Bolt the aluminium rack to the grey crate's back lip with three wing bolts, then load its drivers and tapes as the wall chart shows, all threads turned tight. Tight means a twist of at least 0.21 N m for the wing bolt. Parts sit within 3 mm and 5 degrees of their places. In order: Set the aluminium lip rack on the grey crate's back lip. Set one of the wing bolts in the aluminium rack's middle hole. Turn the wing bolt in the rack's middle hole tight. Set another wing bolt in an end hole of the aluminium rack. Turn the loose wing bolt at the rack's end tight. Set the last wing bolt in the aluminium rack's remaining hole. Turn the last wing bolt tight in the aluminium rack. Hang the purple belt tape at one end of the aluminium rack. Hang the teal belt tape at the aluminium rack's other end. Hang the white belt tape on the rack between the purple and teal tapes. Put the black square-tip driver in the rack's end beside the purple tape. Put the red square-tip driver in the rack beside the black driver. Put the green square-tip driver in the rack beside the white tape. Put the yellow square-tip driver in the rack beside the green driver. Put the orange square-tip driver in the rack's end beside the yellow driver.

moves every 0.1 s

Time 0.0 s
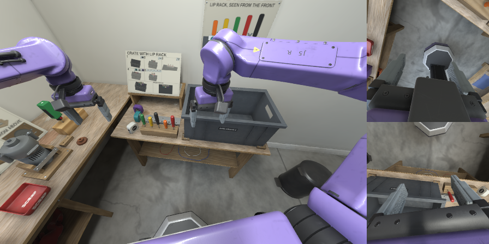C548 R520578323500600499401500483094e596526288 L417583329500600500599500517094e389525250 E490548

hold
B500500504
B500500514
B500500529
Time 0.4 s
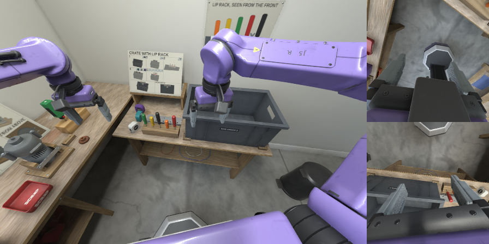C548 R520578323500600499401500483094e596526287 L417583329500600500599500517094e389525251 E490548

L498500499 B500500543
B500500555
R497500500 B500500564
L499500499 B500500571
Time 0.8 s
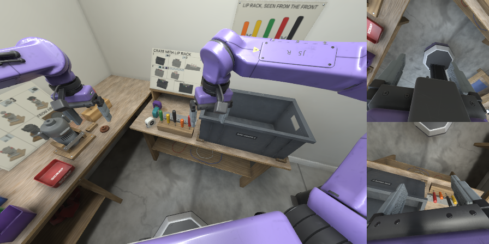C548 R520579324500600499401500483094e598526285 L416583329500600500599500517094e390525253 E490548

B500500576
B500500577
B500500576
B500500571
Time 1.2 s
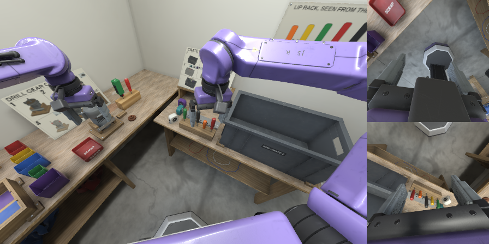C548 R520579324500600499401500483094e598526286 L416583329500600500599500517094e390525253 E490548

B500500564
B500500554
B500500543
R502500500 B500500529
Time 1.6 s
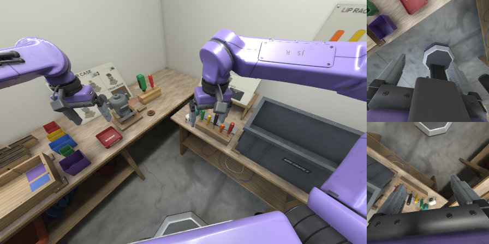C548 R520578324500600499401500483094e597526287 L416583329500600500599500517094e389525251 E490548

B500500514
R503500500 L502500501 B503500502
B510500494
R501500501 L502500502 B520500487
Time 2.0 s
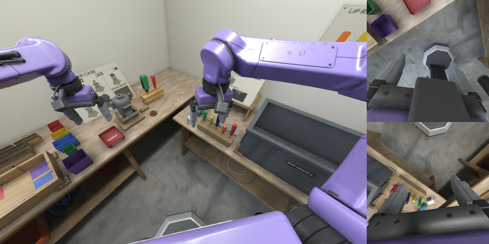C548 R520578324500600500401500483094e596526289 L417583330500600500599500517094e389525251 E490548

B530499482
B539499477
R500501503 B547499474
B554499470
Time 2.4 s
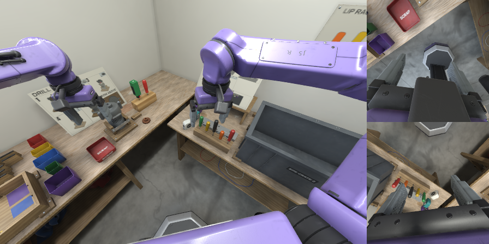C548 R520578324500600499401500483094e596526286 L417583329500600500599500517094e389525246 E490548

L501500501 B560498465
R501501501 B565498462
B569498461
B571497460
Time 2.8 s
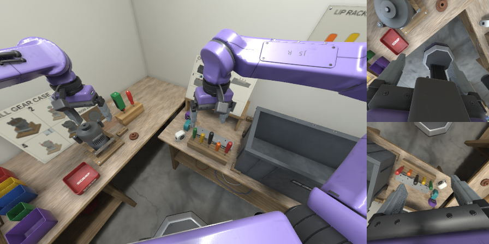C548 R520578323500600499401500483094e596526288 L417583329500600500599500517094e389525250 E490548

B572497459
B571497461
B569498462
B566498463
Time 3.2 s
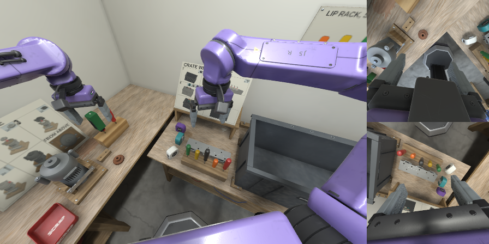C548 R520579323500600499401500483094e596526285 L417583329500600500599500517094e389525245 E490548

B562498465
B556498468
B548498473
B540499478
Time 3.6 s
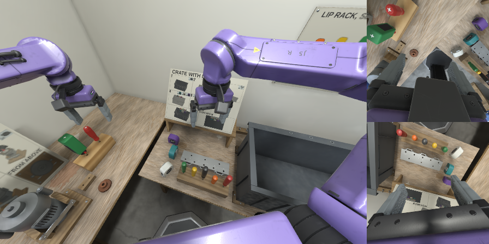C548 R520579323500600499401500483094e596526286 L417583329500600500599500517094e389525246 E490548

B532499483
R499498497 L499499497 B523499488
B512499493
R500499498
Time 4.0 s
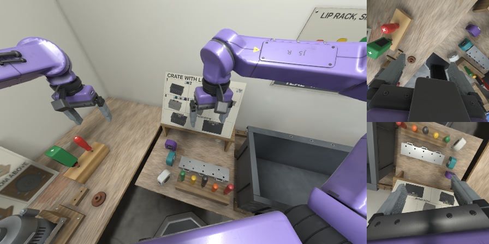C548 R520579323500600499401500483094e596526287 L417583329500600499599500517094e389525249 E490548

hold
hold
hold
hold
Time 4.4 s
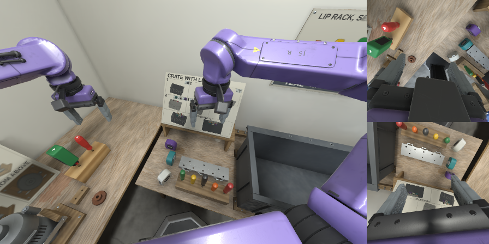C548 R520578323500600499401500483094e596526288 L417583329500600500599500517094e389525250 E490548

hold
hold
hold
L500499499
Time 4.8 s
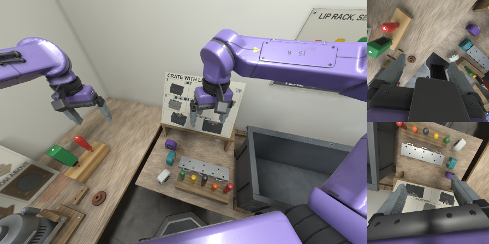C548 R520578323500600499401500483094e596526288 L417583329500600500599500517094e389525250 E490548

hold
hold
B500500500 E493499
E471496
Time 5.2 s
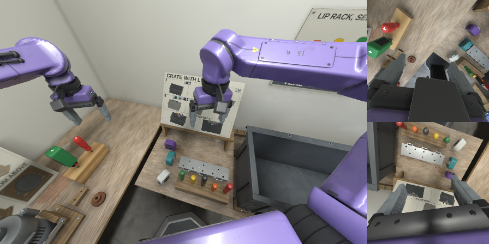C548 R520578323500600499402500483094e596526288 L416583329500600500598500517094e389525249 E490548

E438492
E405489
E383486
E378485
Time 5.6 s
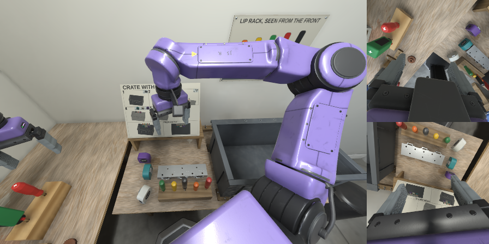C545 R483579324500600499416500446094e567527320 L385584289500600500584500554094e390526205 E468545

E393487
E424491
hold
hold
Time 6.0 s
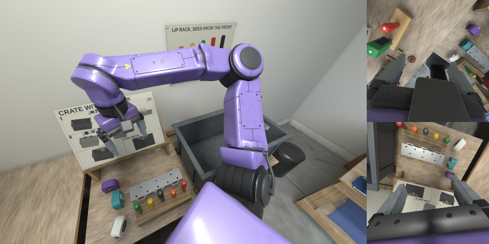C543 R455580313501600500437500423094e535528336 L373585250500600500563500578094e404527172 E449543

hold
hold
hold
hold
R500502500500502500494 L500500498
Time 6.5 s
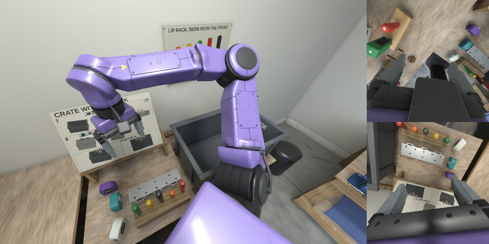C543 R454580313501600500438500422090e534528337 L372585248500600500562500578094e405527171 E449543

R501514500500510500500 L501498491
R503529500499520499500 L501496481
R505547500499532499500 L501494476
R507559500500540500500 L501495477
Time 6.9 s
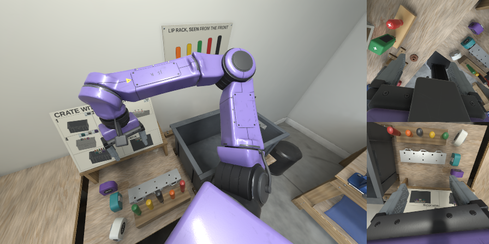C543 R455591313502600499419501442088e534530339 L373583242500600500562500578094e406528166 E449543

R508566500500545500500 L501497485
R508568501500547501500
R508568501500548501500
R508569500500549501500
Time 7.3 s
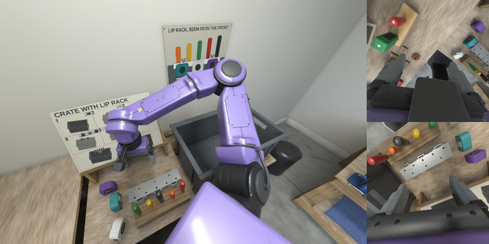C543 R458616313501600499400501495088e533538344 L373583240500600500562500578094e406528162 E449543

R507568500500549500500
R507568500500548500500 L500499499
R507568500500548500500
R508568500500548500500
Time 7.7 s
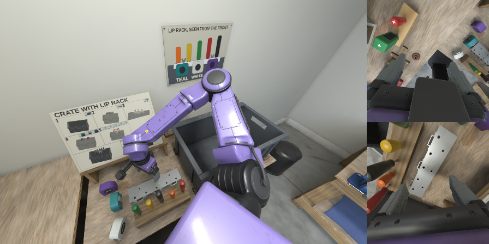C543 R460640313501600499415502552088e527547348 L373583239500600500562500578094e407528163 E449543

R508567500500547501500
R508565501500545501500
R506556500501535500500
R504544501501524500500
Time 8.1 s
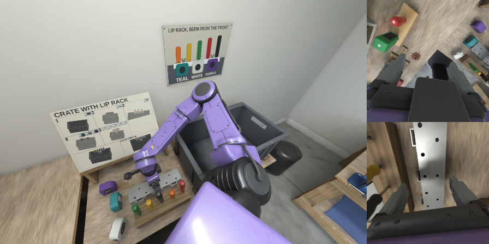C543 R463660313501600499447501585088e521558351 L373583239500600500562500578094e407528162 E449543

R501526501501513501500
R500512501
R500503500500501501500
L501500500
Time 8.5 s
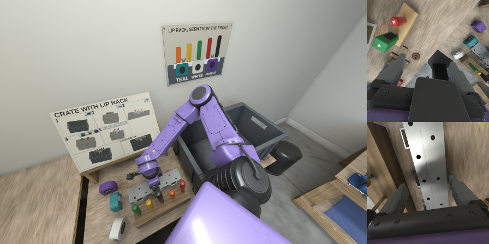C543 R463667314500600500457500590088e519562352 L373583239500600500562500578094e407528162 E449543

hold
R500501501
R499510503
R498520505
R498528504
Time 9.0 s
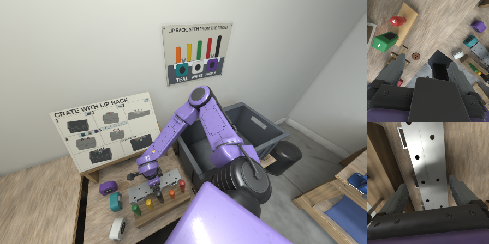C543 R463670314501600500457501590088e518564352 L373583239500600500562500578094e407528163 E449543

R498529503
R500520501500500500500
R500510500
hold
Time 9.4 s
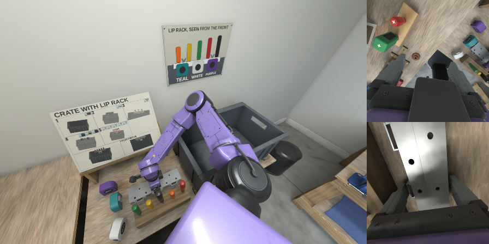C543 R462678315501600500457501590088e515568351 L373583239500600500562500578094e407528162 E449543

R500500500500500500460
R500499500500500500460
R500500500500500500460
R500500500500500500490
R500499500500500500490
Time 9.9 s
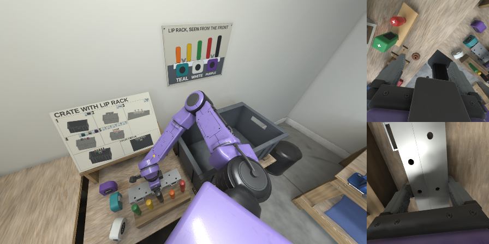C543 R462678315501600500457501590077e515568351 L373583239500600500562500578094e407528162 E449543

R500499500500500500490
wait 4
R501484499
R502468499
R502449500
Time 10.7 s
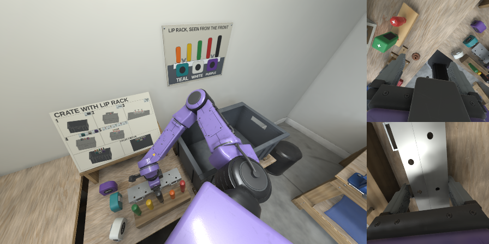C543 R463673315500600500457500590077e517565351 L373583239500600500562500578094e407528162 E449543

R501440500499500499500
R500434500
R500433500
R500433500
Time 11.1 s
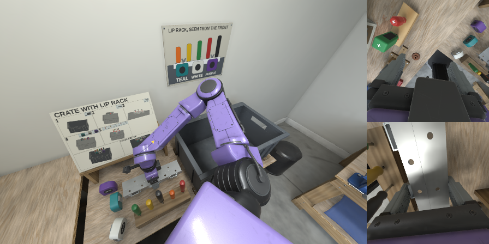C543 R463651315501600499457501590077e526554351 L373583239500600500562500578094e407528162 E449543

R500433500
R500433500
R501434501
R506436505
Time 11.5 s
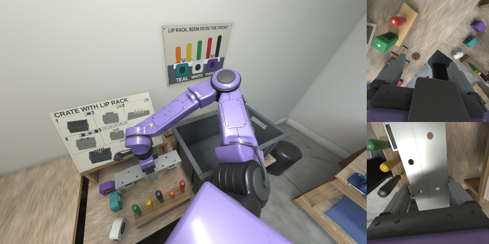C543 R463628315501600499457501590077e535545348 L373583239500600500562500578094e407528162 E449543

R514440511501500499500
R529454521
R542470530
R551487536
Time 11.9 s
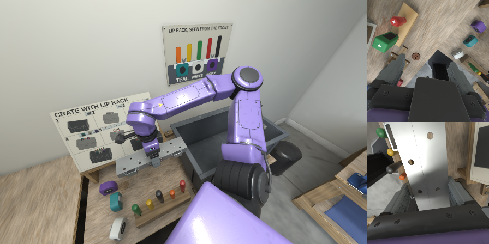C543 R471610322501600499457501590077e551545346 L373583240500600500562500578094e407528163 E449543

R553497539e563561498
R554502539e555579495
R554503539501500499500
R555504539
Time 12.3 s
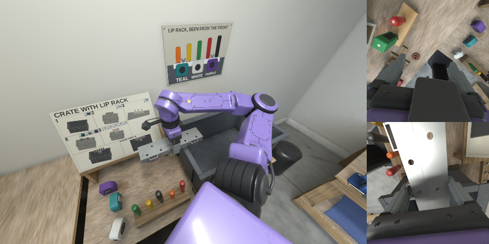C543 R490610335500600499456501590077e572570343 L373583239500600500562500578094e406528162 E449543

R555504538
R555504538
R556504538500501498500e532523465
R556504539e532506465
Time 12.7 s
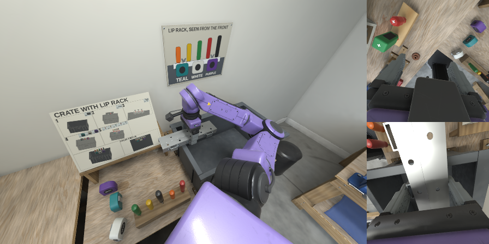C543 R508611349499600499456501590077e584591332 L373583239500600500562500578094e406528162 E449543

R557503539e529494467
R557502540
R556502539501501498500
R556503539
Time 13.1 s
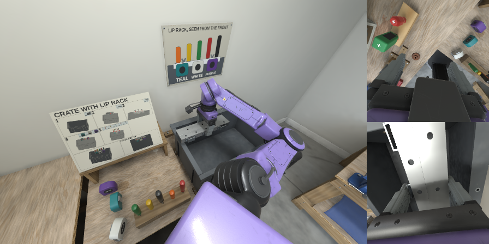C543 R526612361500600499456501590077e593589321 L373583239500600500562500578094e406528162 E449543

R554503538
R548503534
R538502527
R524501516500500499500
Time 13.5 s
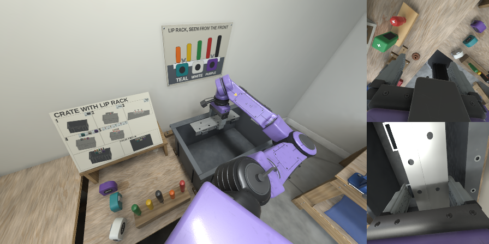C543 R545613374500600499457501590077e597588316 L373582239500600500562500578094e406528162 E449543

R511500508
hold
hold
hold
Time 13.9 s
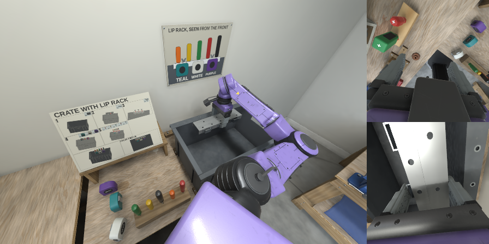C543 R547614376501600499457501590077e597587316 L373583239500600500562500578094e407528162 E449543

R499500514
R497501529
R495501544
R494502551
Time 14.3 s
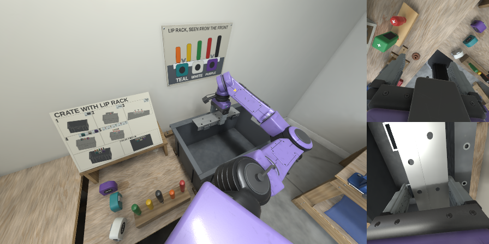C543 R546614385501600498457502590077e594585321 L373582239500600500562500578094e406528163 E449543

R495502551
R495503545502500500500
R497506531
R499511516
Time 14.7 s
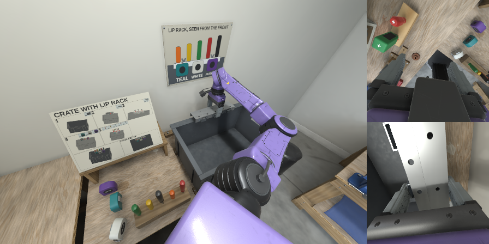C543 R545615400501600499457501590077e587582331 L373583239500600500562500578094e407528162 E449543

R501515504
R502517498
R502517496
R502517496
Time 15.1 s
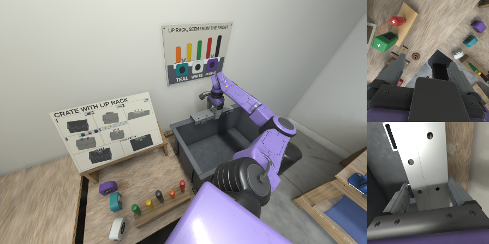C543 R545621401501600500457501590077e587583330 L373582239500600500562500578094e406528162 E449543

R501513498
R500509498
R500504499
hold
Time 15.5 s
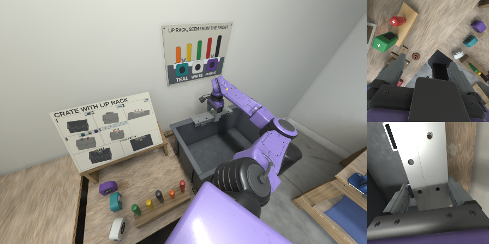C543 R545625400500600499457500590077e588584329 L373583239500600500562500578094e407528162 E449543

hold
hold
R500502500500500499517
hold
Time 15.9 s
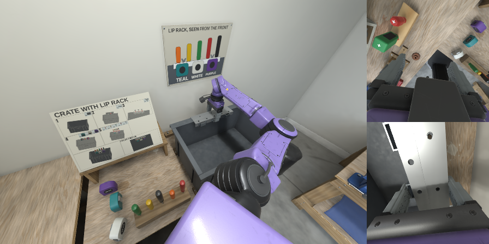C543 R546625400500600499457501590091e588584330 L373583239500600500562500578094e407528163 E449543

hold
R500500501
R500491500
R500477500
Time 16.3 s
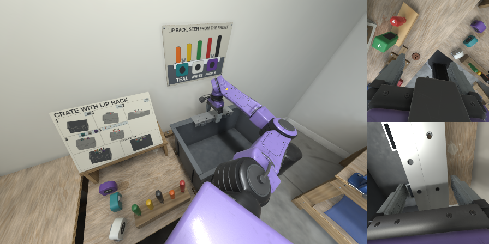C543 R546625400501600499457501590094e588584330 L373583239500600500562500578094e407528162 E449543

R499464500
R497455501
R484463503499500500500
R462481507499499500500
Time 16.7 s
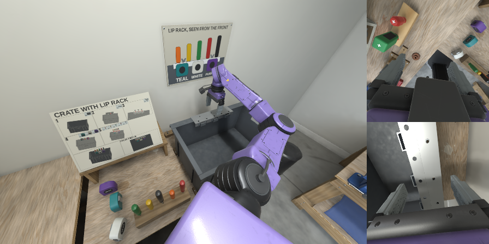C543 R542611401500600499457501590094e586580332 L373582240500600500562500578094e406528163 E449543

R444501511500498500460
R435511514
R434514514
R434513513500499501500
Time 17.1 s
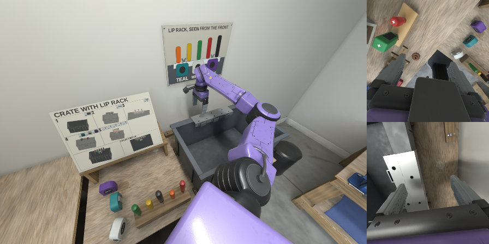C543 R521614406501600499456502590085e575575342 L373583239500600500562500578094e407528162 E449543

R434513513501498501500
R434514513501498501500
R435518513
R438525513501499501500
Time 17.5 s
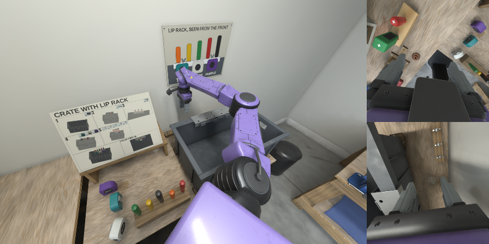C543 R498619410501600499454502589054e558568350 L373583239500600500562500578094e407528162 E449543

R447536511501499501500
R462549508
R477560504
R490566502
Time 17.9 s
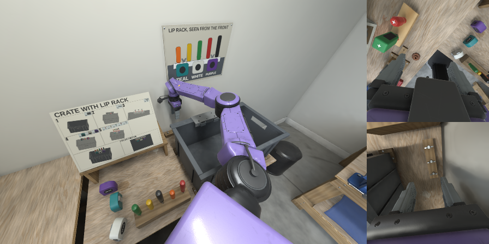C543 R485633413502600499453502588054e544570354 L373583239500600500562500578094e407528162 E449543

R497568501
R500567501
R497558503
R491544507
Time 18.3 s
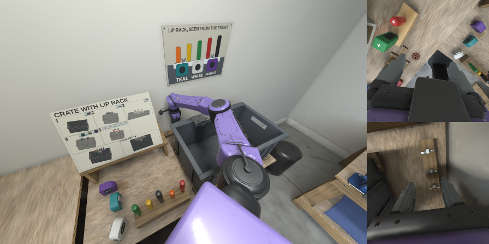C543 R483659413501600499453501588054e538578354 L373582239500600500562500578094e407528162 E449543

R488527508
R491513506
hold
hold
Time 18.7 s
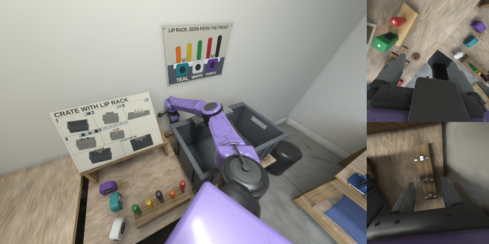C543 R481664415501600500453501588054e531582354 L373583239500600500562500578094e407528162 E449543

R501500500
hold
R500504500500499500488
R500510499
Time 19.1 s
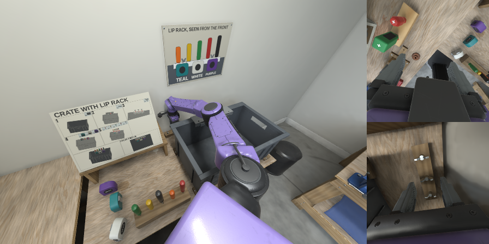C543 R481664415501600500453500588052e531582354 L373583239500600500562500578094e407528162 E449543

R500516498
R501518497
R501515498500499500500
R500509499
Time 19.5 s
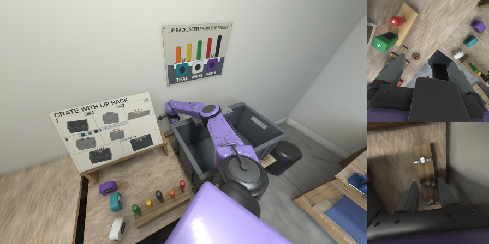C543 R481670414501600500452501588042e530585354 L373583239500600500562500578094e407528162 E449543

hold
hold
R500499500500500500460
R501499500500500500460
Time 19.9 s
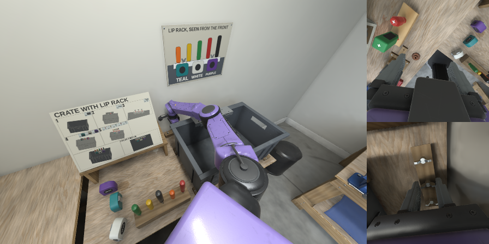C543 R481670414501600500452501587029e530585354 L373583239500600500562500578094e407528162 E449543

R501500500500500500467
hold
hold
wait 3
R501486499
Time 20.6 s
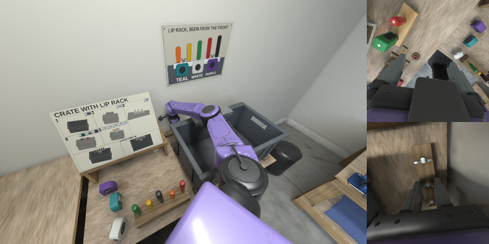C543 R481670414501600500452501587029e530585354 L373583239500600500562500578094e407528162 E449543

R504472498
R506453496
R508443494e528478501
R506435495499500499500
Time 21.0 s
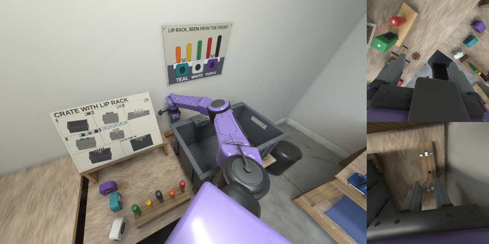C543 R483654413500600500451500587029e538579354 L373582239500600500562500578094e407528163 E449543

R506433497499499499500
R511433498499497499500
R521436497499495499500
R535444495499492500500
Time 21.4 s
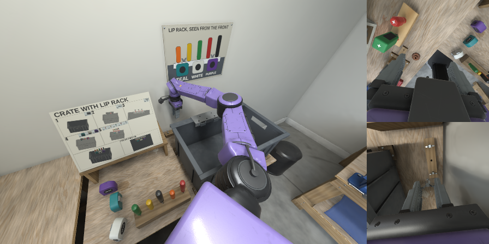C543 R486633412501600500449501586029e546571353 L373582239500600500562500578094e407528162 E449543

R548454493499489500500
R557463492500487500500
R562469492500486499500
R563471492499485499500
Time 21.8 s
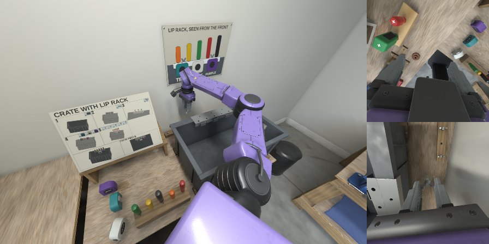C543 R507617410500600501435500576029e562569348 L373582239500600500562500578094e406528162 E449543

R563472492499485499500
R563471492499485499500
R564472492499485499500
R564474492499485499500
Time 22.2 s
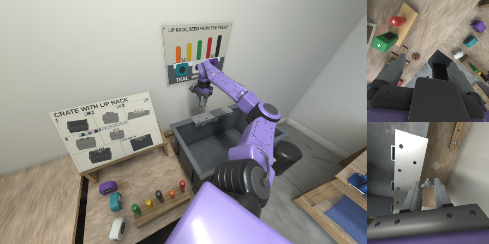C543 R527608407500600500424500565029e575575342 L373582239500600500562500578094e407528163 E449543

R561481492499486499500
R543499494499490499500
R524518497
R508521499500497498500
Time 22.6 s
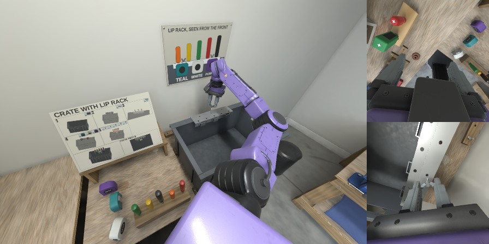C543 R543608405500600499416501554029e581580336 L373582239500600500562500578094e406528163 E449543

R502513500500499499500
hold
hold
hold
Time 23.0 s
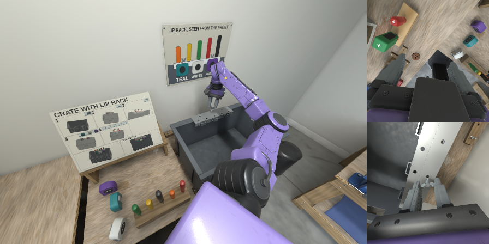C543 R544610405501600500415501553029e582581336 L373582239500600500562500578094e407528163 E449543

hold
hold
R500502500e502498498
R500504499
R500506498
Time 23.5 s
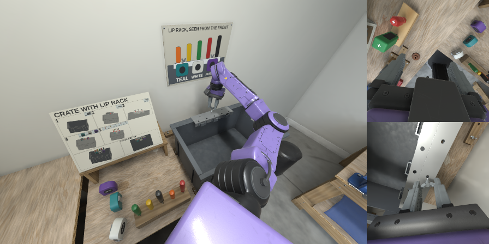C543 R544611405501600500416501553029e583581335 L373583239500600500562500578094e407528162 E449543

R500507498
R500507499
R500507500
R500507500
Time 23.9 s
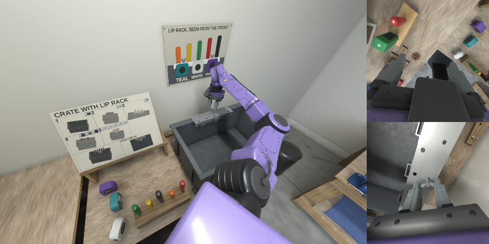C543 R544613405501600499415501553029e583582335 L373583239500600500562500578094e407528162 E449543

R500507500
R500507499
R500507499
R500506499
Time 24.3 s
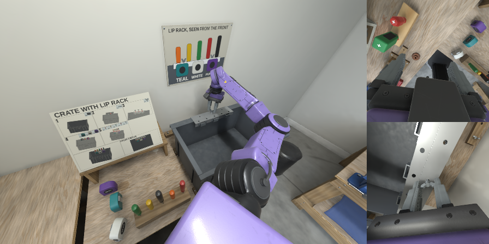C543 R544616405501600500415501553029e584583334 L373583239500600500562500578094e407528162 E449543

hold
hold
R500499499
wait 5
R500500499500507500500
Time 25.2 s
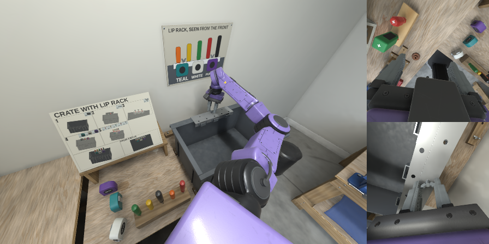C543 R544616405501600500416501554029e584583334 L373583239500600500562500578094e407528162 E449543

R500501499500528500500
R500501499500549500500
R500502499500563500500
R500503499501568501500
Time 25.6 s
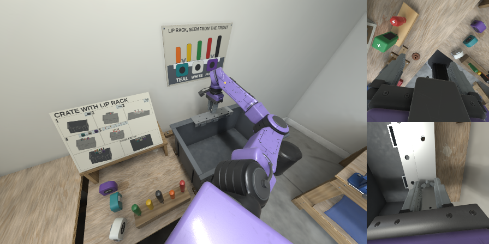C543 R544617405501600499458501591029e583584334 L373583239500600500562500578094e406528162 E449543

R500502499501569501500
R500502499501569501500
R500502499500569501500
R500502500500569500500
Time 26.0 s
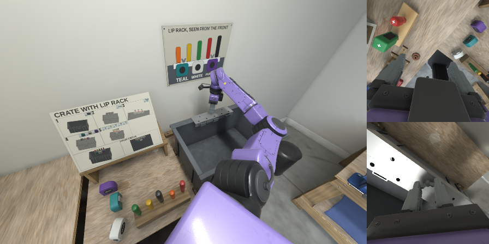C543 R544617405500600500540500592029e583586334 L373583239500600500562500578094e407528162 E449543

R500501500500569500500
R500501500500569500500
R500502500501569500500
R500502500501569500500
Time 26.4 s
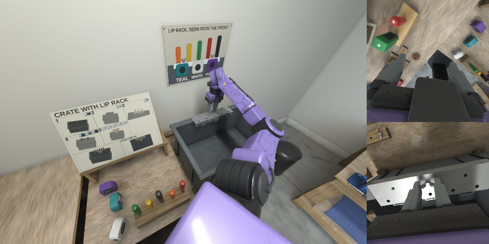C543 R544617405501600500595500532029e582588335 L373583239500600500562500578094e407528163 E449543

R500502500501568500500
R500501500501568500500
R500501500500568500500
R500502500500562500500
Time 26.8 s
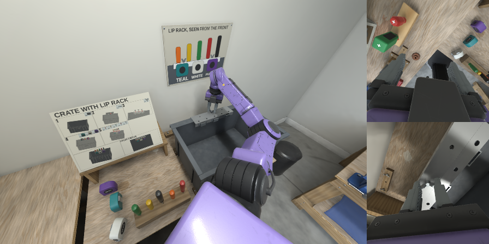C543 R544617405501600499587499451029e580591335 L373583239500600500562500578094e407528162 E449543

R500502500500541500500
R500502500500520500500
hold
hold
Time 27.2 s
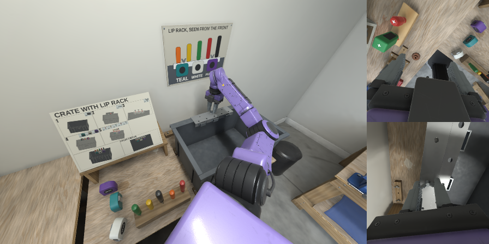C543 R544617405501600499572499430029e580592336 L373583240500600500562500578094e407528163 E449543

hold
R500500500
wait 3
R500500500500500500510
R500500500500500500507
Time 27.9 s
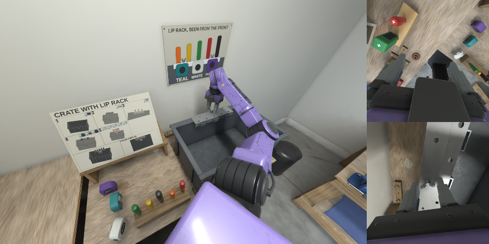C543 R544617405501600499572499430039e580592336 L373583239500600500562500578094e407528162 E449543

R500500500500503500500
R500501500501519500500e502498499
R500501500501538500500e504495498
R501501500501551500500e505492498
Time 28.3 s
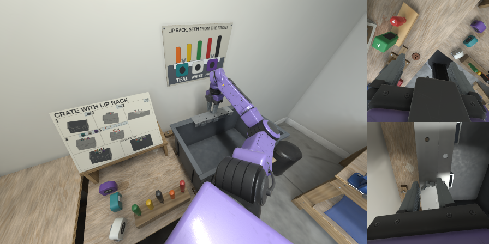C543 R544617405501600500549499413036e580591335 L373583239500600500562500578094e407528162 E449543

R501500500500556501500e504492499
R500500500500557501500e503494499
R500499499500553500492
R504498495500534500500
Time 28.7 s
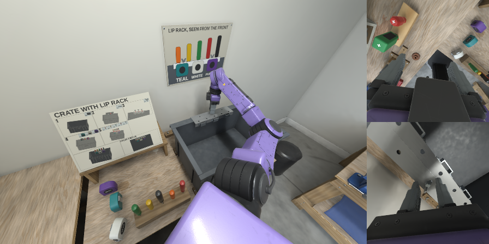C543 R544617405501600499485500401028e581589335 L373583239500600500562500578094e406528162 E449543

R508497490500512500500
R514498487500493500500
R517498487500485500500
R515499486500481499500
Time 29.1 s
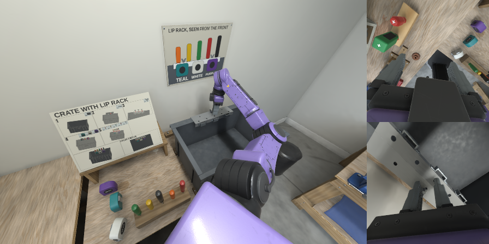C543 R548616400500600500491500400028e584591332 L373583239500600500562500578094e406528163 E449543

R508500486500480499500
R496501487500479499500
R486500489499480500500
R478500492499480500500
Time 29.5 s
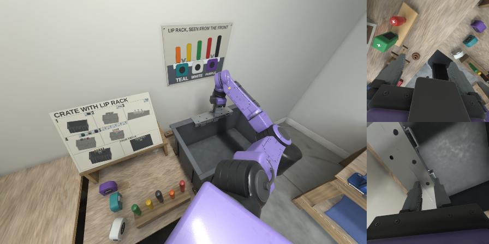C543 R547616396501600500515500401028e587592328 L373583239500600500562500578094e406528162 E449543

R475500495499481500500
R476500501500480500500
R482500506500481500500
R492500512500481501500
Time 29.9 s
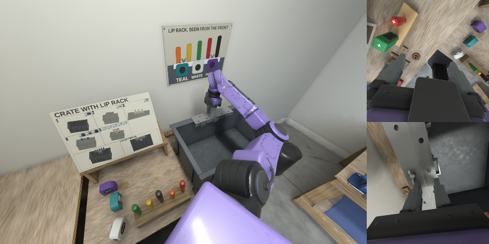C543 R540616397501600500538499408027e585590332 L373583240500600500562500578094e407528163 E449543

R502500516500481501500
R512500519500481500500
R520500520500481500500
R525500519500481500500
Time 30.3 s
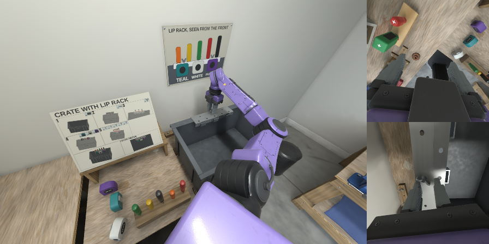C543 R544616403500600499559499419028e584587334 L373583240500600500562500578094e407528163 E449543

R528500516500481500500
R526501509501481499500
R521500501501482499500
R512500492501482499500
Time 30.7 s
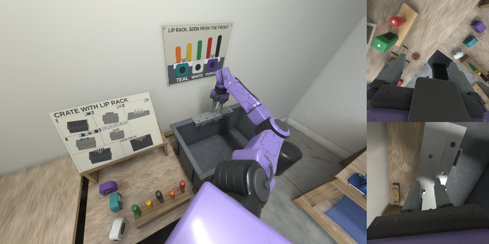C543 R552617405500600500576499435028e584586333 L373583239500600500562500578094e407528162 E449543

R506500485500481499500
R498499480500481500500
R492500478500481500500
R486500479499481500500
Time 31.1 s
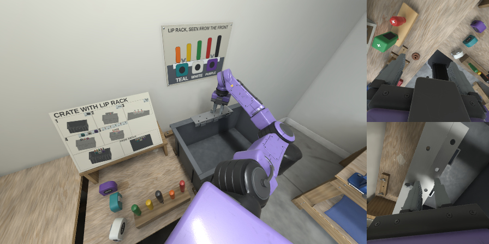C543 R551617399500600500589500455028e587588329 L373583239500600500562500578094e406528162 E449543

R483499484500481499500
R484500493499481500500
R485500503499481500500
R489500514499481500500
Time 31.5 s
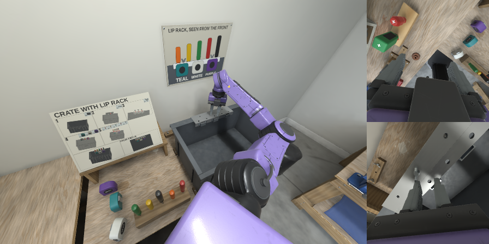C543 R545617397501600499597499477028e588587329 L373583239500600500562500578094e406528163 E449543

R494500523500481500500
R499500529500481500500
R504500532501481500500
R507500530501481500500
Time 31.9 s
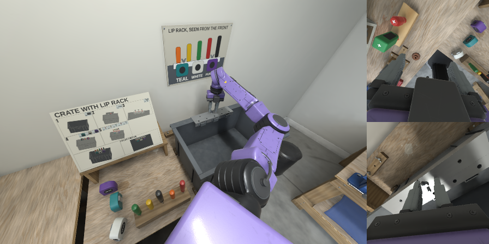C543 R545617407501600499600499500028e583582335 L373583239500600500562500578094e407528162 E449543

R510501523501481500500
R512500512500481500500
R514500502500481500500
R515500492500481500500
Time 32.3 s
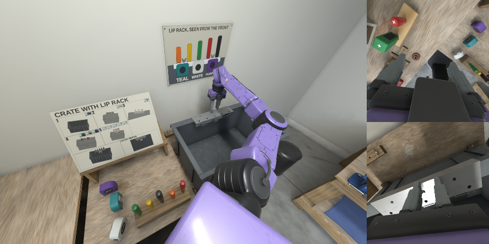C543 R549617411501600499597499524028e582580337 L373583239500600500562500578094e407528162 E449543

R515500483500482500500
R511500477500482500500
R507500475500482500500
R502499481500485500500
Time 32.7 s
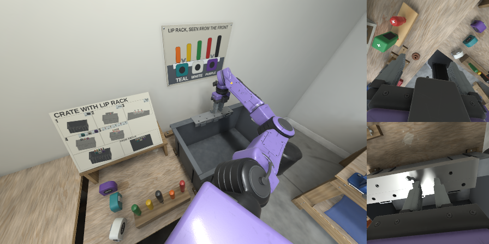C543 R552617404500600500589500545028e586584331 L373583239500600500562500578094e406528163 E449543

R498499488500489500500
R496500494499492500500
R496500496499493500500
R496500496499494500500
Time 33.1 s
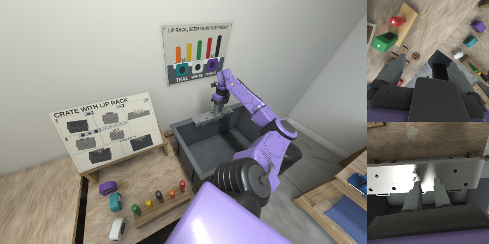C543 R552617402500600500584500554028e588584329 L373583239500600500562500578094e406528162 E449543

R495500496500493500500
R490500500500489500500
R484500506500485500500
R479500514500482500500
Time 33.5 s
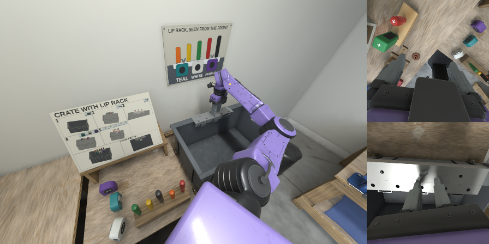C543 R549617402501600500577500563028e587584331 L373583240500600500562500578094e406528163 E449543

R476500520500482500500
R478500523500481500500
R483500524500481500500
R492500520500481500500
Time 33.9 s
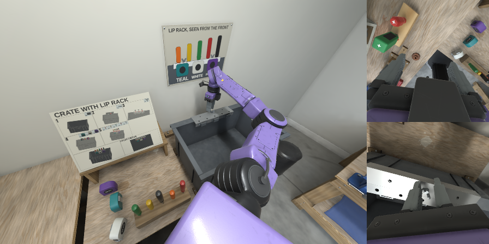C543 R541617410501600499558501581028e581579337 L373583239500600500562500578094e407528162 E449543

R501500516501481500500
R510500510501481500500
R518501505501481500500
R522500498500481500500
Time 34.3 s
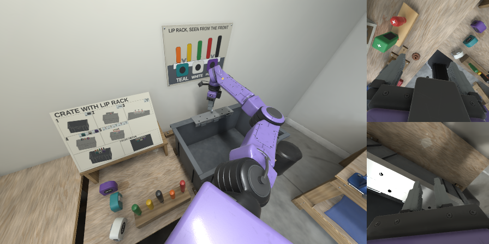C543 R544617413501600499538500593028e579577339 L373583239500600500562500578094e407528162 E449543

R524500492500481500500
R522500487500481500500
R516500485500482500500
R507500488500485500500
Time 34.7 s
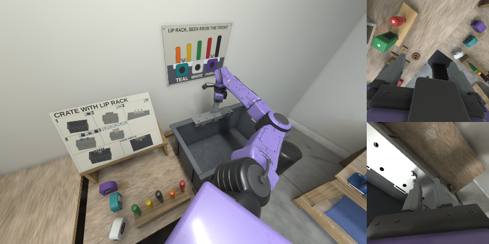C543 R551617409500600500516500599027e583580335 L373583239500600500562500578094e406528162 E449543

R500500492500489499500
R496500494500492499500
R495500495499494500500
R495500495499494500500
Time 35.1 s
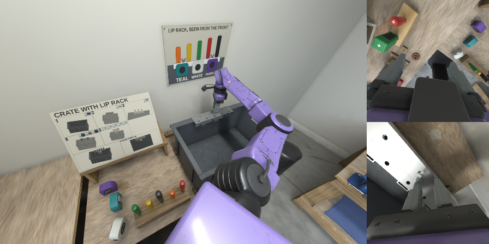C543 R550617407501600500506500600028e585581333 L373583239500600500562500578094e406528162 E449543

R494500495499494500500
R487499495500491500500
R481499495500489500500
R480499496500489500500
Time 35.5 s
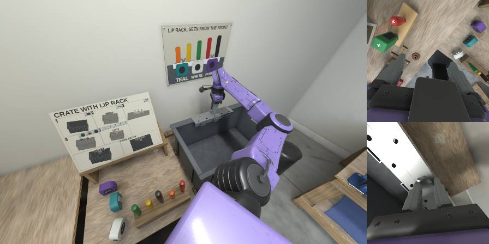C543 R546617406501600500497500600028e584581333 L373583239500600500562500578094e406528162 E449543

R484499498500492500500
R492500500500497500500
R499500501
R503500501500502501500
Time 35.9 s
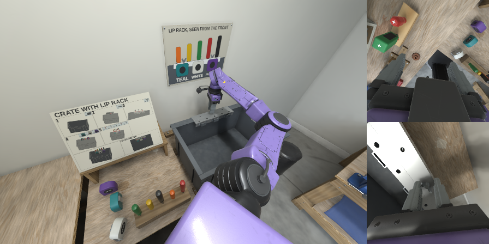C543 R543617406501600500490501600028e584580335 L373583239500600500562500578094e407528163 E449543

hold
hold
hold
hold
R500500498
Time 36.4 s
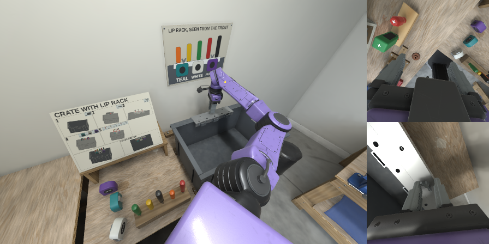C543 R543617406500600500491500600028e584580334 L373583239500600500562500578094e407528163 E449543

R501500495500500500472
R501500495
hold
hold
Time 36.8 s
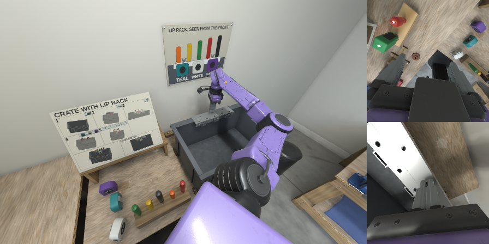C543 R543617404500600500491500600003e585581333 L373583239500600500562500578094e407528162 E449543

R501500498500503500500
R501500498500519500500
R501500498500538500500
R501500498500552500500
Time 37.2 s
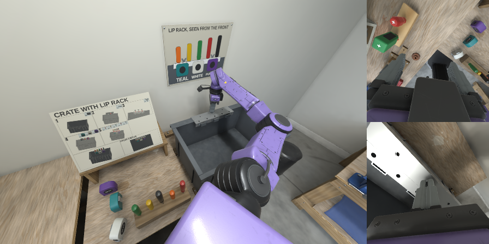C543 R543617404501600500511500599003e585581333 L373583239500600500562500578094e407528162 E449543

R501500498500556500500
R501500497500553500500
R501500497500550501500
R501500496500547501500
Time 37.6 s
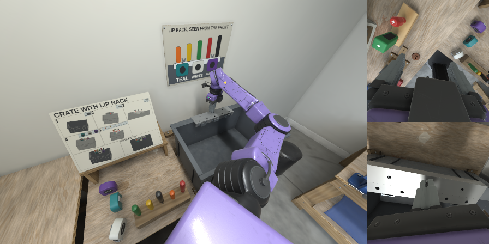C543 R544617405501600500573499568003e584582333 L373583239500600500562500578094e407528162 E449543

R501500496500544501500
R500500496500531501500
hold
hold
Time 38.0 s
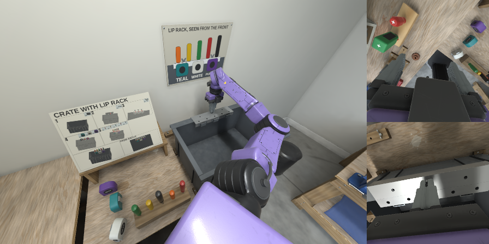C543 R543617405501600500591499542003e584583334 L373583239500600500562500578094e407528162 E449543

hold
hold
R500499499500500500500
hold
hold
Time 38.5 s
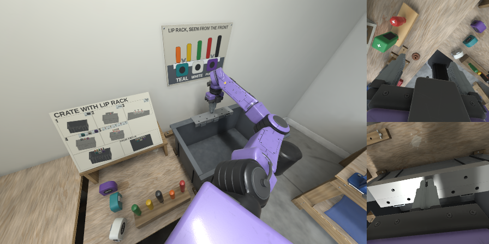C543 R543617405501600500591499542003e583583334 L373583239500600500562500578094e407528162 E449543

hold
R500500499500500500500
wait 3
R500500499500500500527
hold
hold
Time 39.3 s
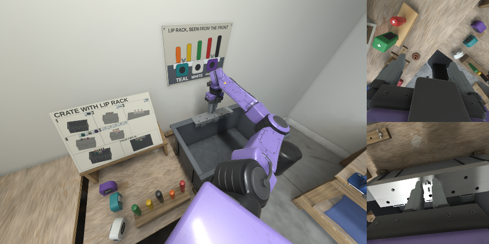C543 R543617405501600500591499542030e584583334 L373583239500600500562500578094e407528162 E449543

R500499500
R500496500
R500484501499496500500
R499471501499488499500
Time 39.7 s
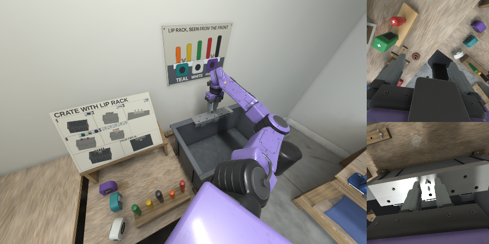C543 R543615405500600500590500543030e583583334 L373583239500600500562500578094e406528162 E449543

R493464502500475499500
R484468503500464499524
R468488507500458500500
R455511511499456500500
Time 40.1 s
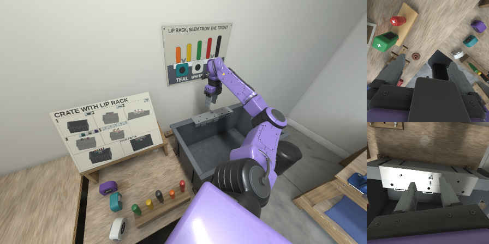C543 R538605406501600500568499573054e579577339 L373583240500600500562500578094e406528163 E449543

R445526513499455500500
R442531514500455500500
R442532513500455501500
R442532513500455501500
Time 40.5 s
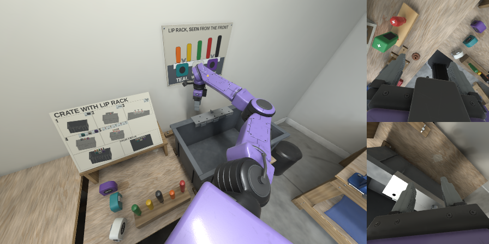C543 R519615411502600499519500598054e569571345 L373583239500600500562500578094e407528162 E449543

R443534513500456501500
R445537512500458501500
R452545511500464501500
R462552509500471501500
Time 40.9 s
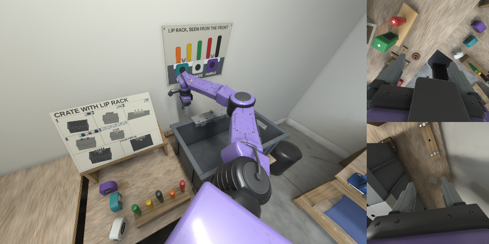C543 R502626415502600499473502596054e553568351 L373583239500600500562500578094e407528162 E449543

R476559506501481501500
R488564503501490502500e484522505
R496565501501496502500e489524502
R499561502e487525502
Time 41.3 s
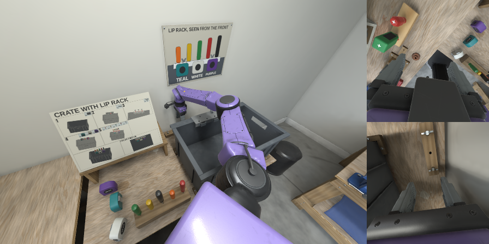C543 R493649417501600499452501588054e544574354 L373582239500600500562500578094e407528162 E449543

R497549508
R495535512
R495519510
R498508505
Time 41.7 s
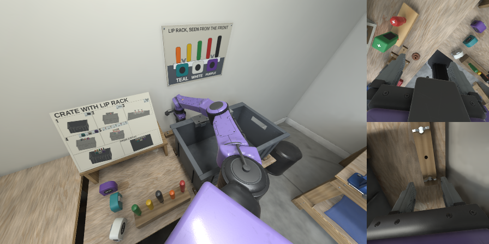C543 R492664419500600499451501587054e537582354 L373583239500600500562500578094e407528162 E449543

R500502502
hold
hold
R500506501500500500488
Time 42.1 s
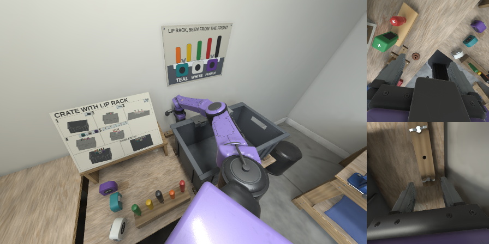C543 R492664420500600500452500588054e536582354 L373583239500600500562500578094e406528162 E449543

R500513501500501499500
R500518501
R500517501500501500500
R500511501
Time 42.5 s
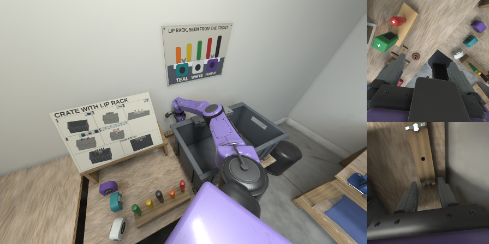C543 R492669420501600499452501588042e533585354 L373583239500600500562500578094e407528162 E449543

hold
hold
R501500500500500500460
R501500500500500500460
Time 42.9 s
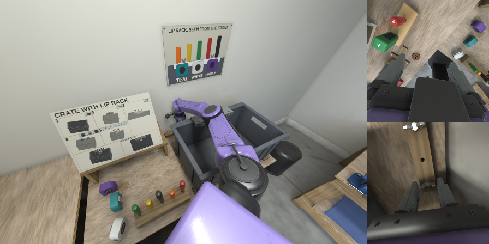C543 R492671420500600499453501588029e533586354 L373583239500600500562500578094e406528162 E449543

R500500500500500500471
R500500500
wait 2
R501488498
R503474496
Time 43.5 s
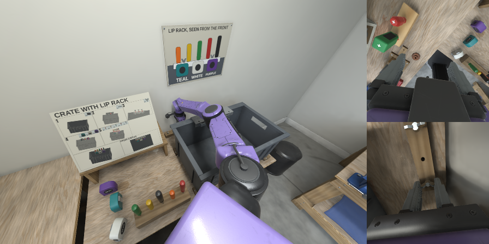C543 R492670420500600499453501588029e533585354 L373583239500600500562500578094e407528162 E449543

R505457491
R506446488499500500500
R505439490
R503435494
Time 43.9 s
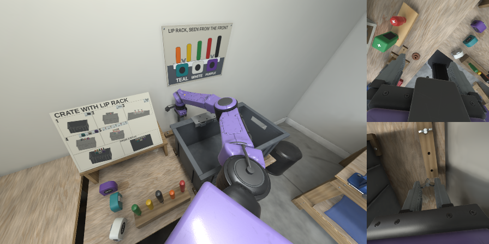C543 R494650417500600500453500588029e544576354 L373583239500600500562500578094e406528163 E449543

R508436498499500499500
R516438499
R531445498
R544454497
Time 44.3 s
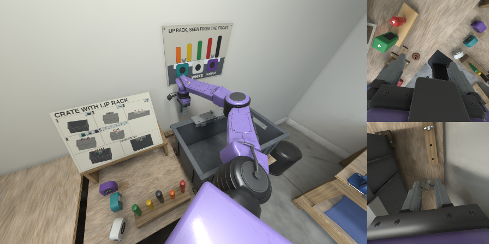C543 R499631417500600500453501588029e552569352 L373583239500600500562500578094e407528162 E449543

R555463497
R560470497
R562474497
R563476497
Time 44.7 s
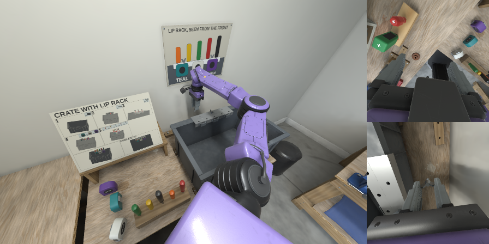C543 R521618416500600500452500588029e566570347 L373583239500600500562500578094e406528162 E449543

R563476497500500499500
R563475497
R563475497
R563475497
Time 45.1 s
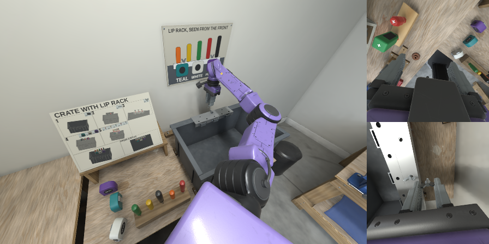C543 R543609415500600500452500588029e576575341 L373583239500600500562500578094e406528162 E449543

R563479497
R559485497
R542503498
R523518499
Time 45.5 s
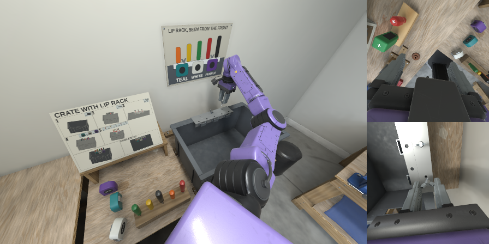C543 R561606414500600500453500588029e580579338 L373583240500600500562500578094e406528163 E449543

R508520500
R501512500
hold
R500500499
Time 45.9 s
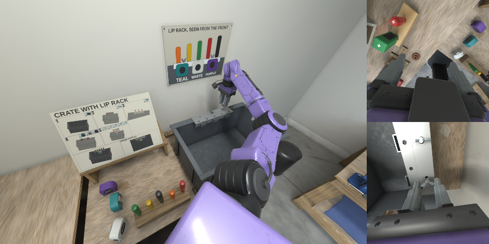C543 R562610414501600500452501588029e582581336 L373583239500600500562500578094e407528162 E449543

hold
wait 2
R500501500
R501503499
R501505498
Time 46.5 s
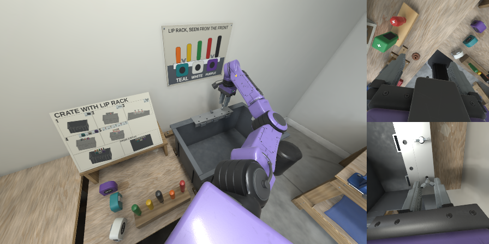C543 R563610414501600500452501588029e582581336 L373583239500600500562500578094e406528162 E449543

R501506497
R500506498
R500507499
R500507500
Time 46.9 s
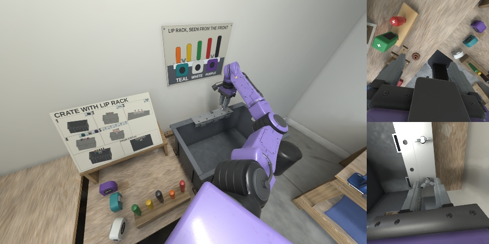C543 R563613413500600500452501588029e582582335 L373583239500600500562500578094e406528162 E449543

R500507500
R500507500
R500507499
R500499499
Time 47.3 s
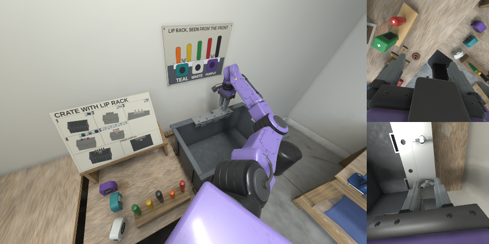C543 R563615413501600500452500588029e583583335 L373583239500600500562500578094e406528162 E449543

hold
hold
hold
hold
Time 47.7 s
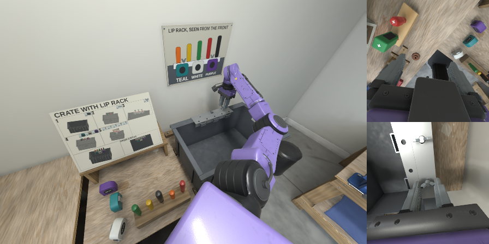C543 R563614413500600500452500588029e583583335 L373583239500600500562500578094e406528162 E449543

hold
R501500499
R501502499
R501504499
R501507499499500499500
R501507499
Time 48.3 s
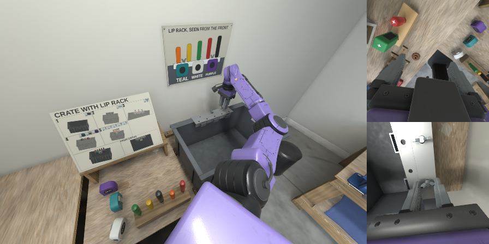C543 R563615413500600500452500588029e583583335 L373583239500600500562500578094e407528162 E449543

hold
hold
R501501498
R500499499500500500500
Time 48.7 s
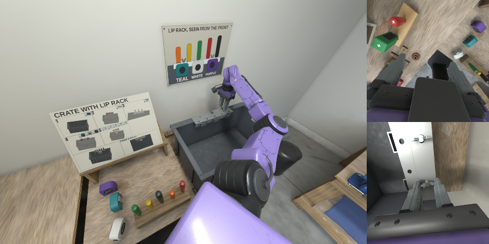C543 R563616413501600500452501588029e583583335 L373583239500600500562500578094e407528162 E449543

R500499498
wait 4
R500499498500505500500
R501500497500526500500
R501501497500548500500
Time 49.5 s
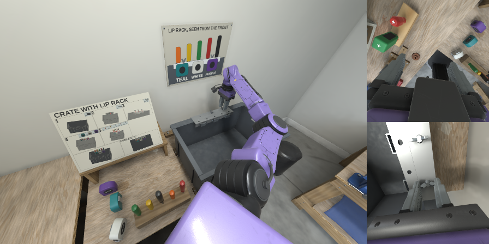C543 R563616413501600500460501592029e583583335 L373583239500600500562500578094e406528162 E449543

R500502498500563500500
R500502498501568500500
R500502498501569500500
R500502498501569500500
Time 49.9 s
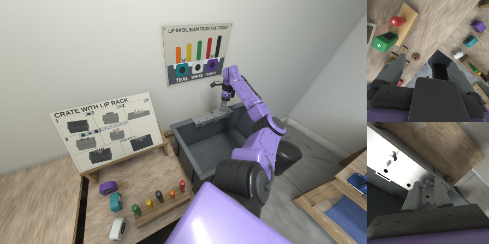C543 R563616413501600499537500593029e582585335 L373583239500600500562500578094e406528162 E449543

R500502498501569500500
R501502498501569500500
R501502499501569500500
R501502499500569500500
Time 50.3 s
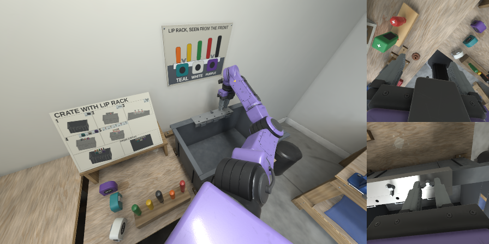C543 R563616413500600500589500545029e581587335 L373583239500600500562500578094e407528162 E449543

R501502499500569500500
R501502499500569499500
R501502499500569499500
R501502499501569499500
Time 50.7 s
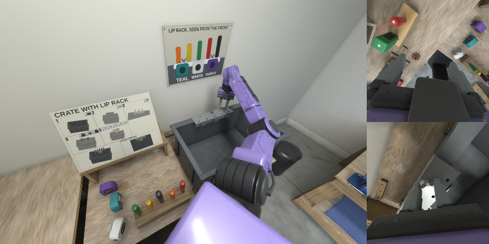C543 R563617413501600499593499464029e580590336 L373583239500600500562500578094e407528162 E449543

R501502499501569499500
R501502499501564499500
R501502499500544500500
R501502498500522500500
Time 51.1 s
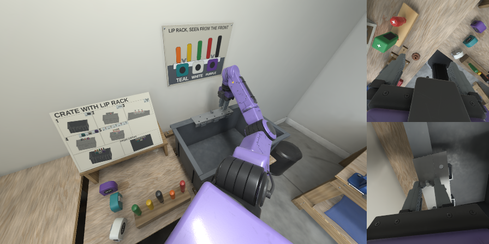C543 R563617413501600500539499408029e578592337 L373583239500600500562500578094e407528162 E449543

hold
hold
R501499499500500500500
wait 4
R500499499
hold
hold
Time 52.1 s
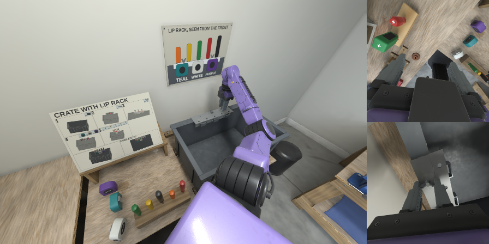C543 R563617413501600500529499404029e578592337 L373583239500600500562500578094e407528162 E449543

hold
R501499499500500500510
R501499499500500500507
hold
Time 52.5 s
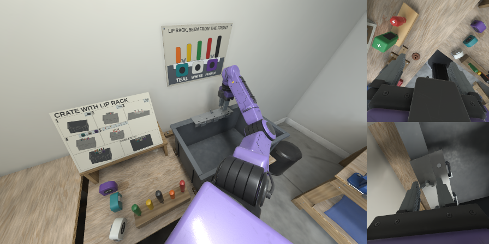C543 R563616413501600500529499404036e578592337 L373583239500600500562500578094e406528163 E449543

hold
R500501500500506500500
R500502500500523500500e502499498
R501502499500542500500e503497498
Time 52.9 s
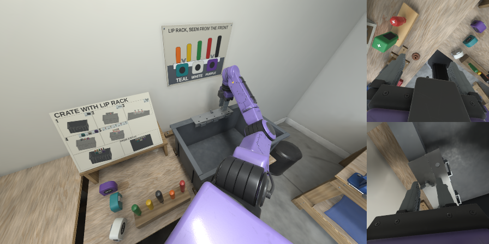C543 R563617413501600499520499402036e578592337 L373583239500600500562500578094e406528162 E449543

R501501499501553500500e506494497
R501500499501556500500e506493497
R500500500501557500500e506491497
R500500498500550500492e506491497
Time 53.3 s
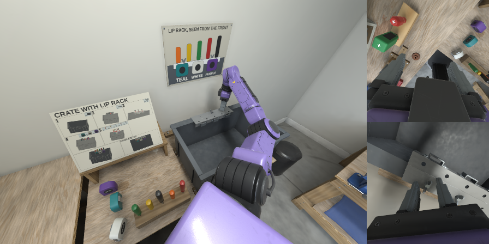C543 R563617413501600500448500415033e580590336 L373583239500600500562500578094e406528162 E449543

R501499492
R504498486500507500500
R508498482500491500500
R509499481500484500500
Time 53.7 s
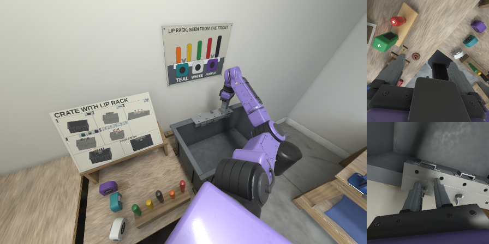C543 R565617408501600500440500420028e583590333 L373583239500600500562500578094e407528162 E449543

R505500482500481500500
R498500485499480500500
R489500491499480500500
R481500498499480500500
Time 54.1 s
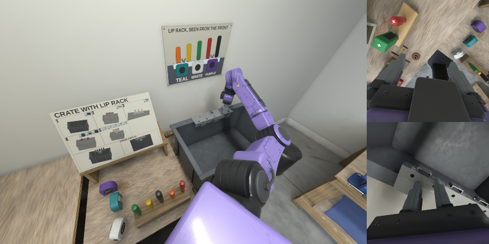C543 R563617404501600500460500408028e586592329 L373583239500600500562500578094e406528163 E449543

R477500505499480500500
R477500510500480500500
R482500513500481500500
R490500514500481500500
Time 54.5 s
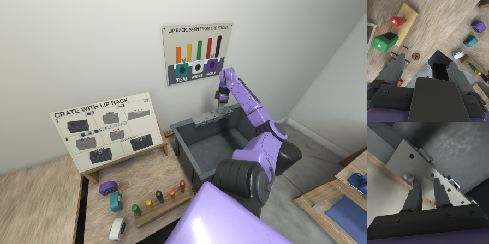C543 R556617407502600499484499401028e584589332 L373583239500600500562500578094e407528162 E449543

R501500514500481501500
R511500512500481501500
R521500510500481500500
R528500508500481500500
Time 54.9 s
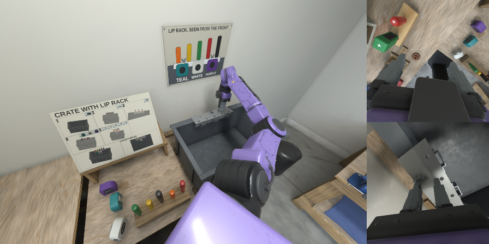C543 R560616411500600499508499400028e583586334 L373583239500600500562500578094e407528163 E449543

R532500504501481499500
R534502499500482499500
R528501494500482500500
R517500490500481500500
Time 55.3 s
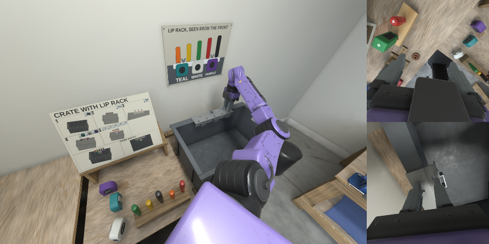C543 R570617411500600499530499405028e584586332 L373583239500600500562500578094e406528162 E449543

R504499486500481500500
R494499484500481499500
R485499485500481499500
R480500486499481500500
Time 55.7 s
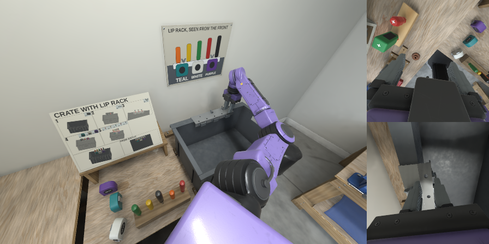C543 R569617406501600500549499413028e588588329 L373583239500600500562500578094e406528162 E449543

R477500490499481500500
R479500495499481500500
R485500504500481500500
R491500511500481501500
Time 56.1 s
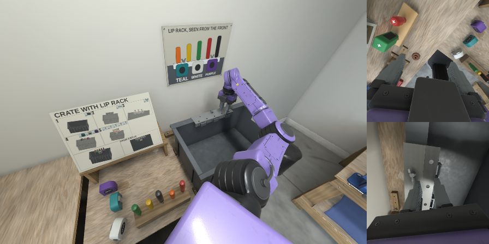C543 R562617405501600499570499429027e588588329 L373583240500600500562500578094e406528163 E449543

R500500519500481501500
R507500524500481500500
R515500527500481500500
R519500526500481500500
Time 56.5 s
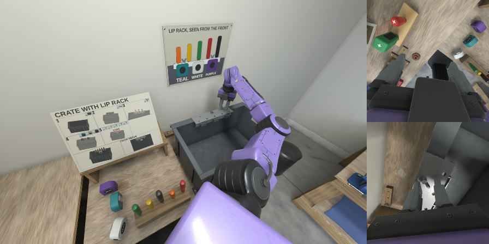C543 R564617413500600498585499447028e584583334 L373583240500600500562500578094e407528163 E449543

R522501522501481500500
R520501514501481499500
R517500503501481499500
R514499492501482499500
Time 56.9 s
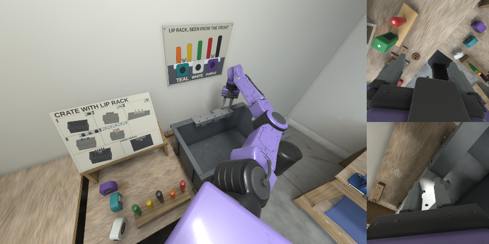C543 R571617417501600499595499469028e582580336 L373583239500600500562500578094e407528162 E449543

R509500483500482500500
R503500478500481500500
R497500475499481500500
R492499477500481500500
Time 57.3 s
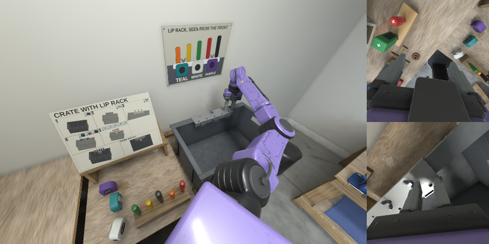C543 R571617409501600499600499492028e586584331 L373583239500600500562500578094e406528162 E449543

R488499484500481500500
R486500493499481500500
R485500504499481500500
R486500514499481500500
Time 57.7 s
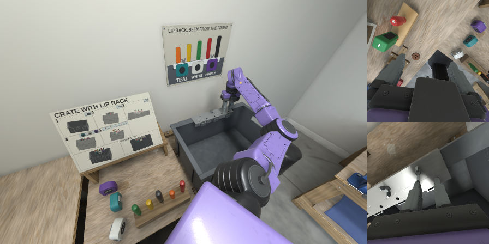C543 R567617408501600499599499515028e588584329 L373583240500600500562500578094e406528163 E449543

R488500523500481500500
R489501531500481500500
R494502535500481500500
R499502530500481500500
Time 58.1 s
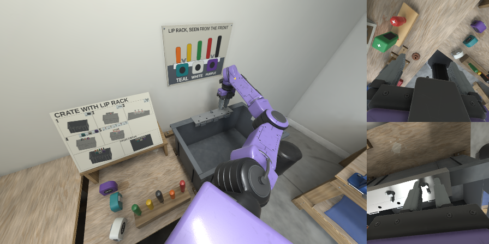C543 R563618417501600498592500538028e582579336 L373583239500600500562500578094e407528162 E449543

R505500521501481500500
R510498511501481500500
R516499502501481500500
R520500494501481500500
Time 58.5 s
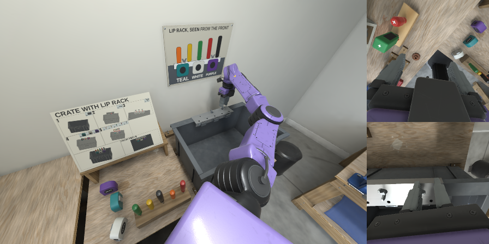C543 R566617421501600499581500559028e578576340 L373583239500600500562500578094e407528162 E449543

R521501486501482500500
R520501480500482499500
R500499500500502500500 B500500500
hold
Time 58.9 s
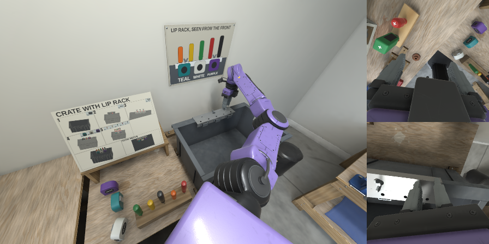C543 R569617419500600500575500566028e583579336 L373583239501600500562500578094e408528162 E449543

R501502504 L506496499
hold
R497500501 L498501500
R494500501500500499508
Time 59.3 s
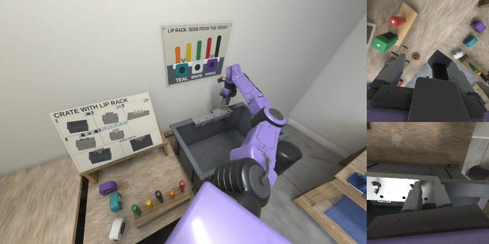C543 R567617420500600500577500564028e579578338 L373583240500600500562500578094e406528163 E449543

L499501497
R500499499500500500500 L501499498
hold
R501500499 L500500501
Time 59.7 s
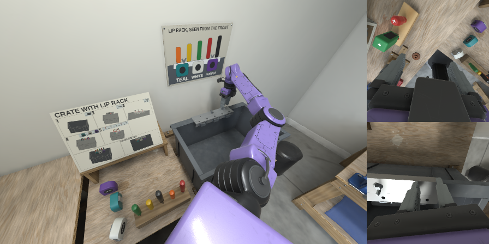C543 R567617420500600500577500564036e579578338 L373583239500600500562500578094e406528162 E449543

hold
hold
hold
R499492494
R497486487500500501500
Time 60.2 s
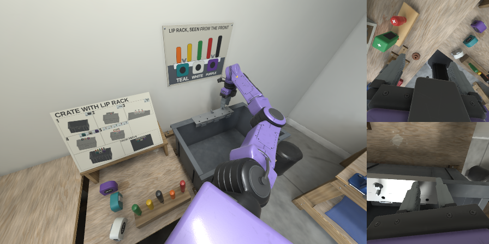C543 R567616419500600500577500564035e580578338 L373583239500600500562500578094e406528162 E449543

R491486480
R485490477
R488496483
R493499492
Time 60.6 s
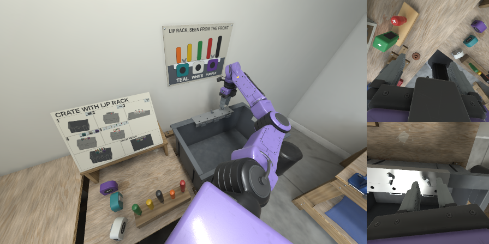C543 R564612413499600501577500564036e584581335 L373583240500600500562500578094e407528163 E449543

hold
hold
hold
hold
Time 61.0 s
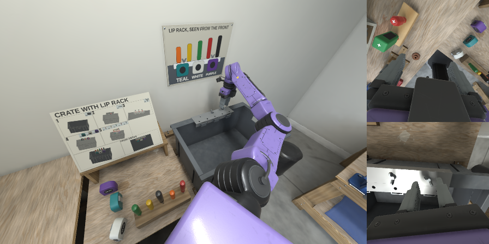C543 R563613412499600500577501564036e584581334 L373583239500600500562500578094e406528162 E449543

hold
R500501501500492500500
R500503501500484500500
R500503501500474500500
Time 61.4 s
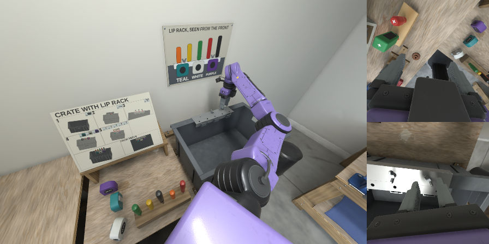C543 R563613413499600500571501570036e584580334 L373583239500600500562500578094e407528162 E449543

R500503500500469500500
R500503499500471500500
R500503500500477500500
R500506500500486500500
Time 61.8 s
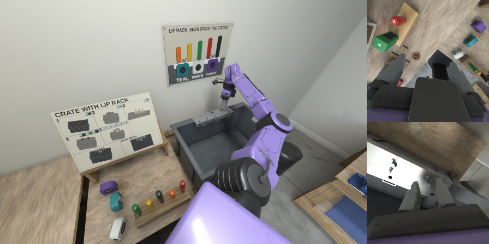C543 R563614413499600500546501589036e584580334 L373583239500600500562500578094e407528162 E449543

R500508500500494500464
R500507499
hold
R498502497
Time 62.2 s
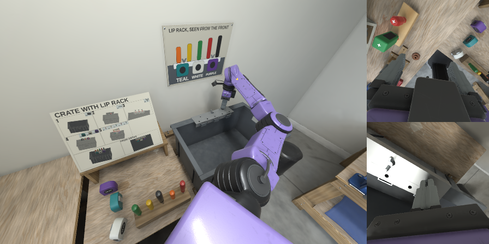C543 R563616413500600500539500592003e584581333 L373583239500600500562500578094e406528162 E449543

hold
hold
hold
R499502497499520501500
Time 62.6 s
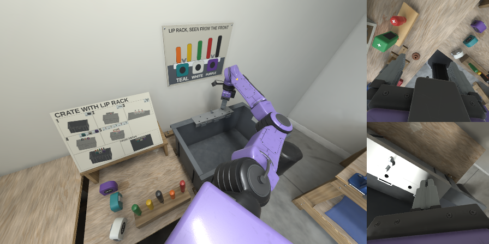C543 R563616413500600501539499592003e584581334 L373583239500600500562500578094e406528162 E449543

R499502497499540501500
R499502497499555501500
R499502497499559501500
R499502497499555501500
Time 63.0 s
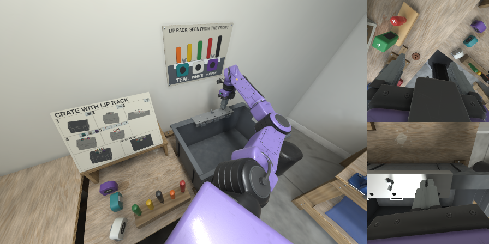C543 R563616413500600500586500551003e584582334 L373583239500600500562500578094e406528162 E449543

R499502497499551501500
R499502497499547501500
R499502497499544501500
R499502497499531501500
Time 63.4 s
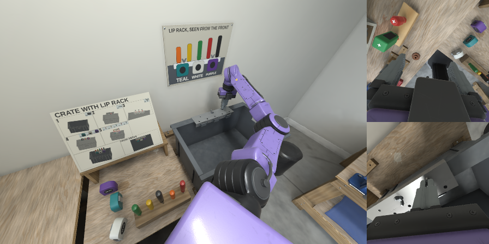C543 R563616413500600500600500498003e583583334 L373583239500600500562500578094e406528162 E449543

hold
hold
hold
hold
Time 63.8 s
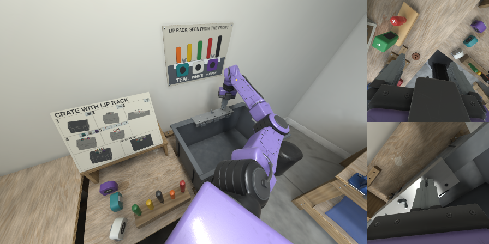C543 R563616413500600500600500491003e583583334 L373583239500600500562500578094e406528162 E449543

R499502497499521501500
R499502497499542501500
R499502497499557501500
R499502497499561501500
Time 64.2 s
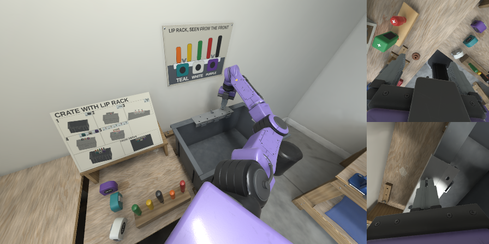C543 R563616413499600500589501454003e583584334 L373583239500600500562500578094e406528162 E449543

R499502497499562501500
R499502497499562501500
R499502497498562501500
R499502497498561501500
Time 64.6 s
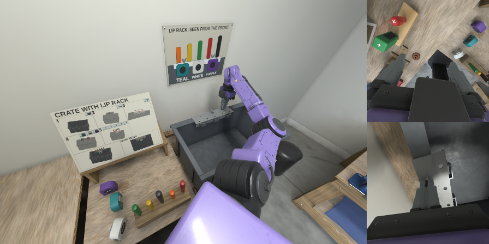C543 R563616413500600501534501406003e582586334 L373583239500600500562500578094e407528162 E449543

R499502497498562501500
R499502497499562501500
R499502497499562502500
R499502497499561502500e499503501
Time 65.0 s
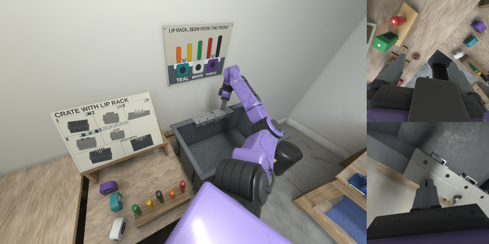C543 R563616413500600500453501412003e581588335 L373583239500600500562500578094e407528162 E449543

R499502497499562502500
R499502497499561502500e501501499
R499502497499557501500
R499502497499551501500e502499498
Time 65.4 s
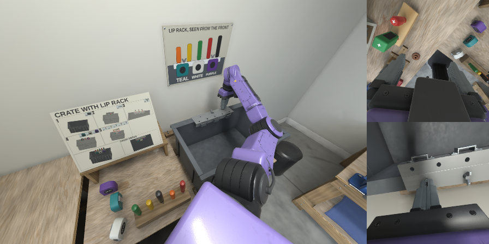C543 R563616413500600500410500457003e581588335 L373583239500600500562500578094e406528162 E449543

R499502497499547501500
R499502497499544501500
R499502497499531501500
R499502497500517501500
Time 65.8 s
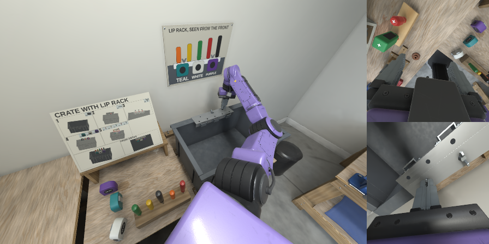C543 R563616413500600500400500505003e581588335 L373583239500600500562500578094e406528162 E449543

hold
hold
hold
R500499499500500500500
hold
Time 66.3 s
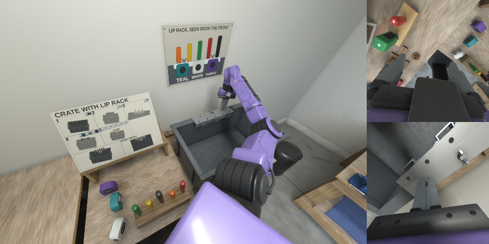C543 R563616413500600500400500509003e581588335 L373583239500600500562500578094e406528162 E449543

hold
hold
R500499499500501500527
hold
hold
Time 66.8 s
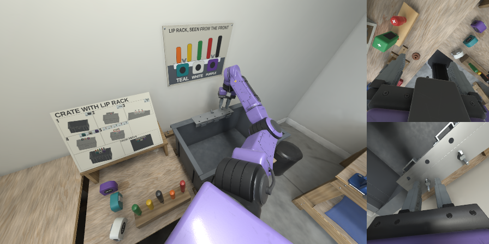C543 R563616413500600501400500509030e581588335 L373583239500600500562500578094e407528162 E449543

R500500500500500500500
R500499500
R500488500499501500500
R499474500499500500500
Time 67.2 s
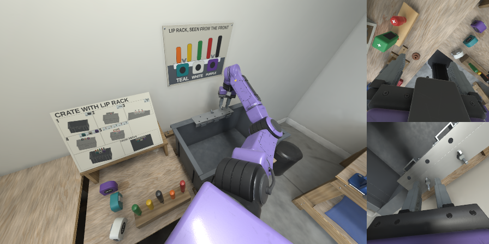C543 R563615413500600500400500510030e581588335 L373583239500600500562500578094e407528162 E449543

R489467499500493500500
R475469498501485500524
R458486498501476500500
R446505498501470501500
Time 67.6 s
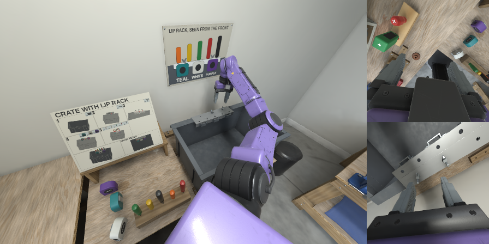C543 R554605413500600501400500490054e579582338 L373583240500600500562500578094e407528163 E449543

R440520497501467501500
R437525497502466501500
R437526496502465502500
R436526496502465502500
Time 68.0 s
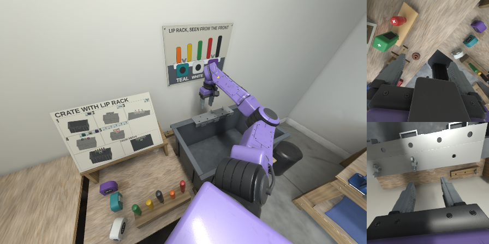C543 R532614412499600502413500450054e576579340 L373583239500600500562500578094e407528162 E449543

R436525496502465503500
R436526496502465503500
R437526496501466503500
R437526496501466503500
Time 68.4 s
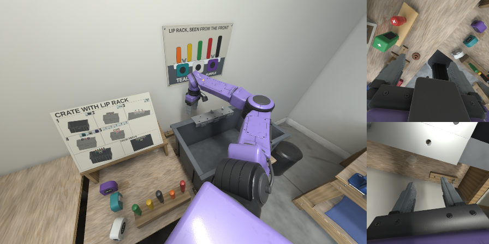C543 R510623410496600502441499419054e569568345 L373583239500600500562500578094e407528162 E449543

R437525496501466503500
R437525496501465503500
R437525496501465504500
R437527496501465504500
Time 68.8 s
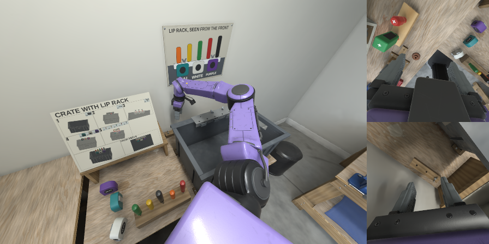C543 R488632409493600500480498402054e553560350 L373583239500600500562500578094e407528162 E449543

R443534496501463504500
R451543497501462503500
R467553497501462503500
R482560498501463504500
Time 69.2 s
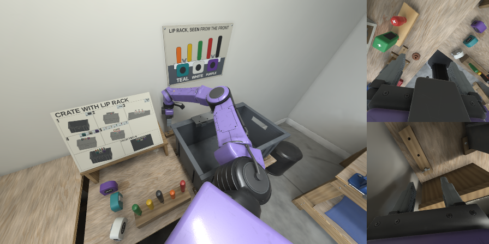C543 R472647407491600496526498403054e536564354 L373583239500600500562500578094e407528162 E449543

R494557499501471503500
R500548501500480502500
R500531501500489502500
R501516501501495501500
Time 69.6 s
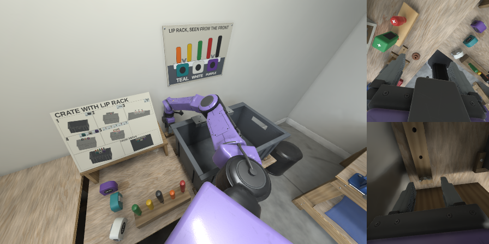C543 R471663407490599493548499412054e529573354 L373583239500600500562500578094e407528162 E449543

hold
hold
hold
R499507501500500500488
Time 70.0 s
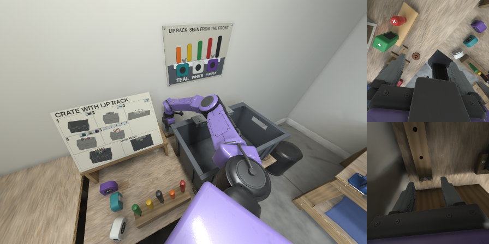C543 R471663407490599494549500413052e529574354 L373583239500600500562500578094e407528162 E449543

R498514502500501500500
R497519503
R497518503
R498512503500501500500
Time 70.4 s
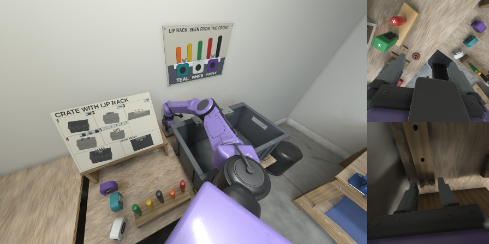C543 R471669408490599494548500412042e526578354 L373583239500600500562500578094e407528162 E449543

R499506501
hold
R500500500500500500460
R500500500500500500460
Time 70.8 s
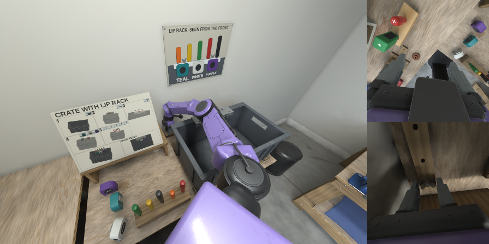C543 R470670408490599494547500412037e525579354 L373583239500600500562500578094e407528162 E449543

R500500500500500500463
hold
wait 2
R500486499
R501472497500499500500
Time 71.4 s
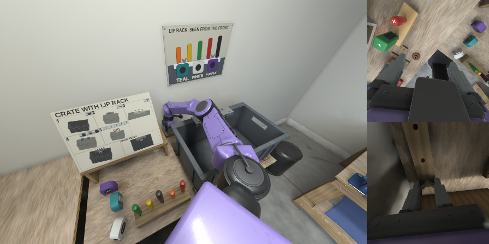C543 R470670408490599494548499412029e525578354 L373583239500600500562500578094e407528162 E449543

R501455496500496500500
R503447494499491500500
R503443495499485500500
R505444497499481500500
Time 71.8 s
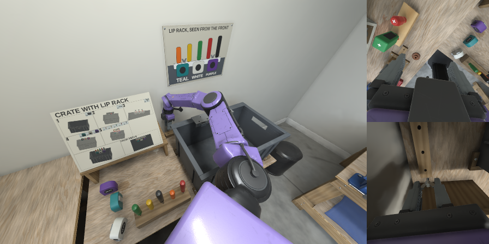C543 R471653407490599493555500417029e532569354 L373583239500600500562500578094e407528163 E449543

R512448496499478499500
R523450495500478499500
R536454492500478499500
R547457489500478500500
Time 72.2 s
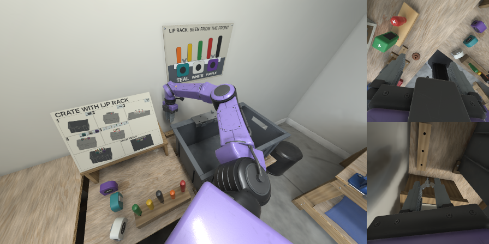C543 R478635405492599491575500434029e541561353 L373583239500600500562500578094e407528162 E449543

R553461488499478499500
R555462487499478499500
R554463487499479499500
R554463487499479499500
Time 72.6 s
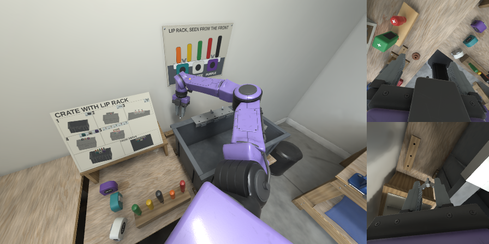C543 R494622402494599490588500453029e559560348 L373583239500600500562500578094e406528162 E449543

R554463487499479498500e539524486
R555464487499478498500e534536487
R555467487499479498500e526543488
R552474488499480499500e521538489
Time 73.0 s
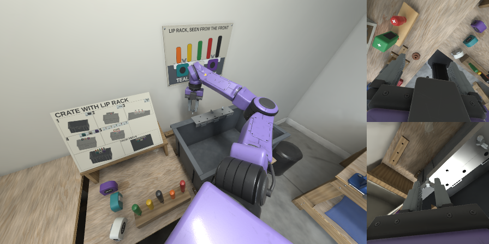C543 R513609397497599489597500477029e573572343 L373583239500600500562500578094e406528163 E449543

R537495491499486499500e514527491
R521514495e510514493
R508519498
R502511500
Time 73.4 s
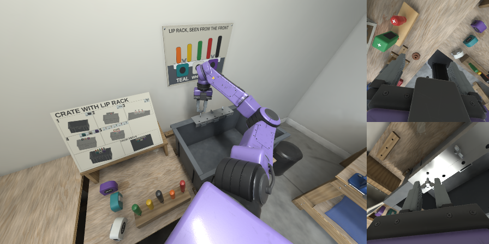C543 R525609395500599488600499493029e577580340 L373583239500600500562500578094e406528162 E449543

hold
hold
hold
hold
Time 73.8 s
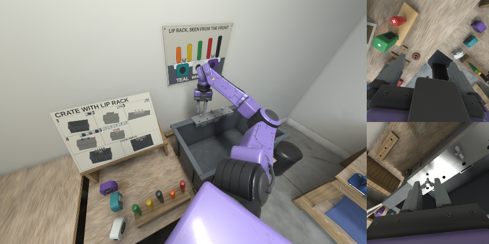C543 R525610395500599488600500493029e577580340 L373583239500600500562500578094e407528162 E449543

hold
R500502501
R500505501
R500506501
R501507501
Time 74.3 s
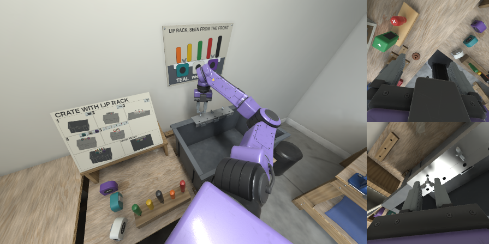C543 R525611395500599488600499493029e577580340 L373583239500600500562500578094e407528162 E449543

R500506501
R500507501
R500507500
R500507500
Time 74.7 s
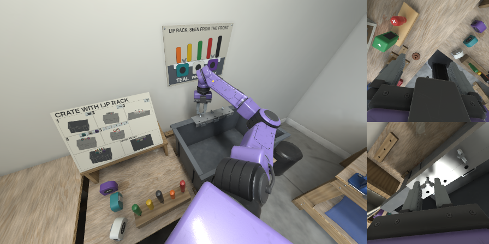C543 R525613395500599488600499493029e577581339 L373583239500600500562500578094e407528162 E449543

R500507500
R500507500
R500507499
hold
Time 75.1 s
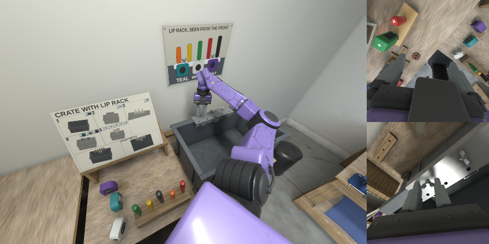C543 R525616395500599488600499493029e578582339 L373583239500600500562500578094e407528162 E449543

R500500500
hold
hold
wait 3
R500499499500500500511
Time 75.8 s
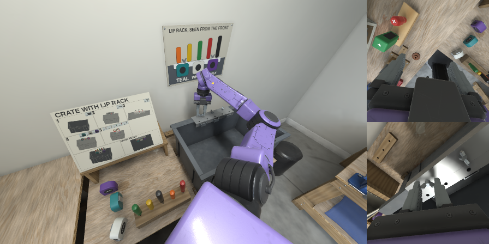C543 R526616395500599488600499493029e578582339 L373583239500600500562500578094e407528162 E449543

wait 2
R500500500
hold
R500500500500495500500
R500500500501487501500
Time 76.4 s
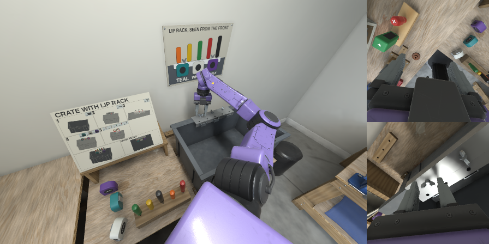C543 R526616395500599488600499494040e578582339 L373583239500600500562500578094e407528162 E449543

R500500499502477501500
R500500499503469502500
R500500499503463502500
R500500500503461502500
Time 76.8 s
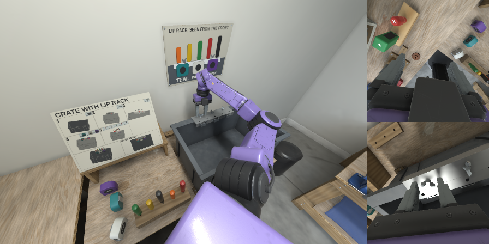C543 R526616395501600491596501527040e578582339 L373583239500600500562500578094e407528162 E449543

R500500500504460502500
R500500500504460502500
R500499500504460502500
R500499499503462502500
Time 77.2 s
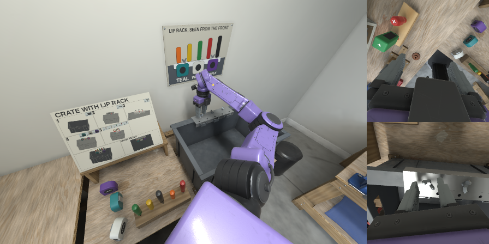C543 R525616395502600496571501570040e580583337 L373583239500600500562500578094e407528162 E449543

R500499500503467502500
R500500499502474502500
R500500500501483501500
R500500500501491500460
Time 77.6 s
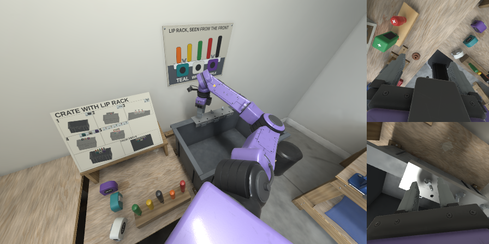C543 R526616395500600499543501590040e581584336 L373583239500600500562500578094e407528162 E449543

R500500500
hold
hold
hold
hold
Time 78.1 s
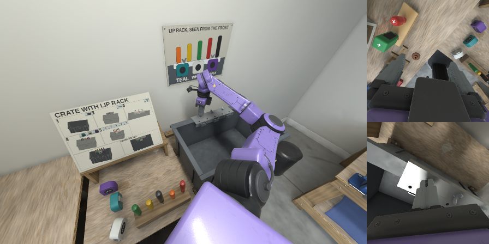C543 R526616395500600501540499591003e581584336 L373583239500600500562500578094e406528162 E449543

R499500498499506501500
R499501498499526501500
R499501498499548501500
R499501498500563501500
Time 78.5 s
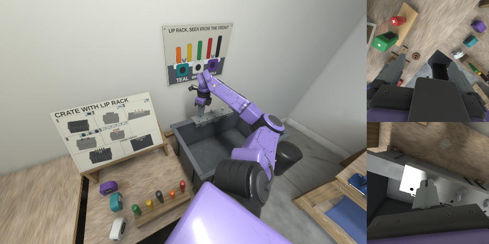C543 R526616395500600500562500578003e581585336 L373583239500600500562500578094e406528162 E449543

R499501498500568501500
R499501498500569501500
R499501499500569501500
R499502499500569501500
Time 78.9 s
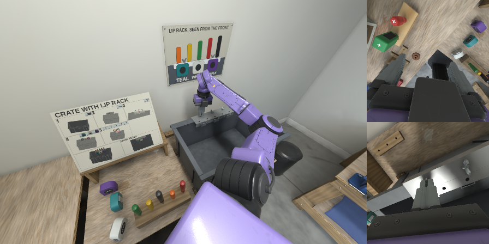C543 R526616395500600500598500518003e580587336 L373583239500600500562500578094e407528162 E449543

R499501499500569501500
R499501499500570500500
R500502499500570500500
R500502498500570501500
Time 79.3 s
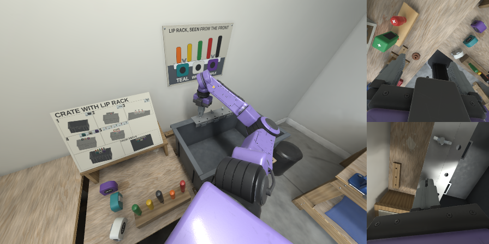C543 R525616395500600500572500431003e579589337 L373583239500600500562500578094e407528162 E449543

R500501498500569501500
R500501498499569501500
R500502498499569501500
R500502498499570501500
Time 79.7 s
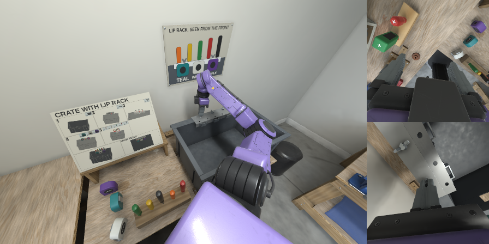C543 R526616395501600501497501400003e578593337 L373583239500600500562500578094e407528162 E449543

R500501498499564501500
R500501498499544501500
hold
R500501497500507501500
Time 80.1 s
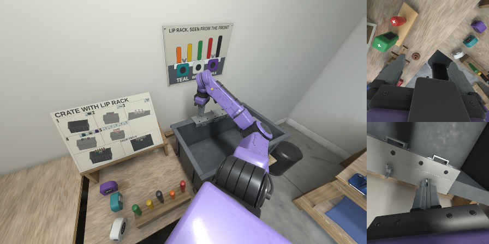C543 R526616395501600500443500418003e576595337 L373583239500600500562500578094e407528162 E449543

hold
hold
R501499499500500500500
hold
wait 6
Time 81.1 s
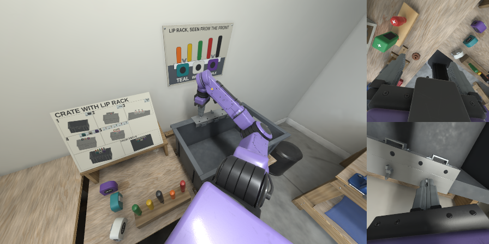C543 R526616395501600500442501419003e576595337 L373583239500600500562500578094e407528162 E449543

R501499499500500500525
hold
hold
R500500500
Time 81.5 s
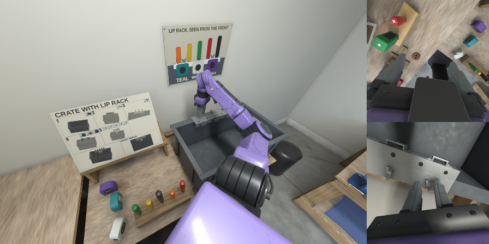C543 R526616395501600500442501419028e576595338 L373583239500600500562500578094e406528163 E449543

hold
R501501496500498500500
R503501489499494501500
R508501484499488501500e514499489
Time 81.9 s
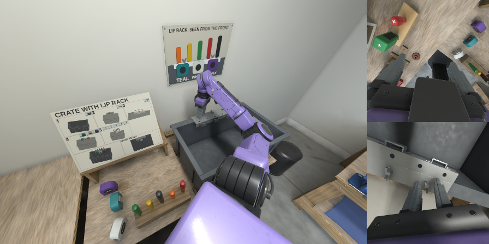C543 R526616394500600500444500417028e577596336 L373583239500600500562500578094e407528162 E449543

R512500482500483500500e518497486
R511500483500479500500e518495486
R507500484500477500500e515492489
R499499487499477500500e510490494
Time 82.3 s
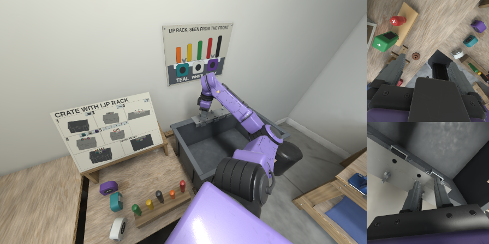C543 R529617388499600500465500406028e583595332 L373583239500600500562500578094e406528162 E449543

R490499491499476499500e505487500
R483499496500477499500
R479500500500477500500
R478500503500477500500
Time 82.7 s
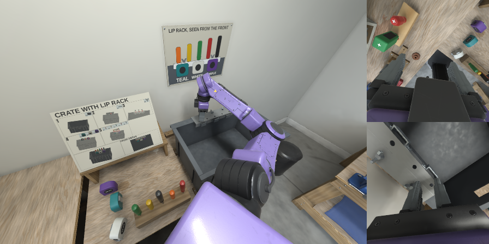C543 R524616386500600500496500400028e583591333 L373583239500600500562500578094e406528162 E449543

R481500506500477500500
R489500509500478500500
R497500511500478501500
R506500514500478501500
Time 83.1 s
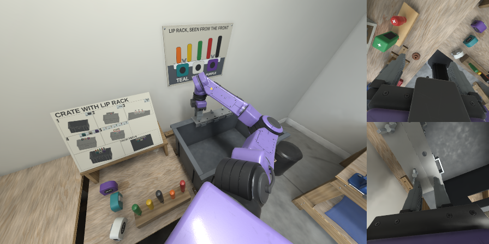C543 R520616389500600499524499403028e580587336 L373583240500600500562500578094e406528163 E449543

R513500515500478500500
R521500515501478500500
R525500514501478500500
R528501512501478500500
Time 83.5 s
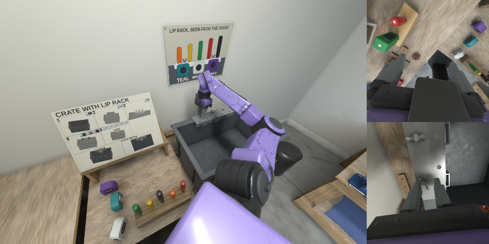C543 R528616394499600500550500413028e582586335 L373583239500600500562500578094e407528162 E449543

R528501508500478499500
R522500502500478499500
R515500496500478499500
R507500490500478499500
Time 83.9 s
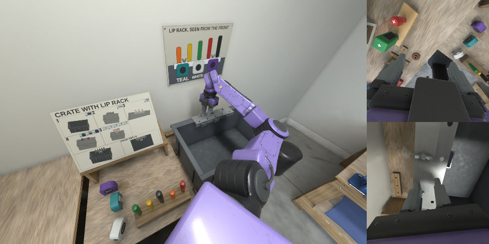C543 R534617395500600500571500430028e584587333 L373583239500600500562500578094e407528162 E449543

R500500485500478500500
R494500482500478500500
R489500481500478500500
R486499483500477499500
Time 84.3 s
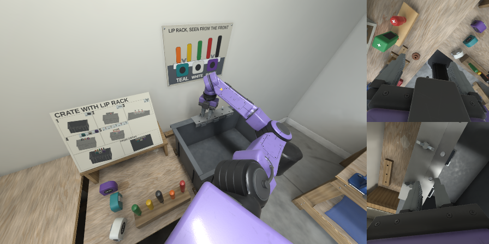C543 R532617389500600500588500452028e586588330 L373583239500600500562500578094e406528162 E449543

R485499488500477500500
R487500496500478500500
R488500504500478500500
R491500513500478500500
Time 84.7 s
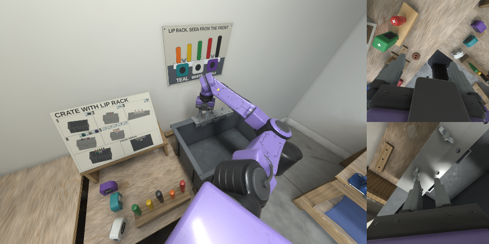C543 R528617388500600500597500474028e585587331 L373583239500600500562500578094e406528162 E449543

R494500520500478500500
R498500526500478500500
R501500530500478500500
R503500529500478500500
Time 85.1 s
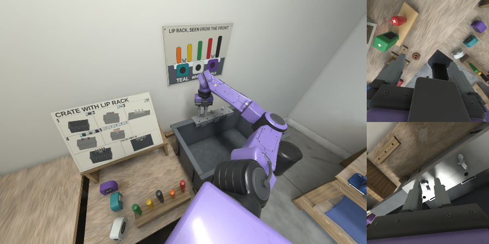C543 R527617396500600499600500502028e582582336 L373583240500600500562500578094e407528163 E449543

R506501526501478500500
R508500517501478500500
R510500509501478500500
R513500499501478500500
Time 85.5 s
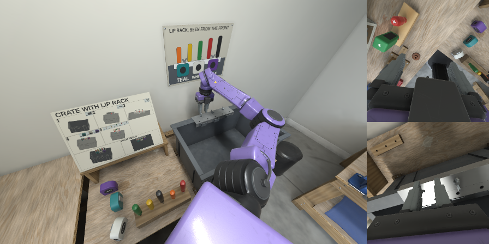C543 R530617403500600499595500532029e580580338 L373583239500600500562500578094e407528163 E449543

R515500492501478500500
R514500485500478500500
R512500481500478500500
R507500479500477500500
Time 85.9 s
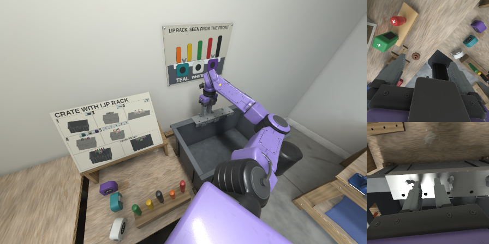C543 R534617398500600500582500557028e584583334 L373583239500600500562500578094e406528162 E449543

R502499482500477500500
R495500488499478499500
R489500493499478499500
R482500500499478500500
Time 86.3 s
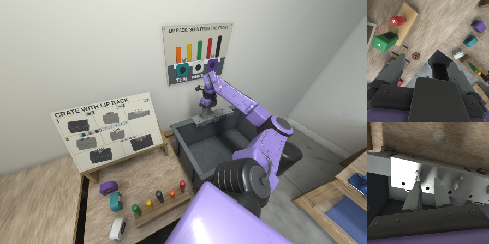C543 R532617394500600500564500577028e585584332 L373583239500600500562500578094e406528162 E449543

R477500505500477500500
R474500511500478500500
R474500515500478500500
R477500516500478501500
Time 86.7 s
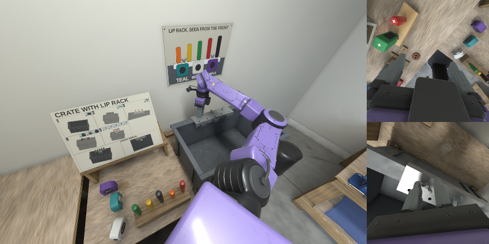C543 R524617397501600499540500592028e581580337 L373583239500600500562500578094e407528162 E449543

R482500516500478501500
R491499514500478501500
R500499512501478500500
R508500510501478500500
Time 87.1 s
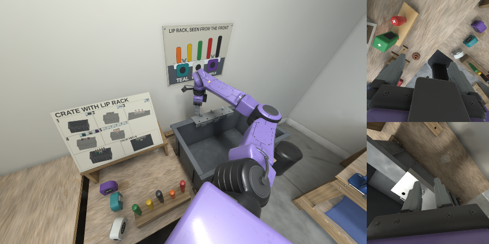C543 R521617402500600499514501599029e576576341 L373583239500600500562500578094e407528163 E449543

R515500508501478500500
R520501504500478500500
R523500501500478500500
R522501496500477500500
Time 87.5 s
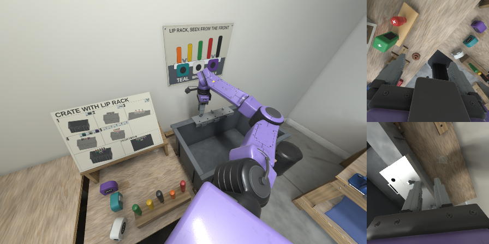C543 R527617403500600500487500599028e578577339 L373583239500600500562500578094e407528162 E449543

R517500493500477500500
R507500489500477499500
R499500486500478499500
R490500484500479499500
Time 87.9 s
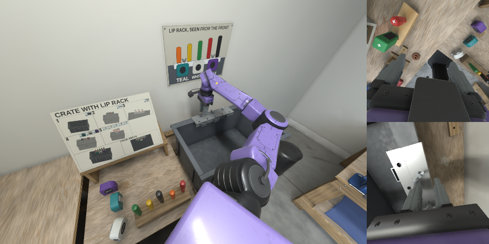C543 R529617400500600500460500592028e582580336 L373583239500600500562500578094e407528162 E449543

R485500484500481500500
R485500487500485500500
R486499491499490500500
hold
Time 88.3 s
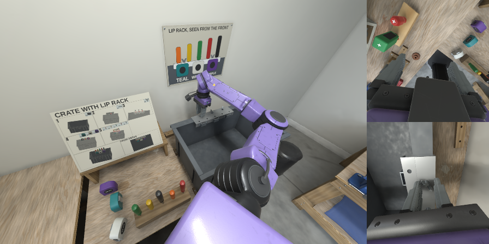C543 R524617396500600500444500583028e582580336 L373583239500600500562500578094e407528162 E449543

R498500500499500500500
hold
hold
hold
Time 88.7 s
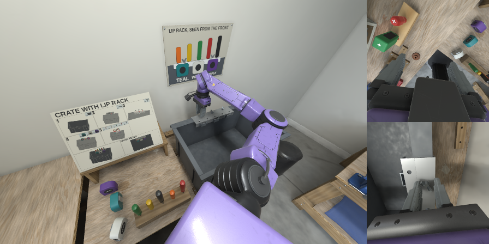C543 R525617396500600499445501584028e581579337 L373583239500600500562500578094e406528162 E449543

hold
R502499498
R503499496501500500472
R503500496
hold
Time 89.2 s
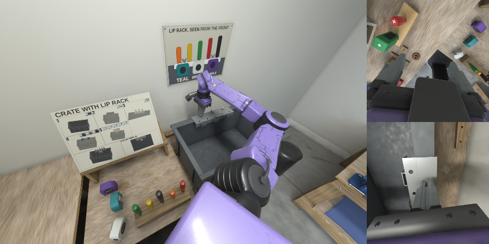C543 R525617395500600500445500584003e582580336 L373583239500600500562500578094e407528162 E449543

hold
R501500498499503500500
R501500498499520500500
R501500498499538500500
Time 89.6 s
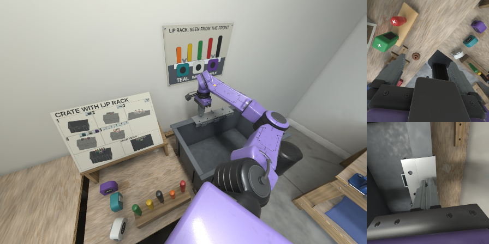C543 R526617395500600500456500590003e582580335 L373583239500600500562500578094e407528162 E449543

R501500498499552501500
R501500498500556501500
R501500498500554501500
R501500497499550501500
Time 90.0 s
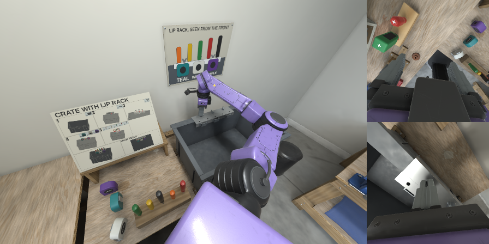C543 R526617395501600501511499599003e582581336 L373583239500600500562500578094e407528162 E449543

R501500497499547501500
R501500497499543501500
R501500497500531501500
hold
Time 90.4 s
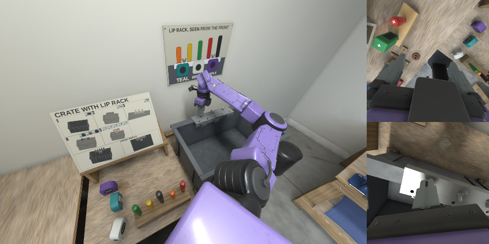C543 R525617395501600500558500582003e582582336 L373583239500600500562500578094e407528162 E449543

hold
hold
hold
R501499499500500500500
hold
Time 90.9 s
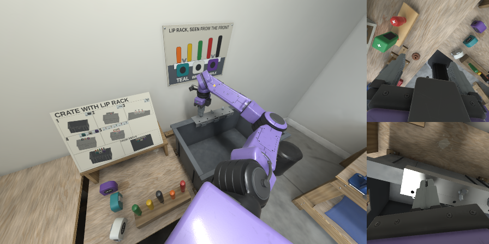C543 R525617395500600500561499579003e582582336 L373583239500600500562500578094e407528162 E449543

hold
hold
R501500499500500500500
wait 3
R501499499500500500527
hold
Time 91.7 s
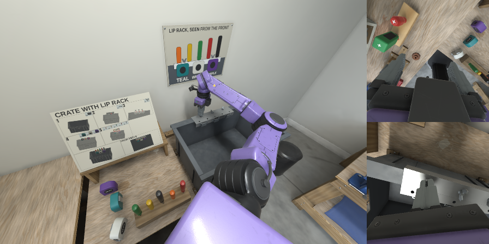C543 R525617396500600500560499580008e582582336 L373583239500600500562500578094e407528162 E449543

hold
R500500500
R499497500500501500500
R499484500499501500500
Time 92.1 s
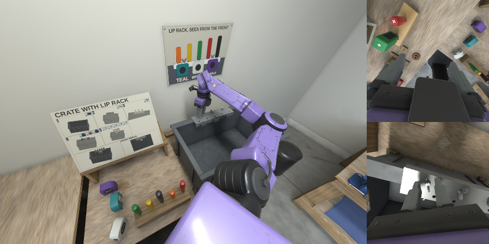C543 R525617396500600500560499580030e582582336 L373583239500600500562500578094e407528162 E449543

R499469499
R499460499
R500462499
R500475500
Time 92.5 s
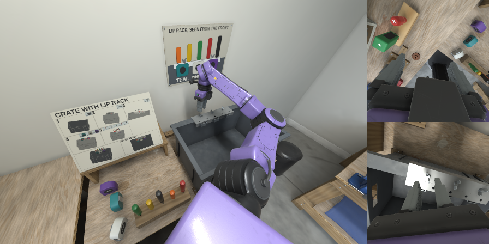C543 R525605395500600500561500579030e580579338 L373583239500600500562500578094e407528162 E449543

hold
hold
R500500500
hold
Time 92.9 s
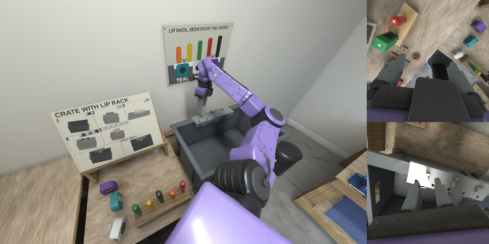C543 R525602395500600500561500579030e579578339 L373583239500600500562500578094e407528162 E449543

hold
R500495500e500495500 L500495500e500495500
R500488500e500488500 L500487500e500488500
R500478500e500480500 L500478500e501479500
R500471499e499475501 L500471499e502474501
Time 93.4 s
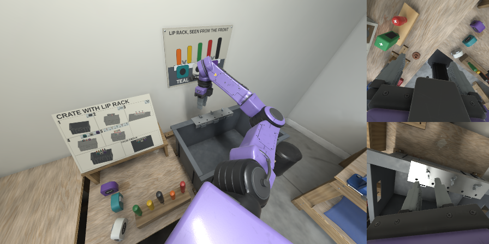C543 R525602395500600500561500579030e579576339 L373582239500600500562500578094e407527162 E449543

R500470499e499474501 L500470499e502473501
R500473500e500475500 L500473500e501475500
R500476500e500476500 L500476500e499476500
R500475500e500475500 L500475500e499475500
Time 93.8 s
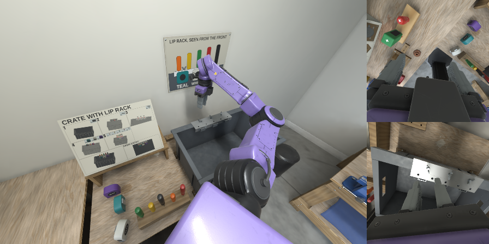C543 R525600395500600500561500579030e579577339 L373581239500600500562500578094e407527163 E449543

R500474500e500474500 L500474500e500474500
R500474500e500474500 L500475500e500474500
R500478500e501475499 L500478500e499476500
R500484500e502480498 L500485500e498480499
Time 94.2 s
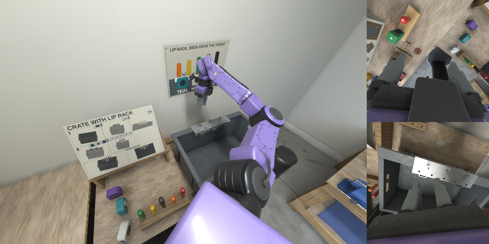C543 R525601396500600500561500579030e579577339 L373581239500600500562500578094e407527163 E449543

hold
hold
hold
hold
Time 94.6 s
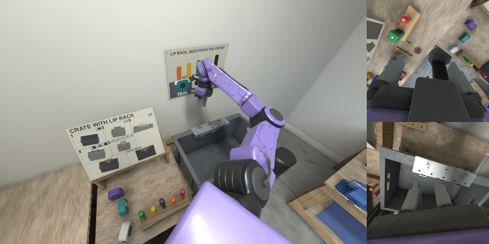C543 R525602395500600500561500579030e579578339 L373583239500600500562500578094e407528162 E449543

hold
R488507491500501501540
R475515481501503501540
R461523472501504502540
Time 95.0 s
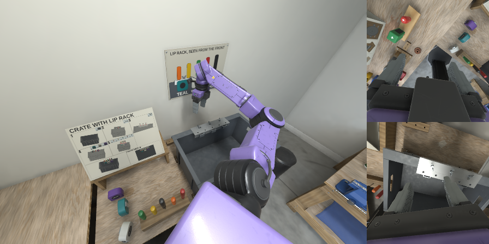C543 R520606392500600500563500578070e579578338 L373583239500600500562500578094e406528162 E449543

R454527467502505502516
R450530464502505503500
R449531463502506503500
R450531463501506503500
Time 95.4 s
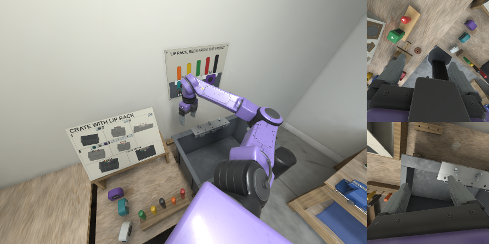C543 R505615381498600503567499574082e578579339 L373583239500600500562500578094e407528162 E449543

R450531464501506503500
R450530463501506503500
R449531463502506503500
R449531463502506503500
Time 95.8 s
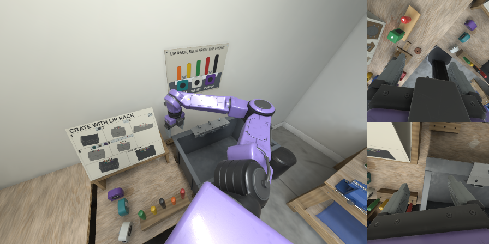C543 R485627367496600505573499568082e571573344 L373583239500600500562500578094e407528162 E449543

R450531463502506504500
R450531463502505504500e456485517
R450531463501505503500
R450531463501505503500
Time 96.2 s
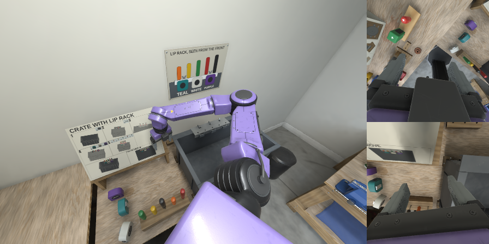C543 R470637356495600508577499564082e556566350 L373583239500600500562500578094e407528162 E449543

R449530464502506503500
R449531463502506503500
R449531464502506503500
R450531463502505503500
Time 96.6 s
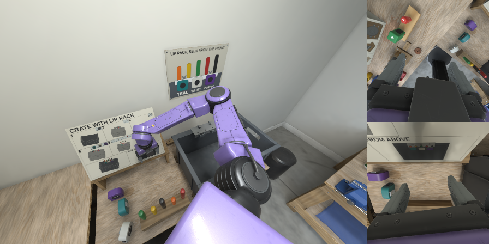C543 R453648343493599511582499558082e534564354 L373583239500600500562500578094e407528162 E449543

R450530464502505503500
R450531463502506503500
R449531463502506503500
R449531463503506502500
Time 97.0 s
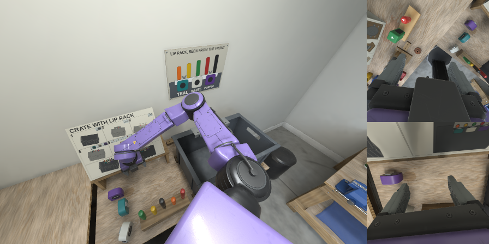C543 R433660329492599515586499551082e511569350 L373583239500600500562500578094e407528162 E449543

R449530464503505502500
R450531464503505502500
R450531464502505503500
R450531464502506503500
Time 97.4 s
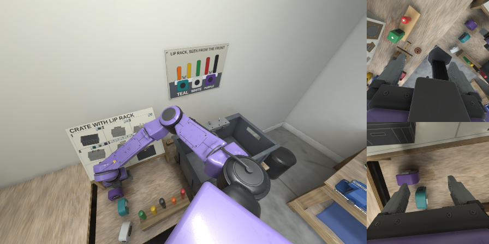C543 R418670318492598518589499546082e490578340 L373583239500600500562500578094e407528162 E449543

R452530465502506503500
R461529471502504502500
R472526480502503502500
R485517490
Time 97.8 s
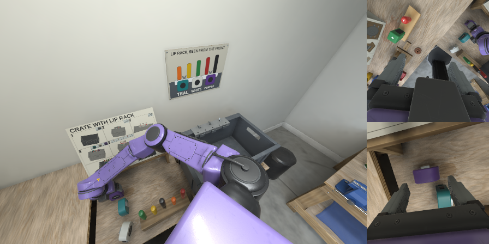C543 R403681307491597521592499540082e477588326 L373583240500600500562500578094e407528163 E449543

R494508496
hold
hold
hold
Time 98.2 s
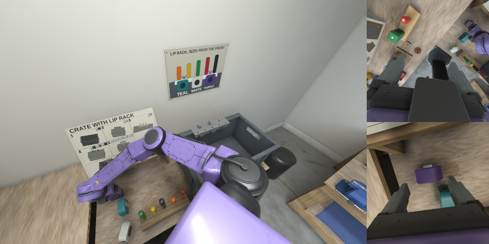C543 R402682306490597522592500540082e476589323 L373583239500600500562500578094e407528162 E449543

R500509504
R500518508
R499526510
R498528509
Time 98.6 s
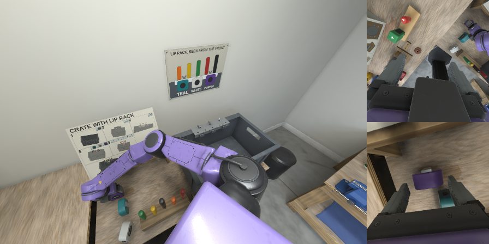C543 R402689309491597522592500540082e476593322 L373583239500600500562500578094e407528162 E449543

R498528507
R498526506
R498517504
hold
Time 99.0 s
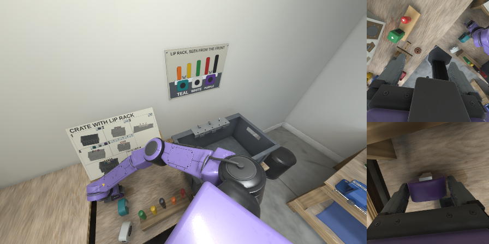C543 R401697311491597521592500540082e476599318 L373583239500600500562500578094e407528163 E449543

hold
R501500500500500500460
R501500500500500500460
R500500500500500500460
R500500500500500500490
R500500500500500500490
R500500500500500500490
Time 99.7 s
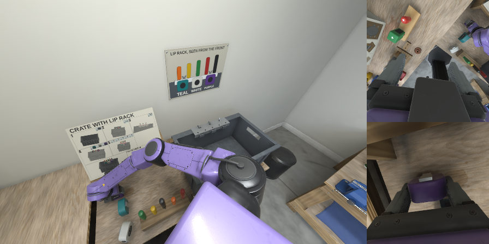C543 R401697311490597522592500540072e476600318 L373583240500600500562500578094e407528163 E449543

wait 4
R500483500
R500465500
R499445501
R500435500
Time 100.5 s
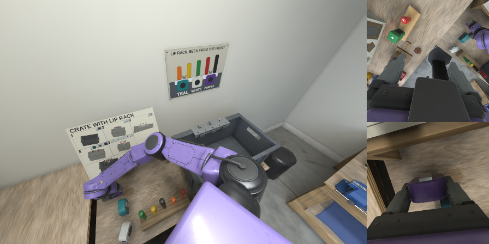C543 R401687311490597522592500540072e477593322 L373583239500600500562500578094e407528162 E449543

R500429499
R500427499
R501428500
R503429501
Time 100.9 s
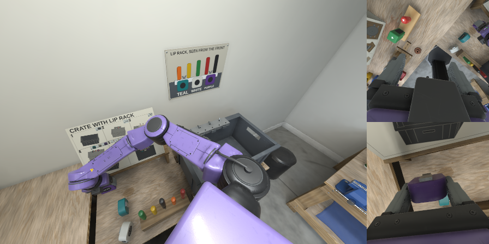C543 R401663311490597521592501540072e479578329 L373583239500600500562500578094e407528162 E449543

R512432506
R524439512
R540454520 L501499500
R552470526
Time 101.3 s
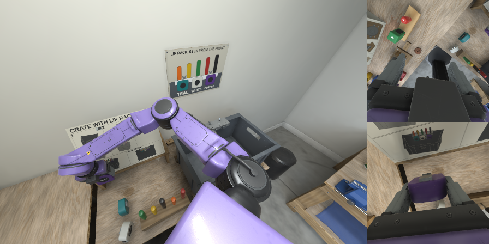C543 R406644313490597522592501540072e487564336 L373583240500600500562500578094e407528163 E449543

R560484529500499500500
R563490531
R564493531
R564493531
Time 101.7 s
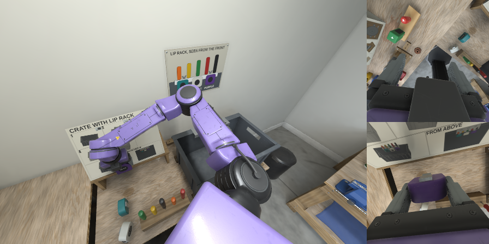C543 R426638324489597521591501541072e508559348 L373583239500600500562500578094e407528162 E449543

R564494530
R564494531500500499500
R563494531
R563494531
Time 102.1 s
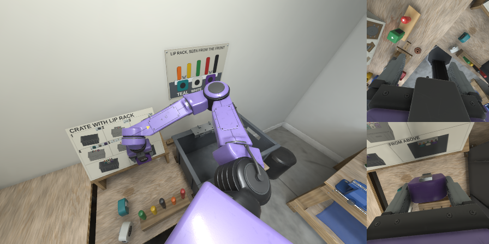C543 R449636335489597521591501541072e534559353 L373583239500600500562500578094e407528162 E449543

R563495530
R564495530
R563494530
R563494530
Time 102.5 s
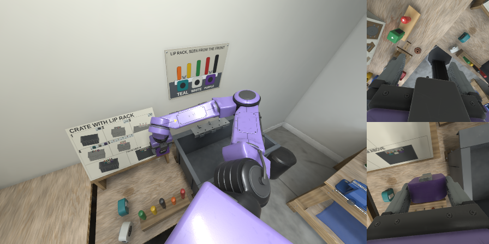C543 R474634347489597521591501541072e562567348 L373583239500600500562500578094e407528162 E449543

R563495531501499499500
R563495531e561554453
R564495531e551545449
R564495531
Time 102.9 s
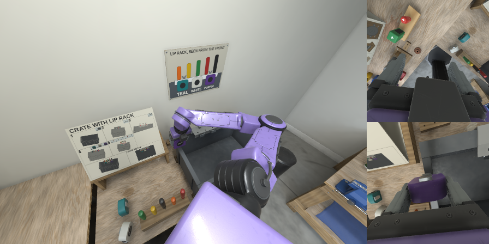C543 R495632358489597521591502542072e584586333 L373583239500600500562500578094e406528162 E449543

R565495531
R564494532
R565494532
R564494532
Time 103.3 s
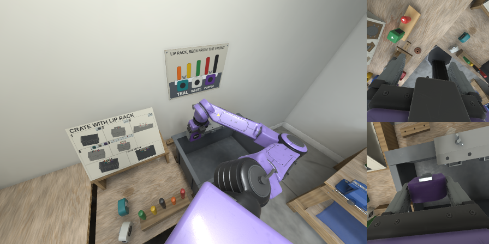C543 R518630369489597521591501542072e595594316 L373583239500600500562500578094e407528162 E449543

R565495531
R564494531
R564494531
R564494531500499499500
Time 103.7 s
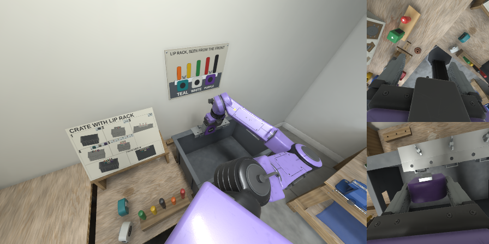C543 R540629380489597520591502542072e599595306 L373583239500600500562500578094e407528162 E449543

R565494531
R565495531
R563498531501500499500
R558504528
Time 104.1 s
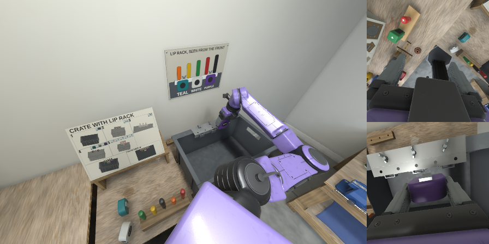C543 R562628391489597520590502543072e600593304 L373583239500600500562500578094e407528162 E449543

R541516520
R521526510
R507523503
hold
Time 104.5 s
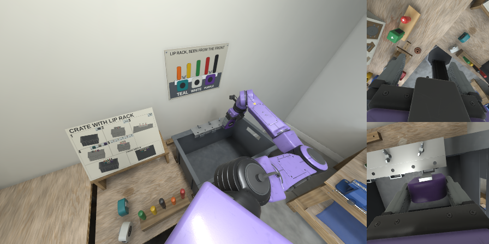C543 R573635396489597520590501543072e600594304 L373583239500600500562500578094e406528162 E449543

hold
hold
hold
R500508499
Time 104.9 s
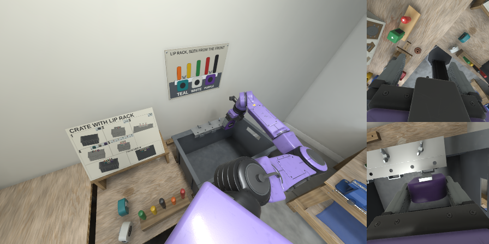C543 R573636396489597521590501543072e600594304 L373583239500600500562500578094e407528162 E449543

R500516499
R500521499
R499519500
R499517500
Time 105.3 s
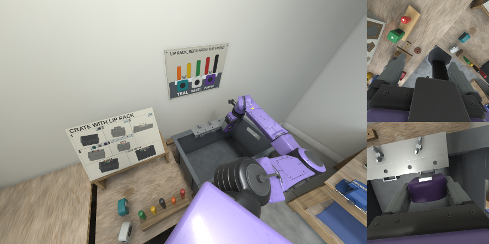C543 R573642396490597521590500543072e600597304 L373583239500600500562500578094e407528162 E449543

R500515499
R500515499
R500516499
R500519499
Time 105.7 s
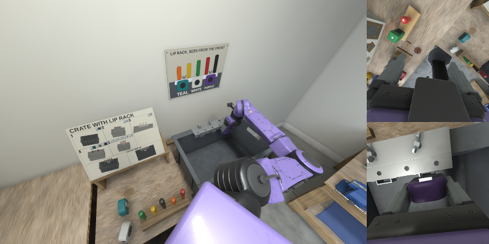C543 R573647396489597521590500543072e599599303 L373583239500600500562500578094e407528162 E449543

R500518499
R500512499
hold
hold
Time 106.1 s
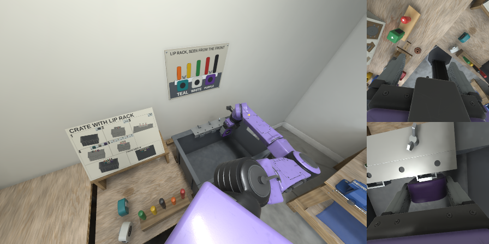C543 R573653396490597521590500543072e598600303 L373583239500600500562500578094e407528162 E449543

hold
R500499499500500500510
hold
hold
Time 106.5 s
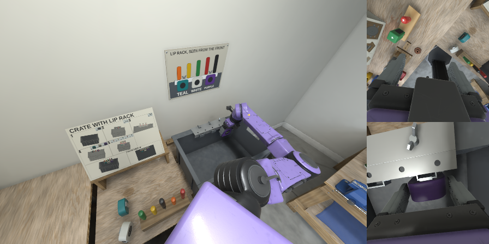C543 R573653396490597521590500543082e599600303 L373583239500600500562500578094e407528162 E449543

hold
R500498500
R500488500
R499475500
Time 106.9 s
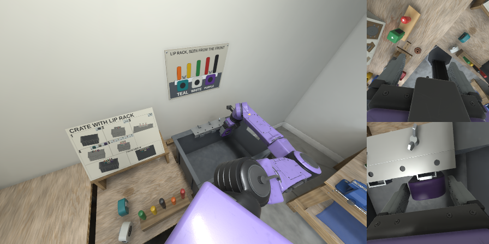C543 R573651396490597521590500543082e599600303 L373583239500600500562500578094e407528162 E449543

R496463498
R491461494499502500500
R476472484498507500500
R459486474498513500500
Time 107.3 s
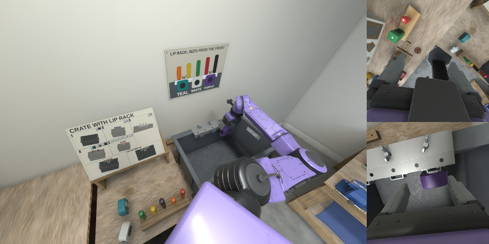C543 R568639393490597520592501539082e600596303 L373583240500600500562500578094e406528163 E449543

R448496467497516500500
R444499464497517500500
R443500463497517500500
R443501463497517501500
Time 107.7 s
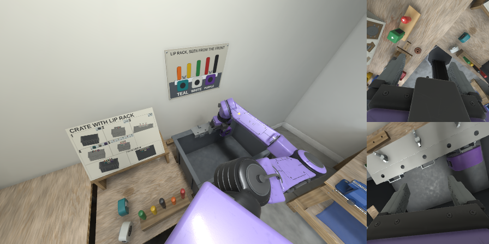C543 R551639382495598519598501521082e600597302 L373583240500600500562500578094e407528163 E449543

R443501463497517501500
R444500463497517501500
R444500463497517500500
R444500463497516501500
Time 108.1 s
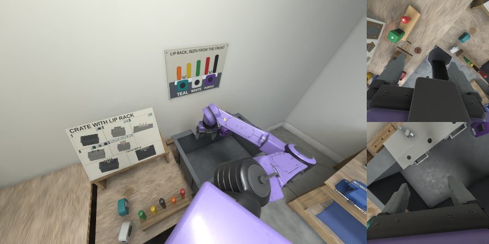C543 R528639367499599517600501497082e597598309 L373583239500600500562500578094e407528163 E449543

R443500463497516501500
R443500463497516501500
R442500462496517501500
R443500462496517501500
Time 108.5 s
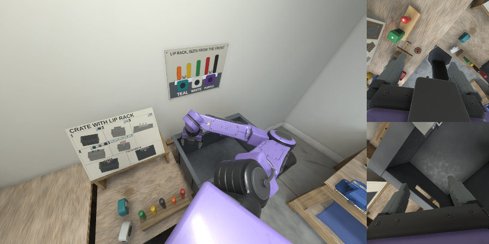C543 R508639354502599513597501477082e590595324 L373583239500600500562500578094e407528162 E449543

R444500463497516501500
R447499465497515501500
R451499468497515501500
R453499469497516502500
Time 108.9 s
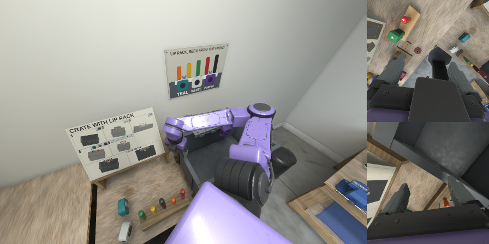C543 R490639342505599511591500459082e573576343 L373583239500600500562500578094e407528162 E449543

R450500467497516502500
R445500464497516503500
R442500462497516503500
R441500462496517504500
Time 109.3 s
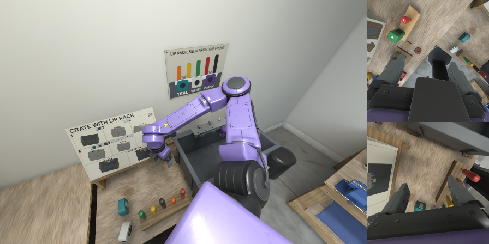C543 R474639332505599509583501444082e546553350 L373583240500600500562500578094e407528163 E449543

R441500462496517504500e433498503
R441499462497517504500e436505499
R441499462497517503500
R441499462497517503500
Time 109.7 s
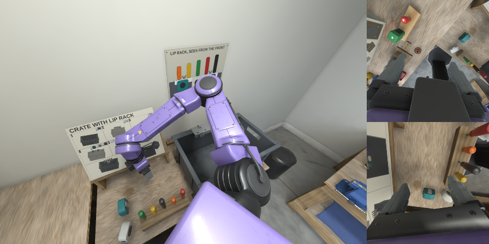C543 R451639317504600505567501426082e522552350 L373583239500600500562500578094e407528162 E449543

R441500462497517503500
R441500462497516503500
R441502463497516504500
R442506464497516504500
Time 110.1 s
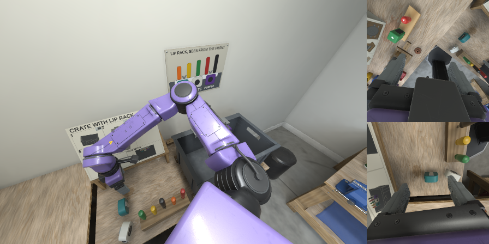C543 R431639304502600502550500414082e501555343 L373583240500600500562500578094e407528163 E449543

R448519468498515503500
R459536474498512502500
R472551483499508502500
R485561492499504502500
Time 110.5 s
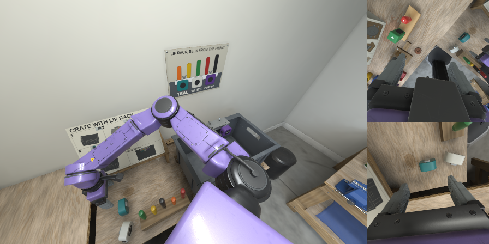C543 R418652295501600500538500408082e486564335 L373583240500600500562500578094e407528163 E449543

R494565498e490548495 Le500499500
R498567500e496553497
R499561500e499550496
R499552500
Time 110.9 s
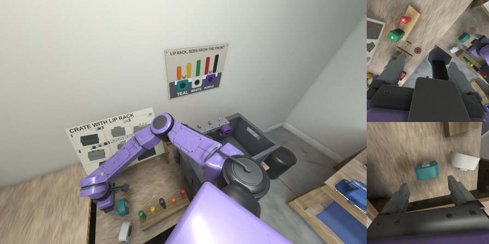C543 R417675294501600500537499407082e482581333 L373583239500600500562500578094e407528162 E449543

R499536501
R499519501
hold
hold
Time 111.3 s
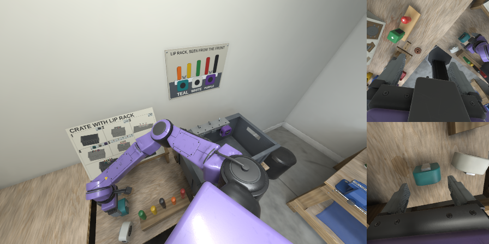C543 R417682294500600500538500407082e482587331 L373583240500600500562500578094e407528163 E449543

hold
hold
R502509501
R504519502
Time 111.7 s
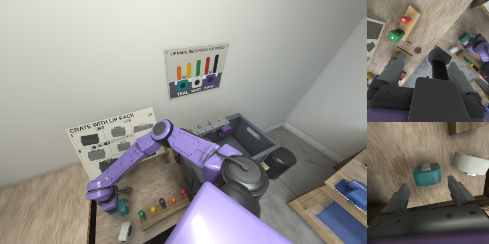C543 R417682295500600500538500407082e482588331 L373583239500600500562500578094e407528163 E449543

R504527502
R502528501
R500528500
R500526500
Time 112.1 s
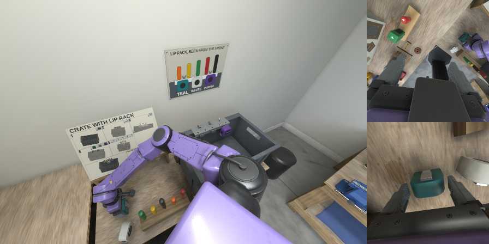C543 R418693295500600500538500407082e482594329 L373583239500600500562500578094e407528162 E449543

R500517500
R500508500
hold
R500500500500500500460
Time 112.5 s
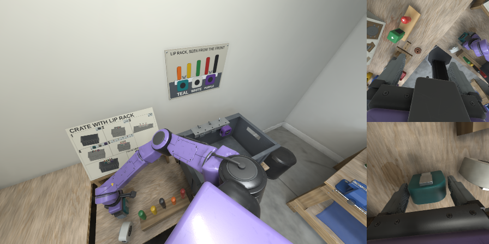C543 R418696295500600500538500407082e482597327 L373583239500600500562500578094e407528163 E449543

R500500500500500500460
R500500500500500500460
R500500500500500500490
R500500500500500500490
R500500500500500500490
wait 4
R500484500500498500500
R500467500500495500500
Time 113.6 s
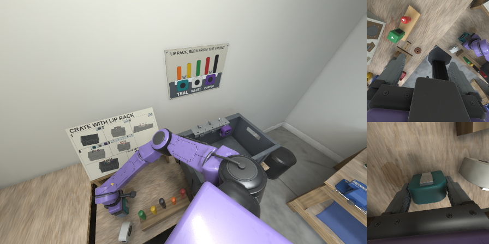C543 R418696295500600500538500407072e482596328 L373583239500600500562500578094e407528163 E449543

R500448500500490500500
R500437500500486500500
R501431500500485500500
R502431501500484500500
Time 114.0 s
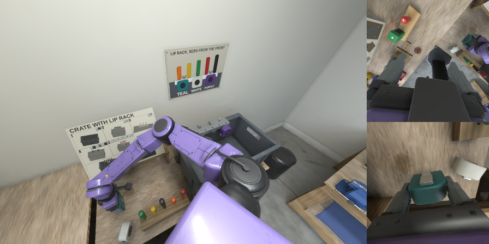C543 R418676295500600500551500414072e484583333 L373583239500600500562500578094e407528162 E449543

R510434506500483499500
R518439513500481500500
R532450523500481500500
R543462530500482500500
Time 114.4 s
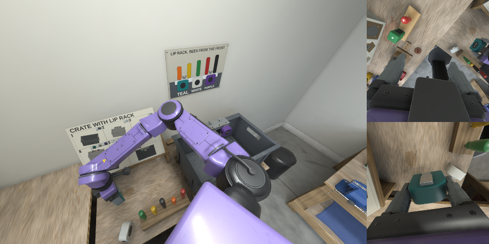C543 R424654299499600500568500427072e492569340 L373583240500600500562500578094e407528163 E449543

R551473535500483499500
R553479537500483499500
R554482538500484499500
R554483538500484499500
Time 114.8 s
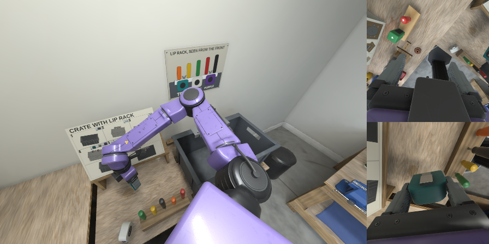C543 R442646312500600499582500442072e511562349 L373583239500600500562500578094e407528162 E449543

R554483538500484499500
R554484539501484499500
R555484539501484499500
R554484538501484499500
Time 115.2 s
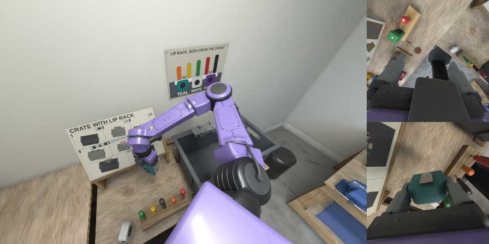C543 R460641326500600500591500459072e536560353 L373583239500600500562500578094e407528162 E449543

R554483538500484499500
R554483538500484499500
R554483538500484500500
R554484538501484499500
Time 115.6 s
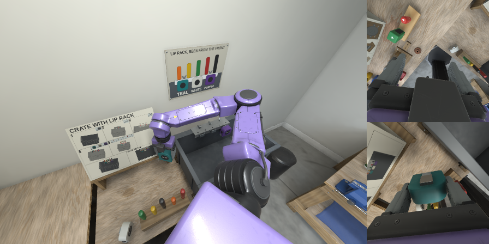C543 R480635340500600499597500478072e562566348 L373583239500600500562500578094e407528162 E449543

R554484537501484499500
R554484538501484499500
R554484537500484499500
R554485538500484499500
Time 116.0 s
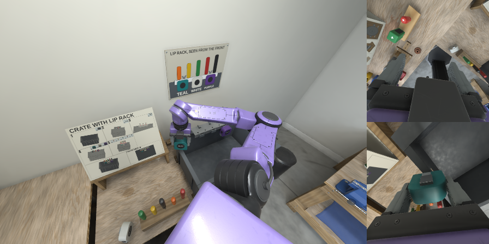C543 R498629353499600499600501497072e580584337 L373583239500600500562500578094e407528162 E449543

R555484538501484498500
R555484539501484498500
R555483539501484498500
R554487538500484499500
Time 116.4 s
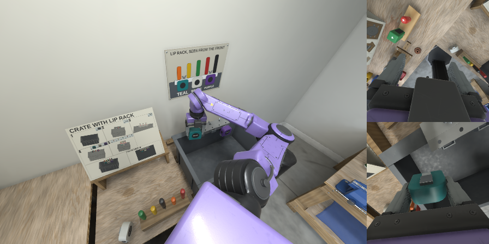C543 R517624366500600500599500517072e588590327 L373583239500600500562500578094e407528162 E449543

R547502533500483499500
R537520526500482499500
R523533516501484499500e508502488
R511535508501488500500e505504491
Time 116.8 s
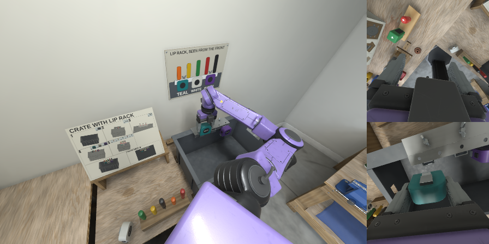C543 R531629376500600499593500537072e592590322 L373583239500600500562500578094e407528162 E449543

R503525502501493500500
hold
hold
R500499499
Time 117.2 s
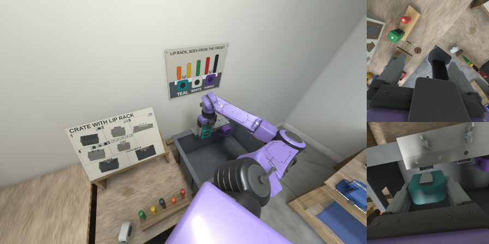C543 R532635377500600500591500543072e593591320 L373583239500600500562500578094e407528162 E449543

hold
R500501500
R500508499498500499500
R499516499496500499500
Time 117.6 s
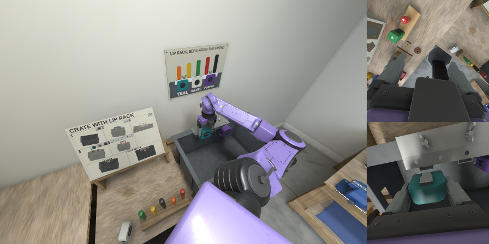C543 R532636377501600500591500542072e593591321 L373583239500600500562500578094e407528162 E449543

R499520500
R499520500
R499518500
R500516499
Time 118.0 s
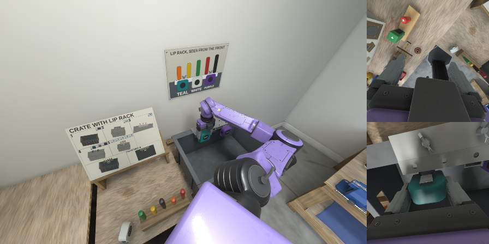C543 R531644377501600496590500543072e592592321 L373583239500600500562500578094e407528162 E449543

R500515500
R500517500
R500519499
R500518499
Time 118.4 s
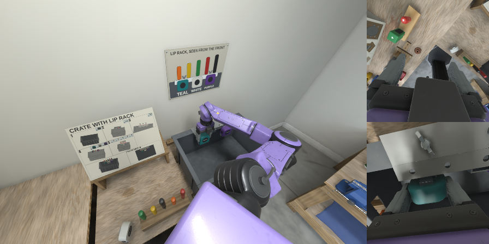C543 R531651377502600497590500543072e592593321 L373583239500600500562500578094e407528162 E449543

R500512499
hold
hold
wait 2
R500499500500500500500
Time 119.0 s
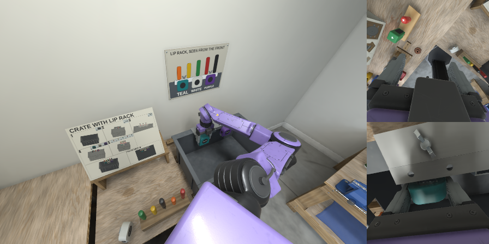C543 R531653377501600497591500542072e592594321 L373583239500600500562500578094e407528162 E449543

hold
hold
hold
R500500500500500500510
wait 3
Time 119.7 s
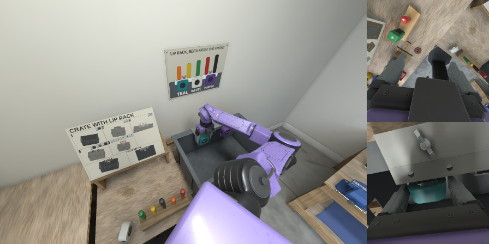C543 R531653377501600497591500542082e592594321 L373583239500600500562500578094e407528163 E449543

R500496500
R500487501
R500477501
R500469501
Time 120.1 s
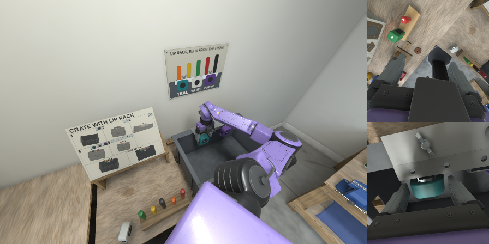C543 R531648377501600497591500542082e592593321 L373583239500600500562500578094e407528162 E449543

R500463500
R500456500
R500454500
R500458500
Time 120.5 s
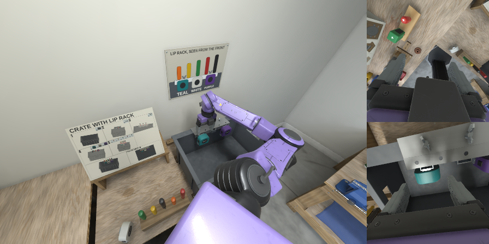C543 R531635377501600498590500543082e592590322 L373583239500600500562500578094e407528163 E449543

R500468500
R500482500
hold
hold
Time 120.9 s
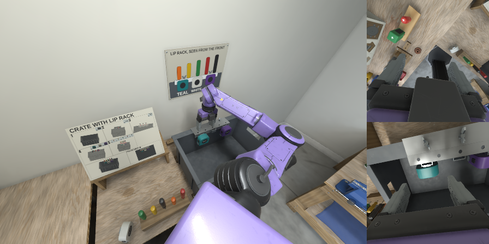C543 R531626377501600497590500543082e592588324 L373583239500600500562500578094e407528163 E449543

hold
B497500499
B486500496
B471500492
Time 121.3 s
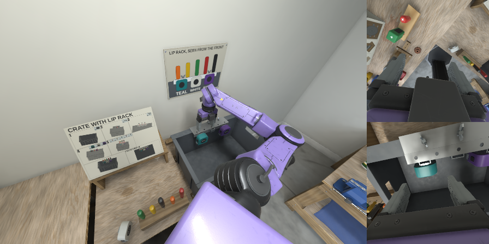C543 R532627377502600497590500543082e592587324 L374583239501600500562500578094e408528162 E449543

B459500489
B456500488
B462500489
B476500493
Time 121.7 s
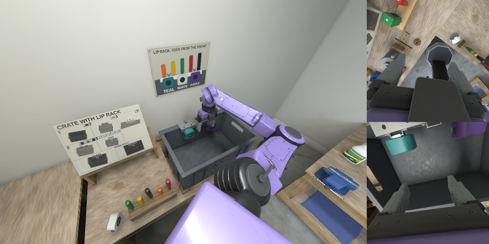C543 R530626378500600498590501543082e588588326 L373582240499600500562500578094e403528165 E449543

B491500493
B500500481
R496502503 B502500465
L501500502 B501500456
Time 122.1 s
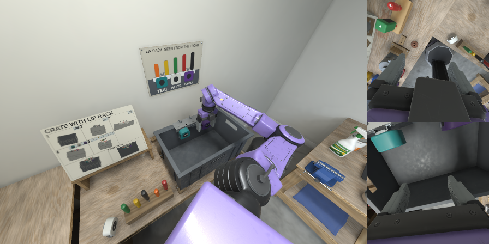C543 R532626377502600497591500543082e592587324 L373583239501600500562500578094e410528160 E449543

B500500462
L505497499 B499500479
hold
R495499499 L495502498
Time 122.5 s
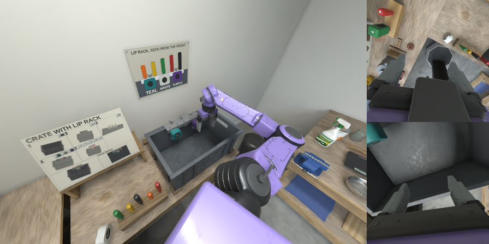C543 R531627377501600497590500543082e591588323 L373582240500600500562500578094e406528163 E449543

L496502498
hold
hold
hold
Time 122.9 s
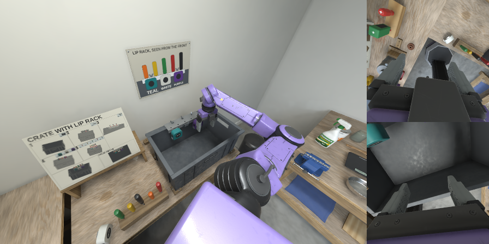C543 R531627377501600497590500543082e592588323 L373583239500600500562500578094e406528162 E449543

hold
hold
E501500
E515501
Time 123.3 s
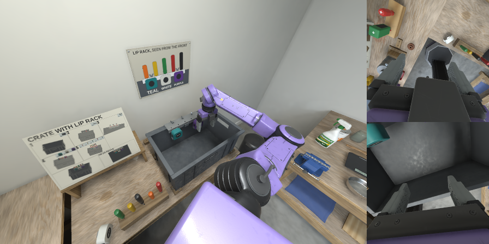C543 R532626377501600497591500542082e593588323 L373583240500600500562500578094e407528163 E449543

E542504
E575508
E598511
E601511
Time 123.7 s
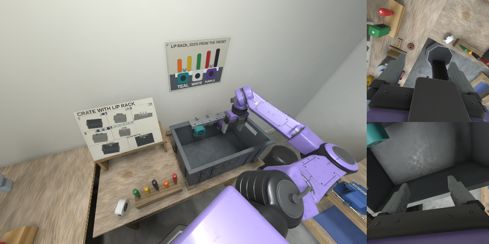C545 R573626362500600497599500514082e615587292 L382582277500600500583500556094e391527193 E466544

E582509
hold
hold
hold
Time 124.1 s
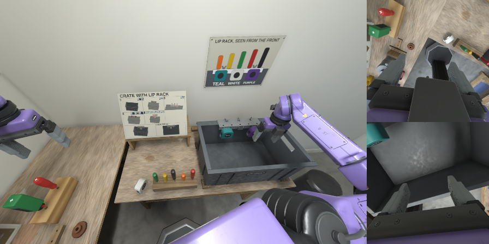C546 R600625343500600497600500492082e626586266 L394582302500600500593500537094e385527218 E479546

hold
hold
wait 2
R483502497500496500506
R466505494500492500500
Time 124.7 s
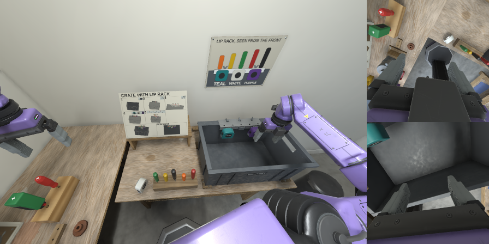C546 R600626342500600497600500492084e626587265 L395582303500600500593500536094e385527219 E479546

R448508490500488500500
R439509488501487500500
R435510487501486501500
R434510487501485501500
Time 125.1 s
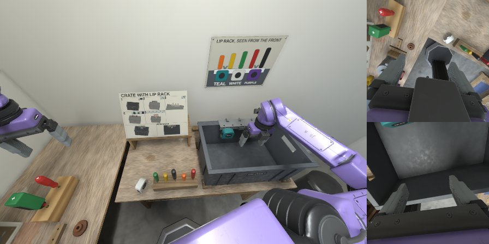C546 R580629338501600497600500507088e626586270 L395582303500600500593500536094e385527219 E479546

R434510487500485501500
R434510487500485501500
R433510487500485501500
R433510487500484501500
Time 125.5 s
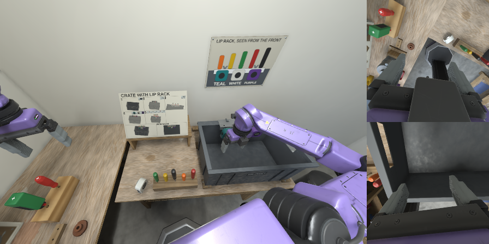C546 R557632333501600498597499525088e623580283 L395582303500600500593500536094e385527219 E479546

R433510487500484501500
R434511486500485502500
R434511486500485502500
R434510487501485502500e450472552
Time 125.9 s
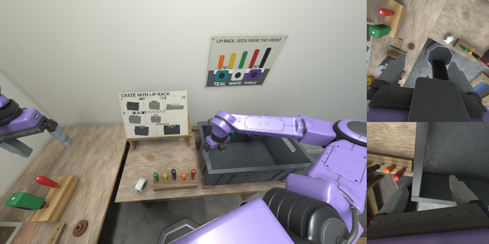C546 R534636329502600498590499543088e611565303 L395582303500600500593500536094e385527219 E479546

R433510487501485502500e445480549
R433511487500485502500
R433511487500485502500
R433510486500485501500
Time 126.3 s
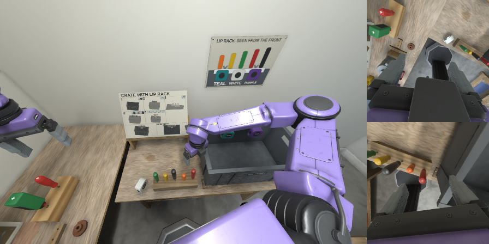C546 R514639325502600499582499557088e590559320 L395581303500600500593500536094e385527219 E479546

R433510486500485502500
R432510486500485502500
R432510487500485502500
R433510487501484501500
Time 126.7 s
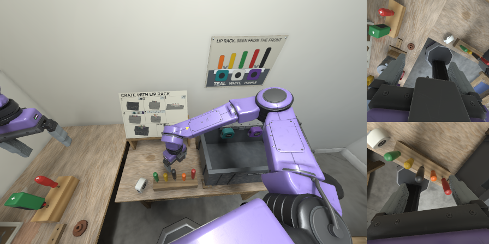C546 R488644319502600499569500573088e565559328 L395581303500600500593500536094e385527219 E479546

R433510487501484502500
R433510487500485502500
R432510487500485502500
R433511487500485501500
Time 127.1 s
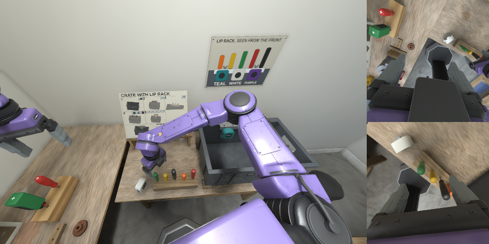C546 R467647315501600499556500583088e541562328 L395581303500600500593500536094e385527219 E479546

R433513487501485501500
R436518488501485502500
R446531490501488502500
R459545493500491502500
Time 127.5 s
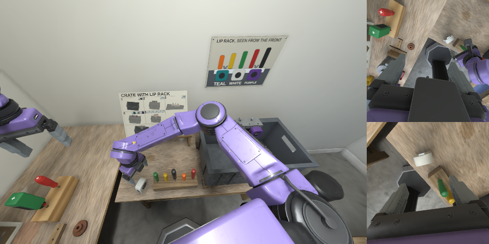C546 R443654310501600500539500592088e520569322 L395581303500600500593500536094e386527219 E479546

R476557496500495501500
R489561499
R497556500501499501500
R499545501
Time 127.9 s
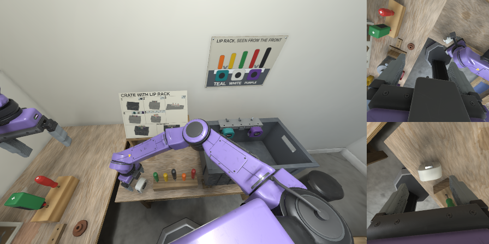C546 R437674309501600499534500594088e512583316 L395581303500600500593500536094e385527219 E479546

R500527500
R500513500
hold
hold
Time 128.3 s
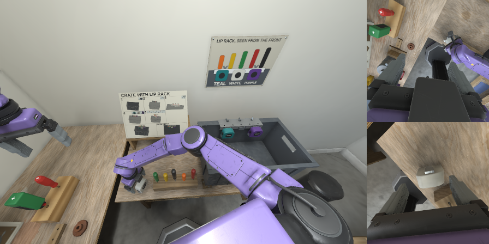C546 R436681309500600500534500594088e511588314 L395581303500600500593500536094e385527219 E479546

hold
R502508503
R504516505
R504524505
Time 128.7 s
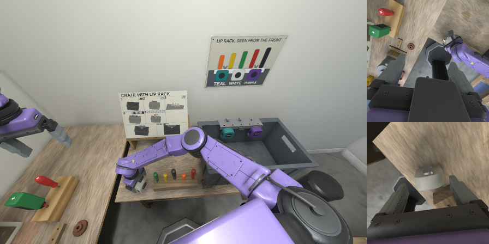C546 R437684310500600500534500594088e511589314 L395581303500600500593500536094e385527219 E479546

R503527503
R501528500
R500526500
R500517499
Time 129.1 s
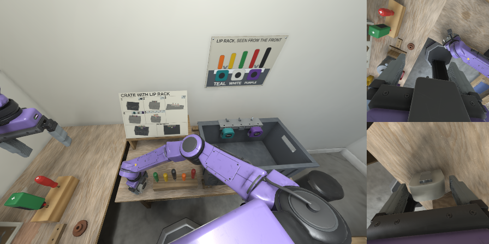C546 R437694310500600500534500594088e510596311 L395581303500600500593500536094e385527219 E479546

hold
R500502500
R500500501500501500460
R500500501500501500460
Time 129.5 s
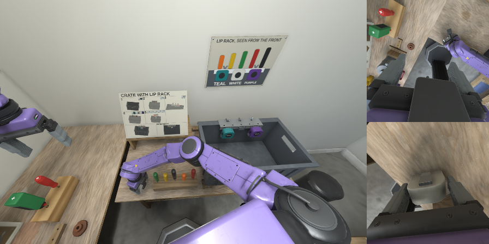C546 R437695310500600500534500594080e510597310 L395581303500600500593500536094e385527219 E479546

R500500500500500500460
R500500500500500500490
R500500500500500500490
R500500500500500500490
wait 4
R499483500
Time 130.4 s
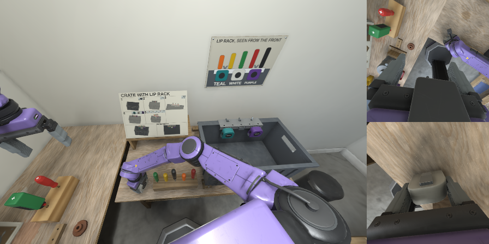C546 R437695310500600500535500594072e510597310 L395581303500600500593500536094e385527219 E479546

R498466500
R498447501
R499437500
R500432500
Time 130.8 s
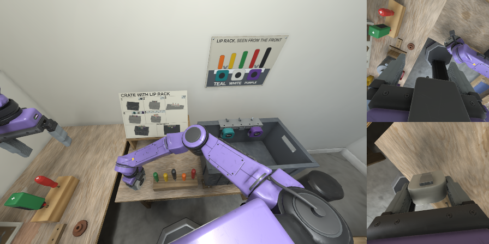C546 R437677311500600500535500594072e512587315 L395581303500600500593500536094e385527219 E479546

R500431499
R501431500
R502432500
R509433503500502500500
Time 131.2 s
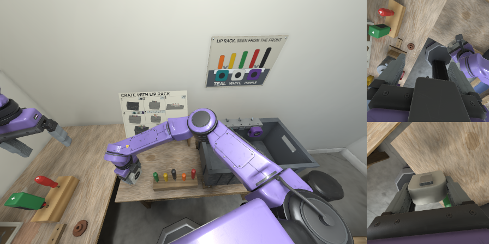C546 R437654311500600500535500594072e516572319 L395581303500600500593500536094e385527219 E479546

R519438507500504500500
R534451514500507500500
R548465519499510500500
R557479523499512500500
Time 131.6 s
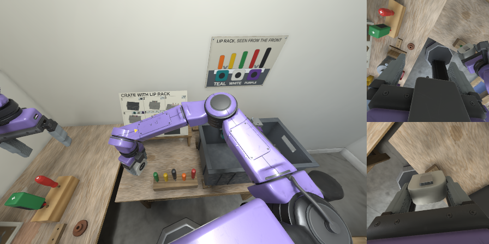C546 R447639315499600501541500591072e528561324 L395581303500600500593500536094e386527220 E479546

R561488525499513499500
R563493526500513499500
R563493526500513499500
R563493525500513499500
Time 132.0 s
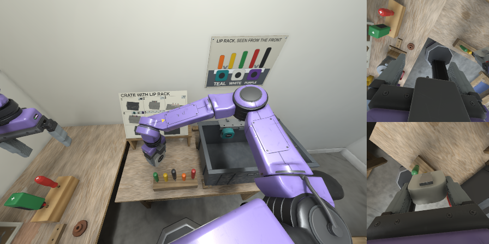C546 R471635325499600501557500583072e550557328 L395581303500600500593500536094e385527219 E479546

R563493525499513499500
R563494525499513499500
R563494526500513500500
R562494526500513500500
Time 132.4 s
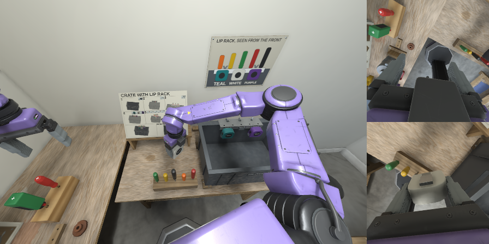C546 R493633334499600500569500573072e571556326 L395581303500600500593500536094e385527219 E479546

R562494525500513499500
R562493525500514499500
R563493525500514499500
R563493526500513500500
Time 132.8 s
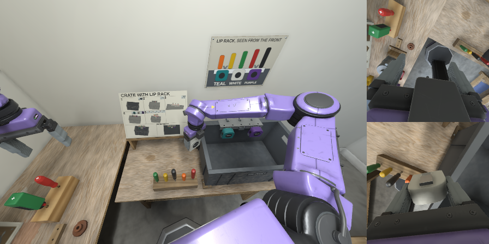C546 R515631343499600500580500560072e591557319 L395581303500600500593500536094e385527219 E479546

R563494526500513499500
R562494526500513499500
R562494526500513499500
R562494525500513499500
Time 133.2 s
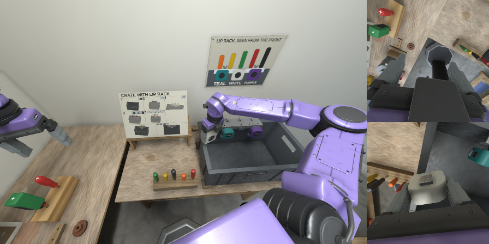C546 R534629351499600500587500549072e605561309 L395581303500600500593500536094e385527219 E479546

R563494526500513499500
R563494526500513499500
R563494526500513500500
R563494526500514500500
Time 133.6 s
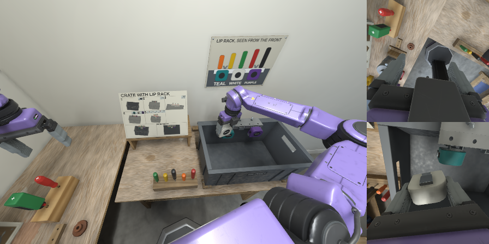C546 R556628360499600500594501535072e614566300 L395581303500600500593500536094e385527219 E479546

R563494526500514499500
R563493526500513499500
R563494525500513499500
R562498525500513499500
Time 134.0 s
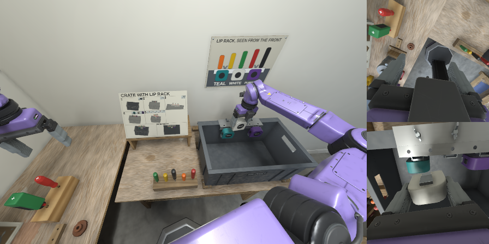C546 R580626370499600500599501517072e617570295 L395581303500600500593500536094e385527219 E479546

R557504523500512499500
R540516516500508499500
R521525508
R506522503
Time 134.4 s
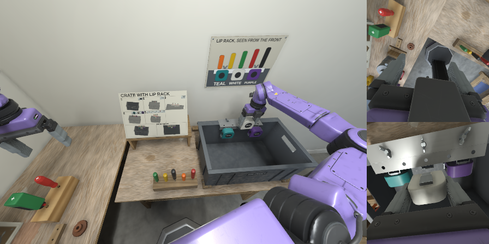C546 R593632376500600499600500508072e617570295 L395581303500600500593500536094e385527219 E479546

R501511500501501500500
R500501500
hold
hold
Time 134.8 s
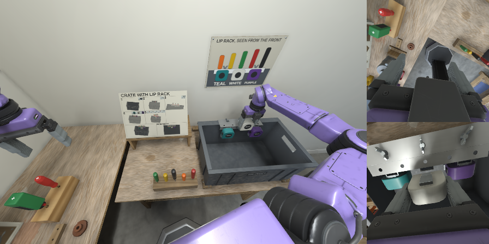C546 R593633376500600500600500507072e617571295 L395581303500600500593500536094e385527219 E479546

R499507498498501500500
R499516497497502500500
R499522497
R499522499
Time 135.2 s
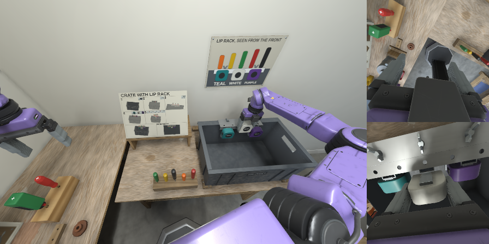C546 R593638375500600498600500506072e616570297 L395581303500600500593500536094e385527219 E479546

R500519500
R500515500
R500515500
R499517500
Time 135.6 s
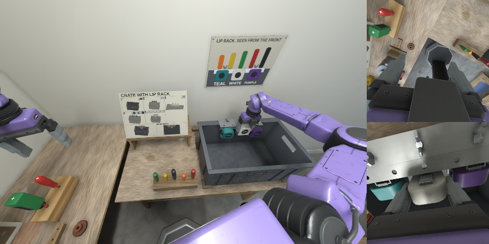C546 R593646375500600498600500506072e616570298 L395581303500600500593500536094e385527219 E479546

R499519499
R500518499
R500512499
hold
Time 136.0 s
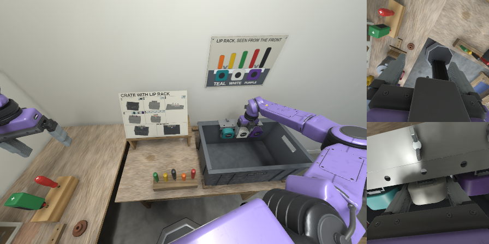C546 R593652375500600498600500506072e615571299 L395581303500600500593500536094e385527219 E479546

R500500500
hold
hold
R500500500500500500510
hold
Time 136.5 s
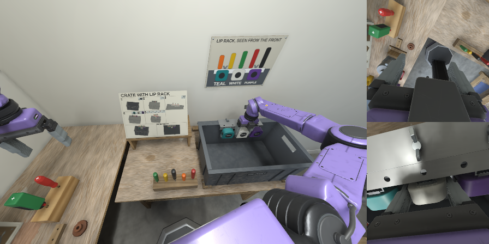C546 R593652375500600498600500506082e615571299 L395581303500600500593500536094e385527219 E479546

hold
hold
R500498499
R499486500
R498473500
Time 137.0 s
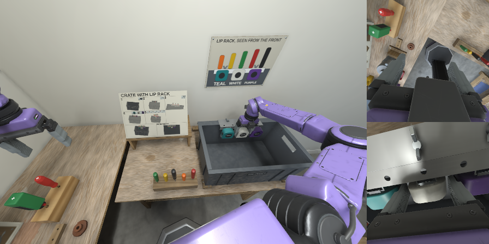C546 R593651375500600498600500506082e615571299 L395581303500600500593500536094e385527219 E479546

R494464498500499500500
R487463492500496500500
R471474483500492500500
R454487475500487500470
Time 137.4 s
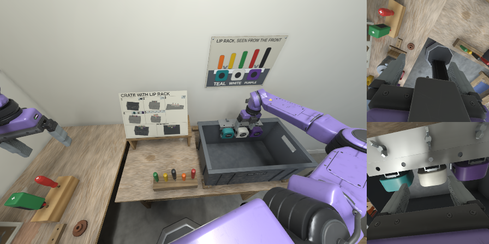C546 R589639373500600498600501510082e617571296 L395581303500600500593500536094e385527219 E479546

R444497469500484500500
R440499466500483500500
R440500465500483500500
R439500465500483501500
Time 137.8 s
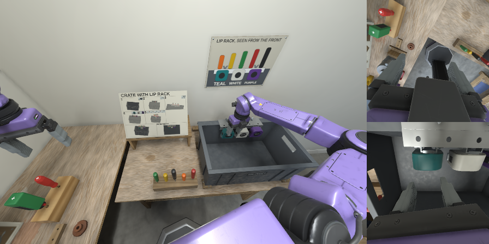C546 R571638363501600499596500527052e617571295 L395581303500600500593500536094e385527219 E479546

R440500466500483501500
R439500466500483501500e487488518
R439500466499483501500e482487523
R439501465499483501500
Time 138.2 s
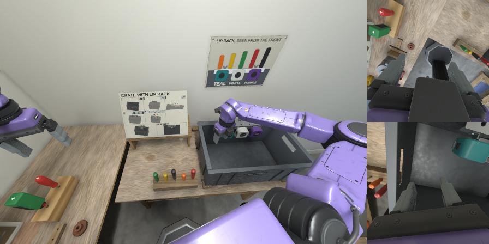C546 R550638352501600500589499546052e613567301 L395581303500600500593500536094e385527219 E479546

R439501465500483501500
R439501465500483501500
R439500465500483501500
R440500465500483501500
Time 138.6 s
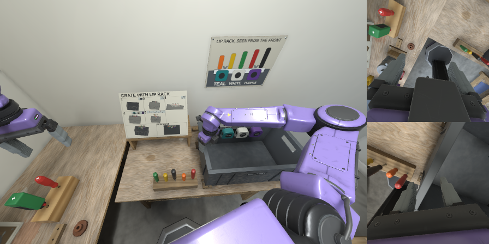C546 R526638338501600500576499565052e602561312 L395582303500600500593500536094e385527219 E479546

R439500465500483501500
R439500466500483501500
R439500465499483501500
R439501466499483501500
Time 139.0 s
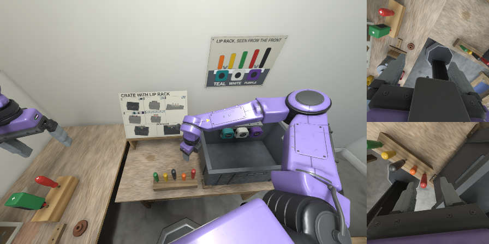C546 R505638326501600500561499579052e584556322 L395582303500600500593500536094e385527219 E479546

R442506467499484502500
R448513470500486502500
R464524479500491502500
R482530489500495501500
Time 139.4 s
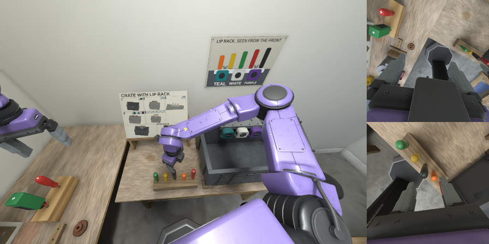C546 R487642316501600501546499589052e565556328 L395582303500600500593500536094e386527219 E479546

R495525497
hold
hold
hold
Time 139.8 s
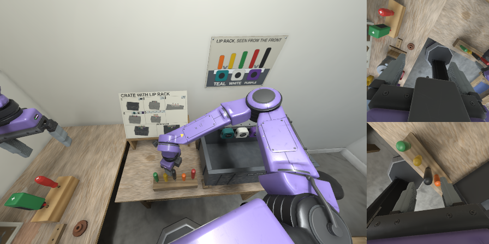C546 R486648315500600500545500589052e562559329 L395582303500600500593500536094e385527219 E479546

hold
hold
hold
R500510500500500500488
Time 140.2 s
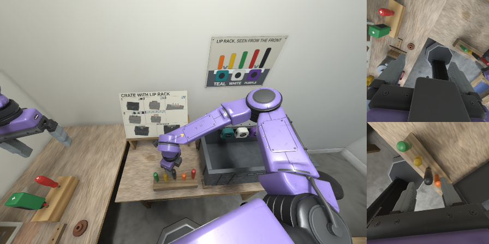C546 R486648315500600500545500589052e562559329 L395582303500600500593500536094e385527219 E479546

R500521500
R501529500e494519503
R501531499
R501529499
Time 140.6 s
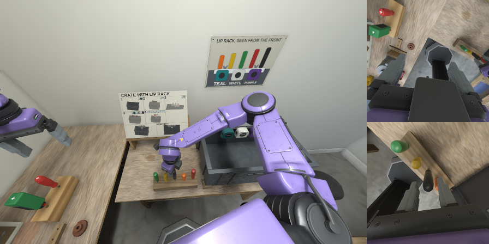C546 R486656315500600500545500589040e560564330 L395581303500600500593500536094e385527219 E479546

R501526500
R501518500
hold
hold
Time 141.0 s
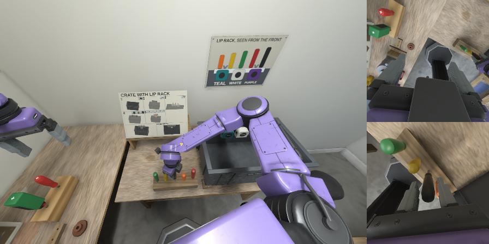C546 R486663315500600500545500589040e559568330 L395581303500600500593500536094e385526219 E479546

R500500500500500500460
hold
hold
hold
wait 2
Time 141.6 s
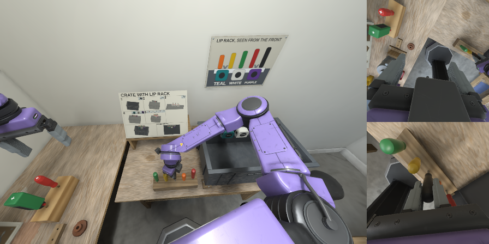C546 R486663315500600500545500589024e559568330 L395581303500600500593500536094e385526219 E479546

R499486500
R498472500
R498461501
R499458500
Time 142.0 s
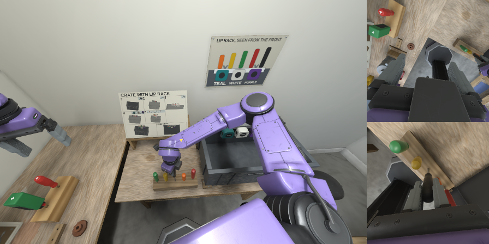C546 R486654315501600500545500589024e560564330 L395581303500600500593500536094e385526219 E479546

R500452500
R501444500
R501437500
R501433500
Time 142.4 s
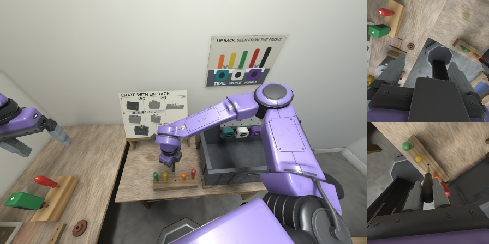C546 R486637315500600500545500589024e565554327 L395581303500600500593500536094e385526219 E479546

R502432500
R505433502
R516438508
R529447515
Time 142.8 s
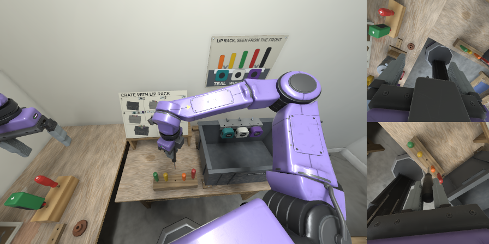C546 R489611317500600500545500589024e571544323 L395581303500600500593500536094e386526219 E479546

R544462523
R554477528
R560488531
R561493532
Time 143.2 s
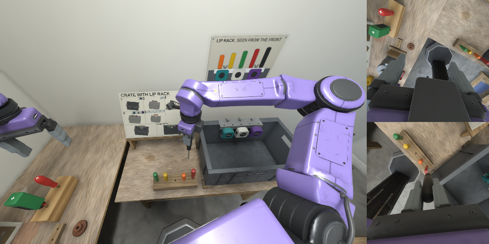C546 R507603327499600500545501589024e588544315 L395581303500600500593500536094e385526219 E479546

R561495532501500499500
R561495532
R561495532
R562495532
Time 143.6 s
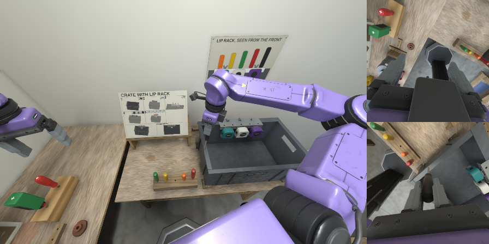C546 R529601338499600500545500589024e605551306 L395581303500600500593500536094e385526219 E479546

R562495532
R562495532
R562495533
R561495533
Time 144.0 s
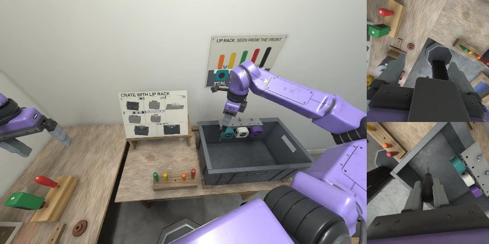C546 R550599349498600500545500589024e614559298 L395581303500600500593500536094e385526219 E479546

R561495532500499498500
R562495532
R562495532
R562495532
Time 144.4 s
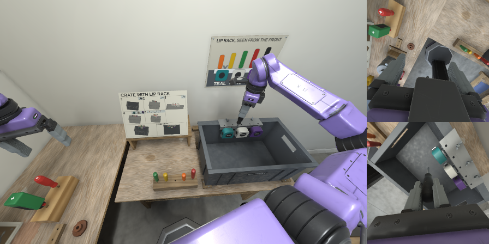C546 R569597359499600500544500590024e618565294 L395581303500600500593500536094e385526219 E479546

R562495532
R562495532
R562494532
R562494532
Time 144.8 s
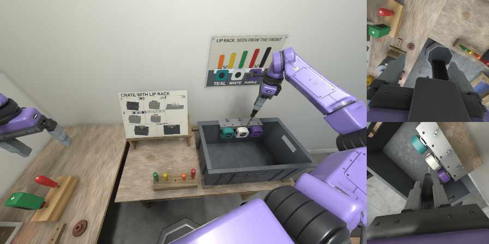C546 R593595372499600500544501590024e617564294 L395581303500600500593500536094e385526219 E479546

R563494532
R563496532
R561499532500500498500
R557504530
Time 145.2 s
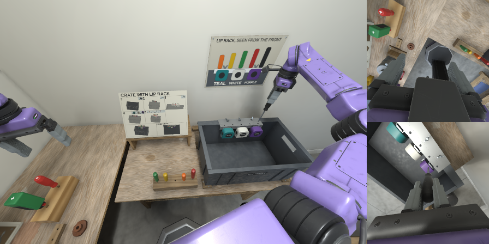C546 R614594383499600499544501590024e612556300 L395581303500600500593500536094e385526219 E479546

R540516521
R522526511501500499500
R508523503
R502512500
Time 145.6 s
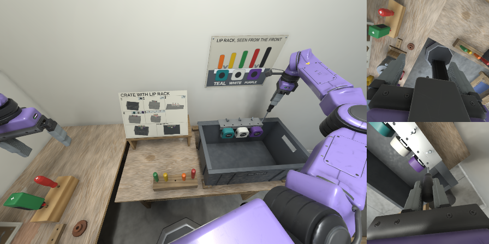C546 R622601387500600500544500590024e608556305 L395581303500600500593500536094e385526219 E479546

hold
hold
hold
R496503502500500502500
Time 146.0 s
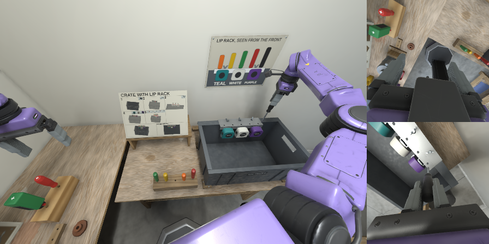C546 R622601387500600500544500590024e608557305 L395581303500600500593500536094e385526219 E479546

R493506503500500503500
R493509503500500503500
R496510502
R499514500
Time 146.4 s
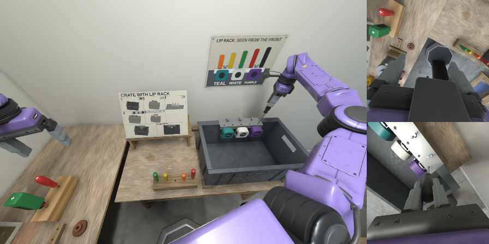C546 R620604388497600500544501590024e607558306 L395581303500600500593500536094e385526219 E479546

R500518500
R500529499
R500539500
R500546500501500501500
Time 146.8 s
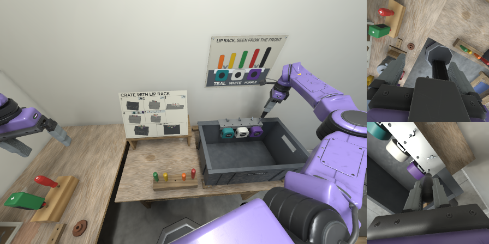C546 R620616388497600500544502590024e609561305 L395581303500600500593500536094e385526219 E479546

R500545500
R500535499
R500523499
R500511499
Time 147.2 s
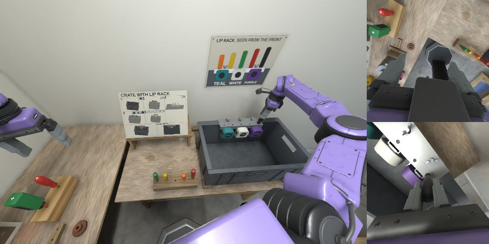C546 R620628388496600501544501590024e610565305 L395581303500600500593500536094e385526219 E479546

R499504500
hold
hold
hold
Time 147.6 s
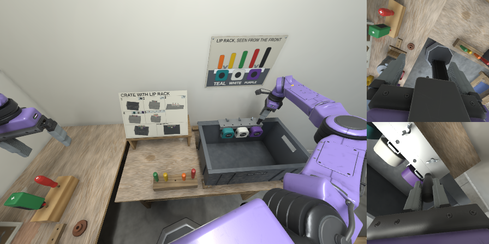C546 R620628388496600501544501590024e610566305 L395581303500600500593500536094e385526219 E479546

R500501500500500500516
hold
hold
hold
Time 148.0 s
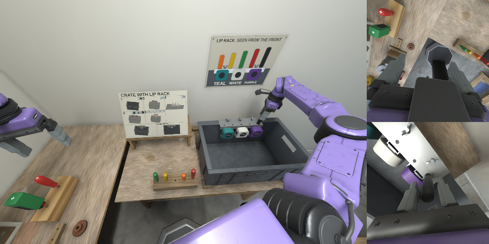C546 R620629388496600501544501590040e610566305 L395581303500600500593500536094e385526219 E479546

R500492500
R499478500
R498464500
R498455499
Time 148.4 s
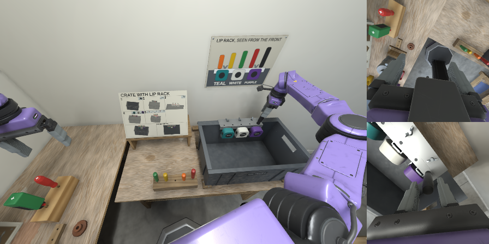C546 R619621388496600501544501590040e610564304 L395581303500600500593500536094e385526219 E479546

R488462492500498500500
R470479480500496500500
R453498469500494500512
R444509463500492500500
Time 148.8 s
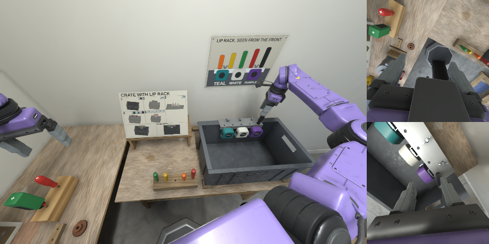C546 R611613383496600501540500592052e615564298 L395581303500600500593500536094e385526219 E479546

R442513462499492499500
R441514462499492499500
R441514461499492500500
R441514461499492500500e507516487
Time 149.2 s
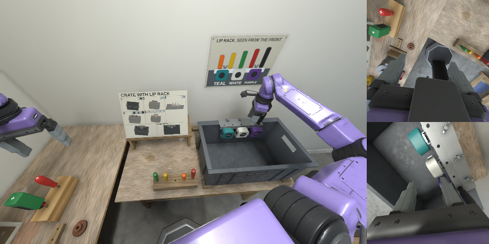C546 R589618368498600501530500595052e620574290 L395581303500600500593500536094e385526219 E479546

R441514460499492500500e505509492
R442514461499492500500e502503495
R441515460499492501500
R441515461500492501500
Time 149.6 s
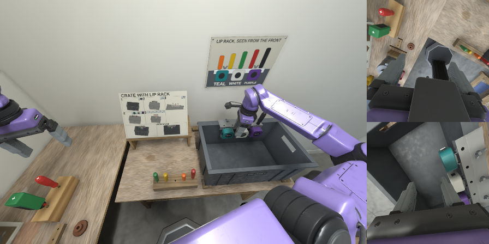C546 R571623356499600500522500598052e621577288 L395582303500600500593500536094e385527219 E479546

R441515461500492501500
R441514460499491500500
R441514460499491500500
R441515460499492500500e485475526
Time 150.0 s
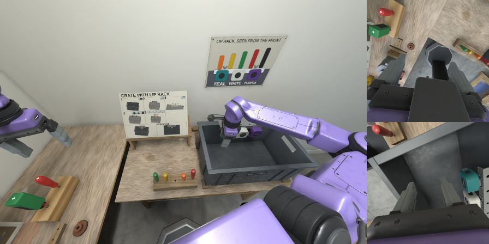C546 R548629341500600500510500599052e619571293 L395582303500600500593500536094e385527219 E479546

R441515460500492501500
R441515460499492501500
R441514461499492501500
R442514461499492501500
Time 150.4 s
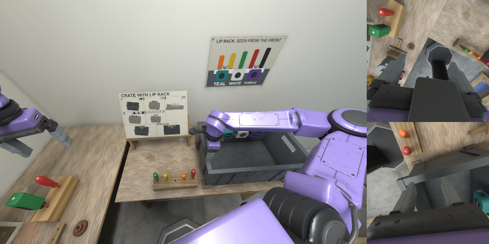C546 R530633329501600501502499600052e609561305 L395582303500600500593500536094e385527219 E479546

R445520462499492501500
R452530466499493501500
R465539475
R481542486
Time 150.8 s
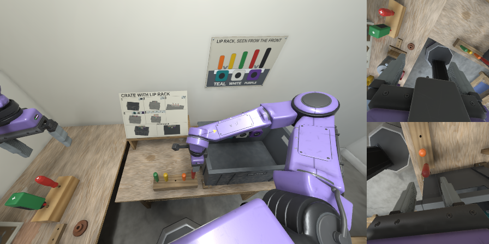C546 R513644318501600501493500600052e591557319 L395582303500600500593500536094e386527219 E479546

R493535494499499502500
R499521498
hold
hold
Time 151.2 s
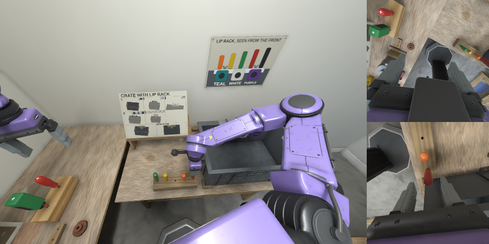C546 R511651317500600500493500600052e587560322 L395582303500600500593500536094e385527219 E479546

hold
hold
R502510500500500500488
R504520500
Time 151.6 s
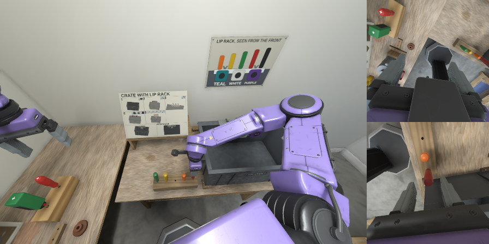C546 R512653317500600500493500600041e587561322 L395582303500600500593500536094e385527219 E479546

R504528500
R502530500
R500530500
R499527499
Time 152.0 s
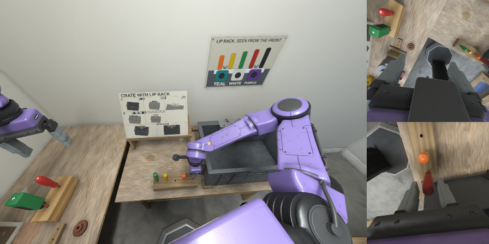C546 R512662317500600500493500600040e585565324 L395582303500600500593500536094e385527219 E479546

R500518500
R500509500
R500502500
R500500499500500500460
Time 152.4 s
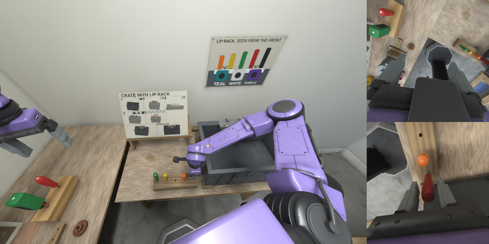C546 R512667317500600500493500600039e583567325 L395582303500600500593500536094e385527219 E479546

hold
hold
hold
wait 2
R499487500
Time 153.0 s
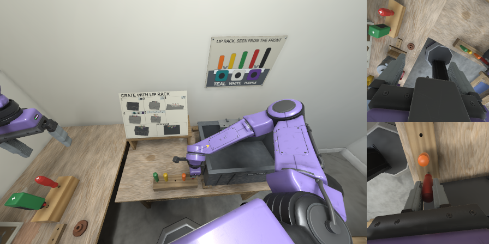C546 R512667316500600500493500600024e583567325 L395582303500600500593500536094e385527219 E479546

R498473500
R498462501
R499459500
R500453500e518483488
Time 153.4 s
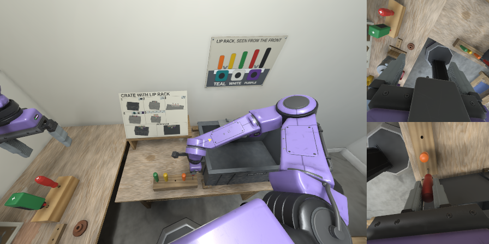C546 R512654317500600500493500600024e586562323 L395582303500600500593500536094e385527219 E479546

R500446500
R501439500
R500435500
R500434499
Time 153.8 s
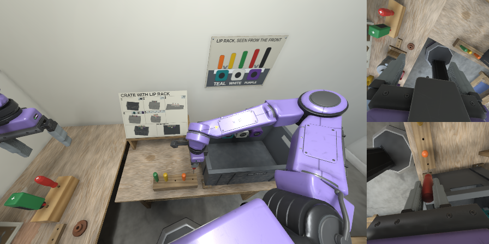C546 R512633317499600500493500600024e592554317 L395581303500600500593500536094e385527219 E479546

R500433500
R502433501
R506435504
R517442512
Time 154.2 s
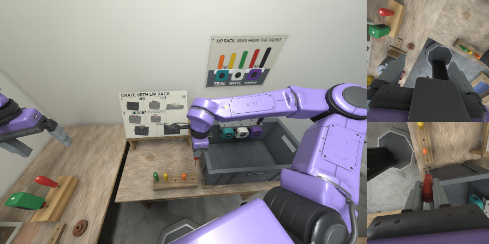C546 R513609317499600500493500600024e596547311 L395581303500600500593500536094e385527219 E479546

R530453521
R542469531
R550484537500500499500
R554495540
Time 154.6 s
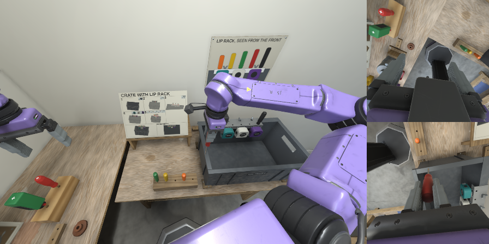C546 R527599328499600499492501600024e606549303 L395581303500600500593500536094e385527219 E479546

R555499541
R555500540
R555500540
R556500540
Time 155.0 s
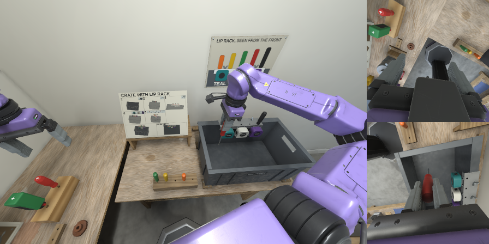C546 R546599342499600499492501600024e615559297 L395581303500600500593500536094e385527219 E479546

R556500541
R556501541
R555501541
R555501540
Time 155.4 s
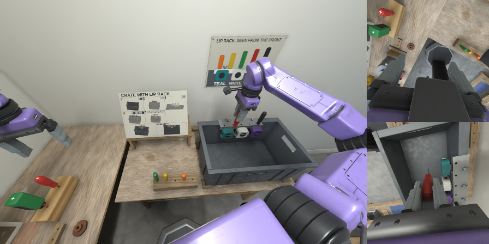C546 R565599356499600499492501600024e618564294 L395581303500600500593500536094e385527219 E479546

R555500540501499498500
R556500540
R556500540
R556500540
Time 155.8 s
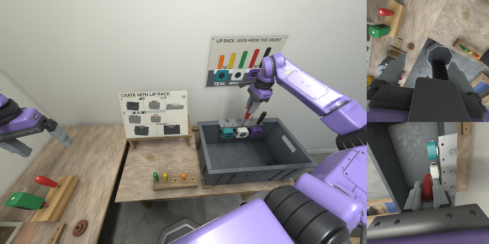C546 R582599369499600499491500600024e617563294 L395581303500600500593500536094e385527219 E479546

R556500540
R556500541
R553502539
R540512529
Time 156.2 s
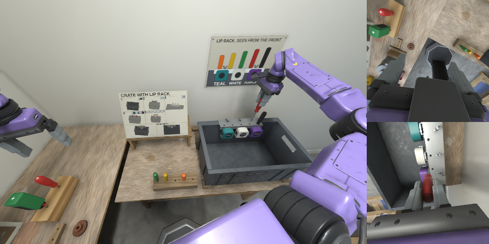C546 R603599384499600499491501600024e611556300 L395581303500600500593500536094e385527219 E479546

R524521517
R511520507
hold
hold
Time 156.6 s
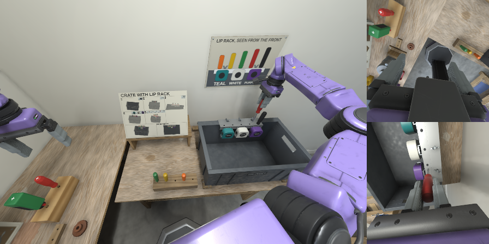C546 R607605387500600500491500600024e609557303 L395581303500600500593500536094e385527219 E479546

hold
hold
R497503500499500502500
R495507499499500504500
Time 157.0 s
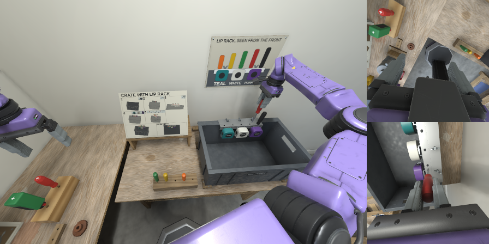C546 R607606387499600500491500600024e610557303 L395581303500600500593500536094e385527219 E479546

R495510499499500504500
R498511499
R499513500
R500518500
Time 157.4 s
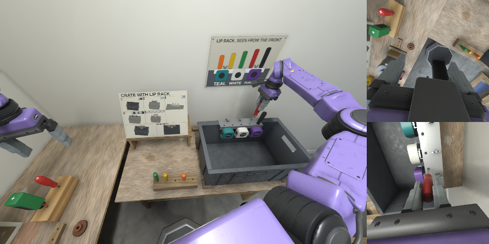C546 R606610387496600499491501600024e610559303 L395581303500600500593500536094e385527219 E479546

R499527500
R499536500
R500541500
R500540500
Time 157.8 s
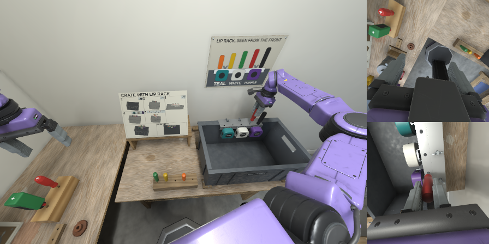C546 R606623387496600499491501600024e610562304 L395581303500600500593500536094e385527219 E479546

R500531500
R500521499
R500510499
hold
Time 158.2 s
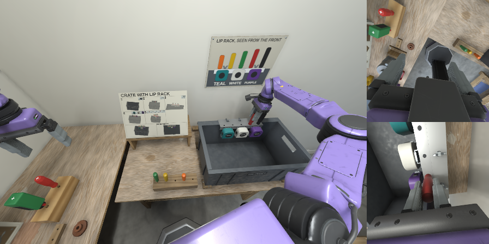C546 R606630387496600499492501600024e611564304 L395581303500600500593500536094e385527219 E479546

hold
hold
hold
R500501500500500500516
hold
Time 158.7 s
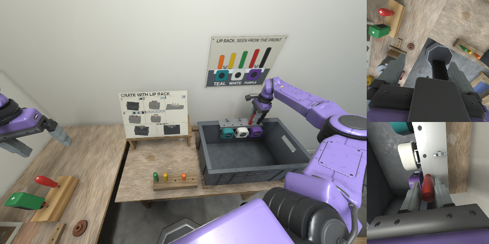C546 R606630387496600499491500600040e611564304 L395581303500600500593500536094e385527219 E479546

hold
hold
R500492500
R499479500
R499467500
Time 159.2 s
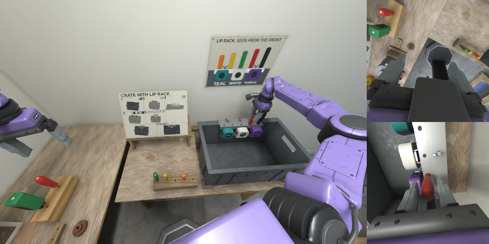C546 R606628387496600499491500600040e611564303 L395581303500600500593500536094e385527219 E479546

R498460500
R491463495
R476473488
R460488480500500500512
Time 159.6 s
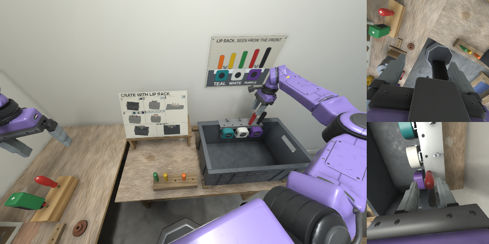C546 R603615385496600500492500600040e612561302 L395581303500600500593500536094e385527219 E479546

R450502475
R445511472
R442515471
R441516471
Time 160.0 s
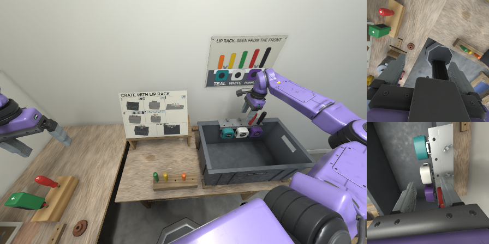C546 R585617376497600500491500600052e615565297 L395581303500600500593500536094e385527219 E479546

R441517470
R442517470500500500500
R442517470e495501508
R442516470e492496511
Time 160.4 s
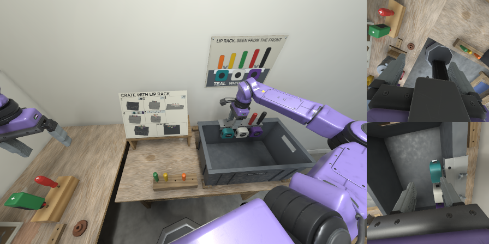C546 R567622367498600500492500600052e615565298 L395581303500600500593500536094e385526219 E479546

R441517470e488493515
R441517470e484489518
R441517470e482489520
R441516470e476488524
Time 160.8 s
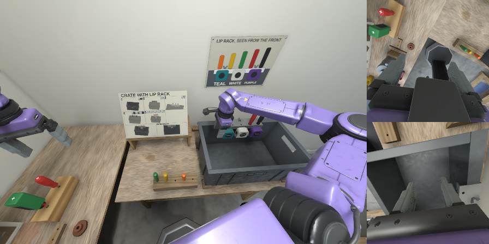C546 R544629356498600500492500600052e610562304 L395582303500600500593500536094e385527219 E479546

R441517470499500500500e472489527
R442517470
R441517470
R441517470
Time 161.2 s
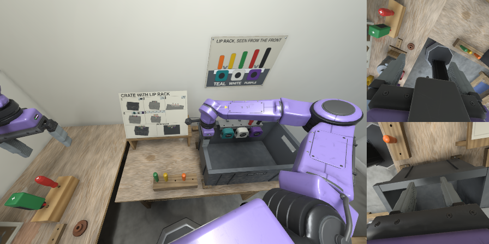C546 R526634347499600500492500600052e599558314 L395582303500600500593500536094e385527219 E479546

R441517470
R441517469
R441516470
R441517470
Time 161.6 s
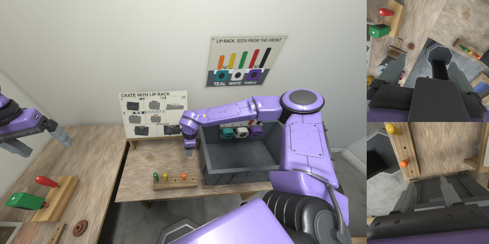C546 R503640335500600500492500600052e582557323 L395582303500600500593500536094e385527219 E479546

R441517470500500501500
R441517469
R441517470500500500500
R441517470
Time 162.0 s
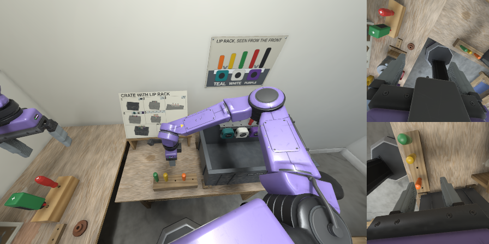C546 R483646325500600500492500600052e561559329 L395582303500600500593500536094e385527219 E479546

R441517470
R448518473
R460520479
R475518487
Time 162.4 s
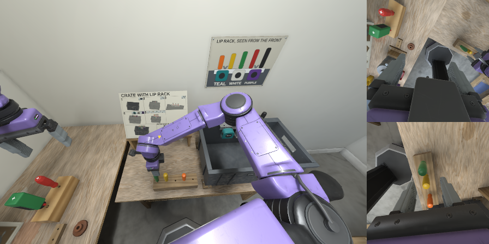C546 R465652316501600500492500600052e541564329 L395582303500600500593500536094e386527219 E479546

R488511493
hold
hold
hold
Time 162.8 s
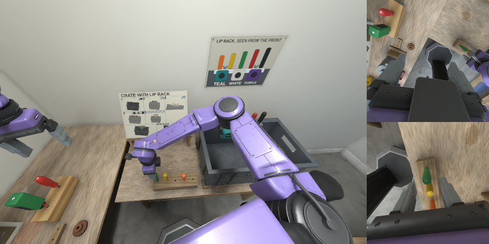C546 R462655314500600500492500600052e538566328 L395582303500600500593500536094e385527219 E479546

hold
R500511499500500500488
R500521499
R501530499
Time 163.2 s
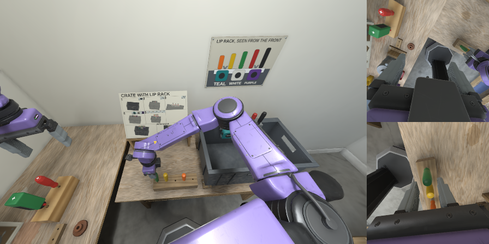C546 R462658314500600500492500600040e537568328 L395582303500600500593500536094e385527219 E479546

R500531499
R500530499
R500527499
R501518499
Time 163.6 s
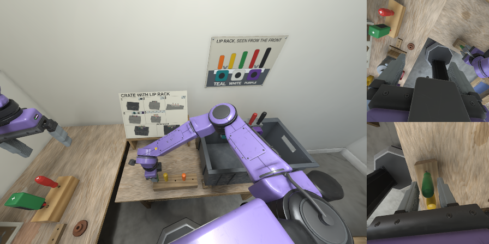C546 R462669313500600500492500600040e535574328 L395582303500600500593500536094e385527219 E479546

hold
hold
R500500500500500500460
hold
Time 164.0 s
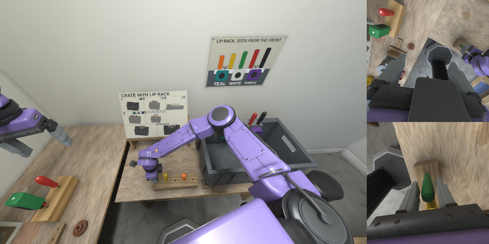C546 R462671313500600500492500600024e534576328 L395582303500600500593500536094e385527219 E479546

hold
hold
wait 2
R499486500
R498472501
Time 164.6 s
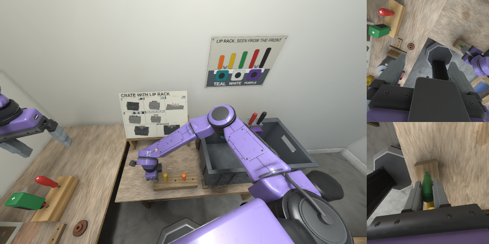C546 R462670313500600500492500600024e534575328 L395582303500600500593500536094e385527219 E479546

R498460501
R499457501
R500450500
R500442500
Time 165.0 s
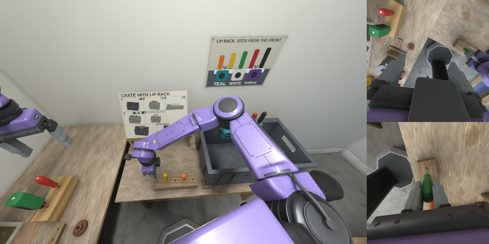C546 R461655314500600500492500600024e537567328 L395582303500600500593500536094e385527219 E479546

R501435500
R501431499
R502430500
R505431502
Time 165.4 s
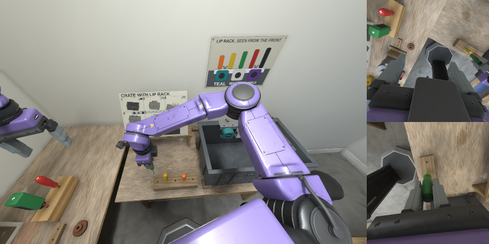C546 R462629314499600500492500600024e542554327 L395582303500600500593500536094e385527219 E479546

R517438509
R531447517
R547465525
R556480530
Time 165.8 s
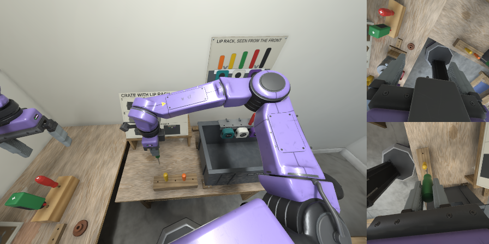C546 R473612320499600500492500600024e554544325 L395582303500600500593500536094e385527220 E479546

R562492532
R563496533
R563497533
R562497533
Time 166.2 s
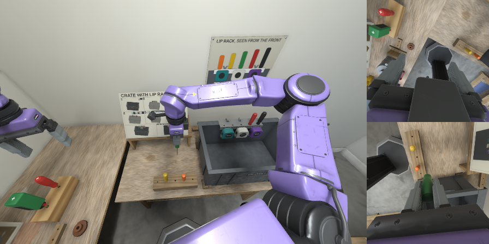C546 R495610331499600500492500600024e576545321 L395582303500600500593500536094e385527219 E479546

R562497533
R563498533
R563498534
R563498534e541517478
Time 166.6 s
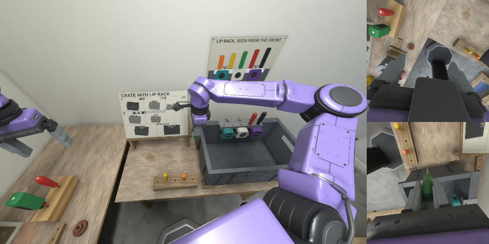C546 R514609342499600500492500600024e594549314 L395582303500600500593500536094e385527219 E479546

R563497534500499499500
R563497533
R563498533
R563498533
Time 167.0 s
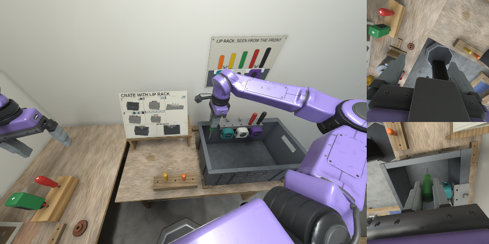C546 R538608355498600500491500600024e606555306 L395582303500600500593500536094e385527219 E479546

R564498534
R564498534
R564498534
R563498534501500498500
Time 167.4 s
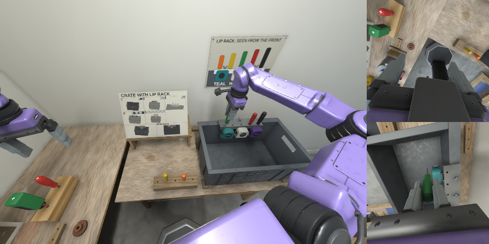C546 R560607367498600500491500600024e612559301 L395582303500600500593500536094e385527219 E479546

R563497534
R563497533
R564497533500500499500
R562499532
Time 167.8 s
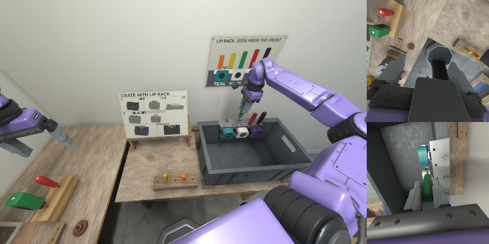C546 R582606378499600500491500600024e613560300 L395582303500600500593500536094e385527219 E479546

R550507526
R535514518
R519513510
hold
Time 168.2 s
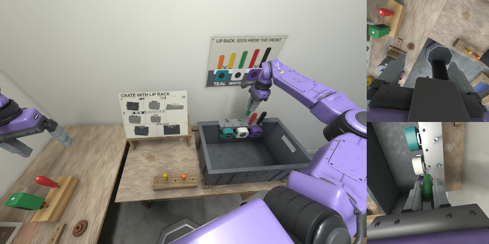C546 R593609384499600500491500600024e611559302 L395582303500600500593500536094e385527219 E479546

hold
hold
R498503502
R497507504501500500500
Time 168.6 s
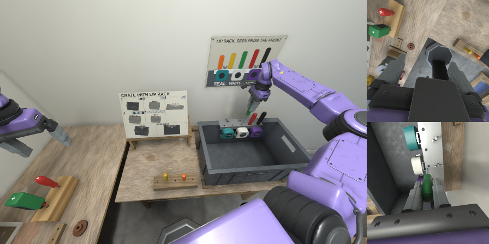C546 R593610385500600500490500600024e611559303 L395582303500600500593500536094e385527219 E479546

R497509504
R498510503
R499511501
R500515500
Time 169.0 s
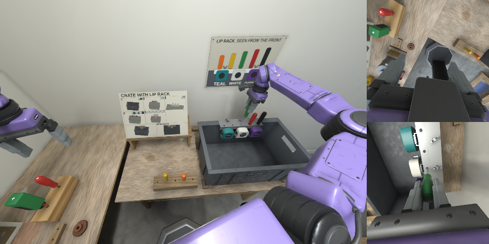C546 R593613386500600501491499600024e610560303 L395582303500600500593500536094e385527219 E479546

R500524499
R500533499
R500538500
R500538500
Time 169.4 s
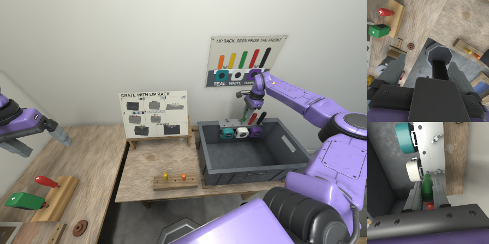C546 R593624386500600501490499600024e610563304 L395582303500600500593500536094e385527219 E479546

R500530500
R500520499
R500510499
hold
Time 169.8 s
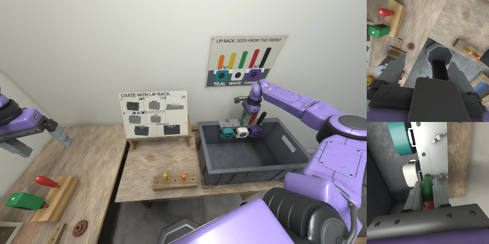C546 R593632386500600501490499600024e610565304 L395582303500600500593500536094e385527219 E479546

hold
hold
hold
R500501500500500500516
hold
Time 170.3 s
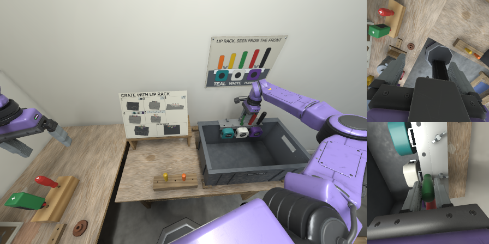C546 R593632386500600501490499600029e611565304 L395582303500600500593500536094e385527219 E479546

hold
hold
R499492500
R499479500
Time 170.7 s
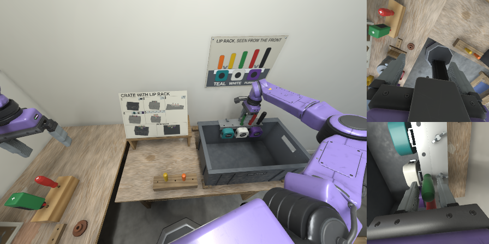C546 R593632386500600501490499600040e611565304 L395582303500600500593500536094e385527219 E479546

R499466500
R499458500
R492460495500501500500
R479468488500503500500
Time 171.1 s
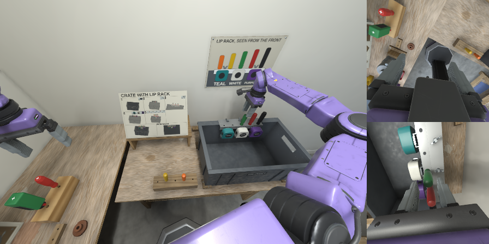C546 R591618385500600502491498600040e611562303 L395582303500600500593500536094e385527219 E479546

R465484479500504500512
R454501472499506500500
R448514468499506500500
R445520466499507501500
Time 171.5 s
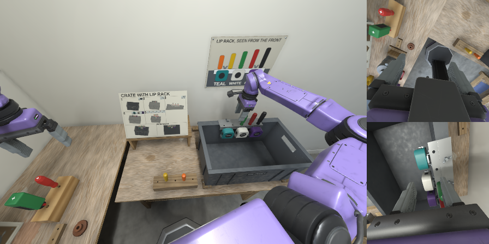C546 R578617377500600501497499600052e613563300 L395582303500600500593500536094e385527219 E479546

R444521466500507501500
R444521466500507501500
R444521466499507501500e495503508
R444522466499507501500e491500512
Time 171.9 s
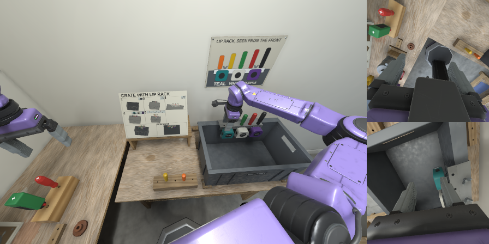C546 R558625365500600502506498600052e613564301 L395582303500600500593500536094e385527219 E479546

R444522466499507501500
R444522466500507501500
R444521465499507501500
R444521465499507501500
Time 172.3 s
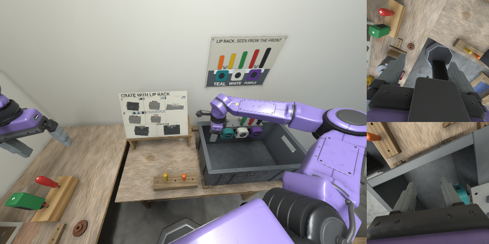C546 R536633352501600501515499599052e607562307 L395582303500600500593500536094e385527219 E479546

R444521465499507501500
R444522466500507501500
R444522466500507501500
R443522466499507502500
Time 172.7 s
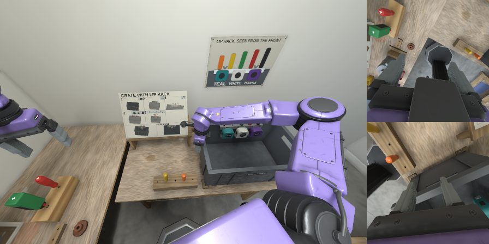C546 R520640342501600501523499597052e595560317 L395582303500600500593500536094e385527219 E479546

R443521465499507502500
R444521465499507502500
R444521465500507501500
R444522466499507501500e444516520
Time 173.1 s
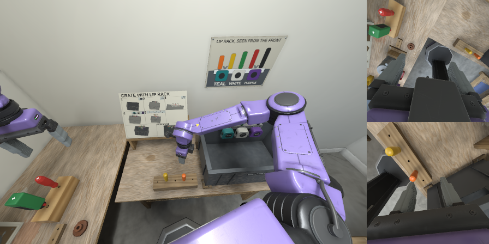C546 R498648328501600501532499595052e578561326 L395582303500600500593500536094e385527219 E479546

R443522466499507501500
R443522466499507501500
R450522469500506501500
R462523476500505501500
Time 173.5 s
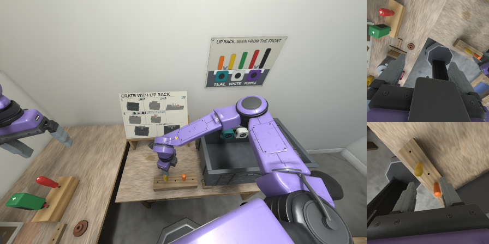C546 R479656317501600500540499592052e557568330 L395582303500600500593500536094e385527219 E479546

R476520485
R488512492
R496505497
hold
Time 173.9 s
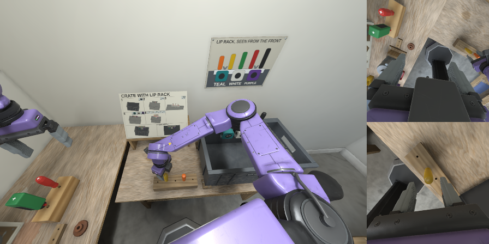C546 R475660314500600500541500591052e550571330 L395582303500600500593500536094e385527219 E479546

hold
hold
R500510501500500500488
R500521501
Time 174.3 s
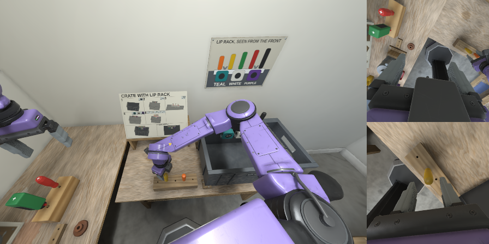C546 R475661314500600500541500591050e550572331 L395582303500600500593500536094e385527219 E479546

R501529501
R501531501
R500529501
R500527500
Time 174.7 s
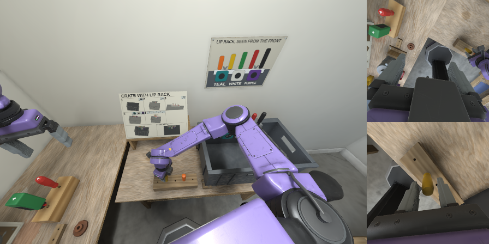C546 R475673315501600500541500591040e548578330 L395582303500600500593500536094e385527219 E479546

R500518500
hold
hold
R500500500500500501460
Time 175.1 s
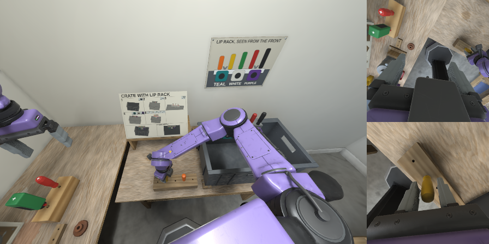C546 R475676315500600500541500591040e547580330 L395582303500600500593500536094e385527219 E479546

hold
hold
hold
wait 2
R499486501
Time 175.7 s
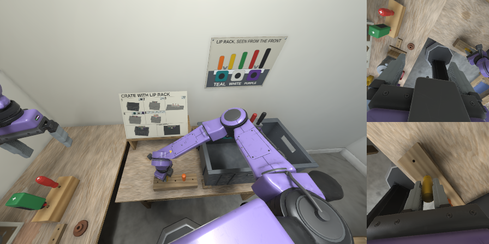C546 R475676315500600500541500591024e547581330 L395582303500600500593500536094e385527219 E479546

R498472501
R498460500
R499457500500502500500
R500450500500506501500
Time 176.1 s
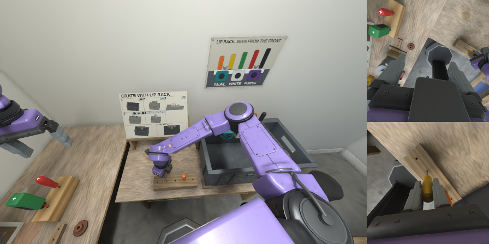C546 R474665315500600500542500591024e549574330 L395582303500600500593500536094e385527219 E479546

R500442500500511500500
R501434500500515500500
R501431499500517499500
R503430501500519500500
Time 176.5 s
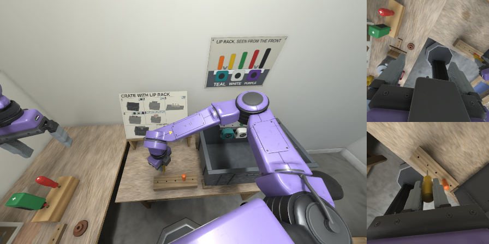C546 R474643315499600500556500583024e554563330 L395582303500600500593500536094e385527219 E479546

R508432505499520499500
R521441513499521499500
R535452523499522499500
R548468531500521500500
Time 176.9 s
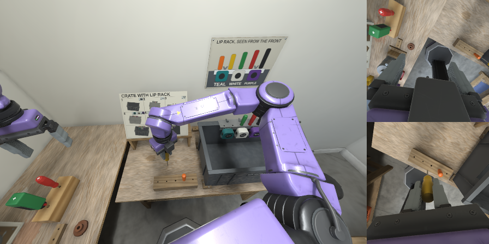C546 R482620320499600500577501564024e564553327 L395582303500600500593500536094e385527220 E479546

R555481536500520500500
R559490538500519499500
R559493539499518499500e553509481
R559493539500518499500
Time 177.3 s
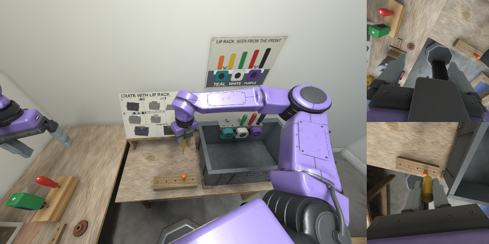C546 R502615334498600500589501545024e584553321 L395582303500600500593500536094e385527219 E479546

R559493539500518499500
R560493538500518499500
R560494539500518499500
R560494539500519499500
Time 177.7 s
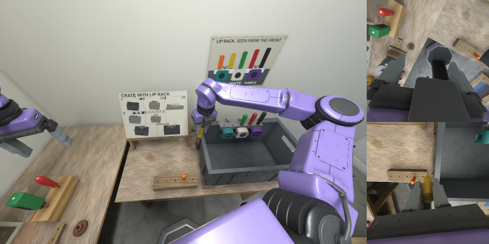C546 R523612347498600500597501524024e599556313 L395582303500600500593500536094e385527219 E479546

R560494539500519499500
R560493539500518499500
R560493539500518499500
R560493539500518499500
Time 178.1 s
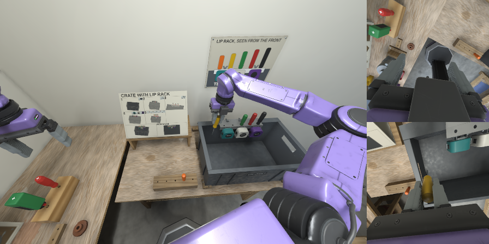C546 R544610361498600501600502502024e607560306 L395582303500600500593500536094e385527219 E479546

R560494539500519499500
R560494540500518499500
R560494540500518499500
R560495539500518499500
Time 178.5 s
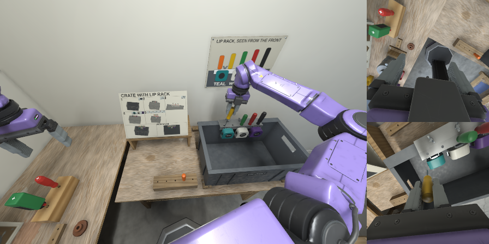C546 R564607375498600500598502480024e610561304 L395582303500600500593500536094e385527219 E479546

R556499536500519499500
R541512526500517499500
R524524515500514499500
R510523506501509499500
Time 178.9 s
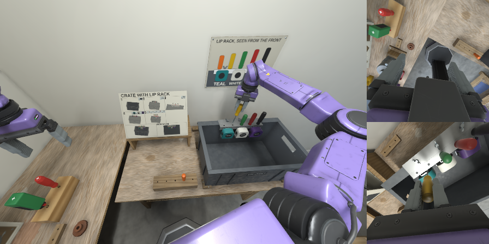C546 R577612383499600500592501462024e609561305 L395582303500600500593500536094e385527219 E479546

R503513502
hold
hold
hold
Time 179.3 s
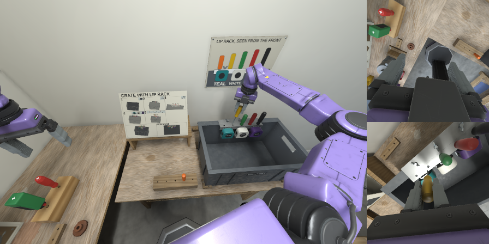C546 R578614384500600501591501460024e609562305 L395582303500600500593500536094e385527219 E479546

R502504502500500499500
R504508504500500498500
R504511504
R502512502
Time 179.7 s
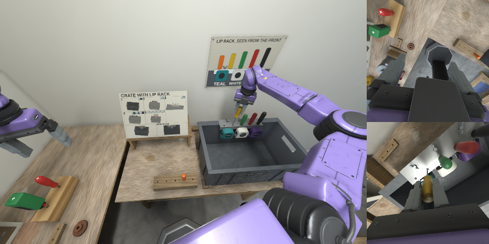C546 R579616385501600501591499460024e609562306 L395582303500600500593500536094e385527219 E479546

R500518500
R500524500
R500534500
R500540500
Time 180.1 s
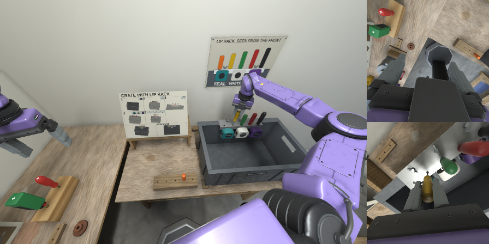C546 R579626385501600501591499459024e609564306 L395582303500600500593500536094e385527219 E479546

R500536500
R500526500
R500513500
hold
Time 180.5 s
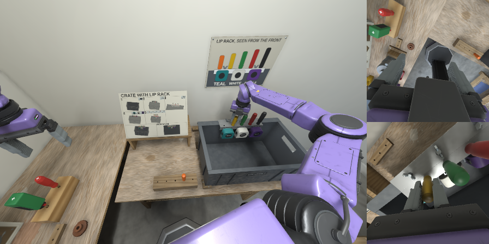C546 R579635385501600501591499459024e608567307 L395582303500600500593500536094e385527219 E479546

hold
hold
hold
R500500500500500500516
hold
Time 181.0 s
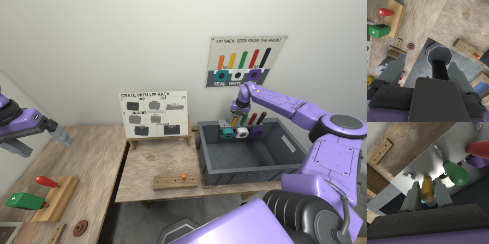C546 R579635385501600501591499459032e608567307 L395582303500600500593500536094e385527219 E479546

hold
hold
R499493500
R499480500
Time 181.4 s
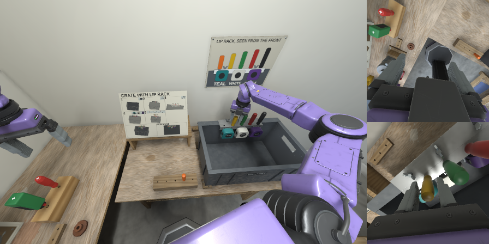C546 R579634385501600501591499459040e608567307 L395582303500600500593500536094e385527219 E479546

R499467500
R499459500
R491465492500498500500e503496496
R475481479500496500500
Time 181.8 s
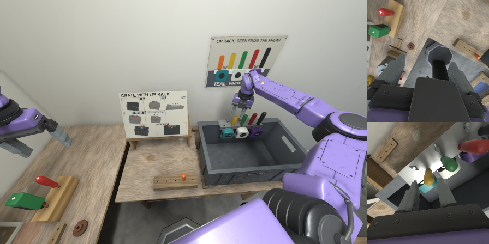C546 R577621384501600502592500461040e609564306 L395582303500600500593500536094e385527219 E479546

R461499466499493500512
R453510459499491500500
R451514457499490500500
R450516457500491501500
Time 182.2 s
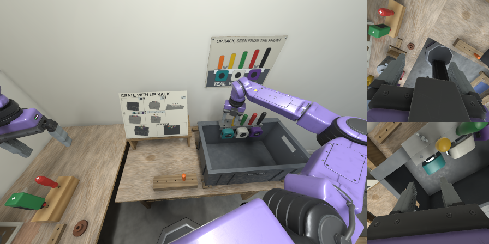C546 R561624370502600501596499470052e612566303 L395582303500600500593500536094e385527219 E479546

R450516457499491501500
R450517456499491501500
R450517456499490501500
R449517456499490501500
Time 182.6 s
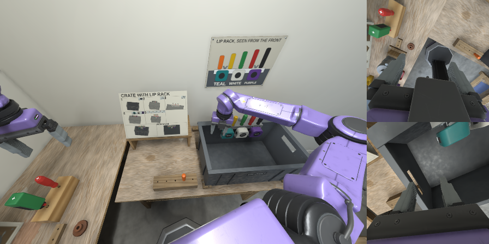C546 R544630355501600501598499481052e611566304 L395582303500600500593500536094e385527219 E479546

R449517456499490501500
R449517456499491501500
R450517456499491501500
R450516456499491501500e474499524
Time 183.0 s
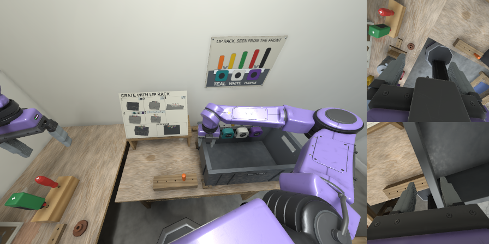C546 R526635340501600501600499493052e605564310 L395582303500600500593500536094e385527219 E479546

R450516455499490501500
R449517455499490501500
R450519456499490501500
R451522458499491501500
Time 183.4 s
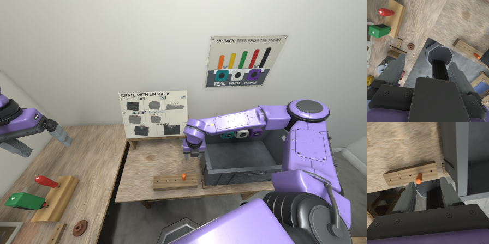C546 R509641324501600501600499505052e591564320 L395581303500600500593500536094e385527219 E479546

R459532464499493501500
R472546475499495501500
R485552487
R495549495
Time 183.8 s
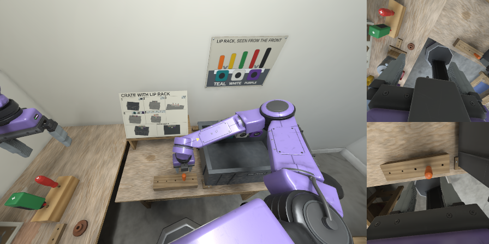C546 R500656316501600500599499510052e577569327 L395582303500600500593500536094e386527219 E479546

R499536498
R500520499
hold
hold
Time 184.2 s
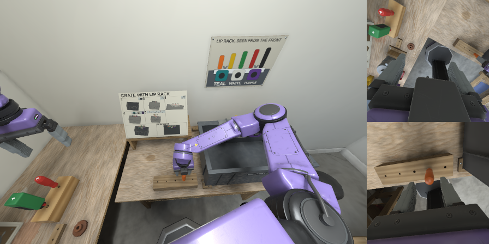C546 R499663316500600500599500510052e575574328 L395582303500600500593500536094e385527219 E479546

hold
hold
R502510500500500500488
R503520499
R503529498
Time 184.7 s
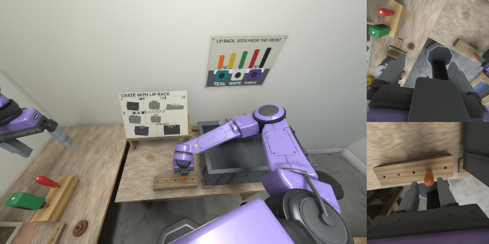C546 R500665316500600500599500510040e575575328 L395582303500600500593500536094e385527219 E479546

R501531499
R500530500
R500527500
R501518500
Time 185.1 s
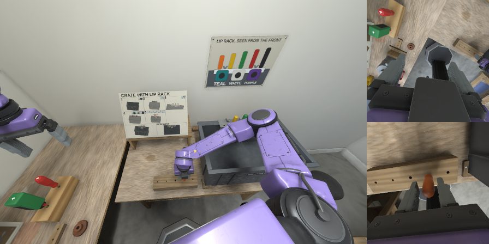C546 R500677316500600500599500510040e572581328 L395582303500600500593500536094e385527219 E479546

hold
R500502500
R500500500501500501460
hold
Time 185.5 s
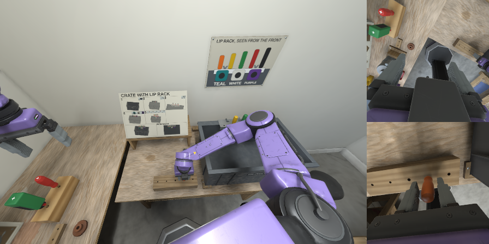C546 R500679316500600500599500510040e572582328 L395582303500600500593500536094e385527219 E479546

R500500500500500500500
hold
hold
hold
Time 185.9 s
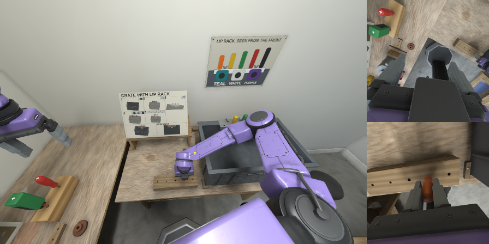C546 R500679316500600500599500510024e572582328 L395582303500600500593500536094e385527219 E479546

R499486500
R498473501
R498462501
R499458500
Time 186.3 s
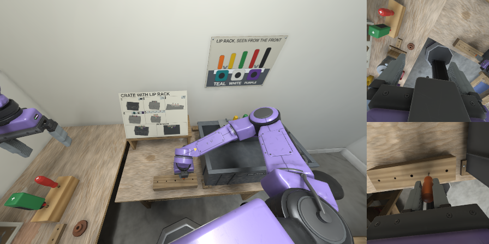C546 R500670316501600500599499510024e573578328 L395582303500600500593500536094e385527219 E479546

R499451500
R500444500
R501437500
R501433499e514472493
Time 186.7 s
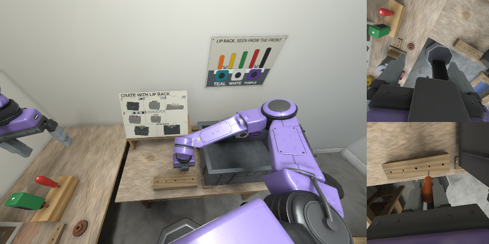C546 R500650316499600500599500510024e578568327 L395582303500600500593500536094e385527219 E479546

R501432500
R502433501
R509436509
R517441517
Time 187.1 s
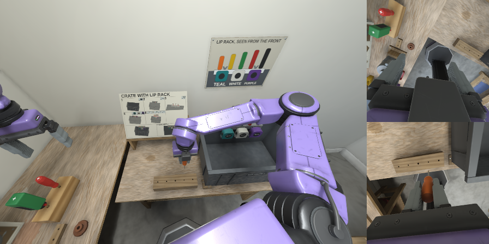C546 R501630317500600500599500510024e583559323 L395582303500600500593500536094e385527219 E479546

R530455530
R539471540
R546485547
R548492549
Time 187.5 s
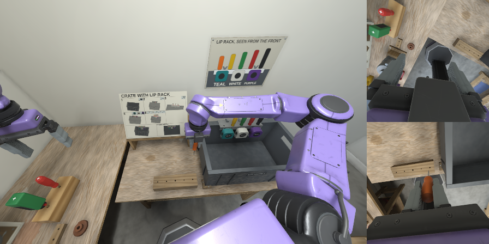C546 R512618329499600499599501511024e596557316 L395582303500600500593500536094e385527220 E479546

R549495550501500499500
R549495550
R549495549
R549495550
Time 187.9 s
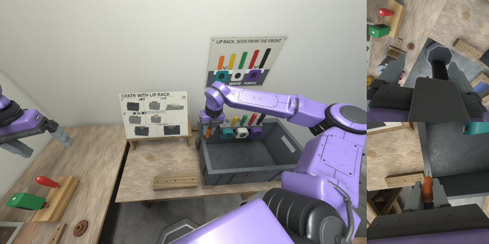C546 R531616348499600500599501511024e605559309 L395582303500600500593500536094e385527219 E479546

R549496550
R550496550500499499500
R549496550
R549496550e499503501
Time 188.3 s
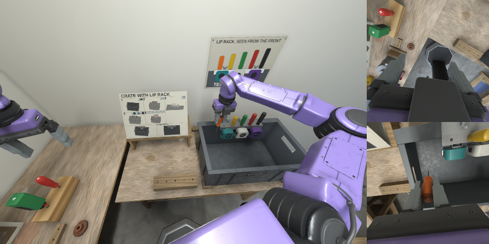C546 R548614366499600499599501512024e608560306 L395582303500600500593500536094e385527219 E479546

R549496550
R548498547
R537508536
R523519523
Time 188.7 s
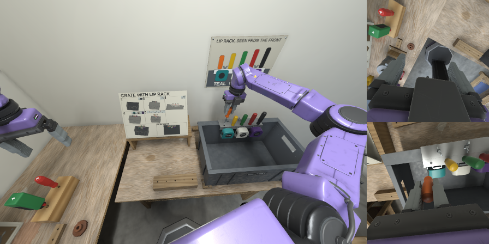C546 R563614381499600499599501512024e606560308 L395581303500600500593500536094e385527219 E479546

R510518510
R504510504
hold
hold
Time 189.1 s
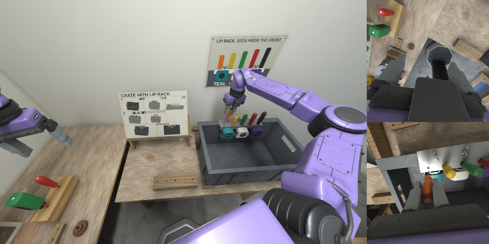C546 R565618383500600500599500512024e605561309 L395582303500600500593500536094e385527219 E479546

hold
R500504502500500501500
R500508504500500502500
R500511504
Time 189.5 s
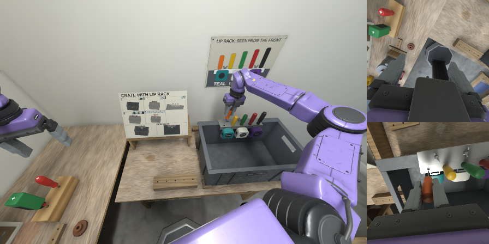C546 R565619383498600500599502512024e605561309 L395582303500600500593500536094e385527219 E479546

R500512502
R500516500
R500521500
R500530500
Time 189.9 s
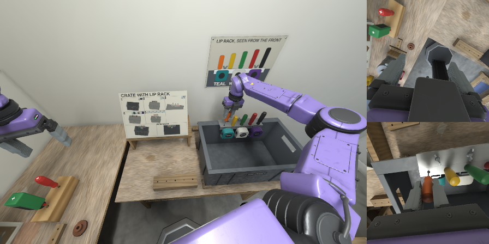C546 R565626384498600500599502512024e605563310 L395582303500600500593500536094e385527219 E479546

R500536500
R500533500
R500523500
R500512500
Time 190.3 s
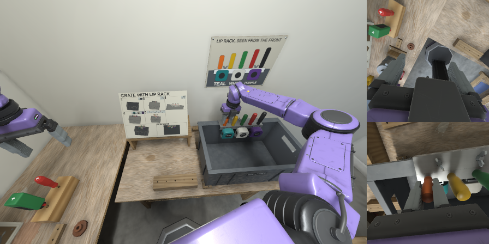C546 R565636384498600500599502512024e604566310 L395582303500600500593500536094e385527219 E479546

hold
hold
hold
hold
R500501500499500500516
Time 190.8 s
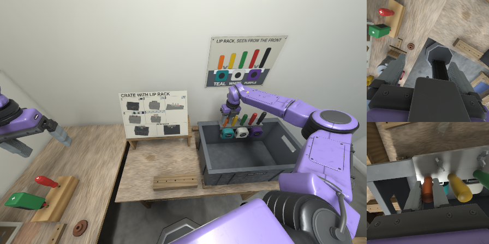C546 R565637384498600500599502512024e605566311 L395582303500600500593500536094e385527219 E479546

hold
R500501500500500500500
hold
hold
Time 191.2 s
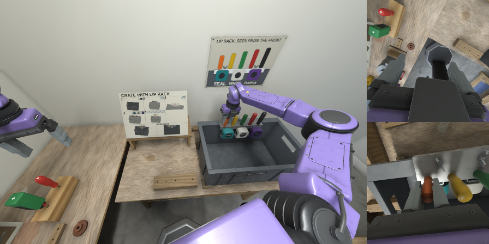C546 R565637384498600500599502512026e604566311 L395582303500600500593500536094e385527220 E479546

hold
hold
hold
R500497500
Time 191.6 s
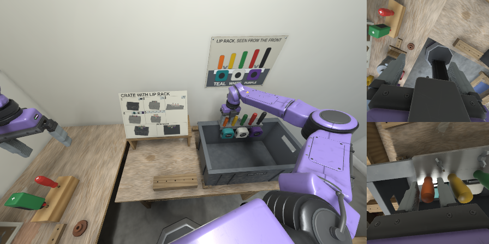C546 R565637384498600500599502512040e604566311 L395582303500600500593500536094e385527219 E479546

R499486500
R499473499
R499464496
R500461490
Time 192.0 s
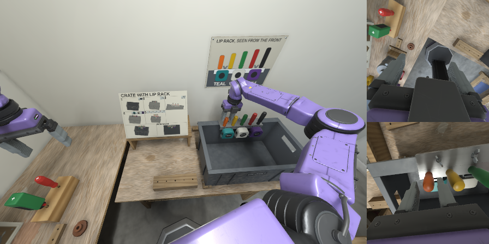C546 R564630383498600500599502512040e605564310 L395582303500600500593500536094e385527219 E479546

R501458477500500499500
R502456466
R503454457
R504455456500500499500
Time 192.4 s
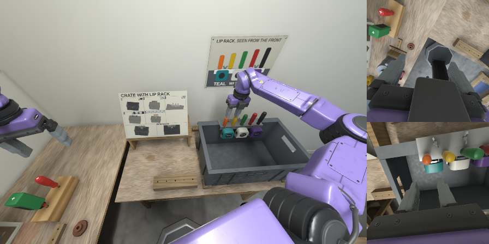C546 R565612371498600501599501512040e612563302 L395582303500600500593500536094e385527219 E479546

R503461461
R502469469499500498500
R501482481
hold
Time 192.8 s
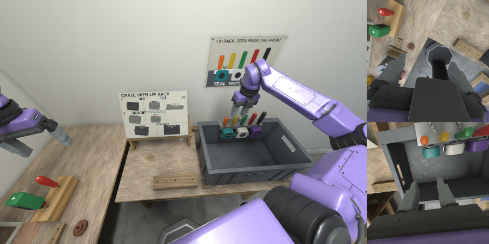C546 R566602362500600501599500512040e616565296 L395581303500600500593500536094e385527220 E479546

R500498498
R500500500499500500500
hold
hold
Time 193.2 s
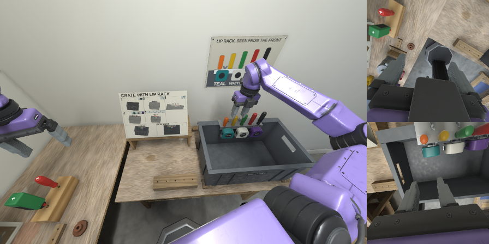C546 R566602361500600500599500512040e616565296 L395582303500600500593500536094e385527219 E479546

hold
hold
hold
hold
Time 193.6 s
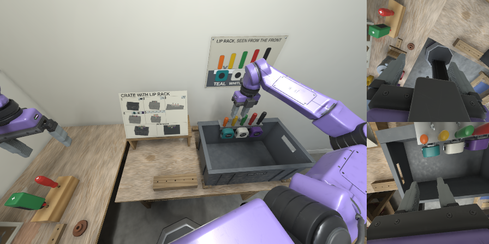C546 R566602361500600500599500512040e616565296 L395582303500600500593500536094e385527219 E479546

hold
hold
hold
hold
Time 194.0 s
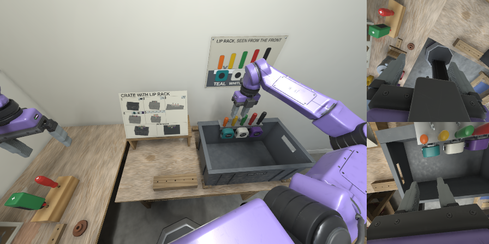C546 R566602361500600500599500512040e616565296 L395582303500600500593500536094e385527219 E479546

done
